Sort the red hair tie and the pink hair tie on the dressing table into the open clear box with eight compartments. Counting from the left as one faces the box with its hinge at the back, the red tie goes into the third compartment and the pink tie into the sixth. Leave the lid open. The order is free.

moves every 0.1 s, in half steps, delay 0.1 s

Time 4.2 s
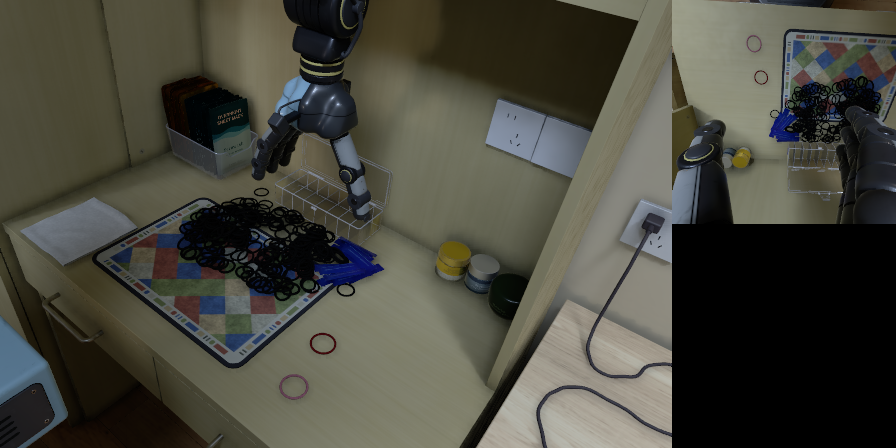C538 R501619424500600500421500561152t500408676i530590678m500590678r470590678e455462363

hold
Ri500503499r500503499
Ri500513494r500513494
Ri500520490r500520490
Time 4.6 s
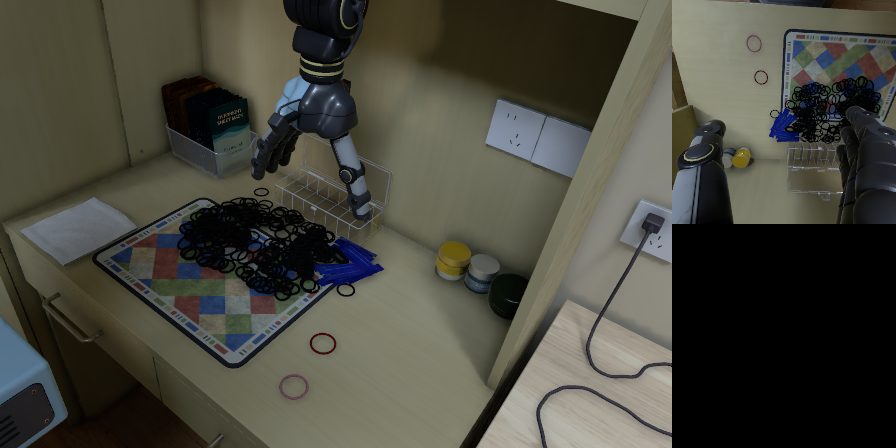C538 R501619424500600500421500561152t500408676i530592678m500590678r470592678e455462363

Ri500527483r500527483
Ri500521485r500521485
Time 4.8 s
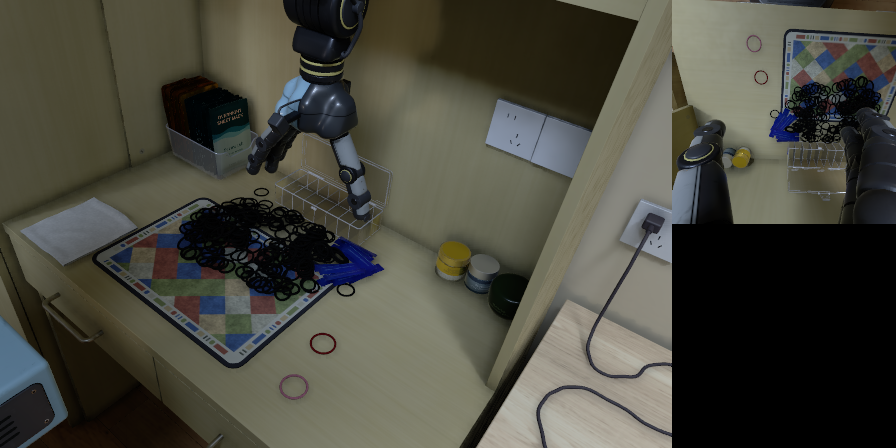C538 R501619424500600500421500561152t500408676i530606671m500590678r470606671e455462363

Ri500514489r500514489
Ri500507494r500507494
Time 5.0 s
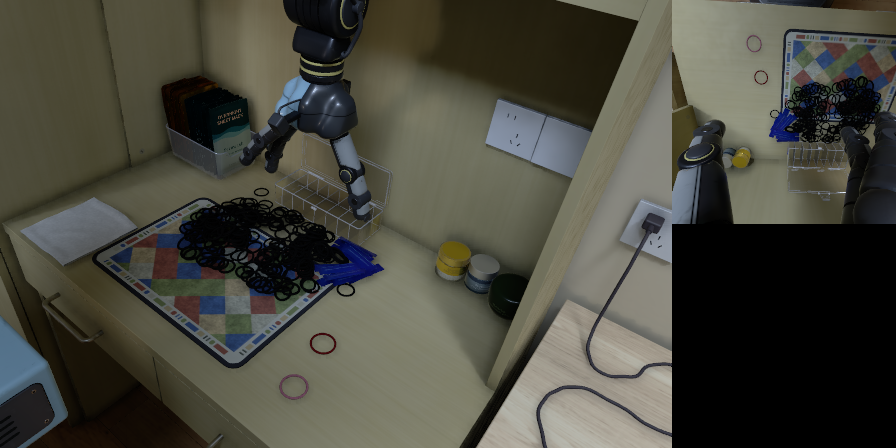C538 R501619424500600500421500561152t500407676i530620661m500590678r470620661e455462363

hold
hold
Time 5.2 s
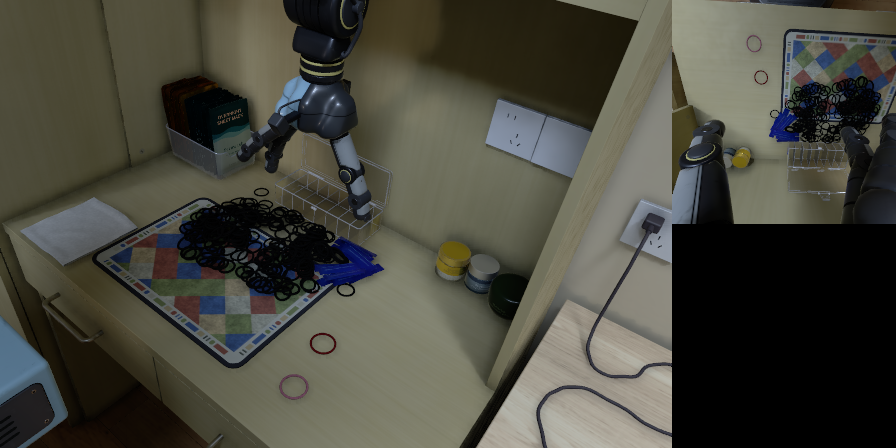C538 R501619424500600500421500561152t500407676i530624657m500590678r470624657e455462363

R502512494t500504500m500497500
R506530487t500507500m500493500
R511554479501500503500t500510500m500490500
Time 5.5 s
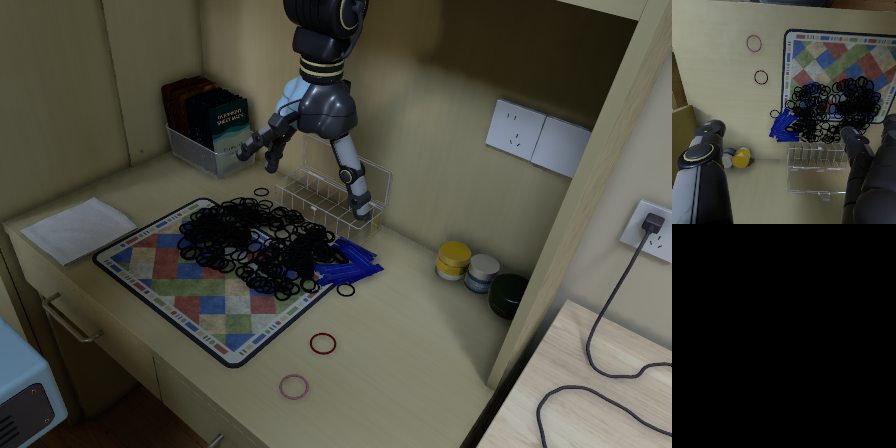C538 R501619424500600500421500561152t500408676i530625657m500589678r470625657e456463363

R518572472t500510499m500490499
R520588465t500509499m500490499
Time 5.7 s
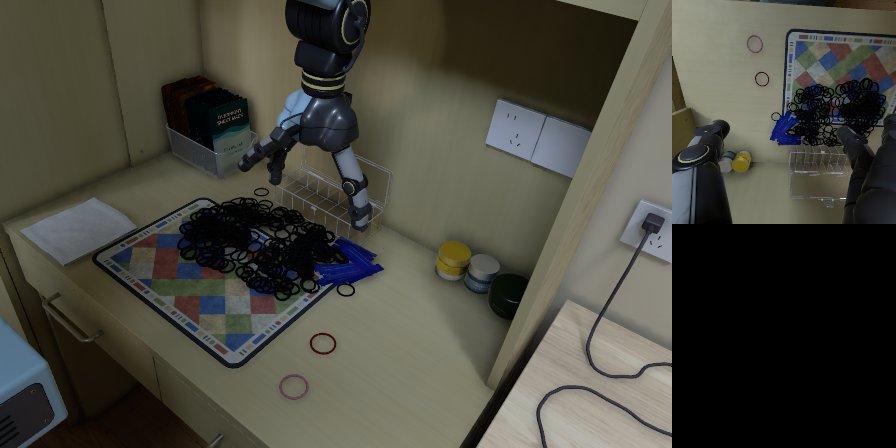C538 R502624422499600500421499561145t500415676i530625657m500583679r470625657e459465364

R522594461504500501500t500508500m500490500
R520596460t500507500m500490500
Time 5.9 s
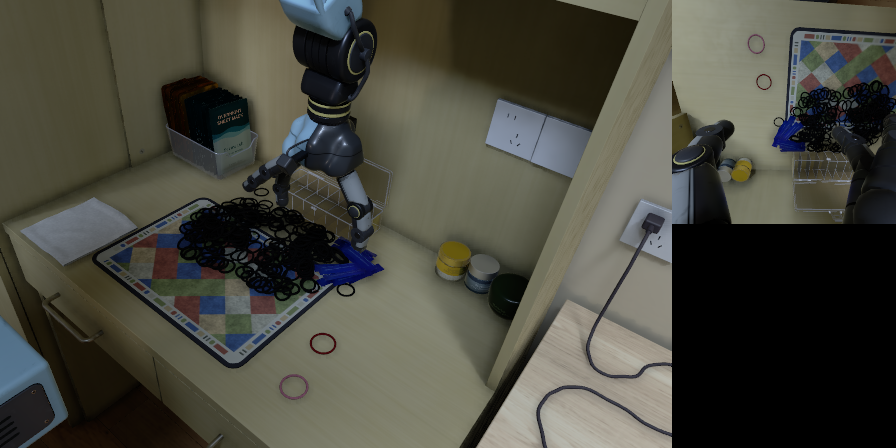C538 R504633419498600500421499561132t500421676i530625657m500576678r470625657e464469367

R523596457504500501500t500506500m500489500
R522596459t500507500m500489500
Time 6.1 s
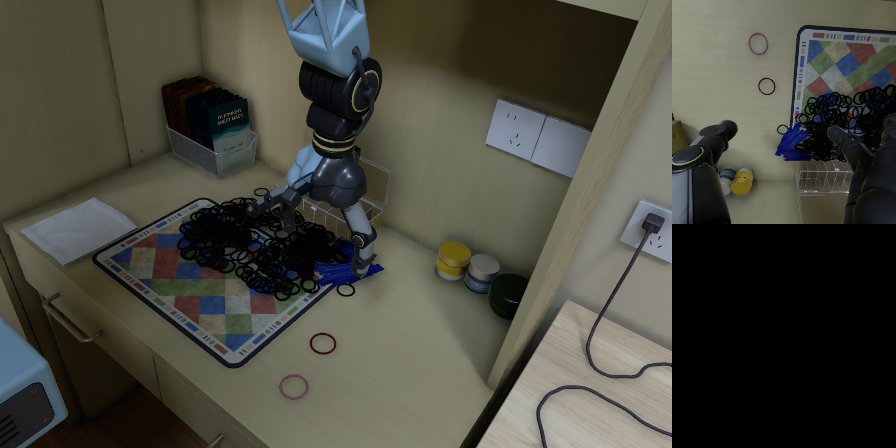C538 R506643415498600501421497561122t500425676i530625657m500570678r470625657e471474368

R522592459502500501500t500507500m500489500
R523586457t500508499m500489500
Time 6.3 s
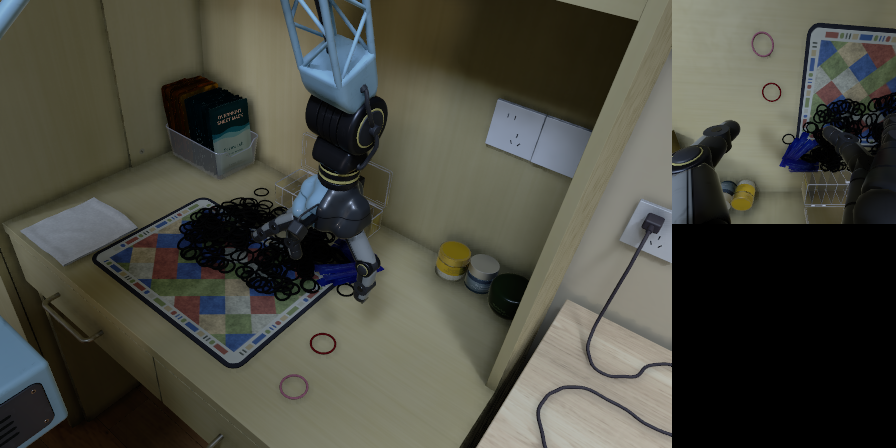C538 R509653410497600502421496561111t500428676i530625657m500563678r470625657e479480369

R520582458t500509499m500489500
R518572464t500509500m500489498
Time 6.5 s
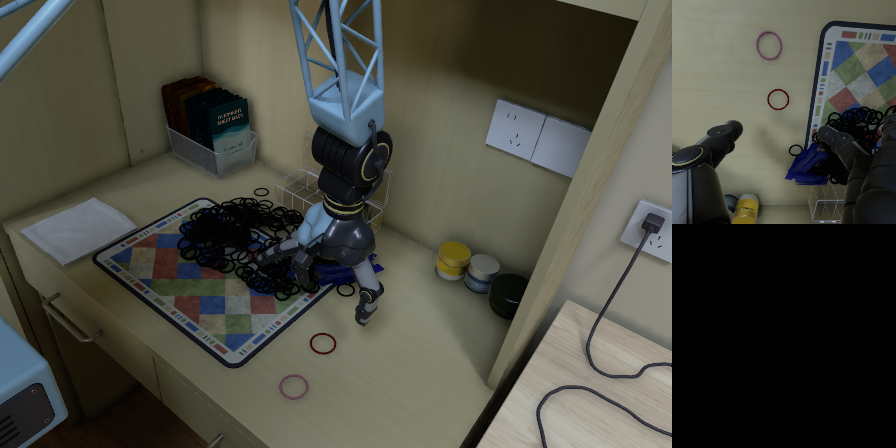C538 R511663406497600502421496561100t500433676i530625657m500556678r470625657e485486370

R514556471t500509500m500489492
R510534482t500509500m500489487
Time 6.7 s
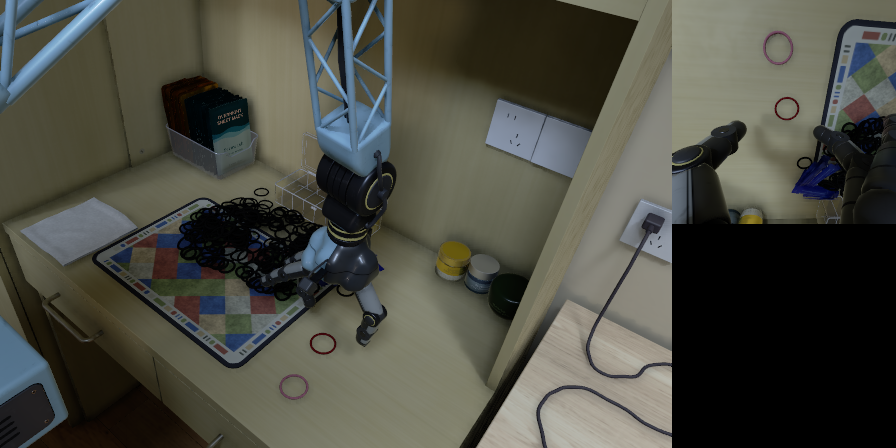C538 R513671402496600502421496561088t500438676i530625657m500549677r470625657e491492371

R504514493t500509500m500489485
R501502498t500509499m500490490
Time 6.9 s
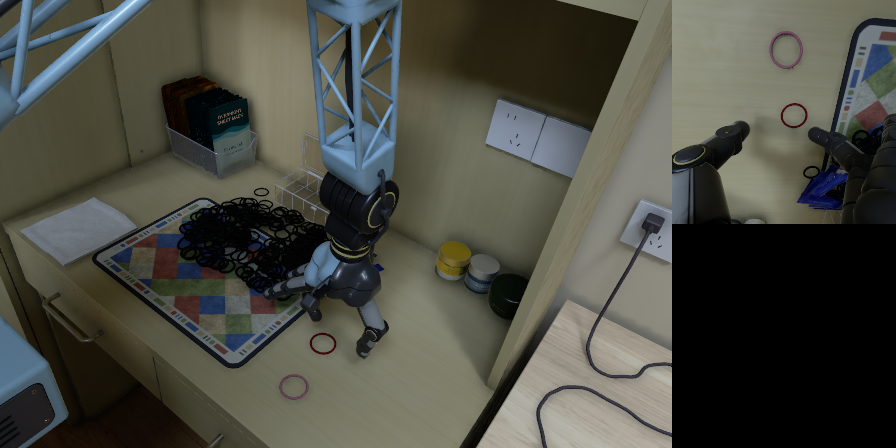C538 R514675400497600502421496561075t500443676i530625657m500540670r470625657e493495371

R500498500500500500500t500510494m500490495
Rt500511490m500490499
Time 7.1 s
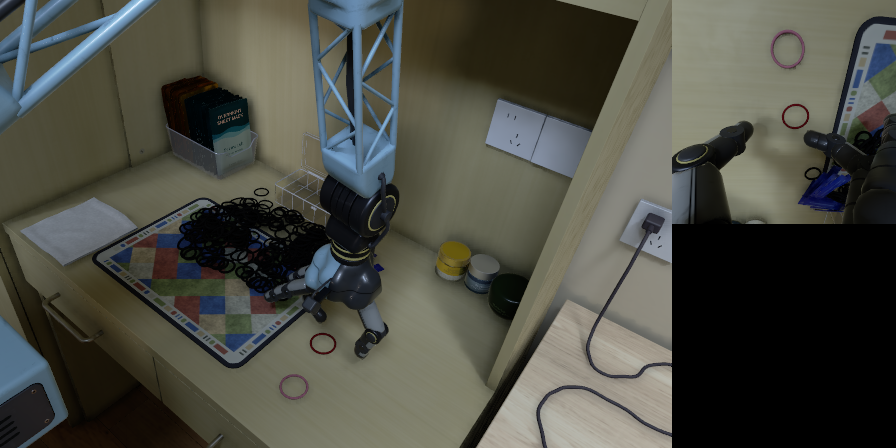C538 R514675400497600502421496561063t500448676i530625657m500534661r470625657e494495371

R500500500t500511486m500490500
Rt500510487m500495500
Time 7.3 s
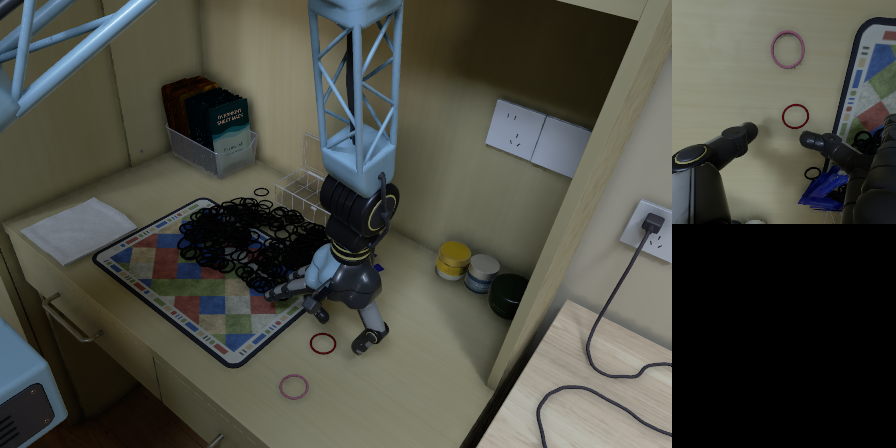C538 R514675400497600502421496561049t500455671i530625657m500528660r470625657e494495371

Rt500510492m500495500
Rt500508496
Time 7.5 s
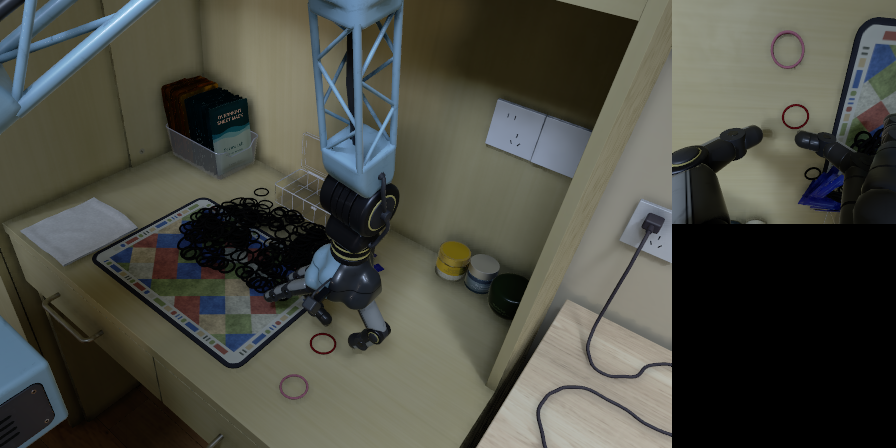C538 R514675400497600502421496561037t500463662i530625657m500523660r470625657e494495371

Rt500506500
Rt500505501
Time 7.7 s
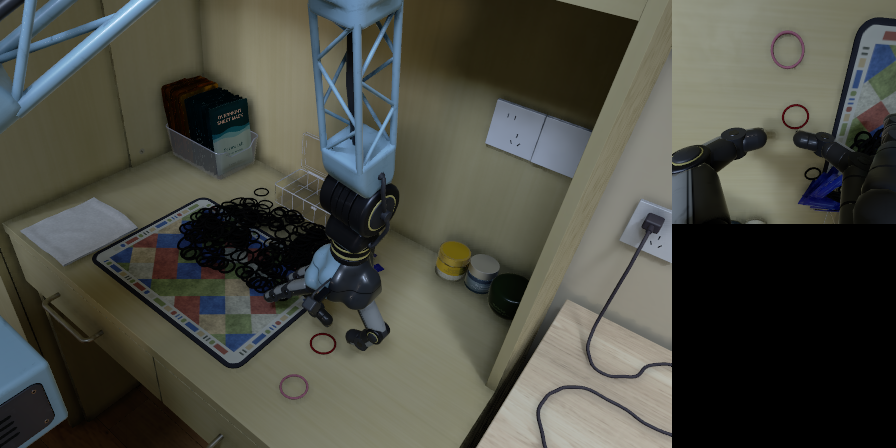C538 R514675400497600502421496561030t500468657i530625657m500521660r470625657e494495371

R500506500t500506501
R501524498t500506500
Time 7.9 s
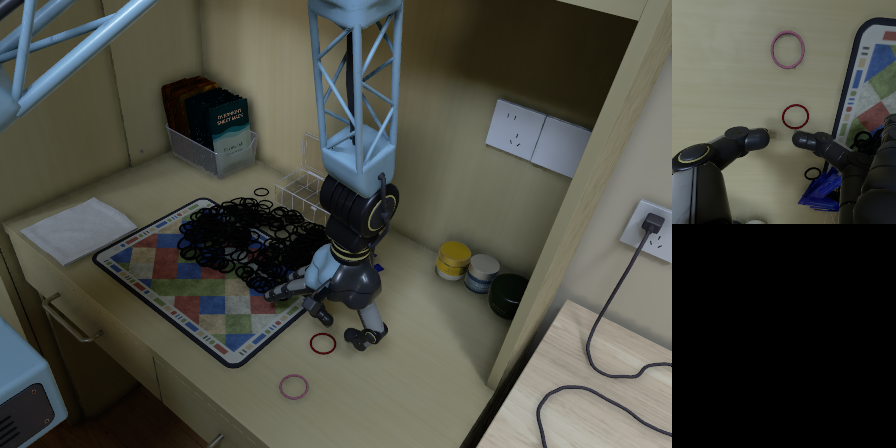C538 R514675400497600502421496561026t500471658i530625657m500520660r470625657e494495371

R499540497t500505500
R499544497t500501499i500500501m500497499r500500501
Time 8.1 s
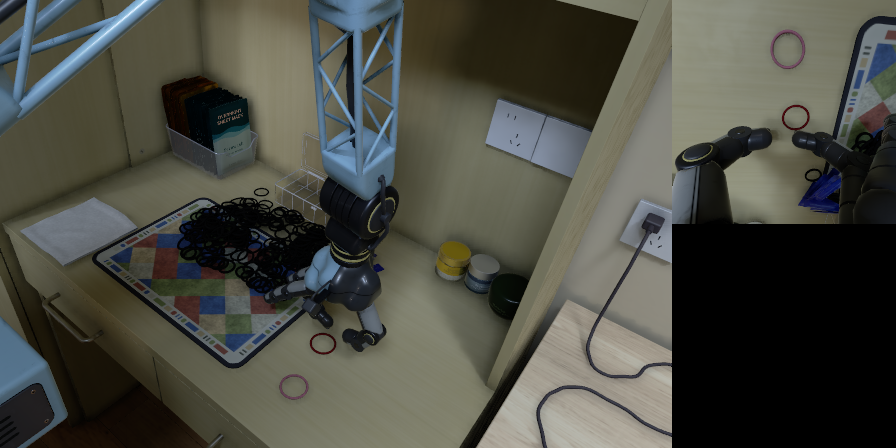C538 R514677400497600502421496561022t500474658i530625657m500520660r470625657e494497371

R499538497m500499500
R499528497t500500499
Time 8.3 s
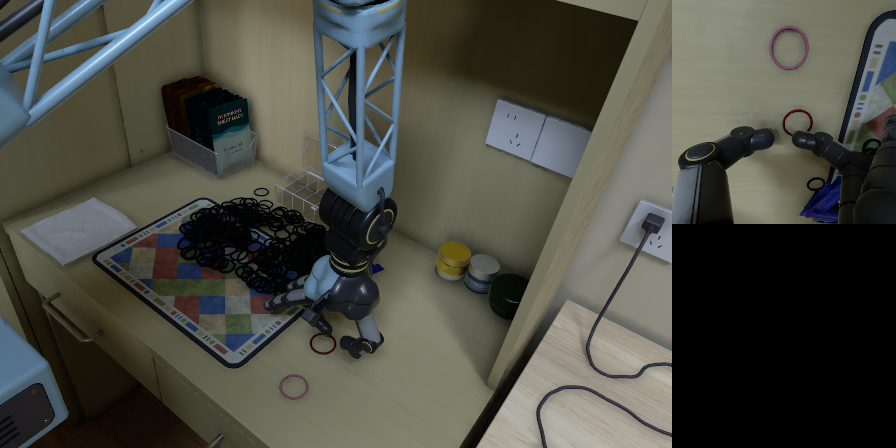C538 R514682399496600502421496561020t500476658i530625657m500519660r470625657e496501373

R499522497t500502500m500501500
R500518500i500501499r500501499
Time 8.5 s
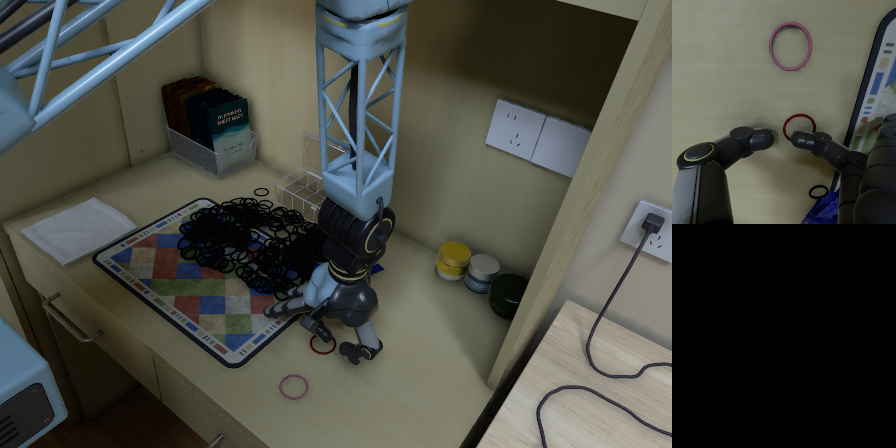C538 R514685399496600502421496561020t500476658i530624658m500519660r470624658e498504374

R500516500t500502500
R500510500
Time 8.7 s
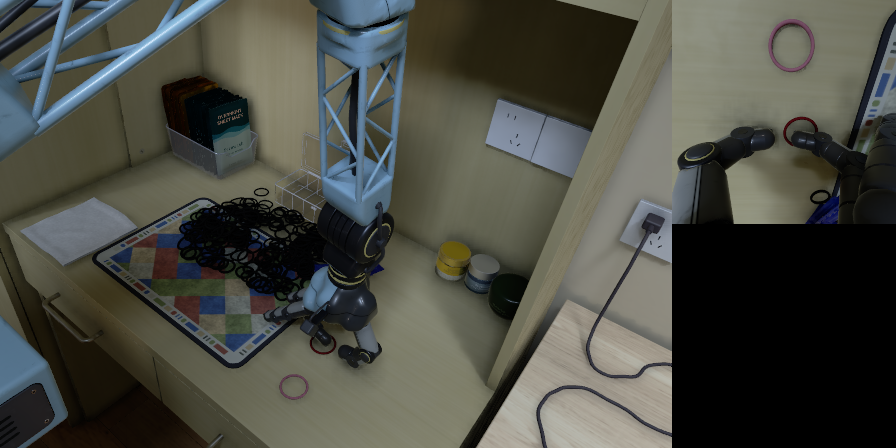C538 R514687399497600502421496561019t500477658i530623658m500519660r470623658e498505375

hold
Rt500500501
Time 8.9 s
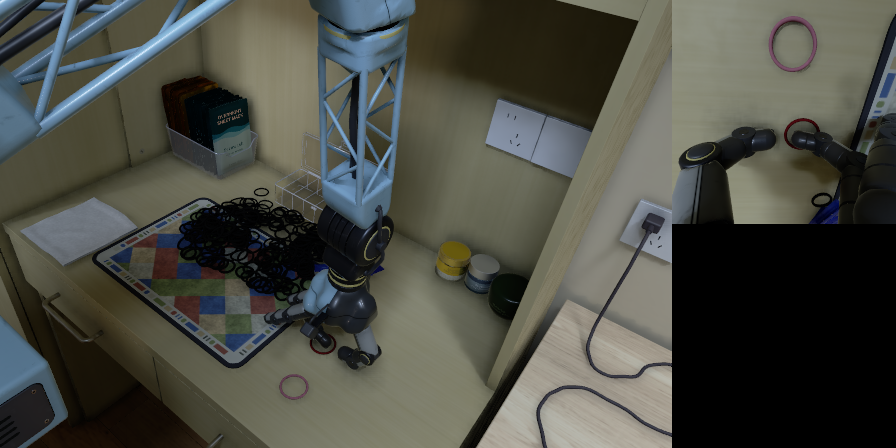C538 R514688399497600502421496561018t500478657i530623658m500519660r470623658e499506375

hold
Rt500500502
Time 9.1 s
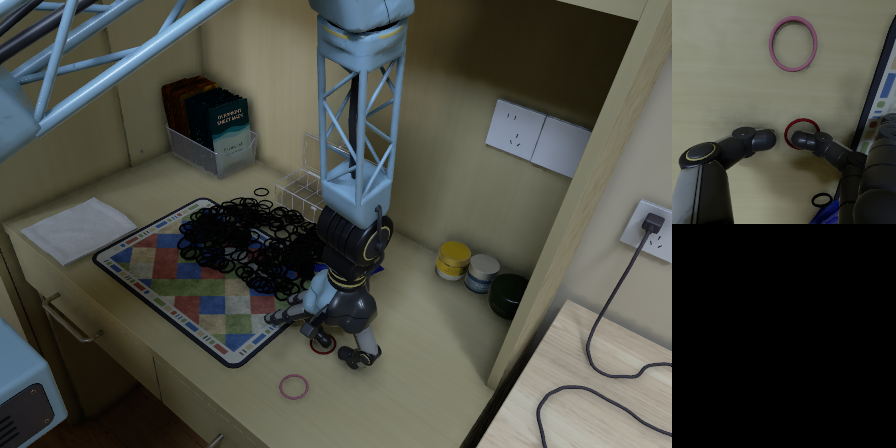C538 R514688399497600502421496561018t500478657i530623658m500519660r470623658e498506375

Rt500501501m500498500
R499504502t500504501m500495500
R499506502
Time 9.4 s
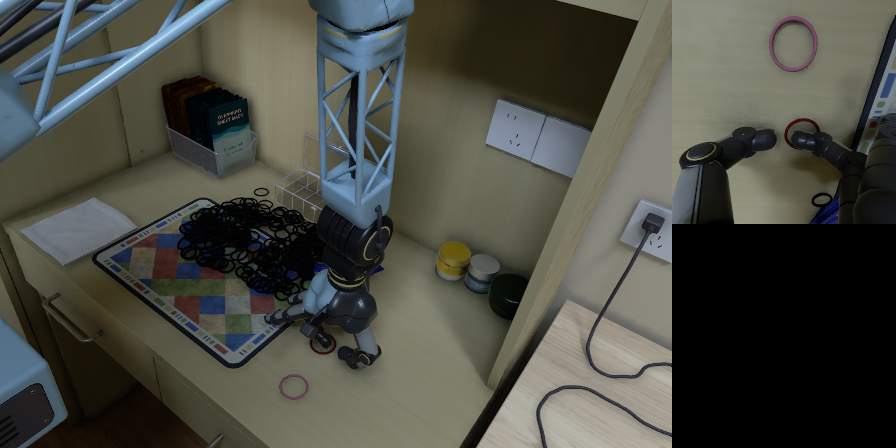C538 R514688399497600502421496561016t500479657i530623658m500518660r470623658e498506376

Rm500495500
Rt500503501m500495500
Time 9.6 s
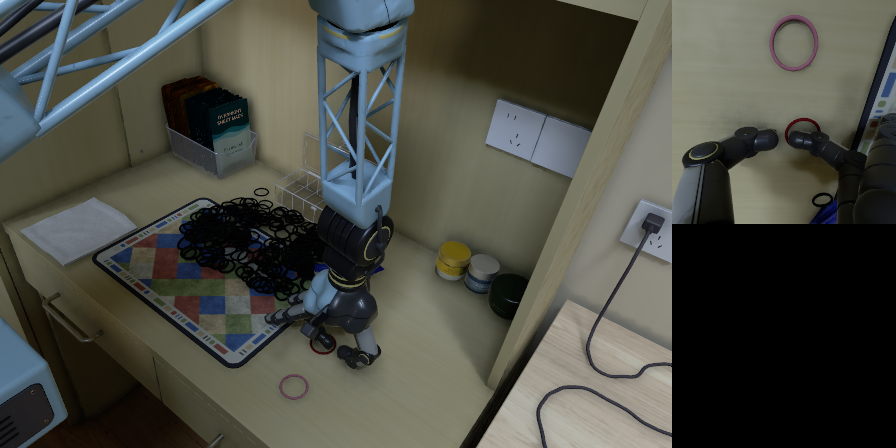C538 R514688399497600502421496561010t500482657i530623658m500515660r470623658e498506376

Rm500495500
Rt500503501m500495500
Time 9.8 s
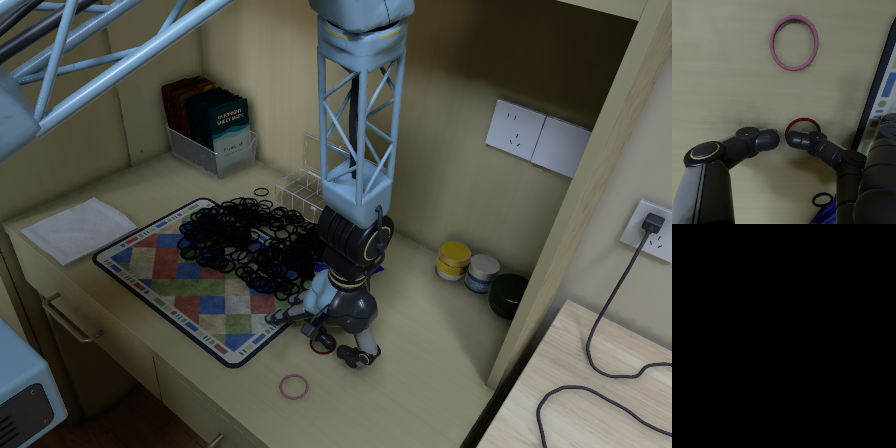C538 R514688399497600502421496561006t500483657i530623658m500512660r470623658e498506376

Rt500503501m500495500
Rt500503501m500495500
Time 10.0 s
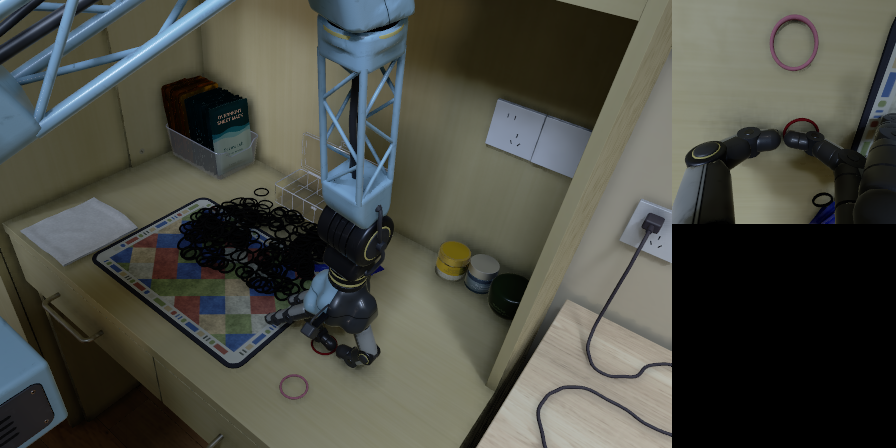C538 R514688399497600502421496561002t500484657i530623658m500509660r470623658e498506376

Rt500503501m500496500
Rt500503501m500496500
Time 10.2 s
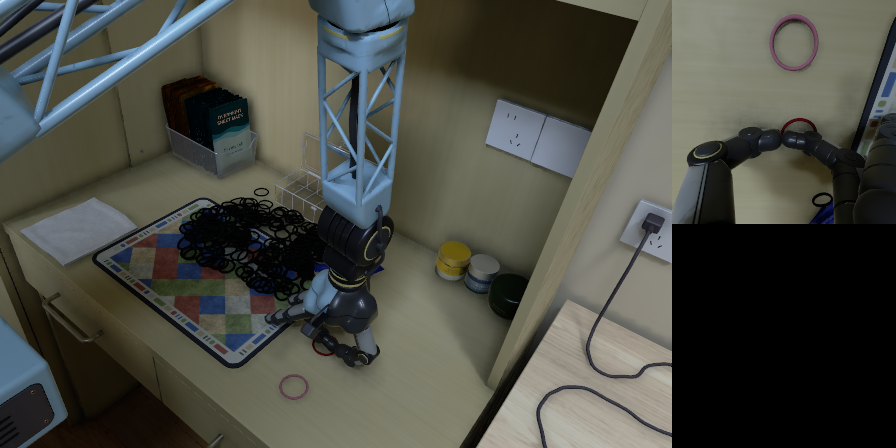C538 R514688399497600502421496561000t500486657i530623658m500507660r470623658e499506376

Rt500504501m500496500
hold
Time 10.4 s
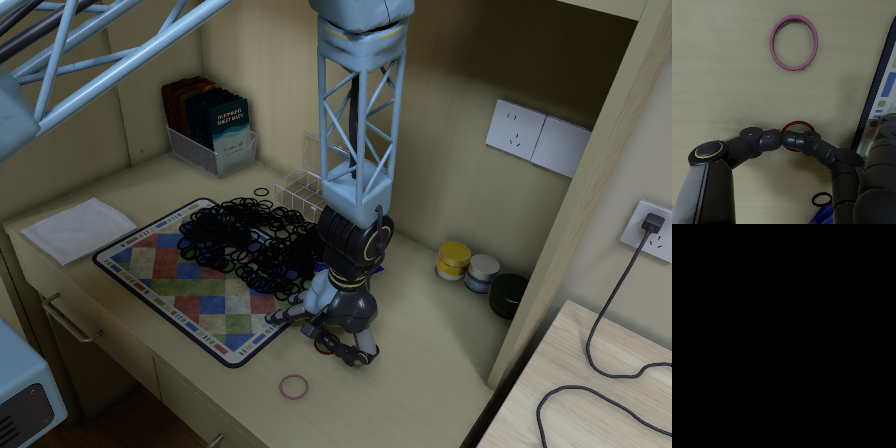C538 R514688399497600502421496561000t500487658i530623658m500506660r470623658e499506376

Rt500501500m500498499
Rt500502499i500499501m500495497r500499501
Rt500503498i500494505m500494496r500494505
R497504501i500492507m500494497r500492507
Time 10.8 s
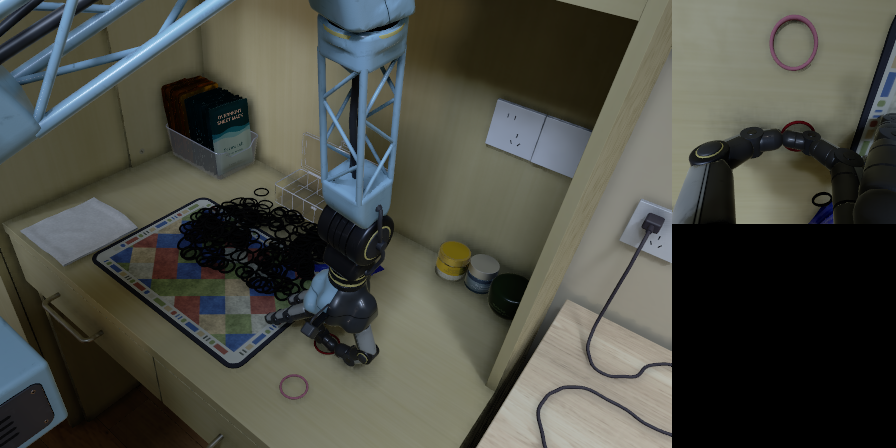C538 R514688399497600502421496561000t500487657i530623659m500506660r470623659e499506375

R497496501i500492506r500492506
R497486501i500493505r500493505
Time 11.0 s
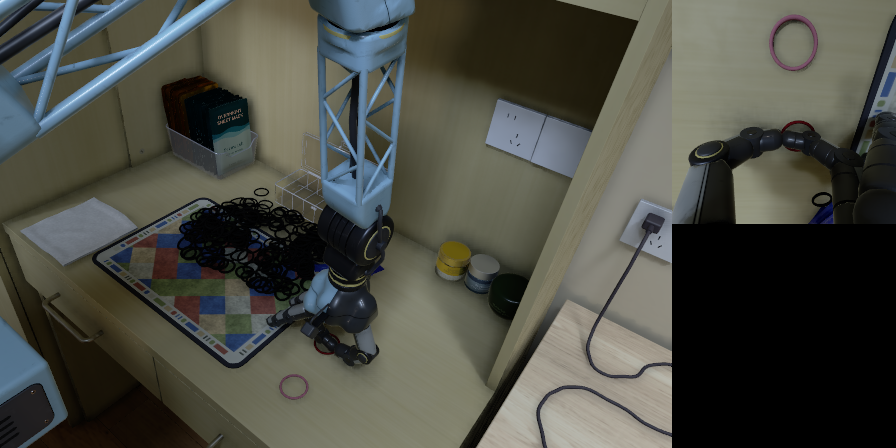C538 R514688399497600502421496561000t500487657i530618663m500506660r470618663e499506375

R498478499i500493505r500493505
R498474499i500492505r500492505
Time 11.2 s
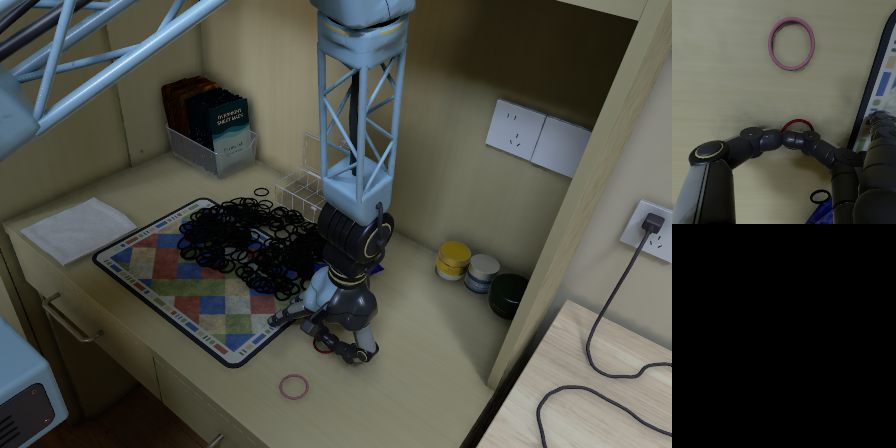C538 R514686399497600503421496561000t500487658i530613666m500506660r470613666e498505375

R500468500i500493504r500493504
R502458501i500494503r500494503e481464487
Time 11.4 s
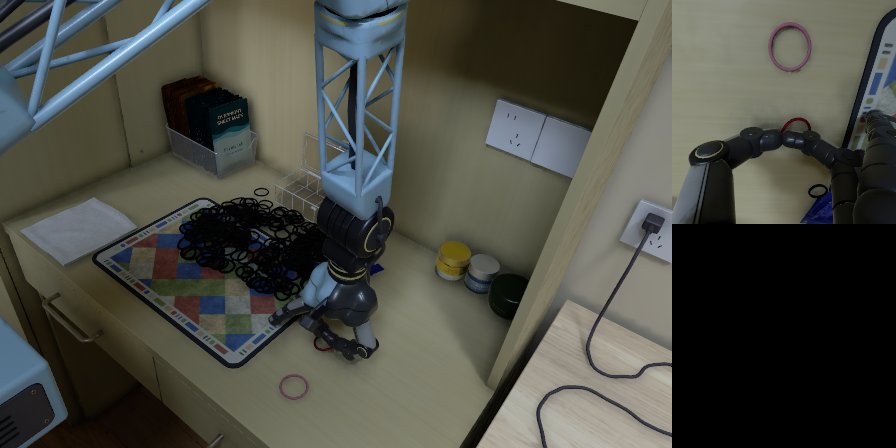C538 R514683399497600503421496561000t500487658i530609669m500506660r470609669e497503374

R501446498i500494503r500494503e477454482
R498438499i500495503r500495503e473450478
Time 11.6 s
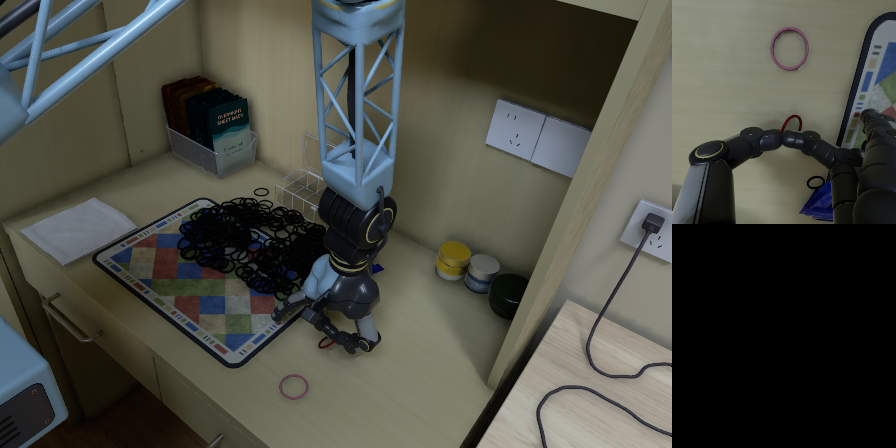C538 R514678399497600503421496561000t500487658i530605671m500506660r470605671e496499373

R500440500i500496502r500496502e474452477
R500452500e479462480
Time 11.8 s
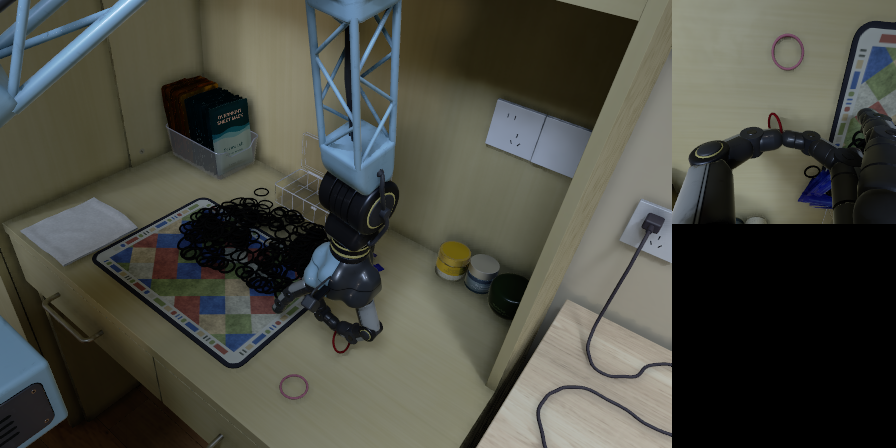C538 R514672399497600503421496561000t500487658i530602673m500506660r470602673e493494370

R500474500e489480488
Re497494495
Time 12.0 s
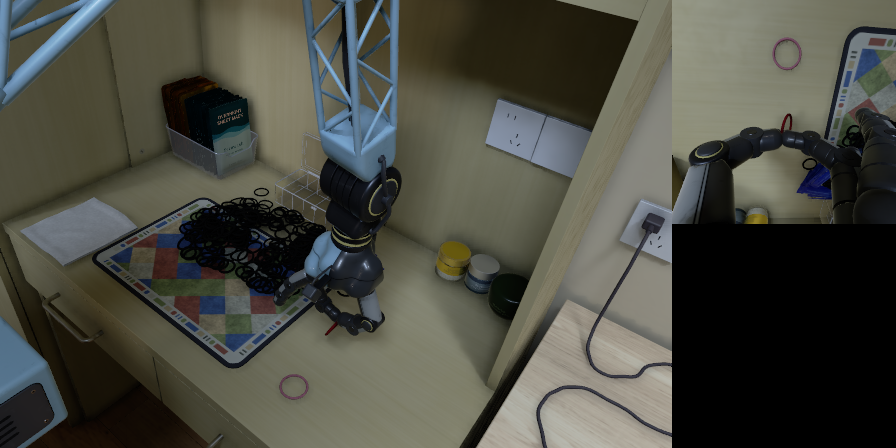C538 R514667399497600503421496561000t500487658i530600674m500506660r470600674e490490368

R500500500
hold
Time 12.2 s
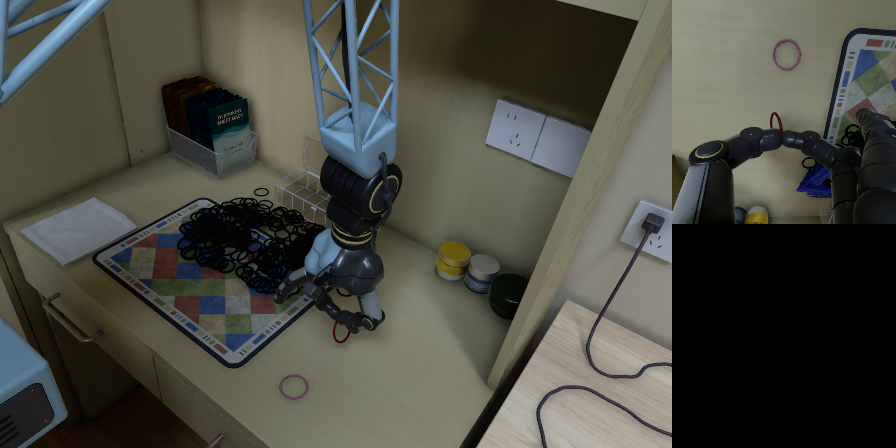C538 R514667399497600502421496561000t500487658i530600674m500506660r470600674e490489367

hold
hold
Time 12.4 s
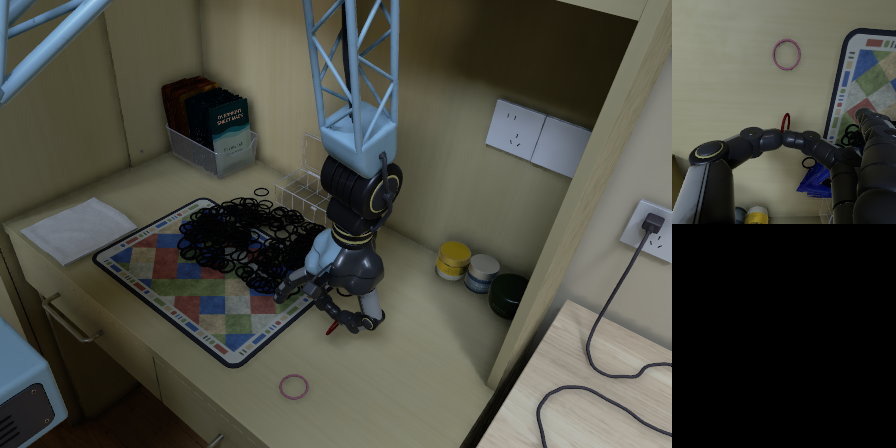C538 R514667399497600502421496561000t500487658i530600674m500506660r470600674e490489367

hold
R499496510502500501500
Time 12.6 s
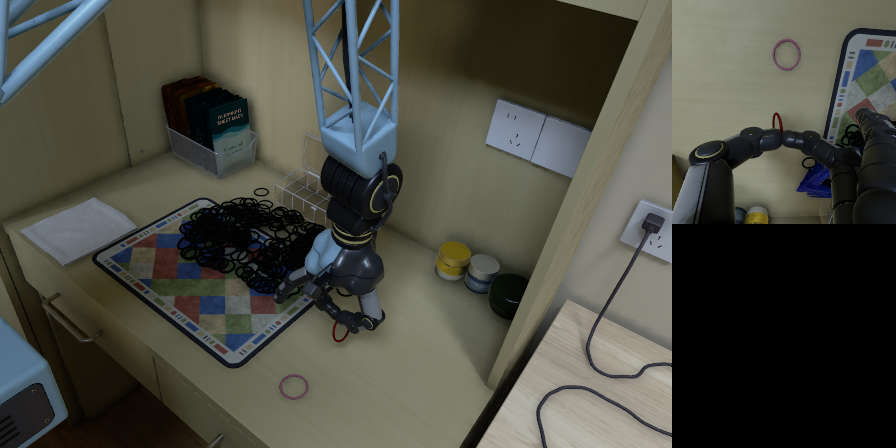C538 R514667399497600502421496561000t500487658i530600674m500506660r470600674e490489367

R496490524503500499500
R491480546505500497500
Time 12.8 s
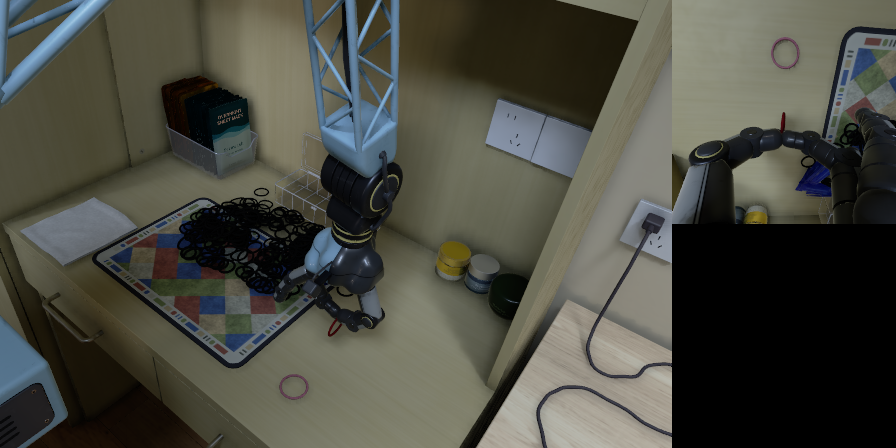C538 R514666401496600503421495561000t500487658i530600674m500506660r470600674e490489367

R487474565509500497500
R484470585511502497500
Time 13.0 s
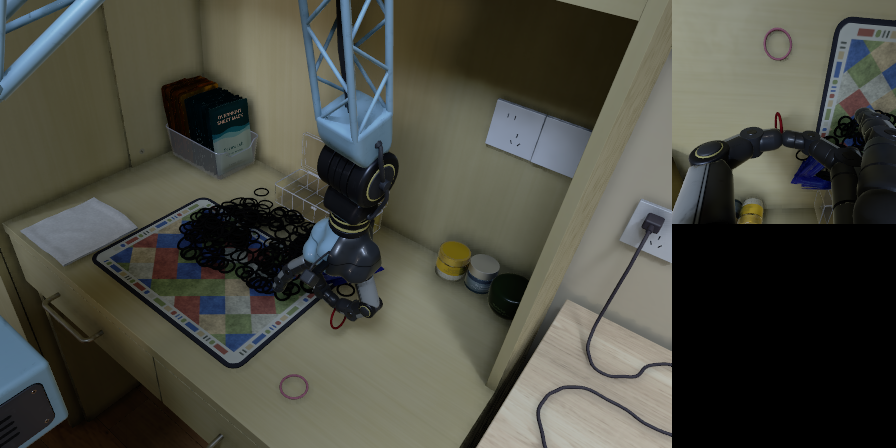C538 R513664406498600505421495561000t500487658i530600674m500506660r470600674e488488368

R482470597513502498500
R481476607514500496500
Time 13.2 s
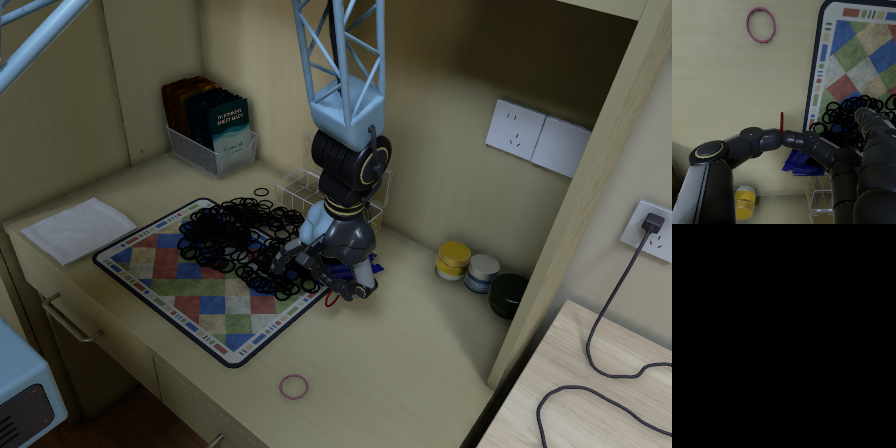C538 R511661415498600509421493561000t500487658i530600674m500506660r470600674e486486369

R479484607515502494500
R478492609515502494500
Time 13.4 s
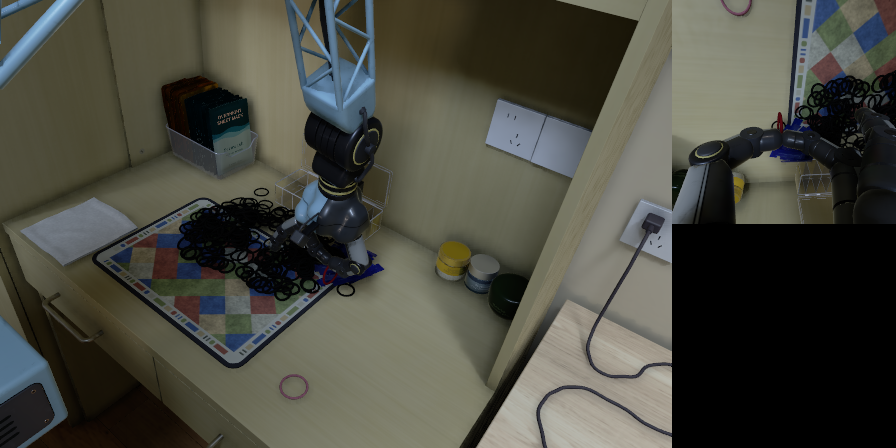C538 R509659426500599514421491561000t500487658i530600674m500506660r470600674e484486372

R478496609514502496500
R480500609516500497500
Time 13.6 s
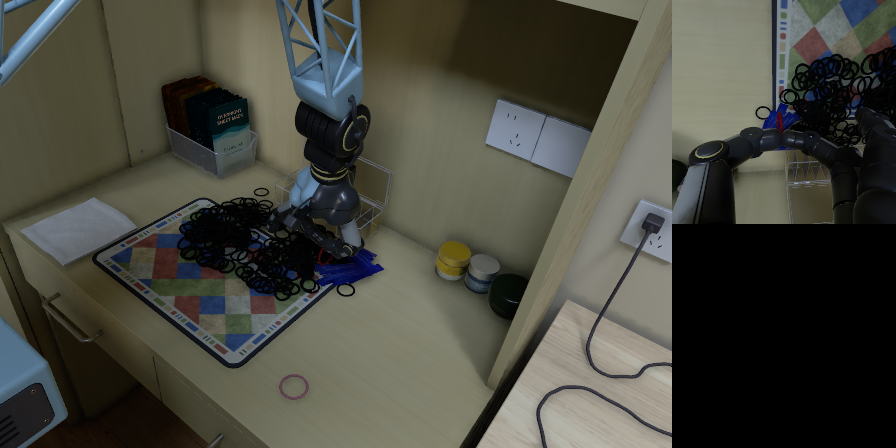C538 R507658438502598519422490561000t500487658i530600674m500506660r470600674e481487376

R481502607516500497500
R481502607516502495500
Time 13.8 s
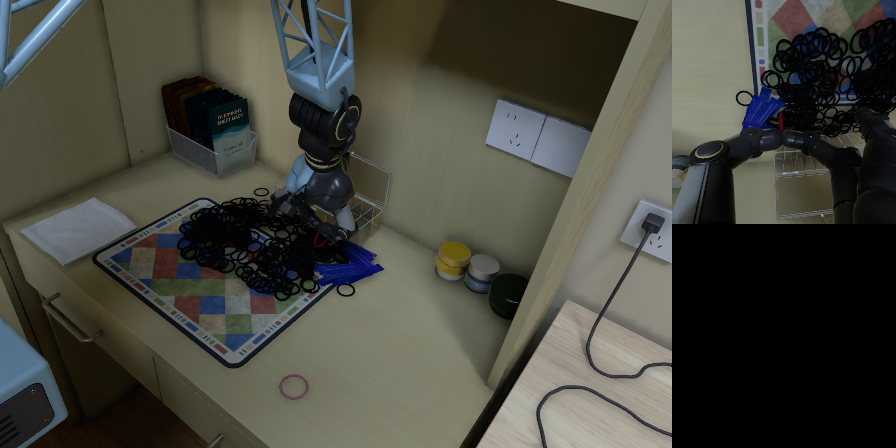C538 R505658449503597524422487561000t500487658i530600674m500506660r470600674e480489380

R480502609515502494500
R478502609515502494500
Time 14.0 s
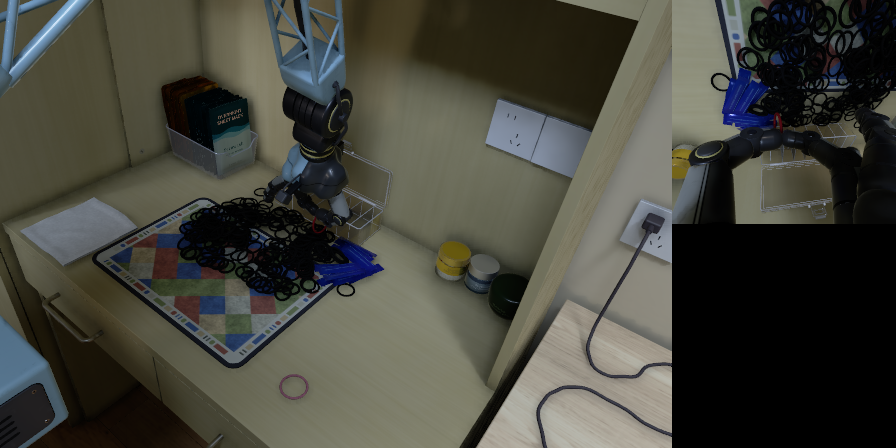C538 R503658460505596529422486561000t500487658i530600674m500506660r470600674e478491385

R478504609516502495500
R481502607516502495500
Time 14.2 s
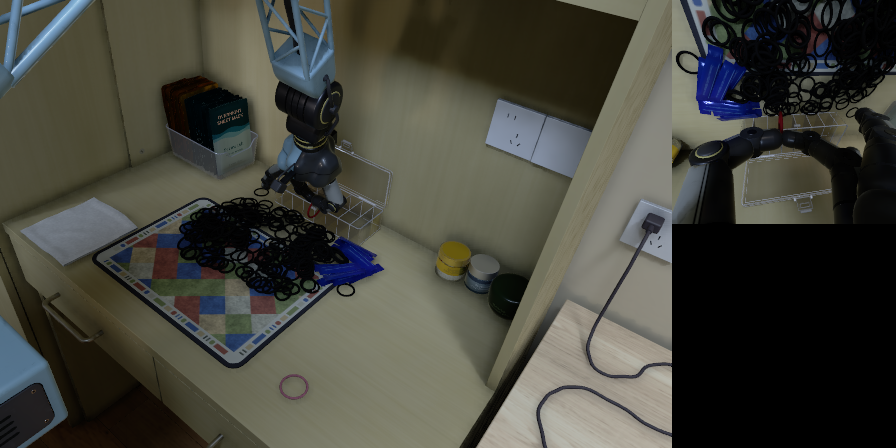C538 R500659472506594533422484561000t500487658i530600674m500506660r470600674e475494390

R481502606516502495500
R482502597514500496500
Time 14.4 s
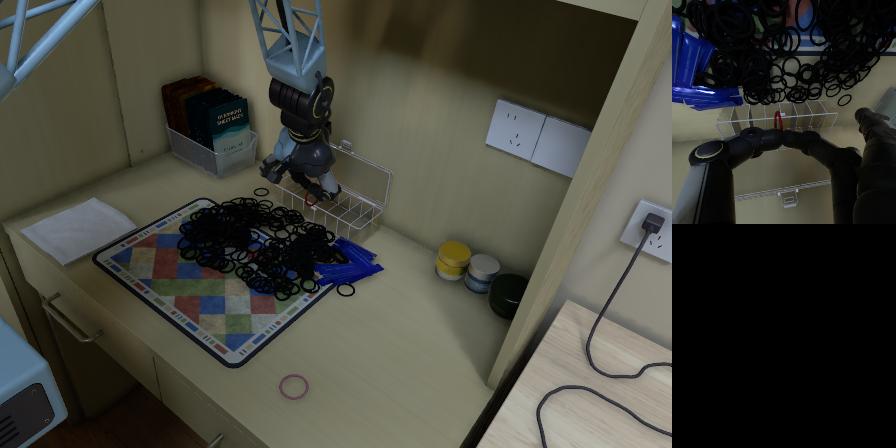C538 R498659483508592538422482560000t500487658i530600674m500506660r470600674e473497395

R483504583512500496500
R491502558509502497500
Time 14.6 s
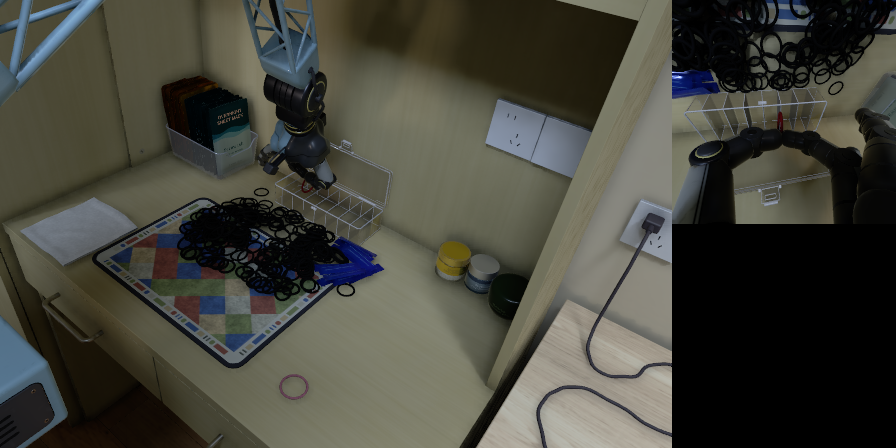C538 R496659493509590542422480560000t500487658i530600674m500506660r470600674e470501400

R492500535
R499498516
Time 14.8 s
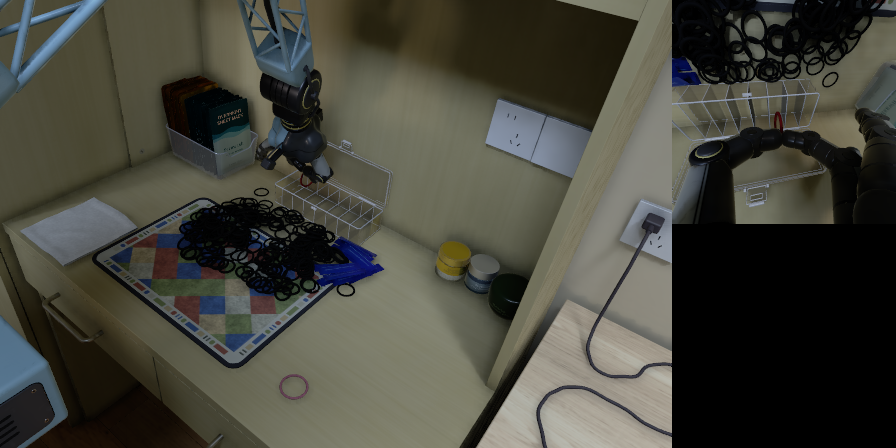C538 R495660499510589544423479560000t500487658i530600674m500506660r470600674e468503403

R499500504503498499500
hold
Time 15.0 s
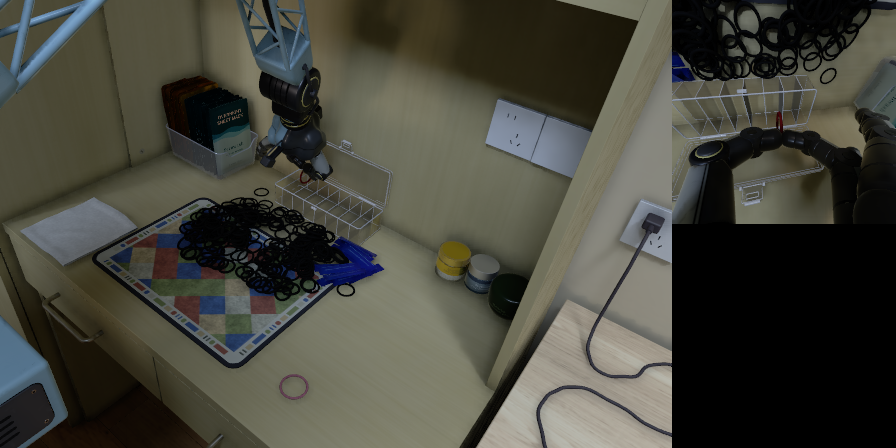C538 R495659500510589544423479560000t500487658i530600674m500506660r470600674e467504404

hold
hold
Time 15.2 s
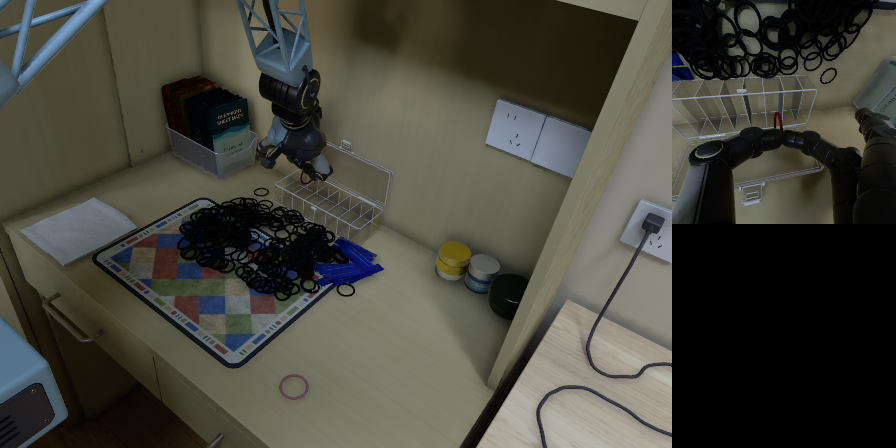C538 R495660500510589545422479559000t500487658i530600674m500506660r470600674e468504404

hold
hold
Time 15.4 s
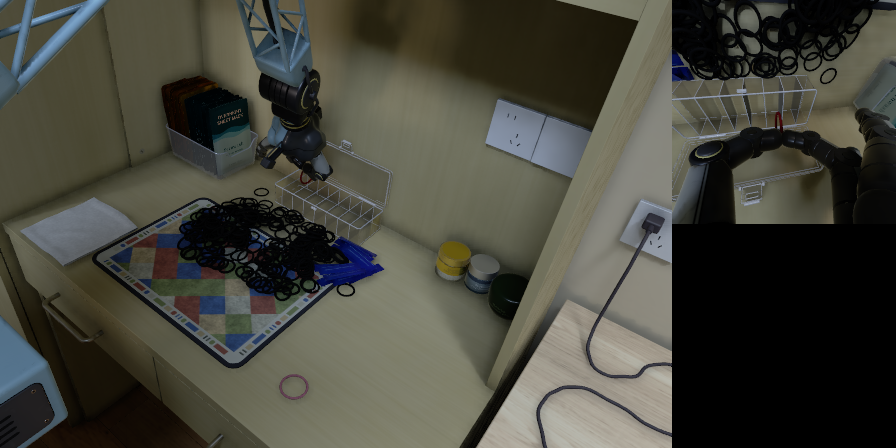C538 R495660500510589545422479559000t500487658i530600674m500506660r470600674e468504404

hold
hold
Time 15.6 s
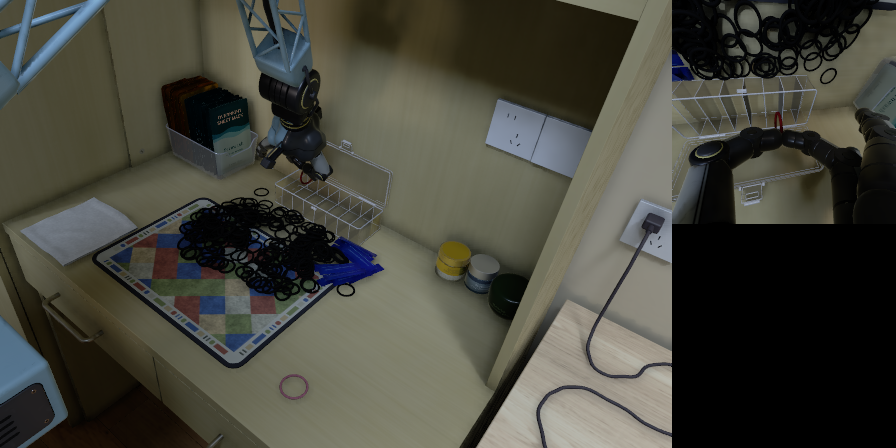C538 R495660500510589545422479559000t500487658i530600674m500506660r470600674e468504404

hold
hold
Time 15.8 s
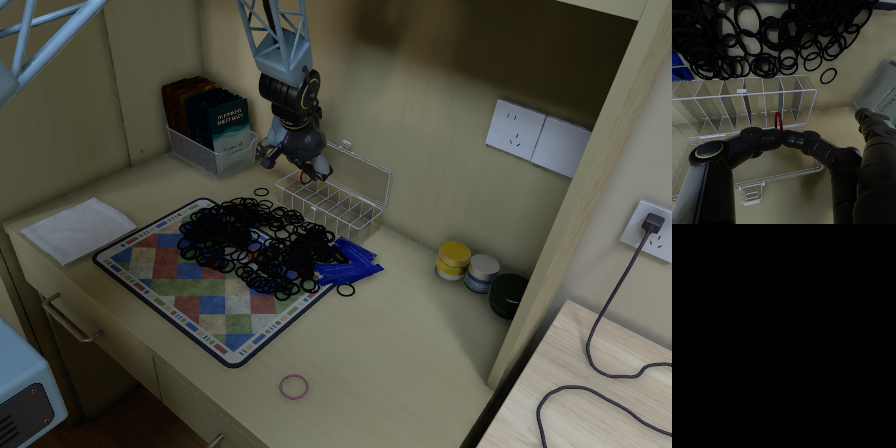C538 R495660500510589545422479559000t500487658i530600674m500506660r470600674e468504404

hold
hold
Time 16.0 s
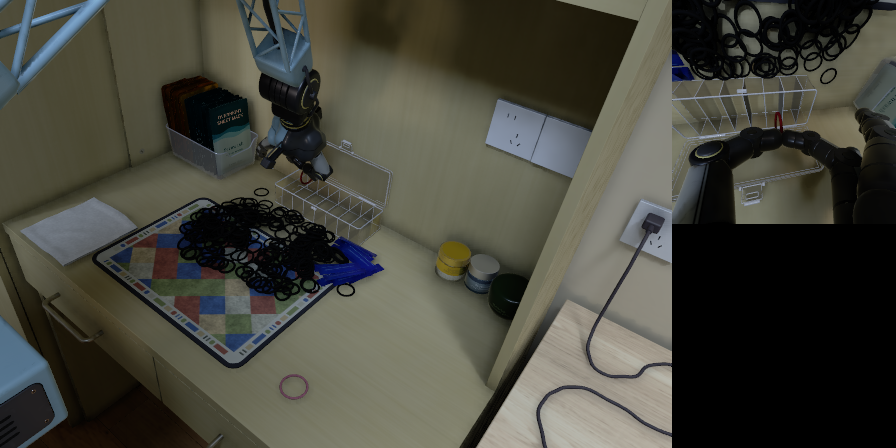C538 R495660500510589545422479559000t500487658i530600674m500506660r470600674e468504404

hold
hold
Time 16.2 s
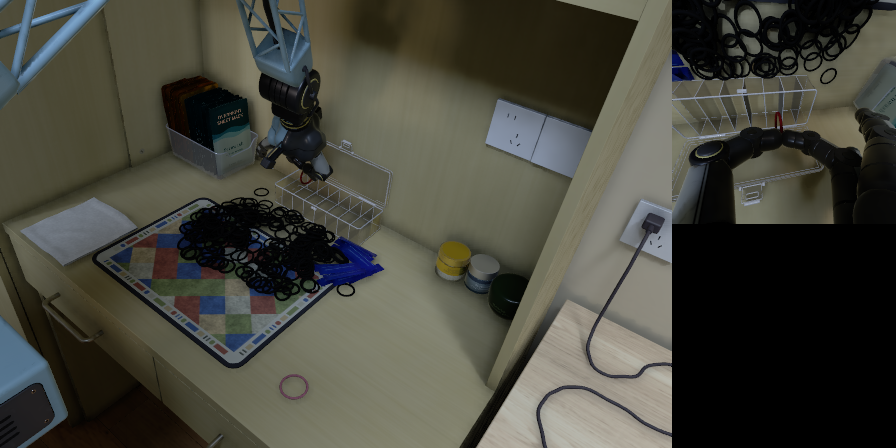C538 R495660500510589545422479559000t500487658i530600674m500506660r470600674e468504404

R509512505497502501500
R518526510497502503500
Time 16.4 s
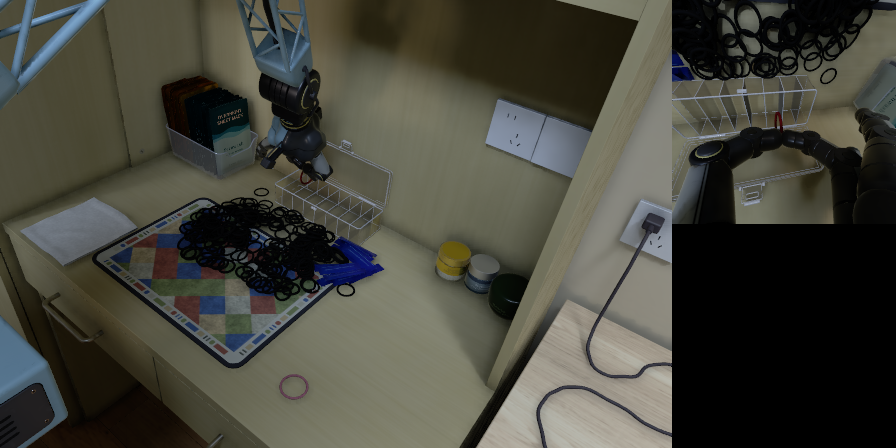C538 R495660500510589545422479559000t500487658i530600674m500506660r470600674e468504404

R517538512495500503500
R514538509495498503500e509536516
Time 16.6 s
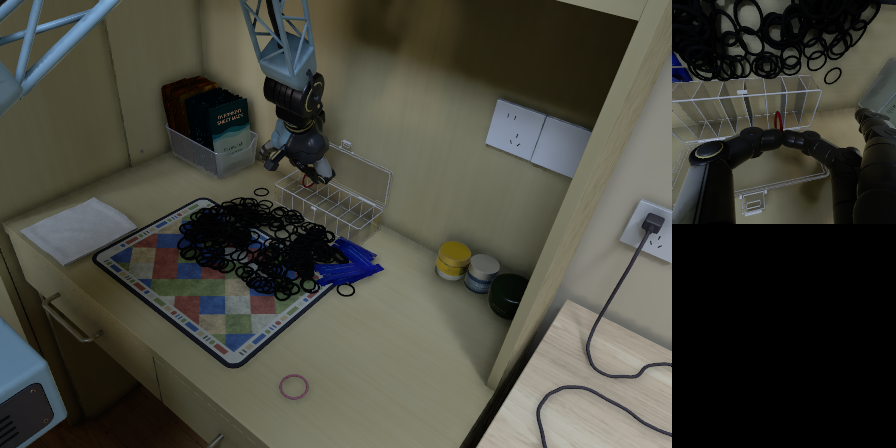C538 R497663501510589544423479560000t500487658i530600674m500506660r470600674e469507405

R506536508494498504500e509536516
R504536508496500505500e513536513
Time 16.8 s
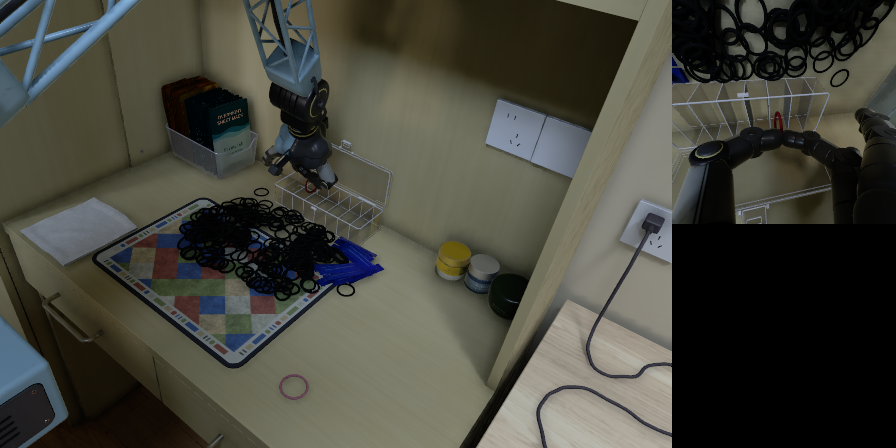C538 R498667502508591542423480560000t500487658i530600674m500506660r470600674e470511407

R505536504497500503500
R503528503497498503500
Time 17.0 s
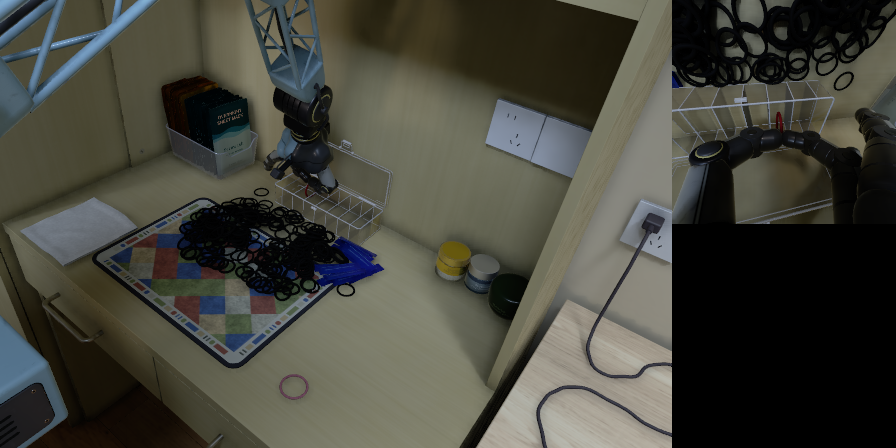C538 R499671503507591540423479560000t500487658i530600674m500506660r470600674e471514408

R501516503t500500499i500507497m500499498r500507497
Rt500495500i500515491m500508499r500515491
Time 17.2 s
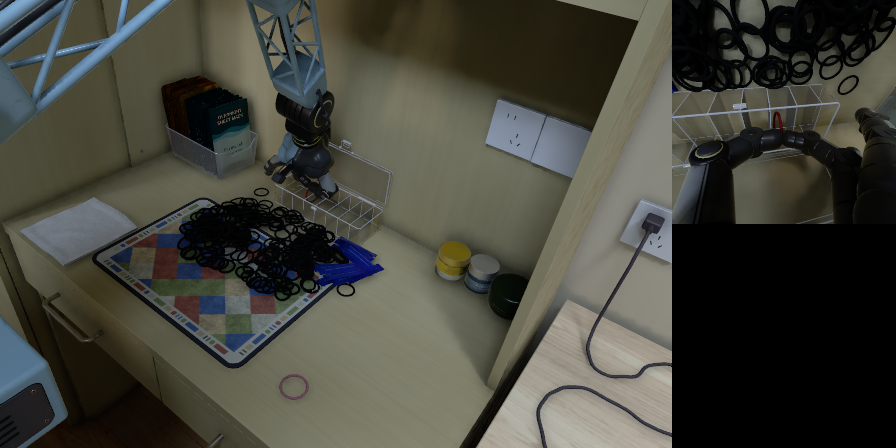C538 R499674503505592539423479560000t500487658i530600673m500506660r470600674e472517409

Rt500492500i500516490m500513500r500516490
Ri500516489m500512501r500516489
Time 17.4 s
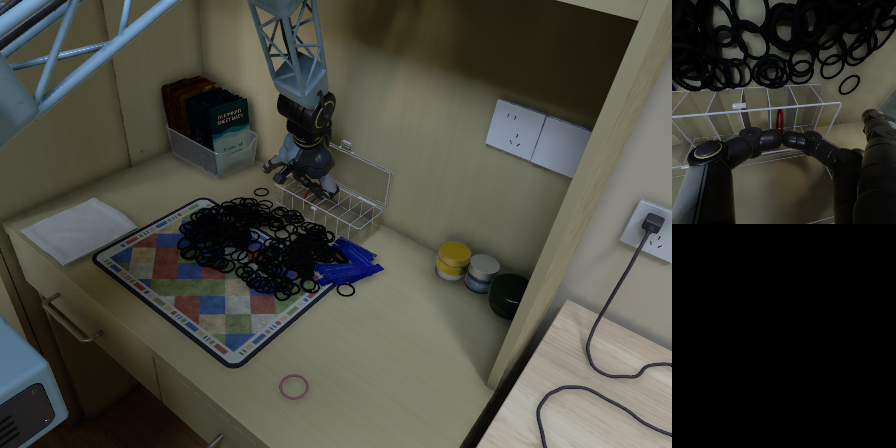C538 R499674503505592539423479560002t500485657i530610668m500509659r470610668e473518409

Ri500512490r500512490
Ri500507494m500503500r500507494
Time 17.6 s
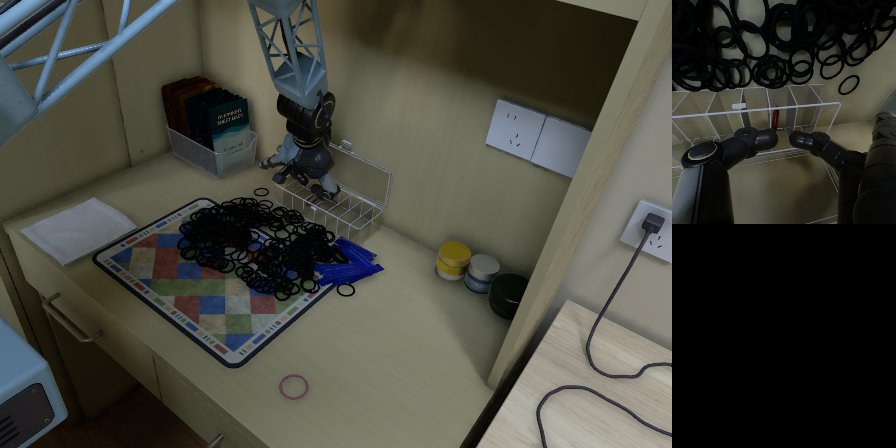C538 R499674503505592539423479560014t500480658i530620661m500517660r470620661e473518409

Ri500504497r500504496
Ri500504496
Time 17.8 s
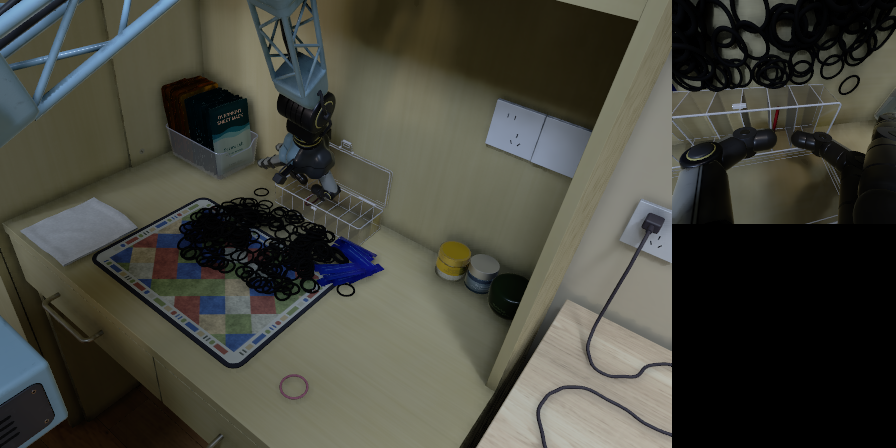C538 R499674503505592539423479560017t500479657i530622659m500519660r470622660e473518409

Ri500502498r500503497
Rr500504497
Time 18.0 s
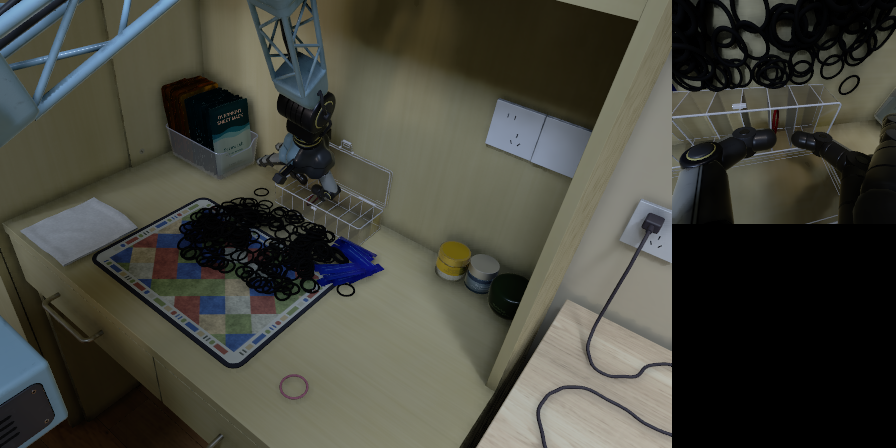C538 R499674503505592539423479560017t500479657i530624657m500519660r470622659e473518409

hold
Rr500502498
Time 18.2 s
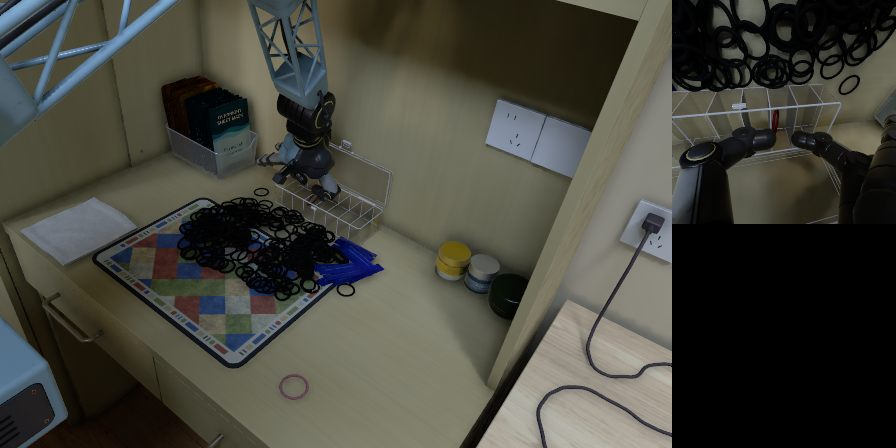C538 R499674503505592539423479560018t500478658i530625656m500519660r470624658e473518409

hold
hold
R491482489
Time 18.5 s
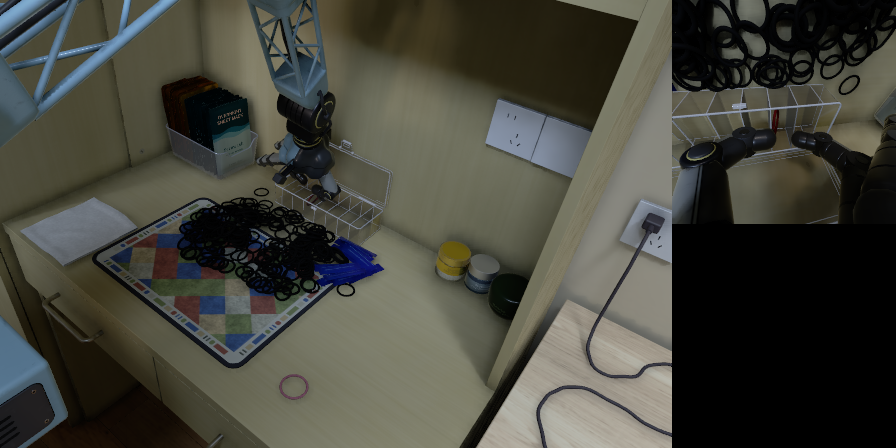C538 R499674503505592539423479560018t500478658i530625656m500519660r470625656e473518409

R483464475
R477446456498500499500
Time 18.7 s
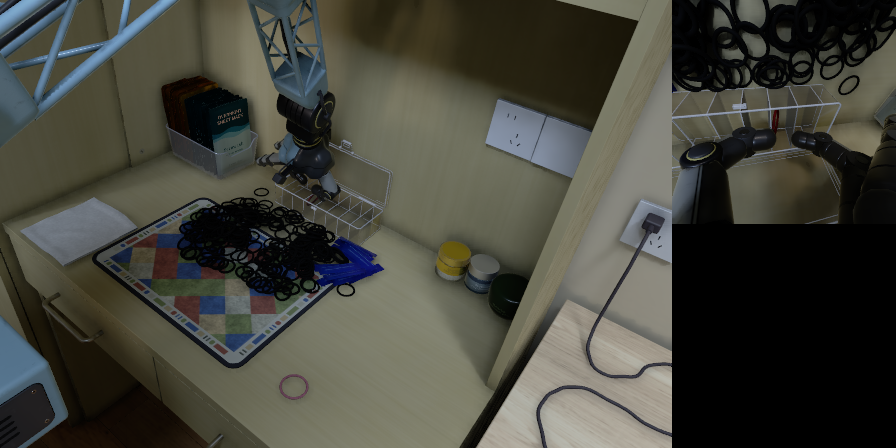C538 R498673502505592539423479560018t500478658i530625656m500519660r470625657e473517409

R474444439496500501500
R483458418493500502500
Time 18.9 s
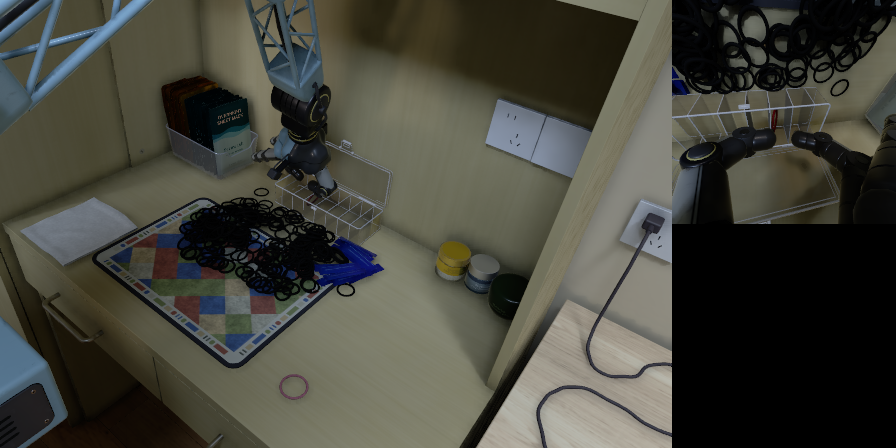C538 R496668498506592539423479560018t500478658i530625656m500519660r470625657e471511406

R494476399491500503500
R506494388489498503500
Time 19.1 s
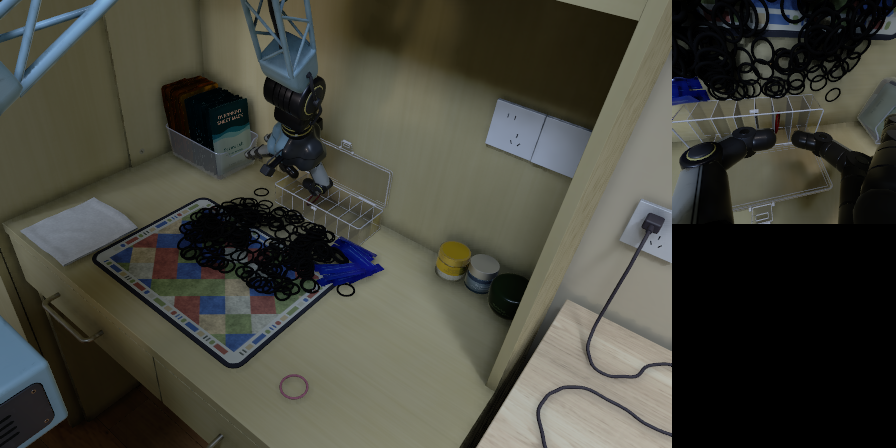C538 R494663491505593537423480560018t500478658i530625656m500519660r470625657e470503402

R508500389488498504500
R508504389488498504500
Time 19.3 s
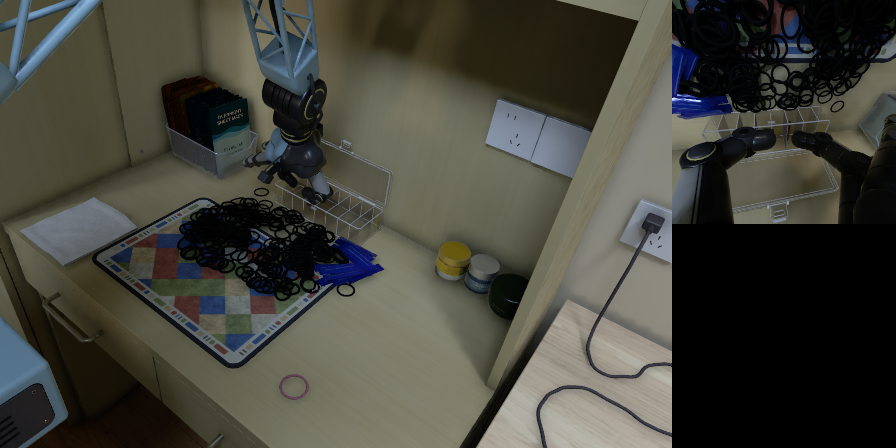C538 R494662479505594534422482560018t500478658i530625656m500519660r470625657e472498397

R508504387486500504500
R508504387487500502500
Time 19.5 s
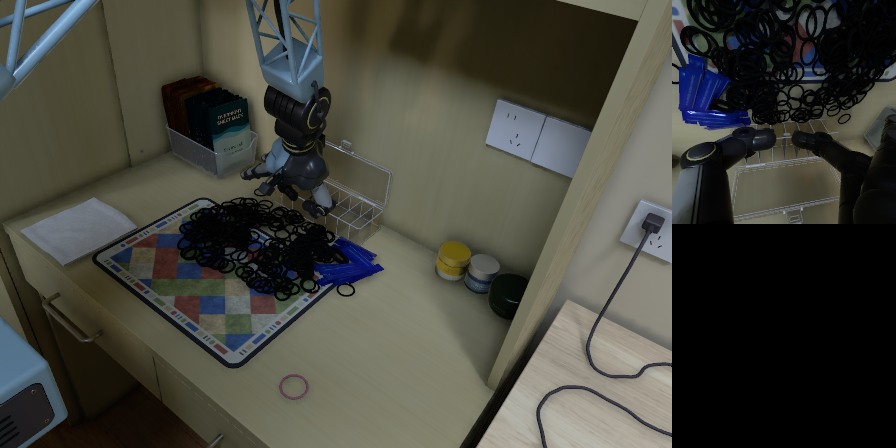C538 R495662468503595531422483560018t500478658i530625656m500519660r470625657e475495392

R508504387486498504500
R510504387488498504500
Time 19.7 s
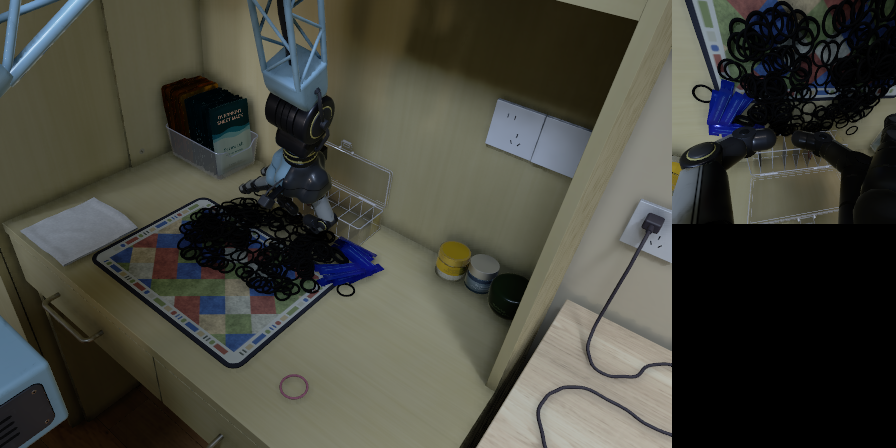C538 R496662456503596527422485561018t500478658i530625656m500519660r470625657e476492388

R510504387488498504500
R510504389489498503500
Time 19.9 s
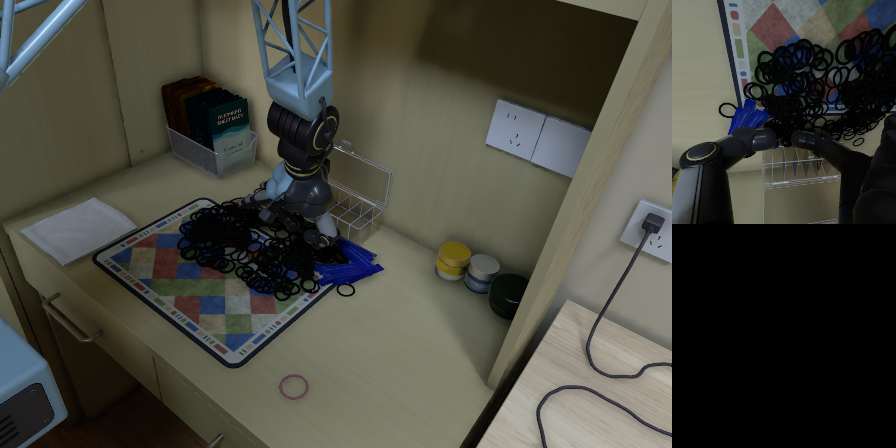C538 R497663444501597523422487561018t500478658i530625656m500519660r470625657e479490383

R510502389487500502500
R510504389486500504500
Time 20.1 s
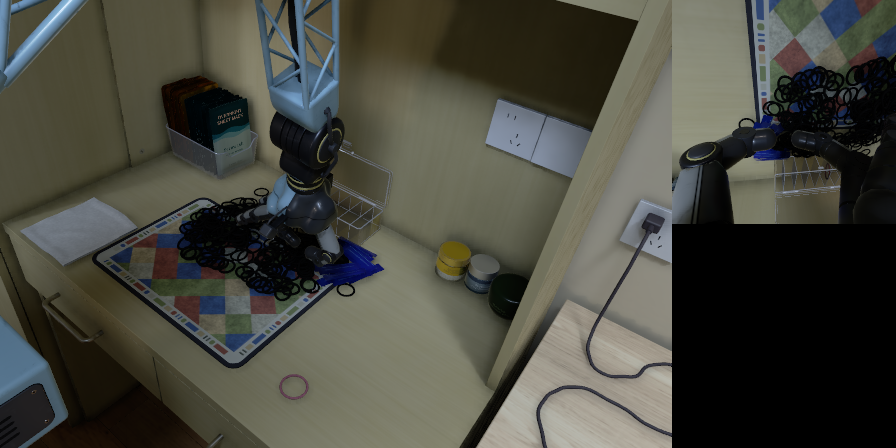C538 R498663433500598519421488561018t500478658i530625656m500519660r470625657e481488378

R508504389486498504500e509484467
R508504387489498503500e508486469
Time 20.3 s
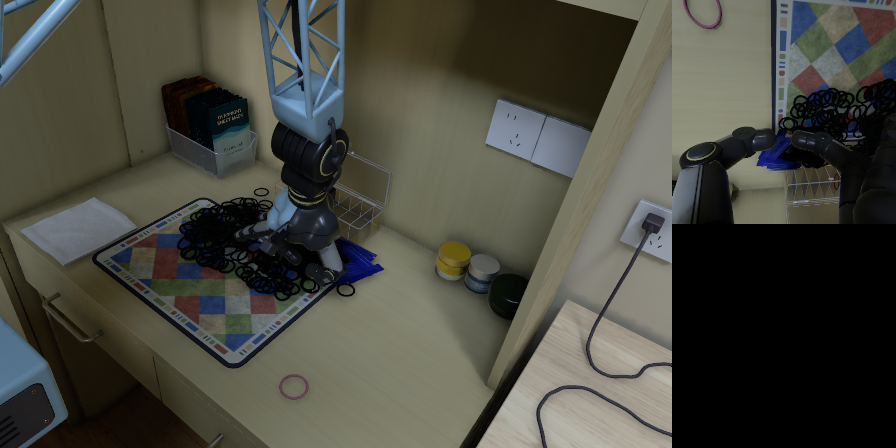C538 R499663421499599515422490561018t500478658i530625656m500519660r470625657e482486374

R508506389489500503500e511488468
R510512389489500503500
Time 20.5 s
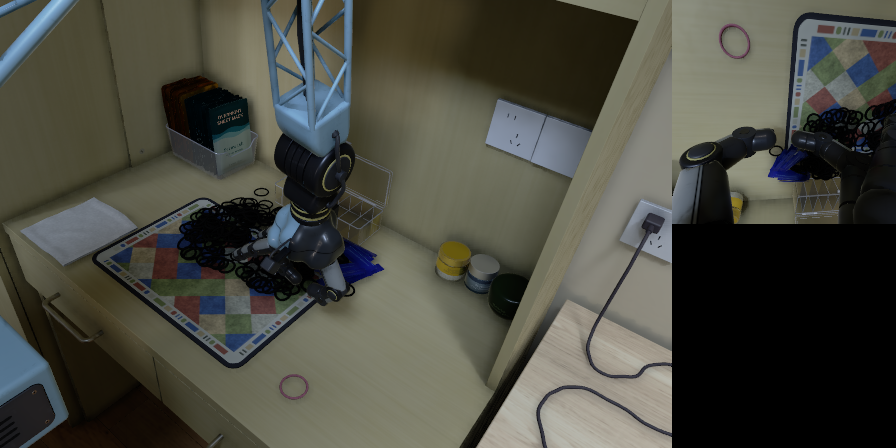C538 R500664410498599511421492561018t500478658i530625656m500519660r470625657e483485370

R509518391489500503500
R508528399491498501500
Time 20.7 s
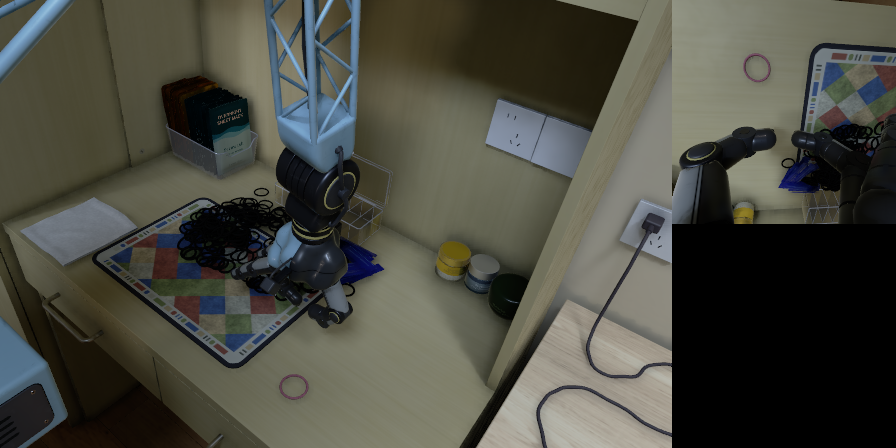C538 R501665398498600508421493561018t500478658i530625656m500519660r470625657e485484366

R507536410493498502500
R506540430496500501500
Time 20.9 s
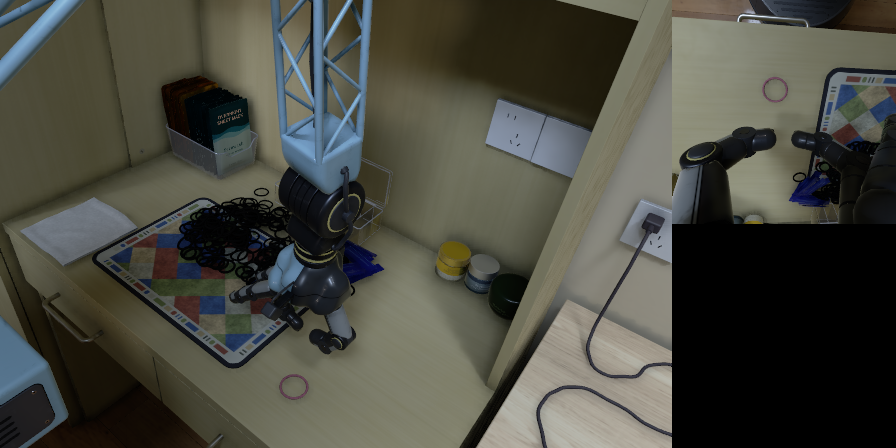C538 R501667387497600505421495561018t500478658i530625656m500519660r470625657e489485363

R504536451
R500522475
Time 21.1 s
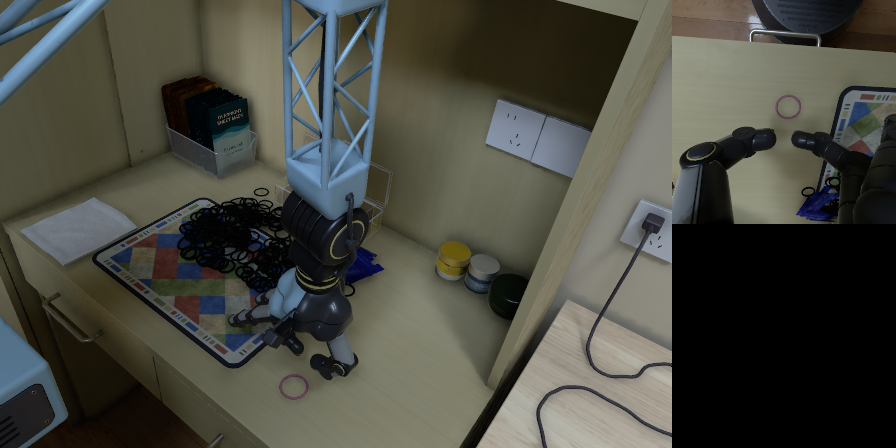C538 R502671379496600504421495561018t500478658i530625656m500519660r470625657e493488361

hold
hold
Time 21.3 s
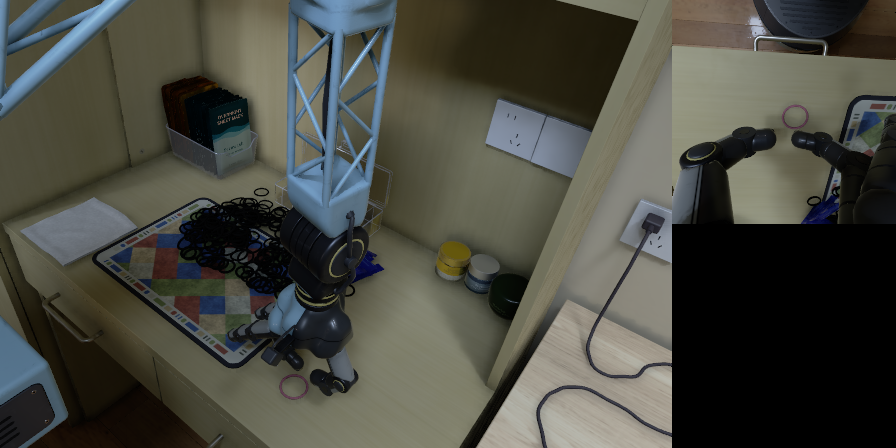C538 R502674376497600503421495561018t500478658i530625656m500519660r470625657e495490361

hold
hold
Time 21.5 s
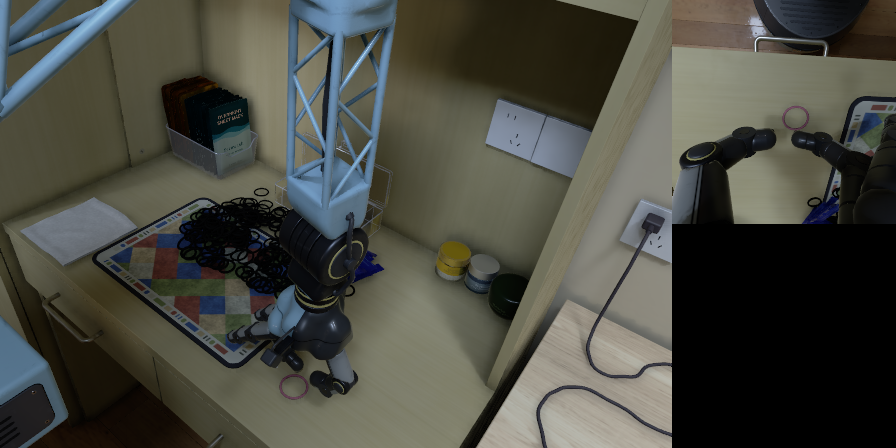C538 R502674376497600503421495561018t500478658i530625656m500519660r470625657e495490361

R502520501
R502540501
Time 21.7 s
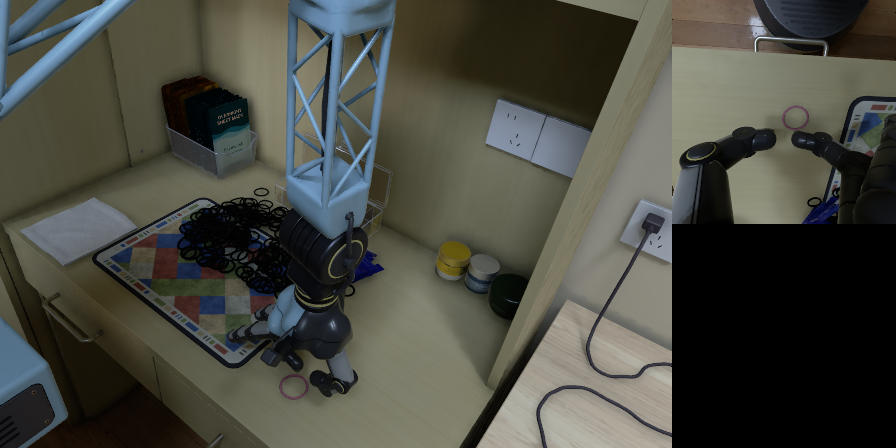C538 R502674376497600503421496561018t500478658i530625656m500519660r470625657e495490361

R499548502
R499542502
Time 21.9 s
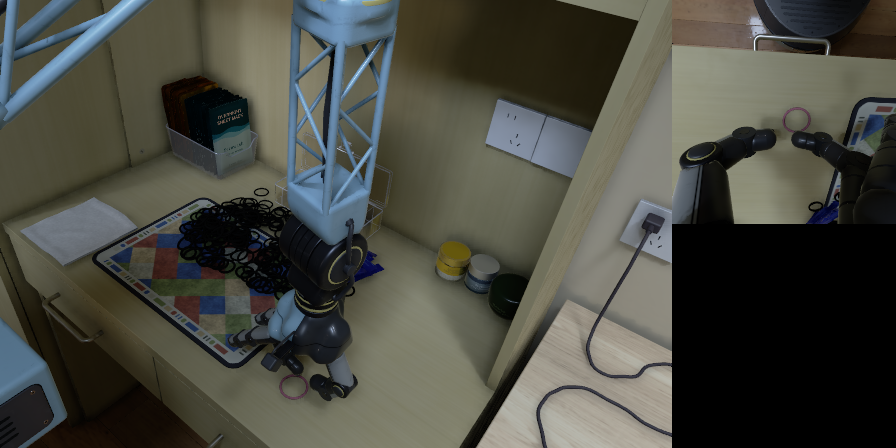C538 R502678376497600503421496561018t500478658i530625656m500519660r470625657e497494363

R498532499
R500524500
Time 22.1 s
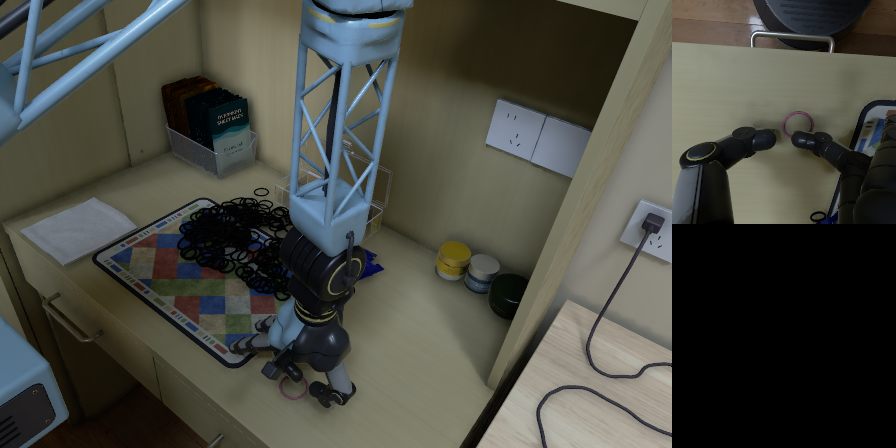C538 R502683377496600503421495561018t500478658i530625656m500519660r470625657e499498365

R500518500
R500516500
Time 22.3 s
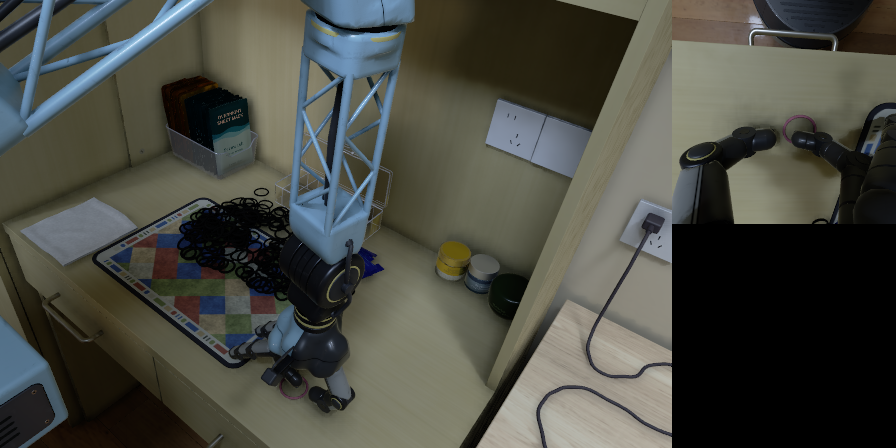C538 R502685377497600503421496561018t500478658i530625656m500519660r470625657e500501367

R500512500
hold
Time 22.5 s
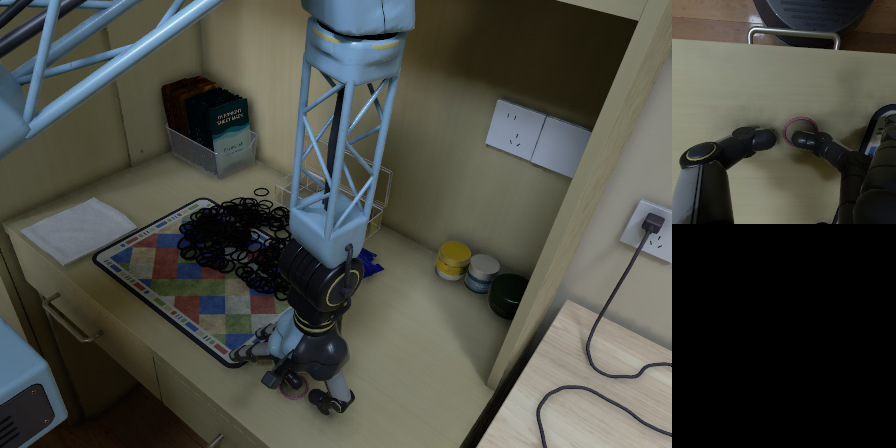C538 R502687377497600503421496561018t500478658i530625656m500519660r470625657e501502367

Rt500499501
R500502500499500502500
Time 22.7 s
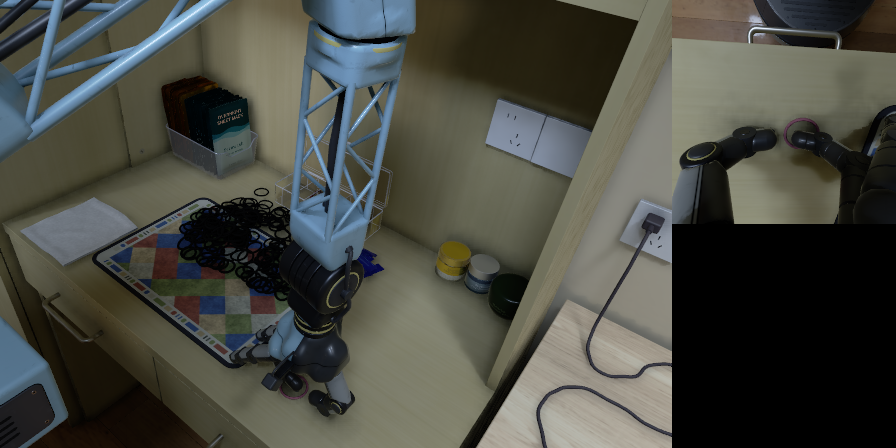C538 R502687376497600503421496561017t500479657i530625656m500519660r470625657e501503368

Rt500499502
hold
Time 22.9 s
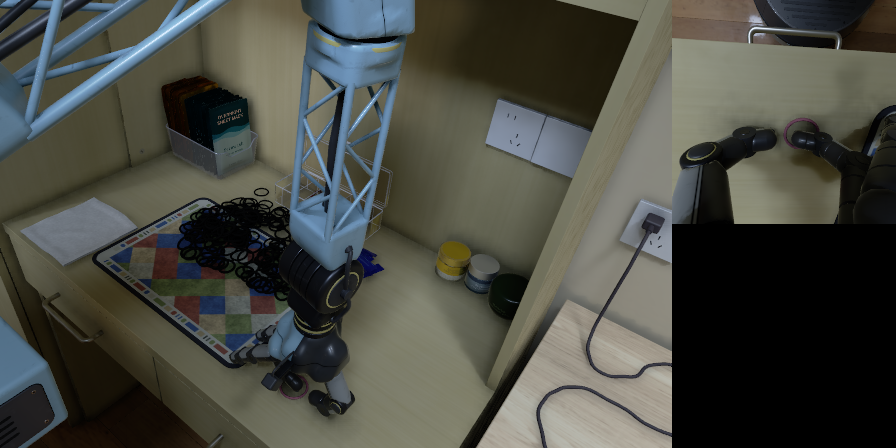C538 R502687376497600503421496561017t500479657i530625656m500519660r470625657e501503368

R497502501500500500500t500500502m500498500
Rt500504501m500495500
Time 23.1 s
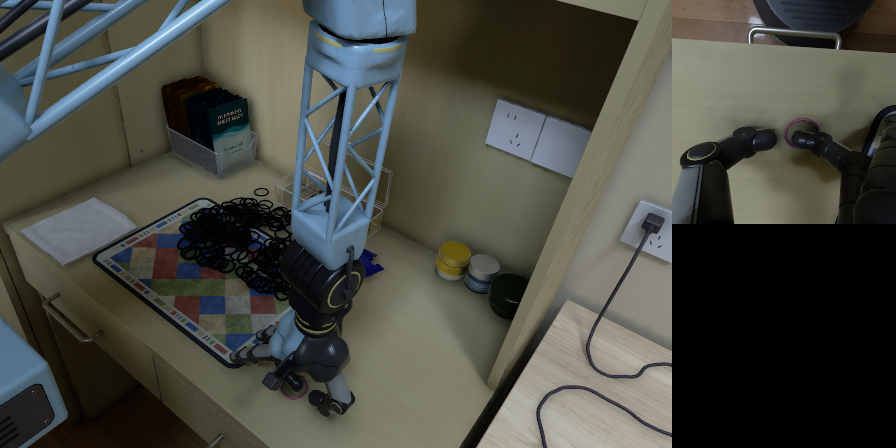C538 R503687376496600502421496561017t500479657i530625656m500519660r470625657e501503367

R499504502m500495500
Rm500495500
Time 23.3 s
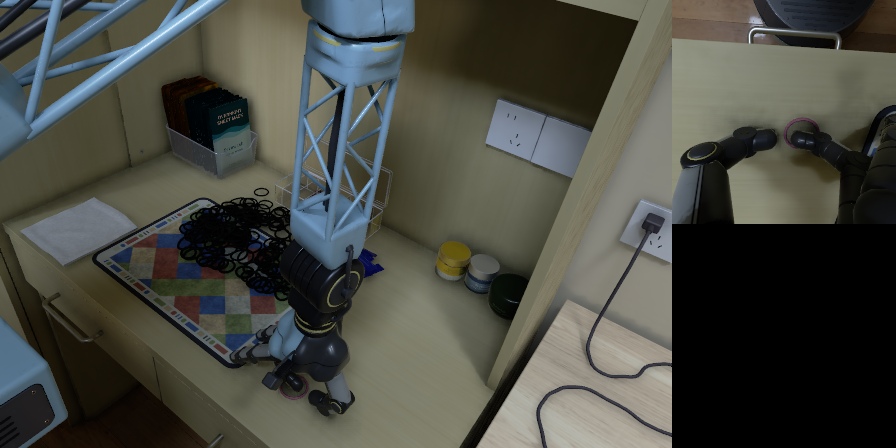C538 R503687376497600502421496561014t500480657i530625656m500517660r470625657e501502368

Rt500503501m500495500
R497504501t500503501m500495500
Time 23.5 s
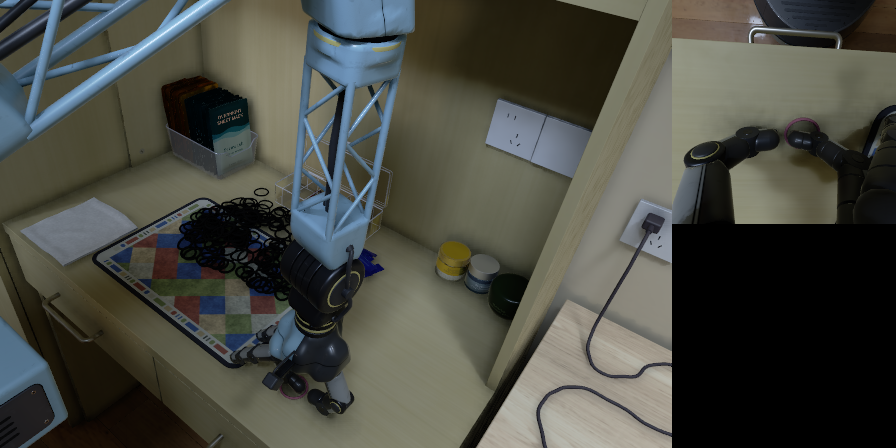C538 R503687376497600502421496561008t500483657i530625656m500514660r470625657e501503368

Rm500495500
Rt500503501m500495500
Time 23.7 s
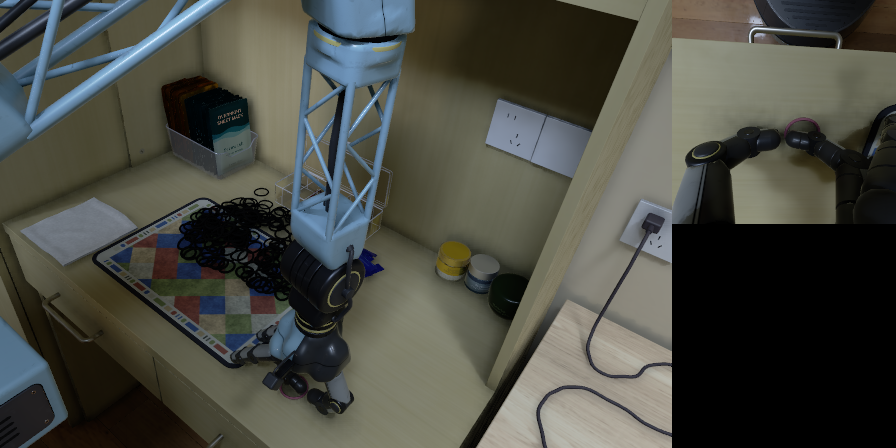C538 R503687376497600502421496561004t500484657i530625656m500511660r470625657e501503368

Rt500503501m500495500
Rt500504501m500495500
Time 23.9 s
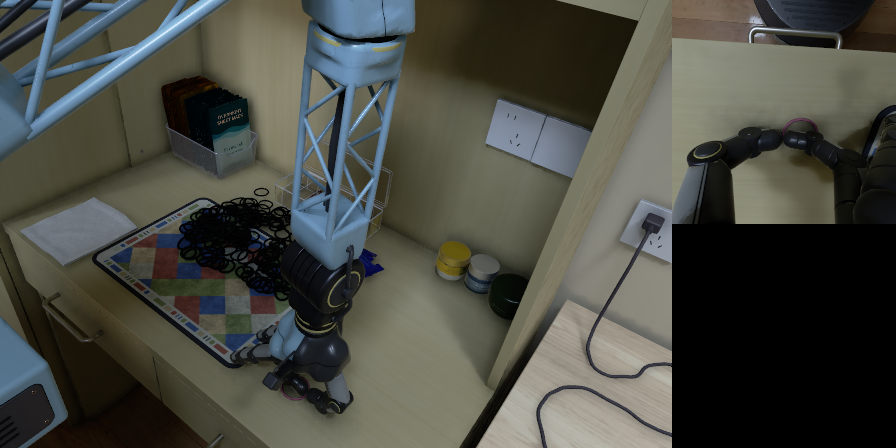C538 R503687376497600502421496561000t500485657i530625656m500508660r470625657e501503368

Rm500495500
Rt500504501
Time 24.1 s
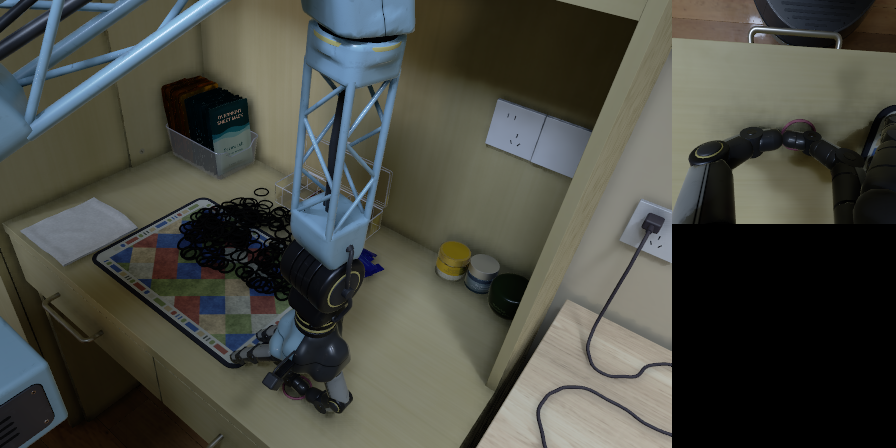C538 R503687376497600502421496561000t500487657i530625656m500507660r470625657e501503368

Rt500501499i500499501m500497498r500499501
Rt500503498i500495505m500494496r500495505
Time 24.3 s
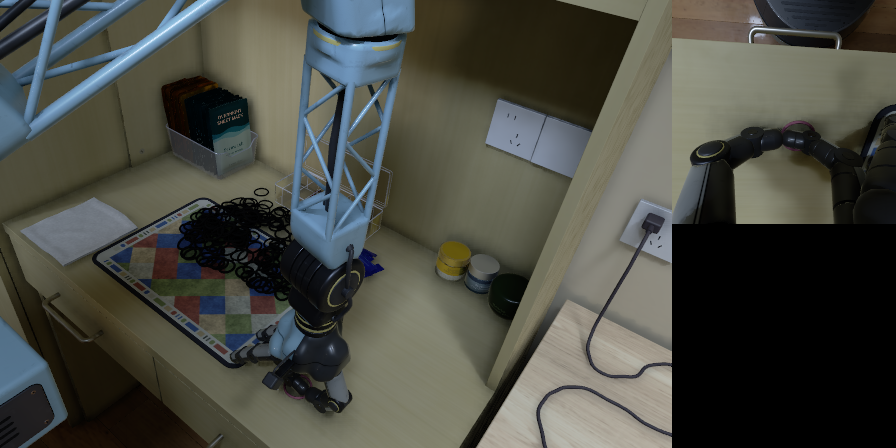C538 R503687376497600502421496561000t500487658i530625656m500506661r470625657e501502368

Ri500493506m500493496r500493506
Ri500493506r500493506
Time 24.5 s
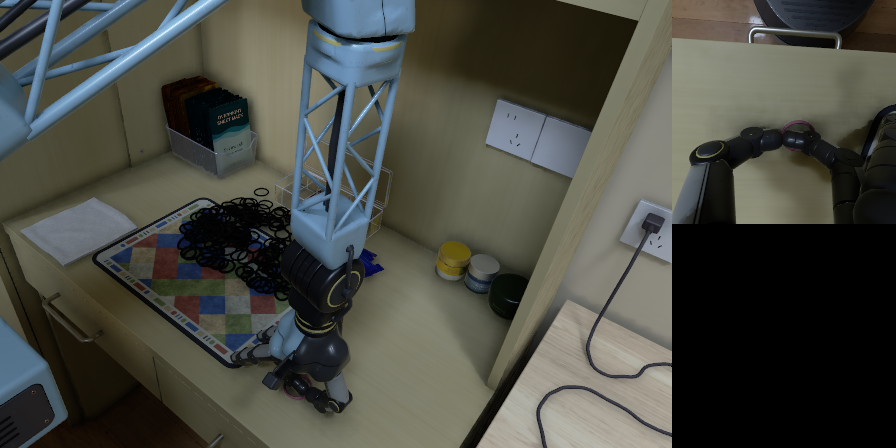C538 R503687376497600502421496561000t500487658i530622659m500506660r470622659e501502368

Ri500492506r500492506
R497496501i500492506r500492506
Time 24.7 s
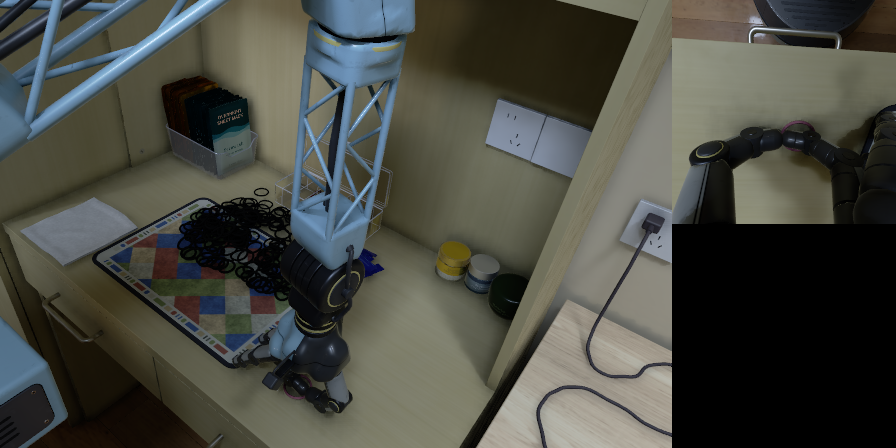C538 R503687376497600502421496561000t500487658i530619662m500506660r470619662e501502368

R498488499i500492506r500492506
R501480498i500492506r500492506
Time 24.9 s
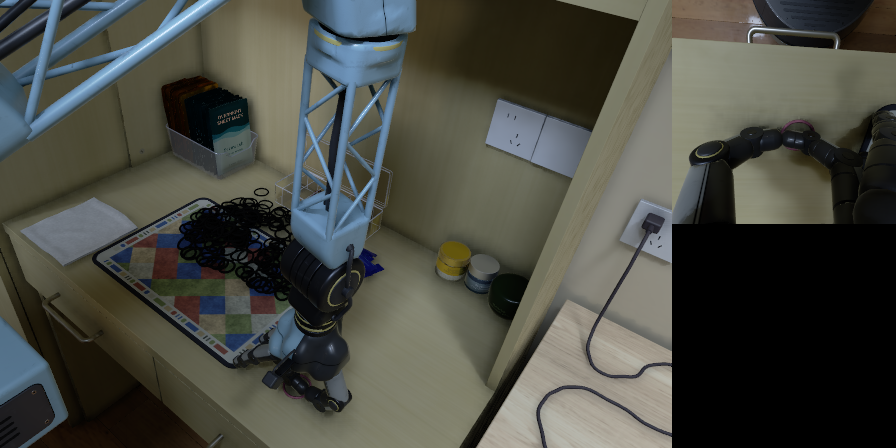C538 R502687377496600503421495561000t500487658i530615665m500506661r470615665e501502367

R500476500i500493504r500493504
R500468500i500496502r500496502
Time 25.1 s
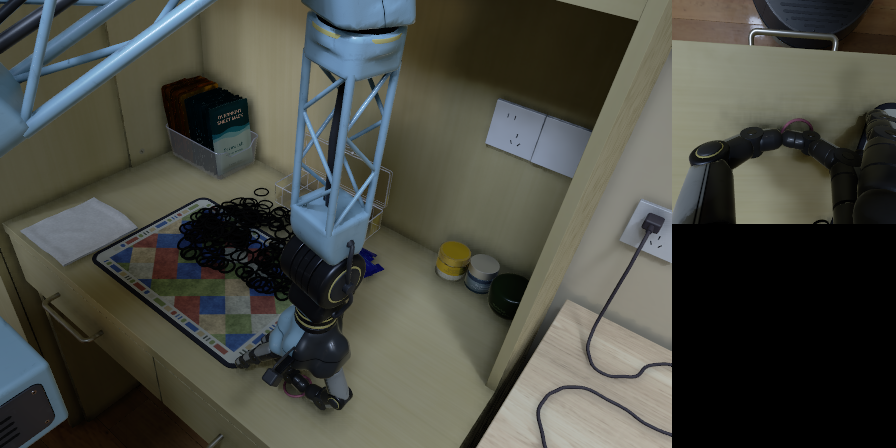C538 R502685376496600503421495561000t500487658i530610669m500506661r470610669e500500366

R500460500i500497501r500497501
R500448500i500495503r500495503
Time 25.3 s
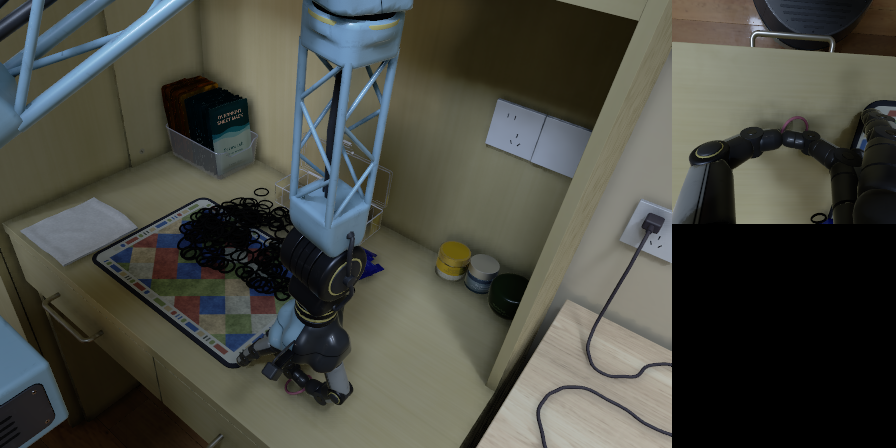C538 R502681377496600502421496561000t500487658i530607670m500506661r470607670e499498365

R500440500i500494503r500494503
R500440500
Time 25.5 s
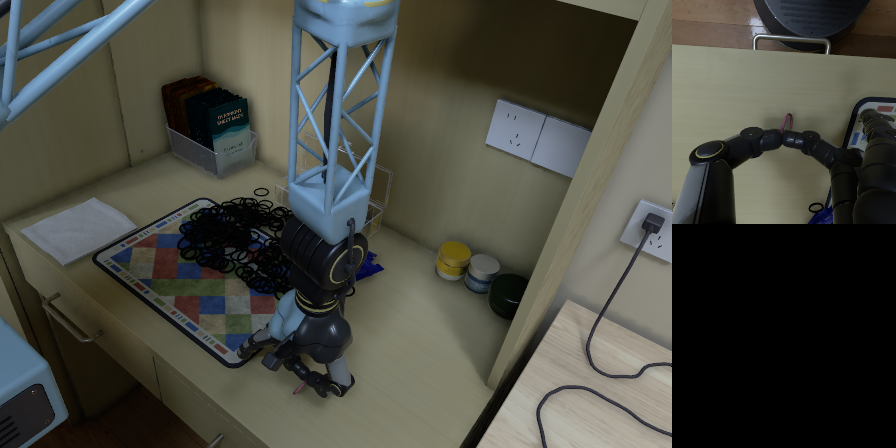C538 R502675377497600503421496561000t500487658i530604672m500506661r470604672e496493363

R500448500
R499470502
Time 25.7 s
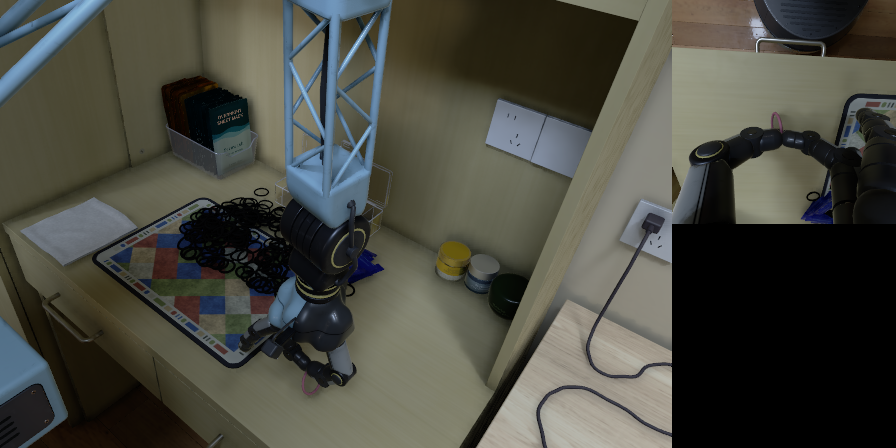C538 R502669377497600503421496561000t500487658i530600673m500506661r470601673e493487360

R498490499
R500500500
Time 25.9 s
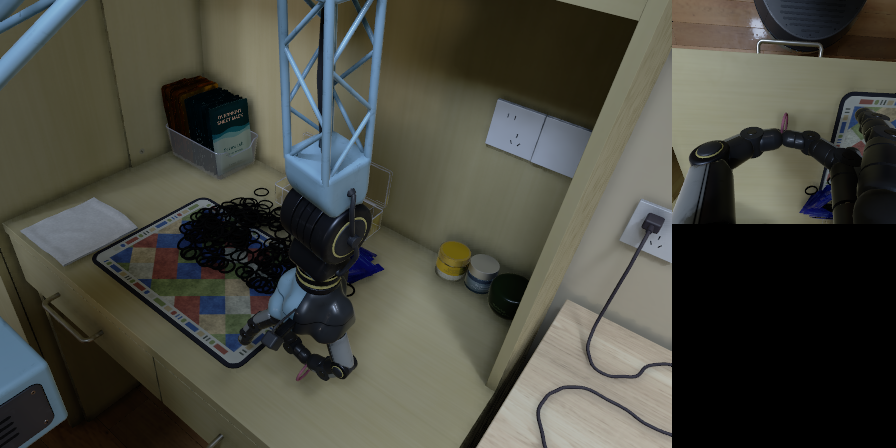C538 R502667377496600503421496561000t500487658i530600673m500506661r470600673e490484358

hold
hold
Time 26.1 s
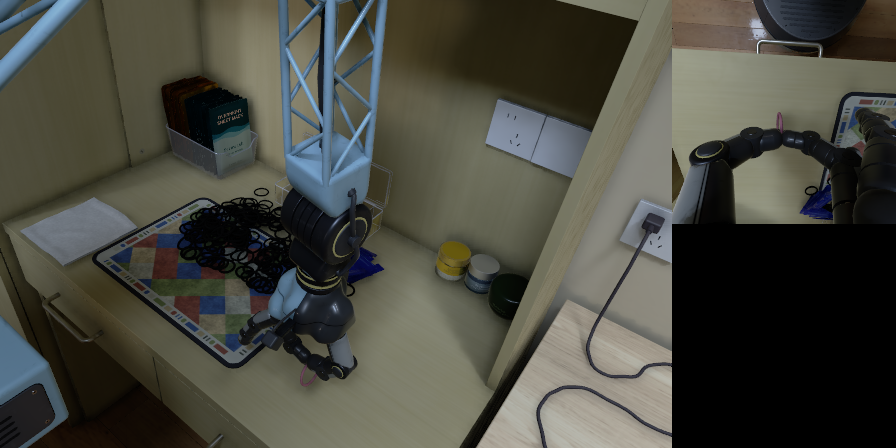C538 R502667377496600502421496561000t500487658i530600674m500506661r470600673e490484358

hold
hold
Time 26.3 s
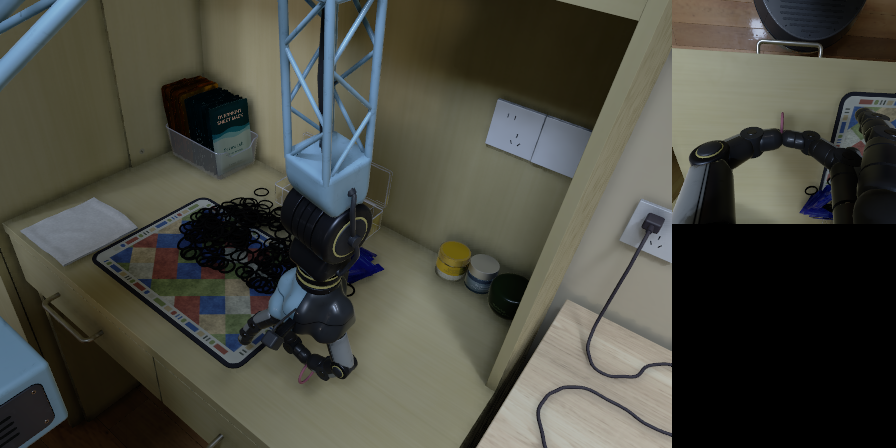C538 R502667377496600502421496561000t500487658i530600674m500506661r470600673e490484358

R501496509
R503490522503500499500
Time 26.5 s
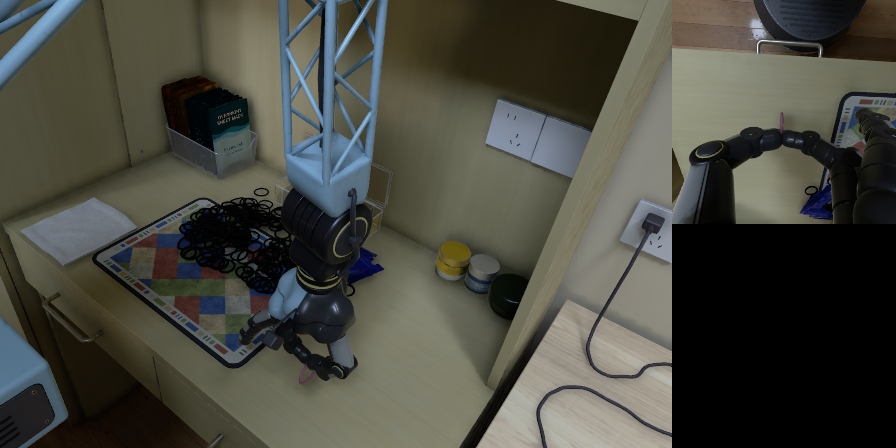C538 R502667377496600502421496561000t500487658i530600674m500506661r470600673e490484358

R506482544505500497500
R508476564507502498500
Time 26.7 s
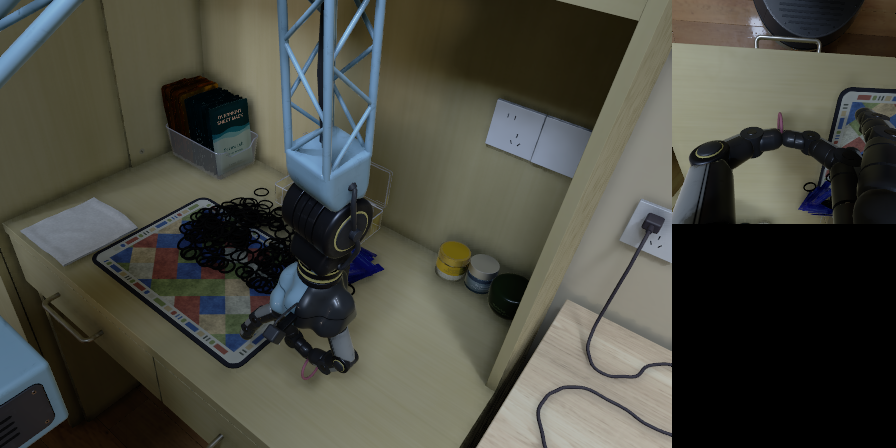C538 R503666380497600503421495561000t500487658i530600674m500506661r470600673e490483358

R510472584509502497500
R512472595512502496500
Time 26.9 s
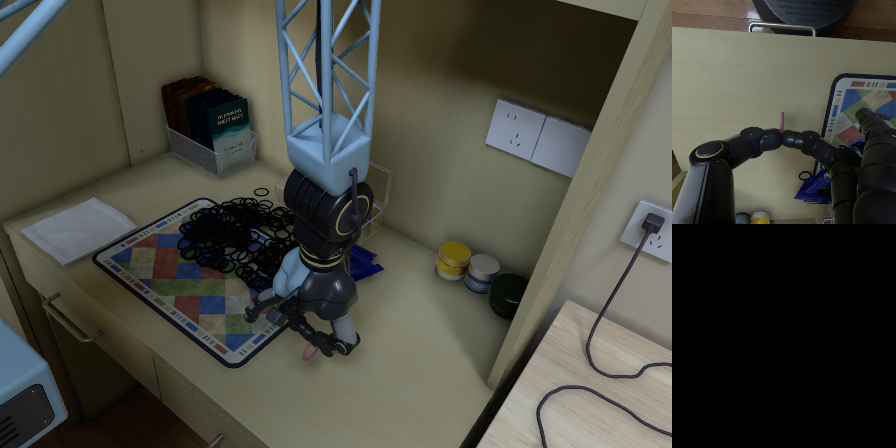C538 R504663387498600506421494562000t500487658i530600674m500506661r470600673e488482359

R512476601514500496500
R514482604514502496500
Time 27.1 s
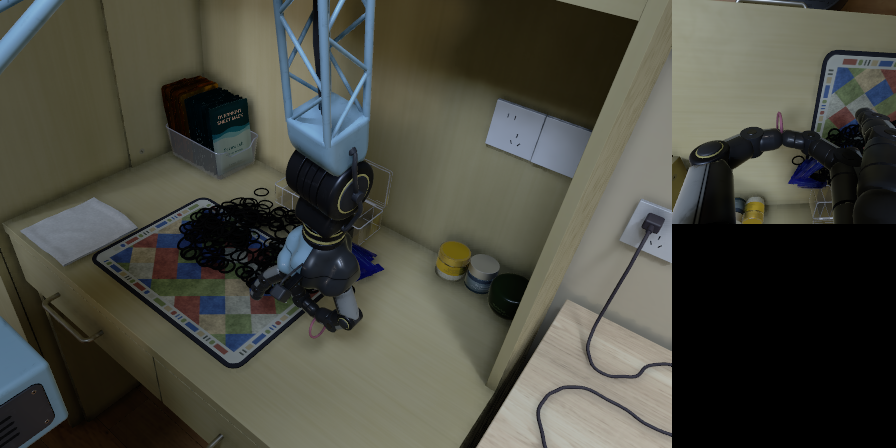C538 R505660397499599510421493562000t500487658i530600674m500506661r470600673e486481360

R514490604514502496500
R513496606514502496500
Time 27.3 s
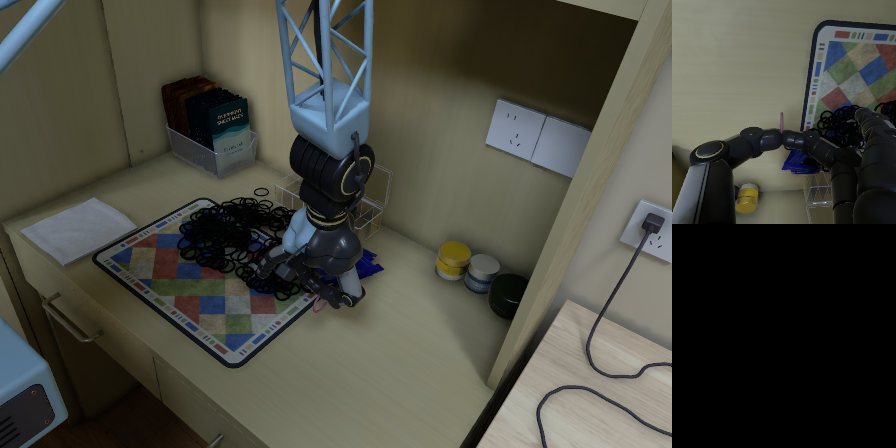C538 R506658408501599515422491562000t500487658i530600673m500506661r470600673e485481362

R514500604514500496500
R514502604514500496500
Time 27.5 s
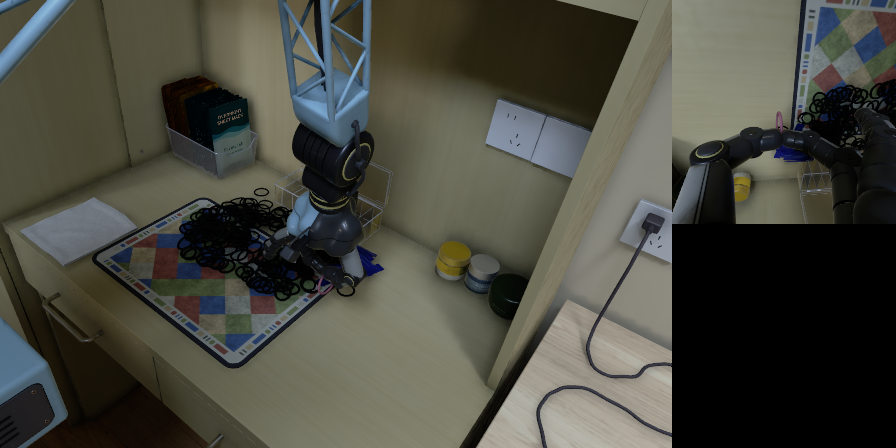C538 R508658419502598519422489562000t500487658i530600673m500506661r470600673e485483365

R514502604514502496500
R513502606514502496500
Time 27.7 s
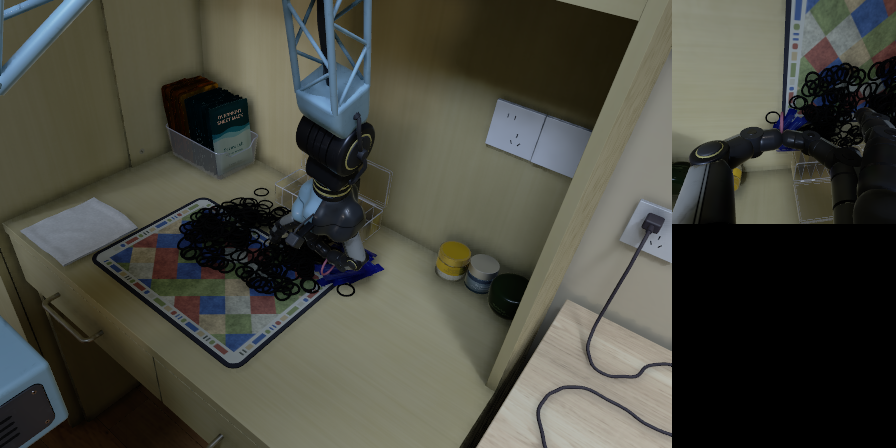C538 R509658430503597523422488561000t500487658i530600673m500506661r470600673e486485368

R514502604515502494500
R514504604515502494500
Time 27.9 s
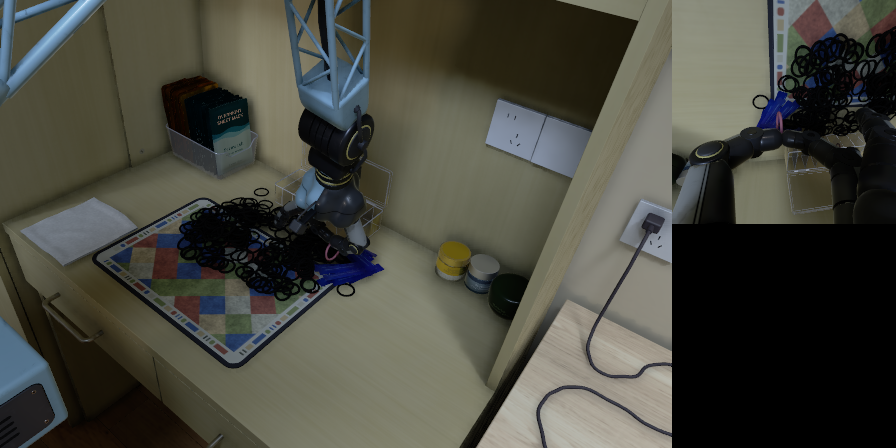C538 R511659441504596528422486561000t500487658i530600673m500506661r470600673e486488372

R512504603515502494500
R514504604514502496500
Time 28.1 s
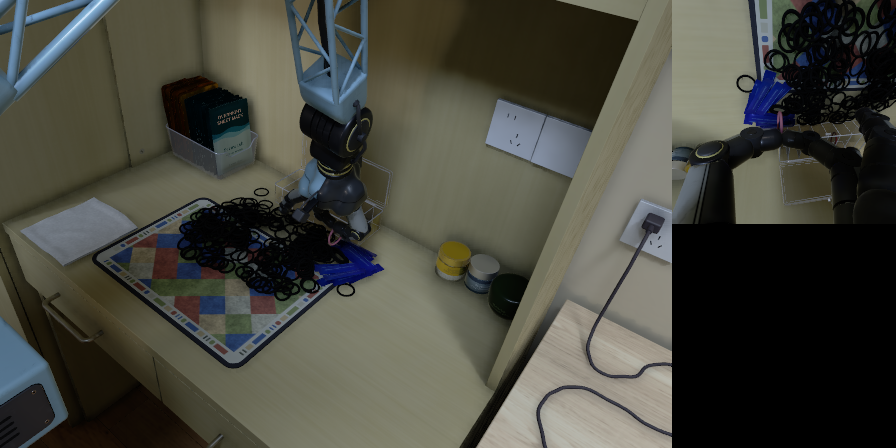C538 R512659452506595532423484561000t500487658i530600673m500506661r470600673e486492376

R514502604514500496500
R512502601514500496500
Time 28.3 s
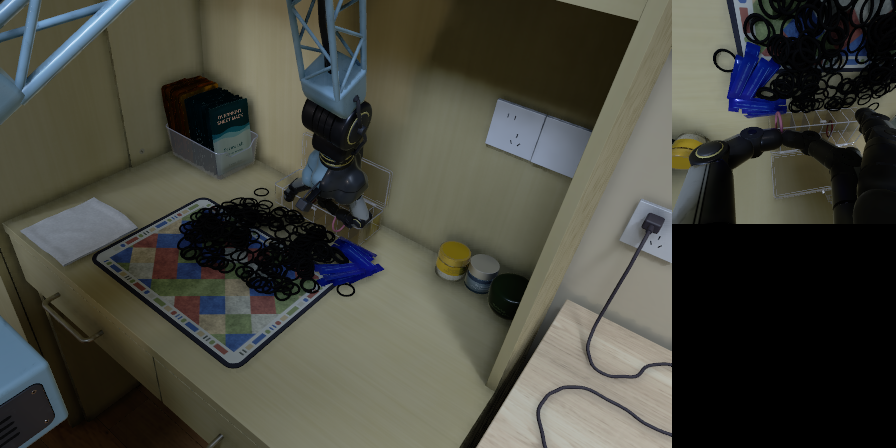C538 R513659463507593536423482561000t500487658i530600673m500506661r470600673e486495380

R511502594513502494500
R511502580512502496500
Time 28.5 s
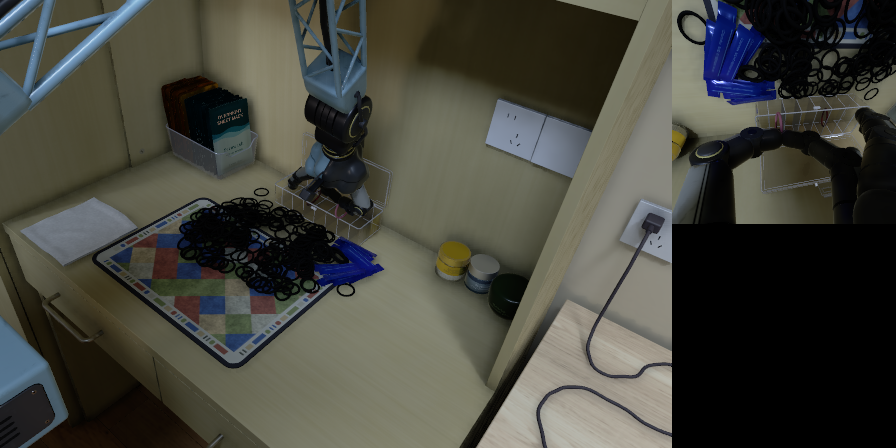C538 R515660473509591540423481560000t500487658i530600673m500506661r470600673e486499384

R506500557
R506500534505500497500
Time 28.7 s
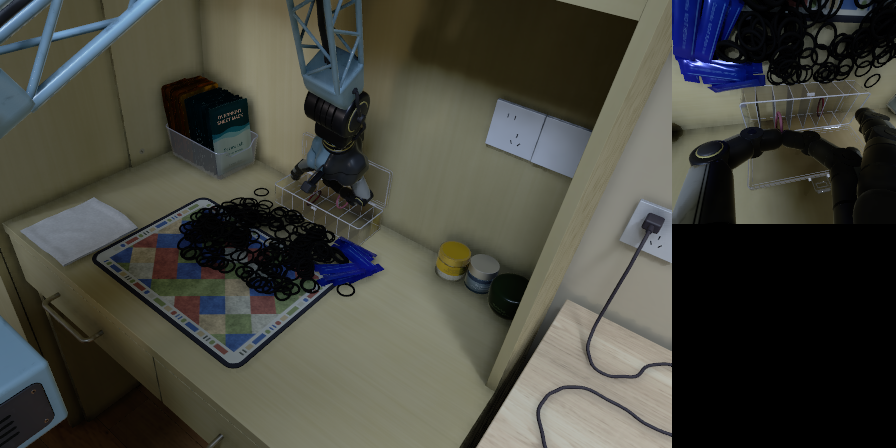C538 R516660481510590543423480560000t500487658i530600673m500506661r470600673e485502388

R503500516
R498502506503500499500
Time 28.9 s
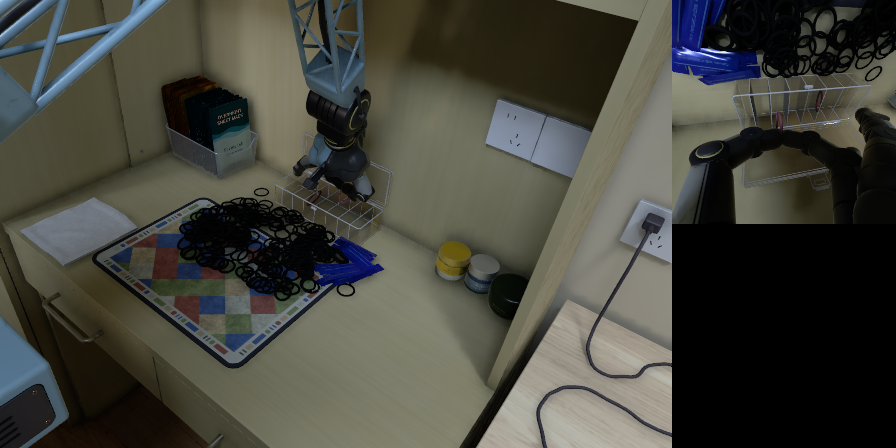C538 R516660484511589544423480560000t500487658i530600673m500506661r470600673e485504390

hold
R501500498
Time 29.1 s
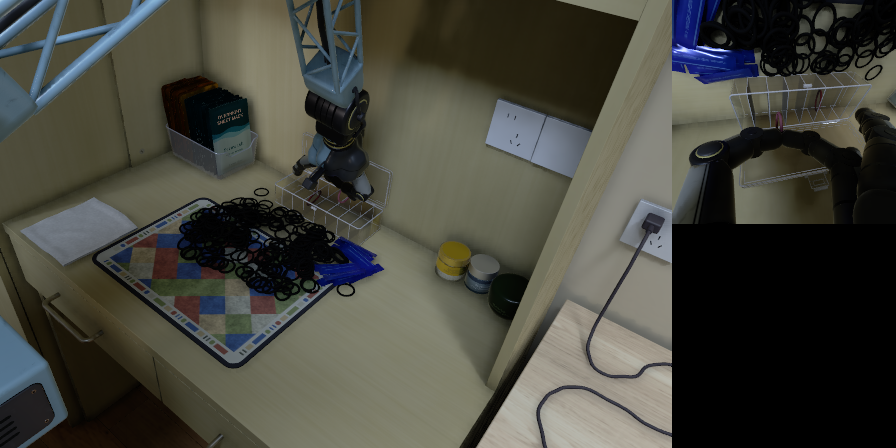C538 R516660485511589545423479560000t500487658i530600673m500506661r470600673e485504390

hold
hold
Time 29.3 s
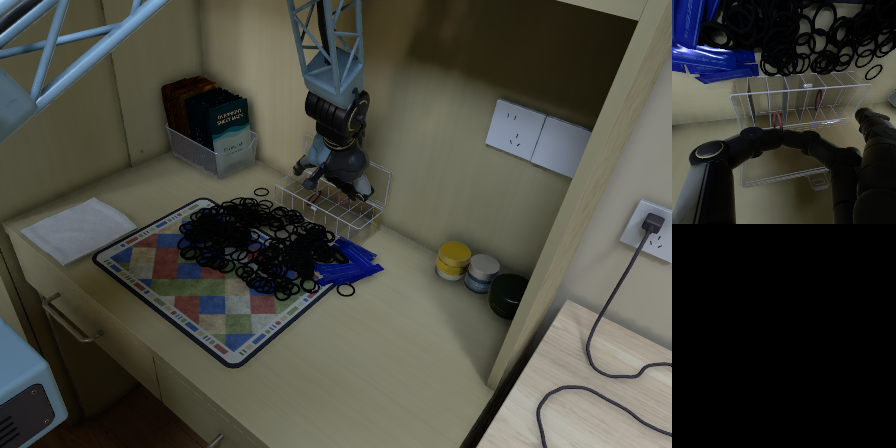C538 R516660485511589545423479560000t500487658i530600673m500506661r470600673e485504390

hold
hold
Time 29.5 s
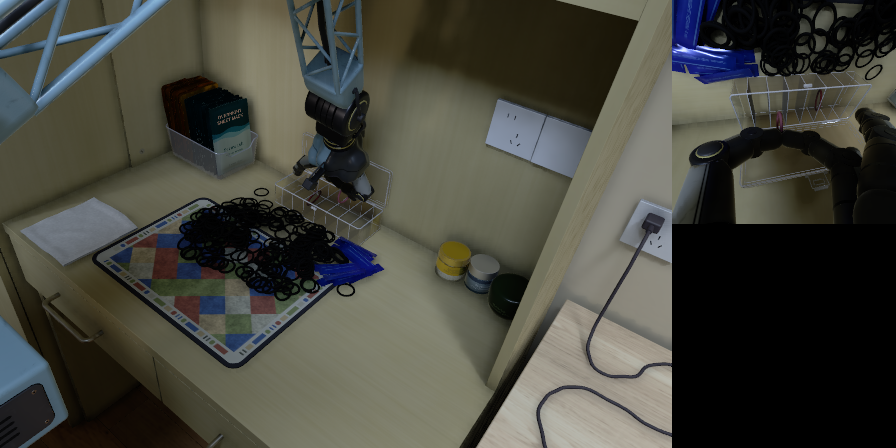C538 R516660485511589545423479560000t500487658i530600673m500506661r470600673e485504390

hold
hold
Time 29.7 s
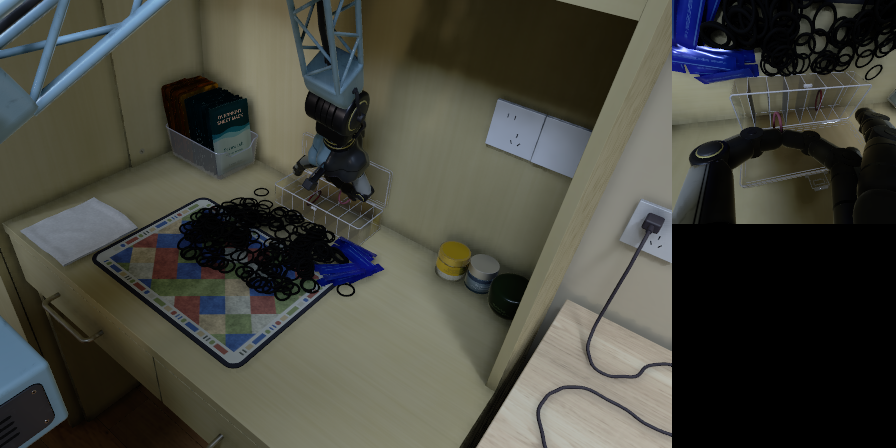C538 R516660485511589545423479560000t500487658i530600673m500506661r470600673e485504390

hold
hold
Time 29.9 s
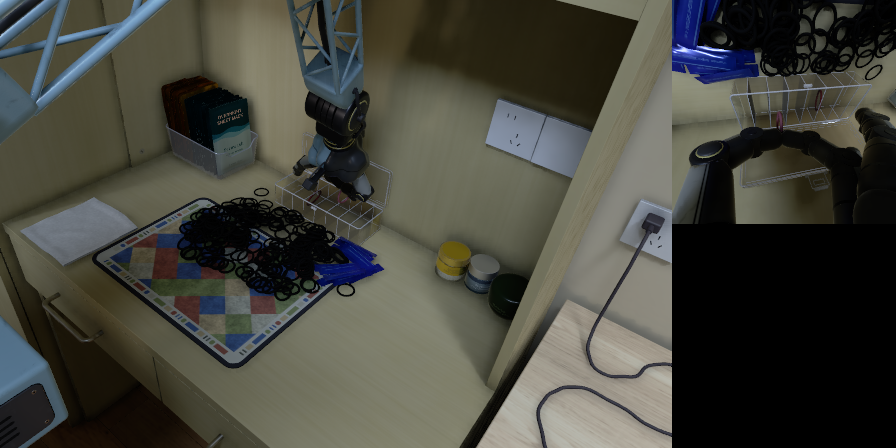C538 R516660485511589545423479560000t500487658i530600673m500506661r470600673e485504390

hold
hold
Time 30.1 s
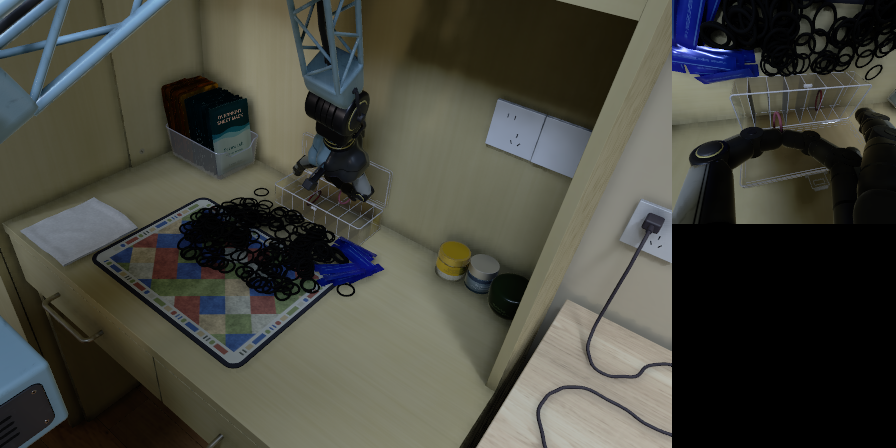C538 R516660485511589545423479560000t500487658i530600673m500506661r470600673e485504390

R501512509497500501500
R502524518497500503500e496524524
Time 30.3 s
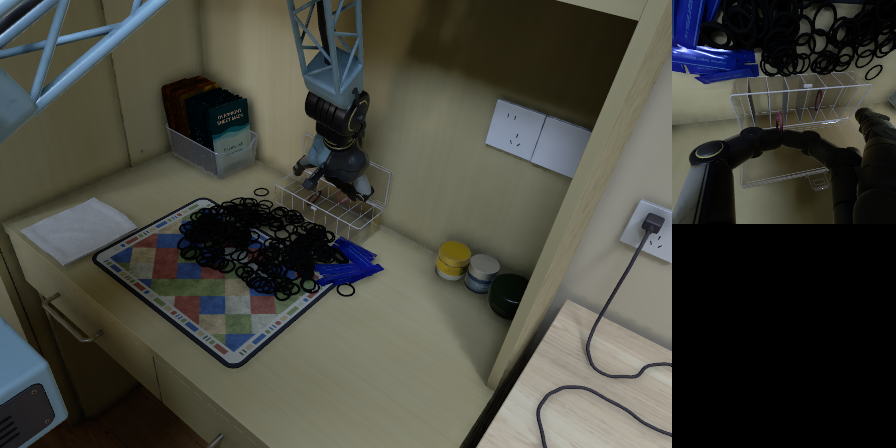C538 R516660485511589545423479560000t500487658i530600673m500506661r470600673e485504390

R504536520497500503500e500532525
R504536512495498503500
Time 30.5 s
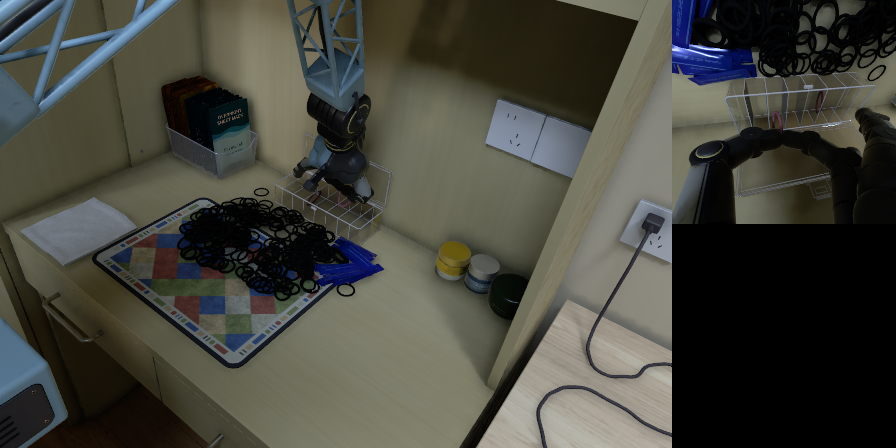C538 R516663487510590543423479560000t500487658i530600673m500506661r470600673e485507392

R504538506494498504500
R506536506494498504500
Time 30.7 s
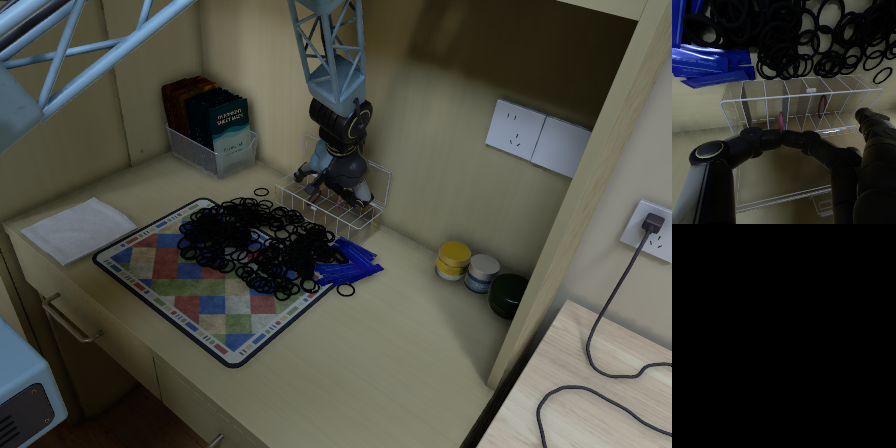C538 R517667488508591542423480560000t500487658i530600673m500506661r470600673e485510395

R505534504
R503526503497500503500
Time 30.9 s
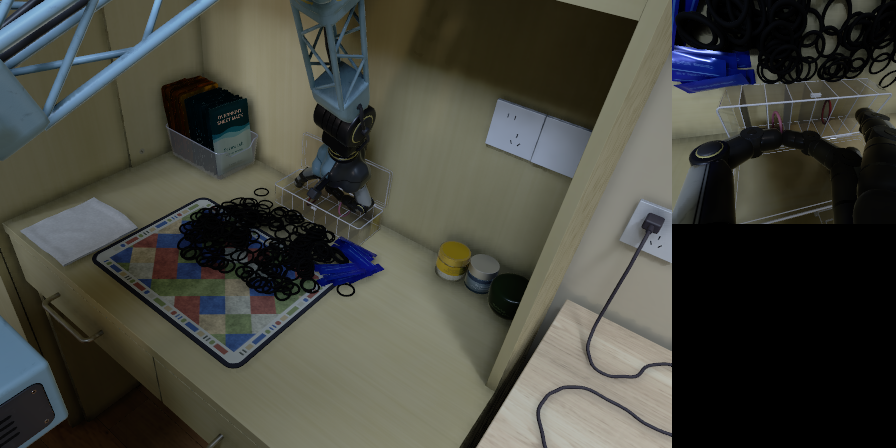C538 R517671488507591540423479560000t500487658i530600673m500506661r470600673e487514396

R501516503t500501499i500506497m500499498r500506497
Rt500496500i500517490m500507499r500517490
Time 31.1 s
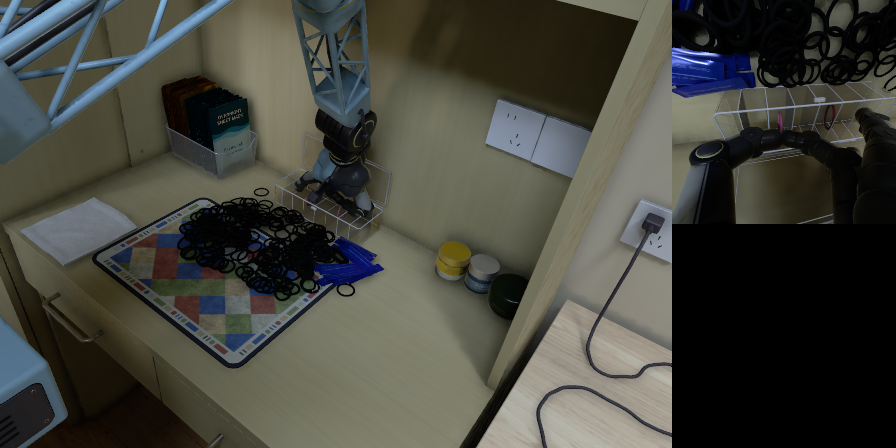C538 R517674489505592539423479560000t500487658i530600673m500506661r470600673e487517397

Rt500492500i500519487m500513499r500519487
Rt500492500i500516489m500513500r500515489
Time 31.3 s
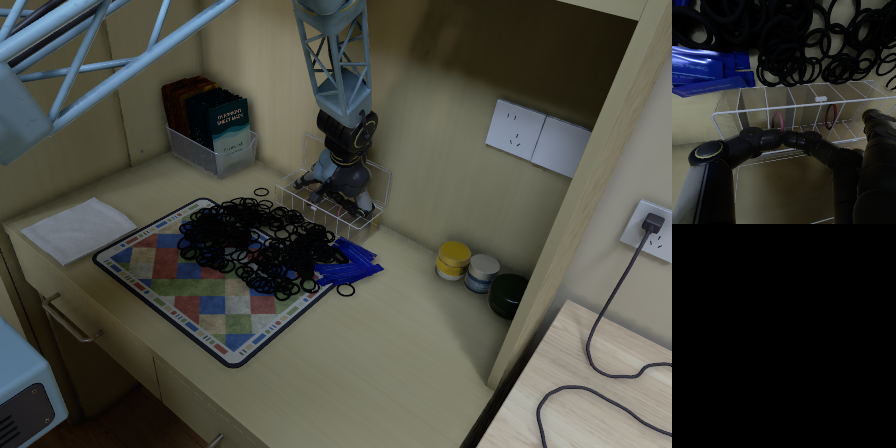C538 R518674489505592539423479560000t500485658i530612667m500509660r470612667e488518397

Ri500510492r500510492
Ri500506495m500503500r500506495
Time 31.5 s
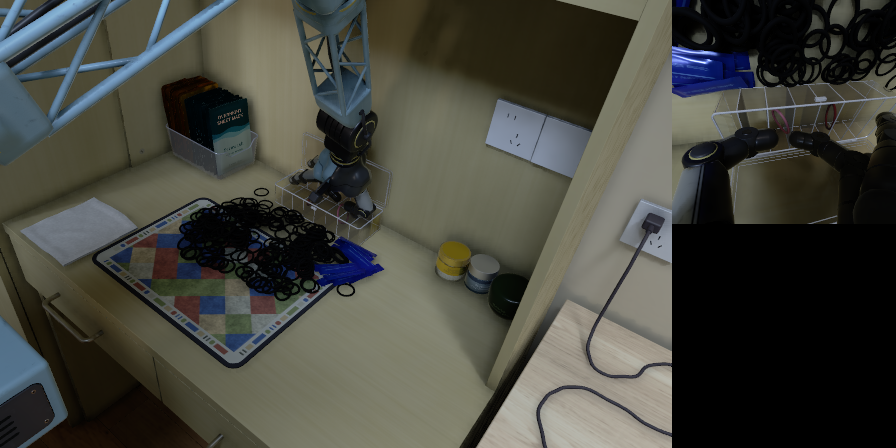C538 R518674489505592539423479560014t500480658i530620660m500518660r470621660e488518397

Rm500501500
hold
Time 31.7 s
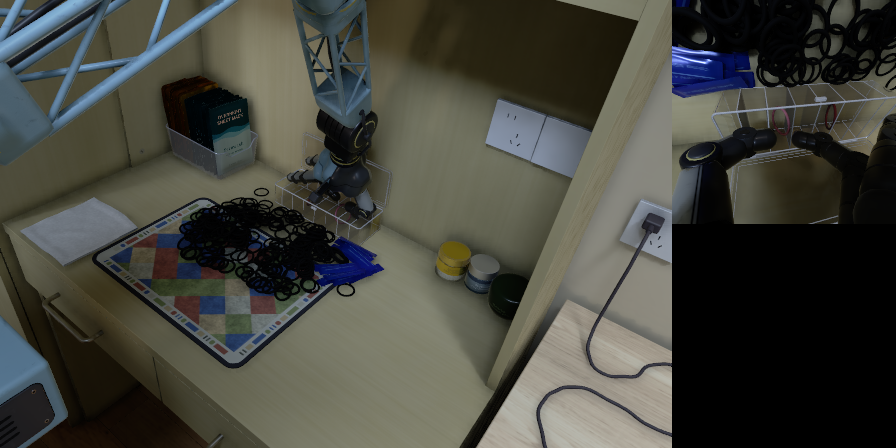C538 R518674489505592539423479560017t500479657i530624657m500519660r470624657e488518397

Ri500503497r500502498
hold
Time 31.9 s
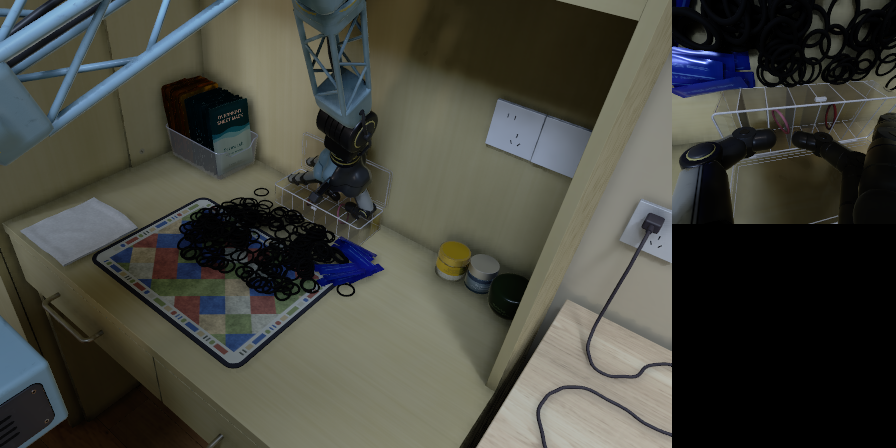C538 R518674489505592539423479560018t500478657i530622660m500519660r470623659e488518397

Ri500504496
hold
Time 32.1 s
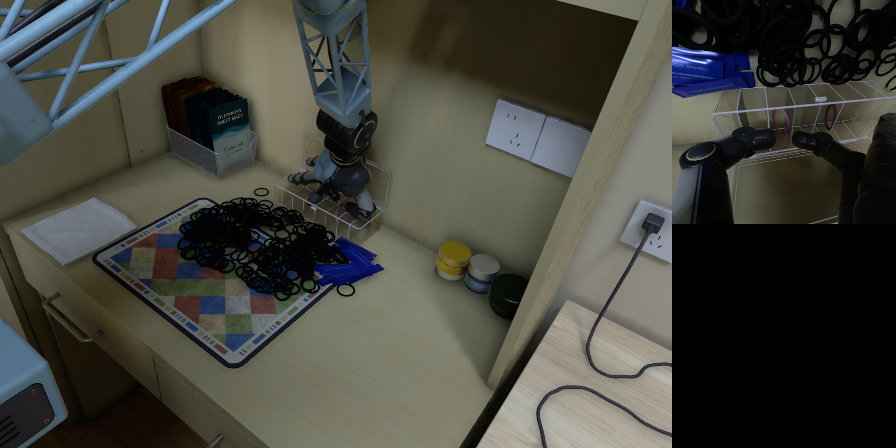C538 R518674489505592539423479560018t500478658i530622659m500520660r470623659e488518397

hold
R491482489
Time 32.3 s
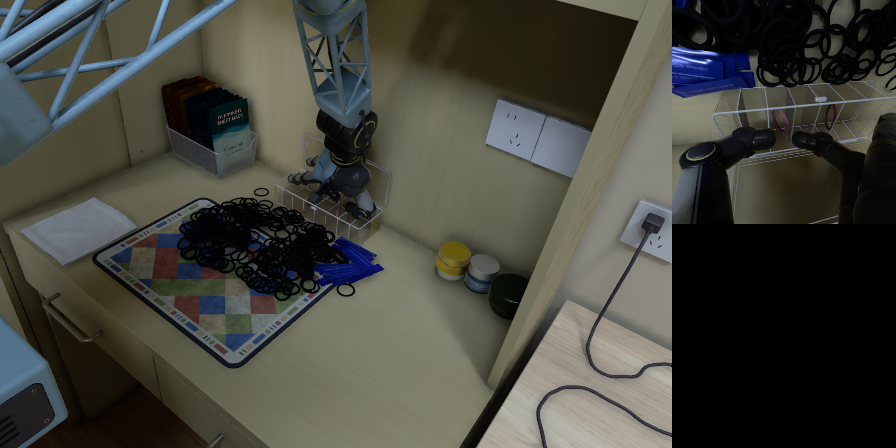C538 R518674489505592539423479560018t500478658i530622659m500520660r470623659e488518397

R481462475t500498500i500503497m500502500
R469440460t500495500m500505500
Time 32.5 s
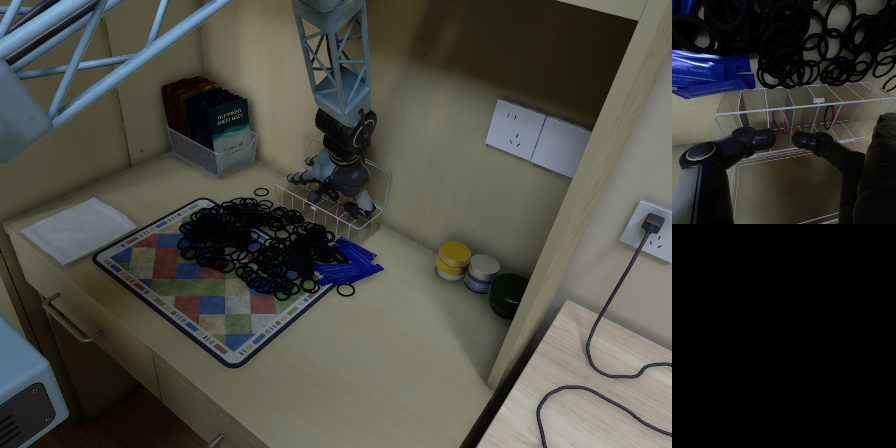C538 R516672488505592539423479560018t500478658i530622660m500520660r470623659e487517397

R460434449t500491500i500503497m500508500
R451432439t500489501m500511500
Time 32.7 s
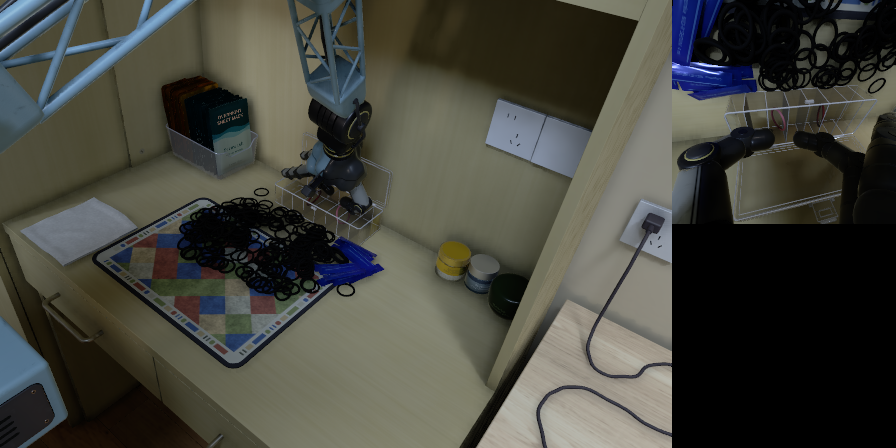C538 R513666483506592539423479560024t500475658i530621660m500523660r470623659e486510394

R445434431t500490501m500509500
R442438428t500494501
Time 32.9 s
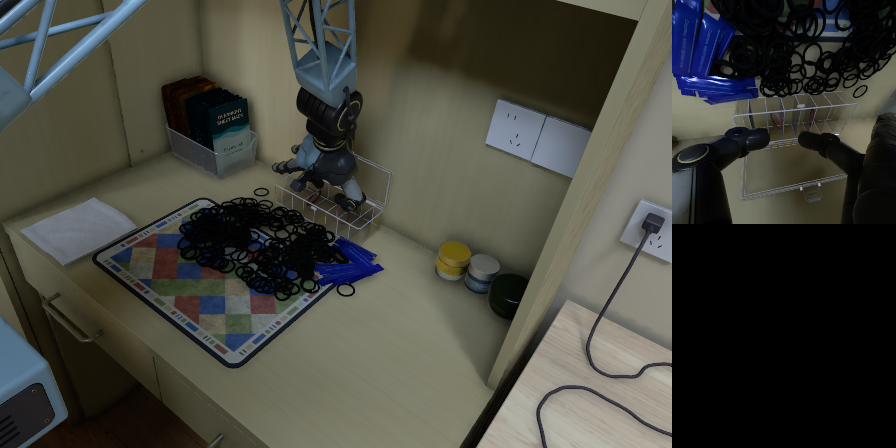C538 R508659476506592539423479560037t500469658i530621660m500529660r470623659e483501389

R445446431t500497500i500503497
R452456442
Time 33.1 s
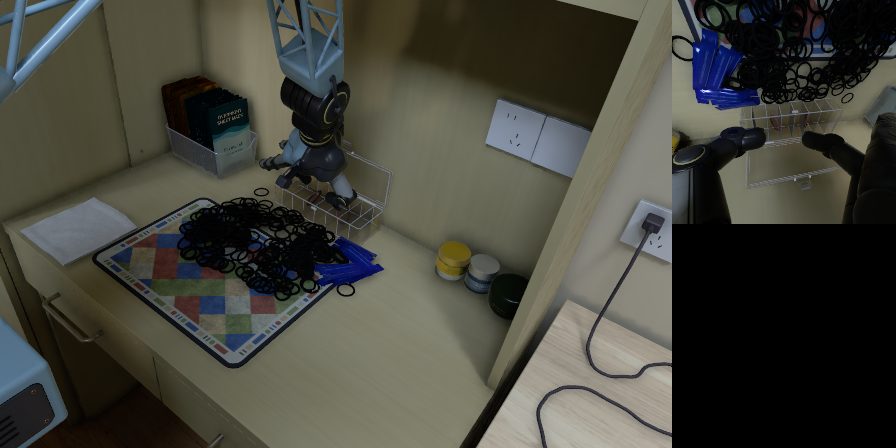C538 R502652469506592540423479560044t500466658i530621660m500532660r470623659e480492384

R466468457
R481482475i500503497
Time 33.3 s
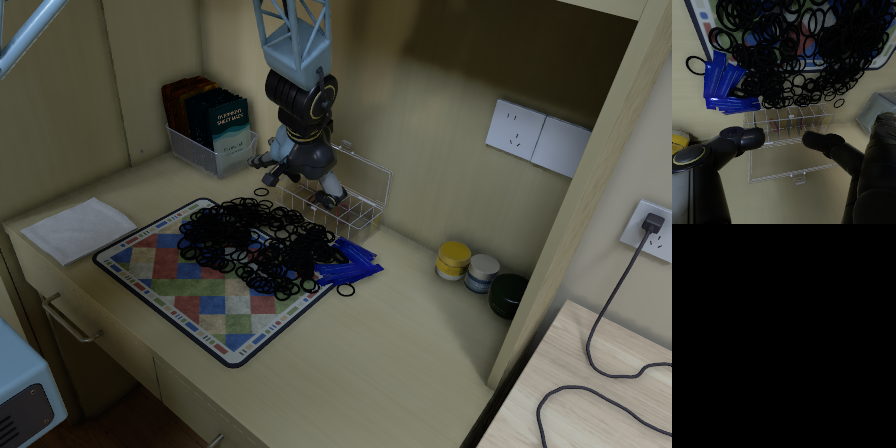C538 R497648463506592539423479560045t500465658i530620661m500533660r470623659e477486380

hold
Ri500503497
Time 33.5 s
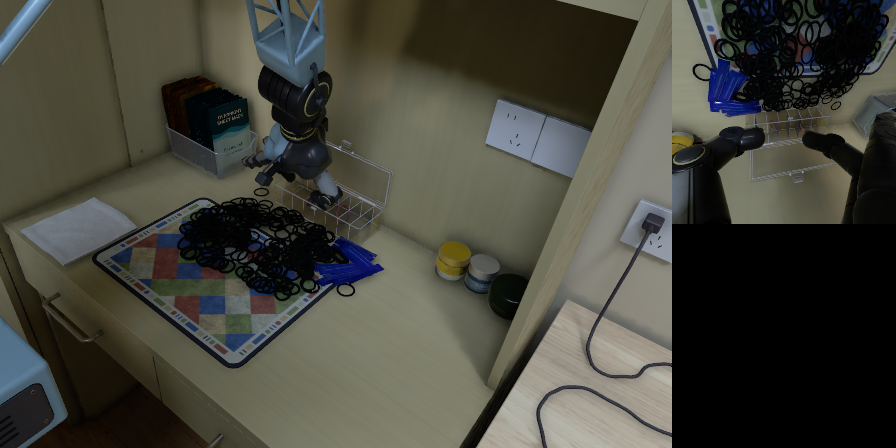C538 R496646461506592539423479560045t500465658i530619662m500533660r470623659e476483378

Ri500503497
Ri500503497
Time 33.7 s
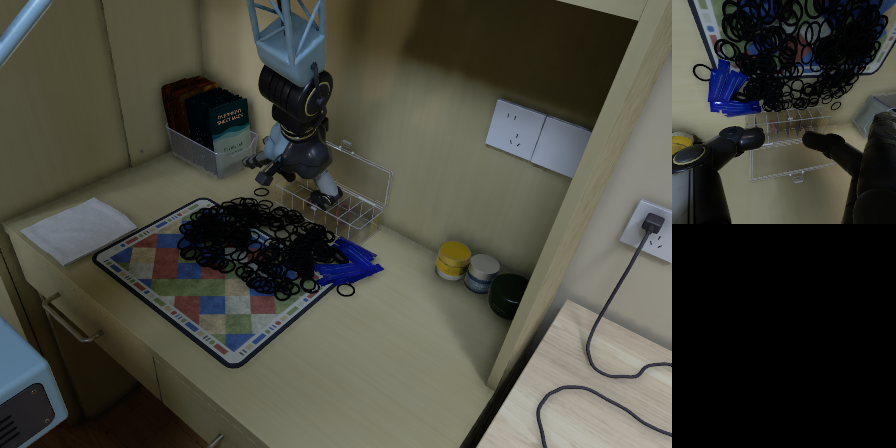C538 R496647461506592539423479560045t500465658i530618663m500533660r470623659e476483377

Ri500503497
hold
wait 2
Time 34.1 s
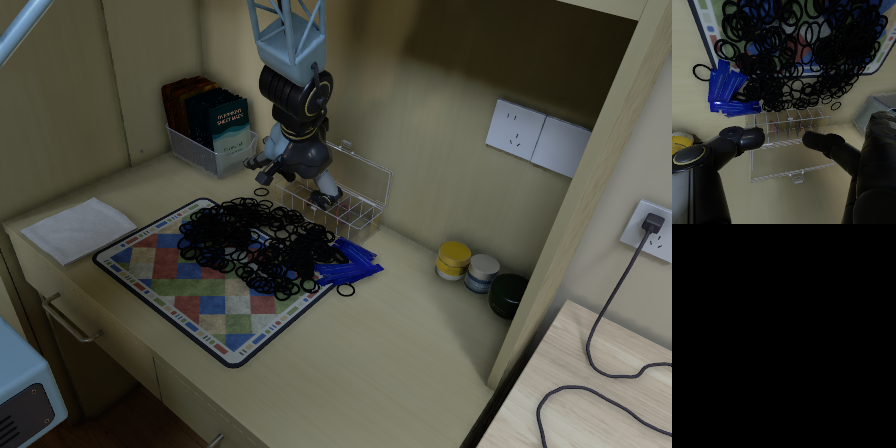C538 R496647461505592539423479560045t500465658i530616665m500533660r470623659e476483377

Ri500506495
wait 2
Ri500505496
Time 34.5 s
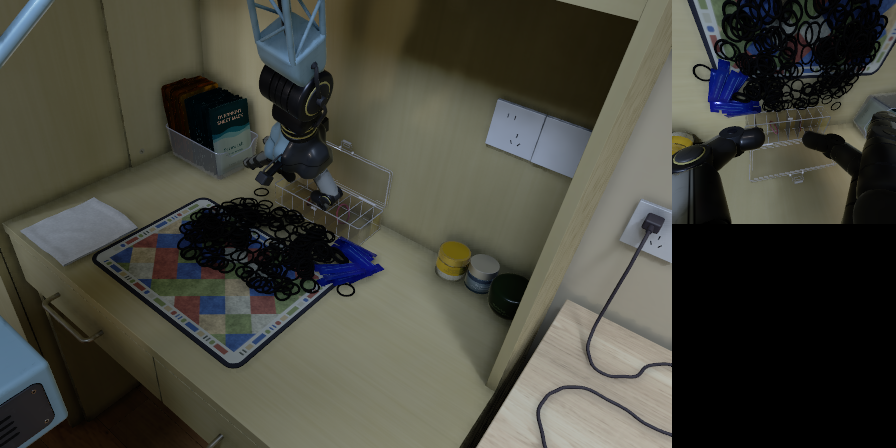C538 R496647461505592539423479560045t500465658i530617663m500533660r470623659e476483377

Ri500505496
Ri500505496
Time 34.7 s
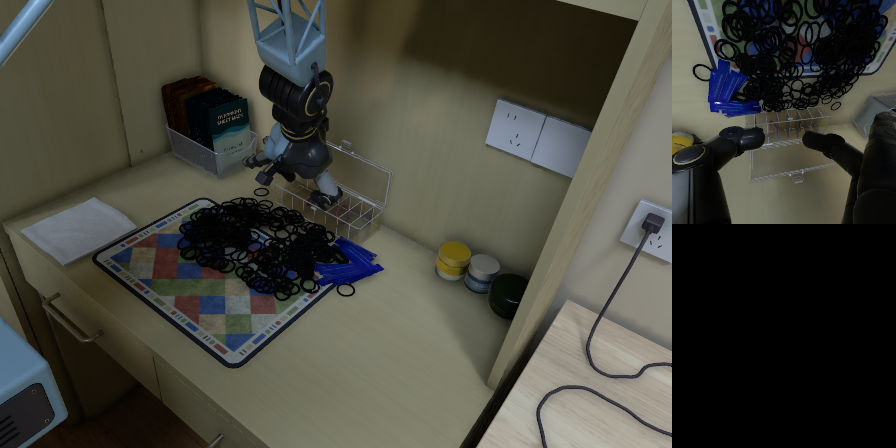C538 R496647461505592539423479560045t500465658i530619662m500533660r470623659e476483377

Ri500504496
hold
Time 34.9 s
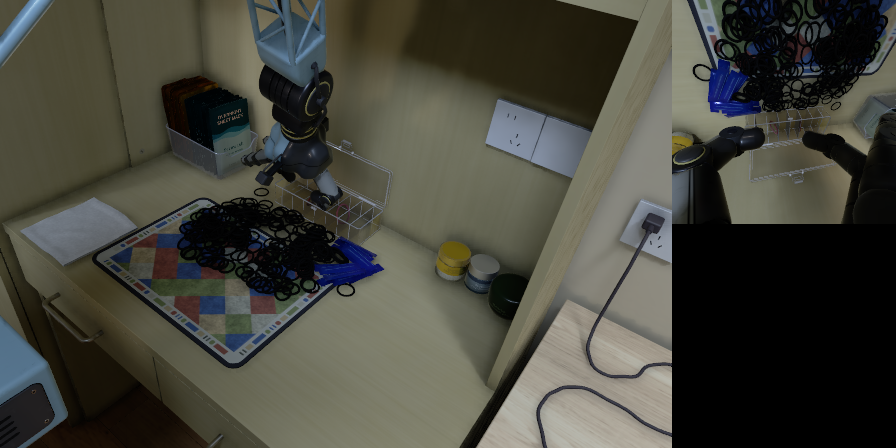C538 R496647461505592539423479560045t500465658i530622659m500533660r470623659e476483377

Ri500503497
hold
hold
Ri500504496
hold
Ri500504496
Ri500503497
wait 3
Ri500503497
hold
hold
Ri500503497
hold
hold
Ri500503497
done
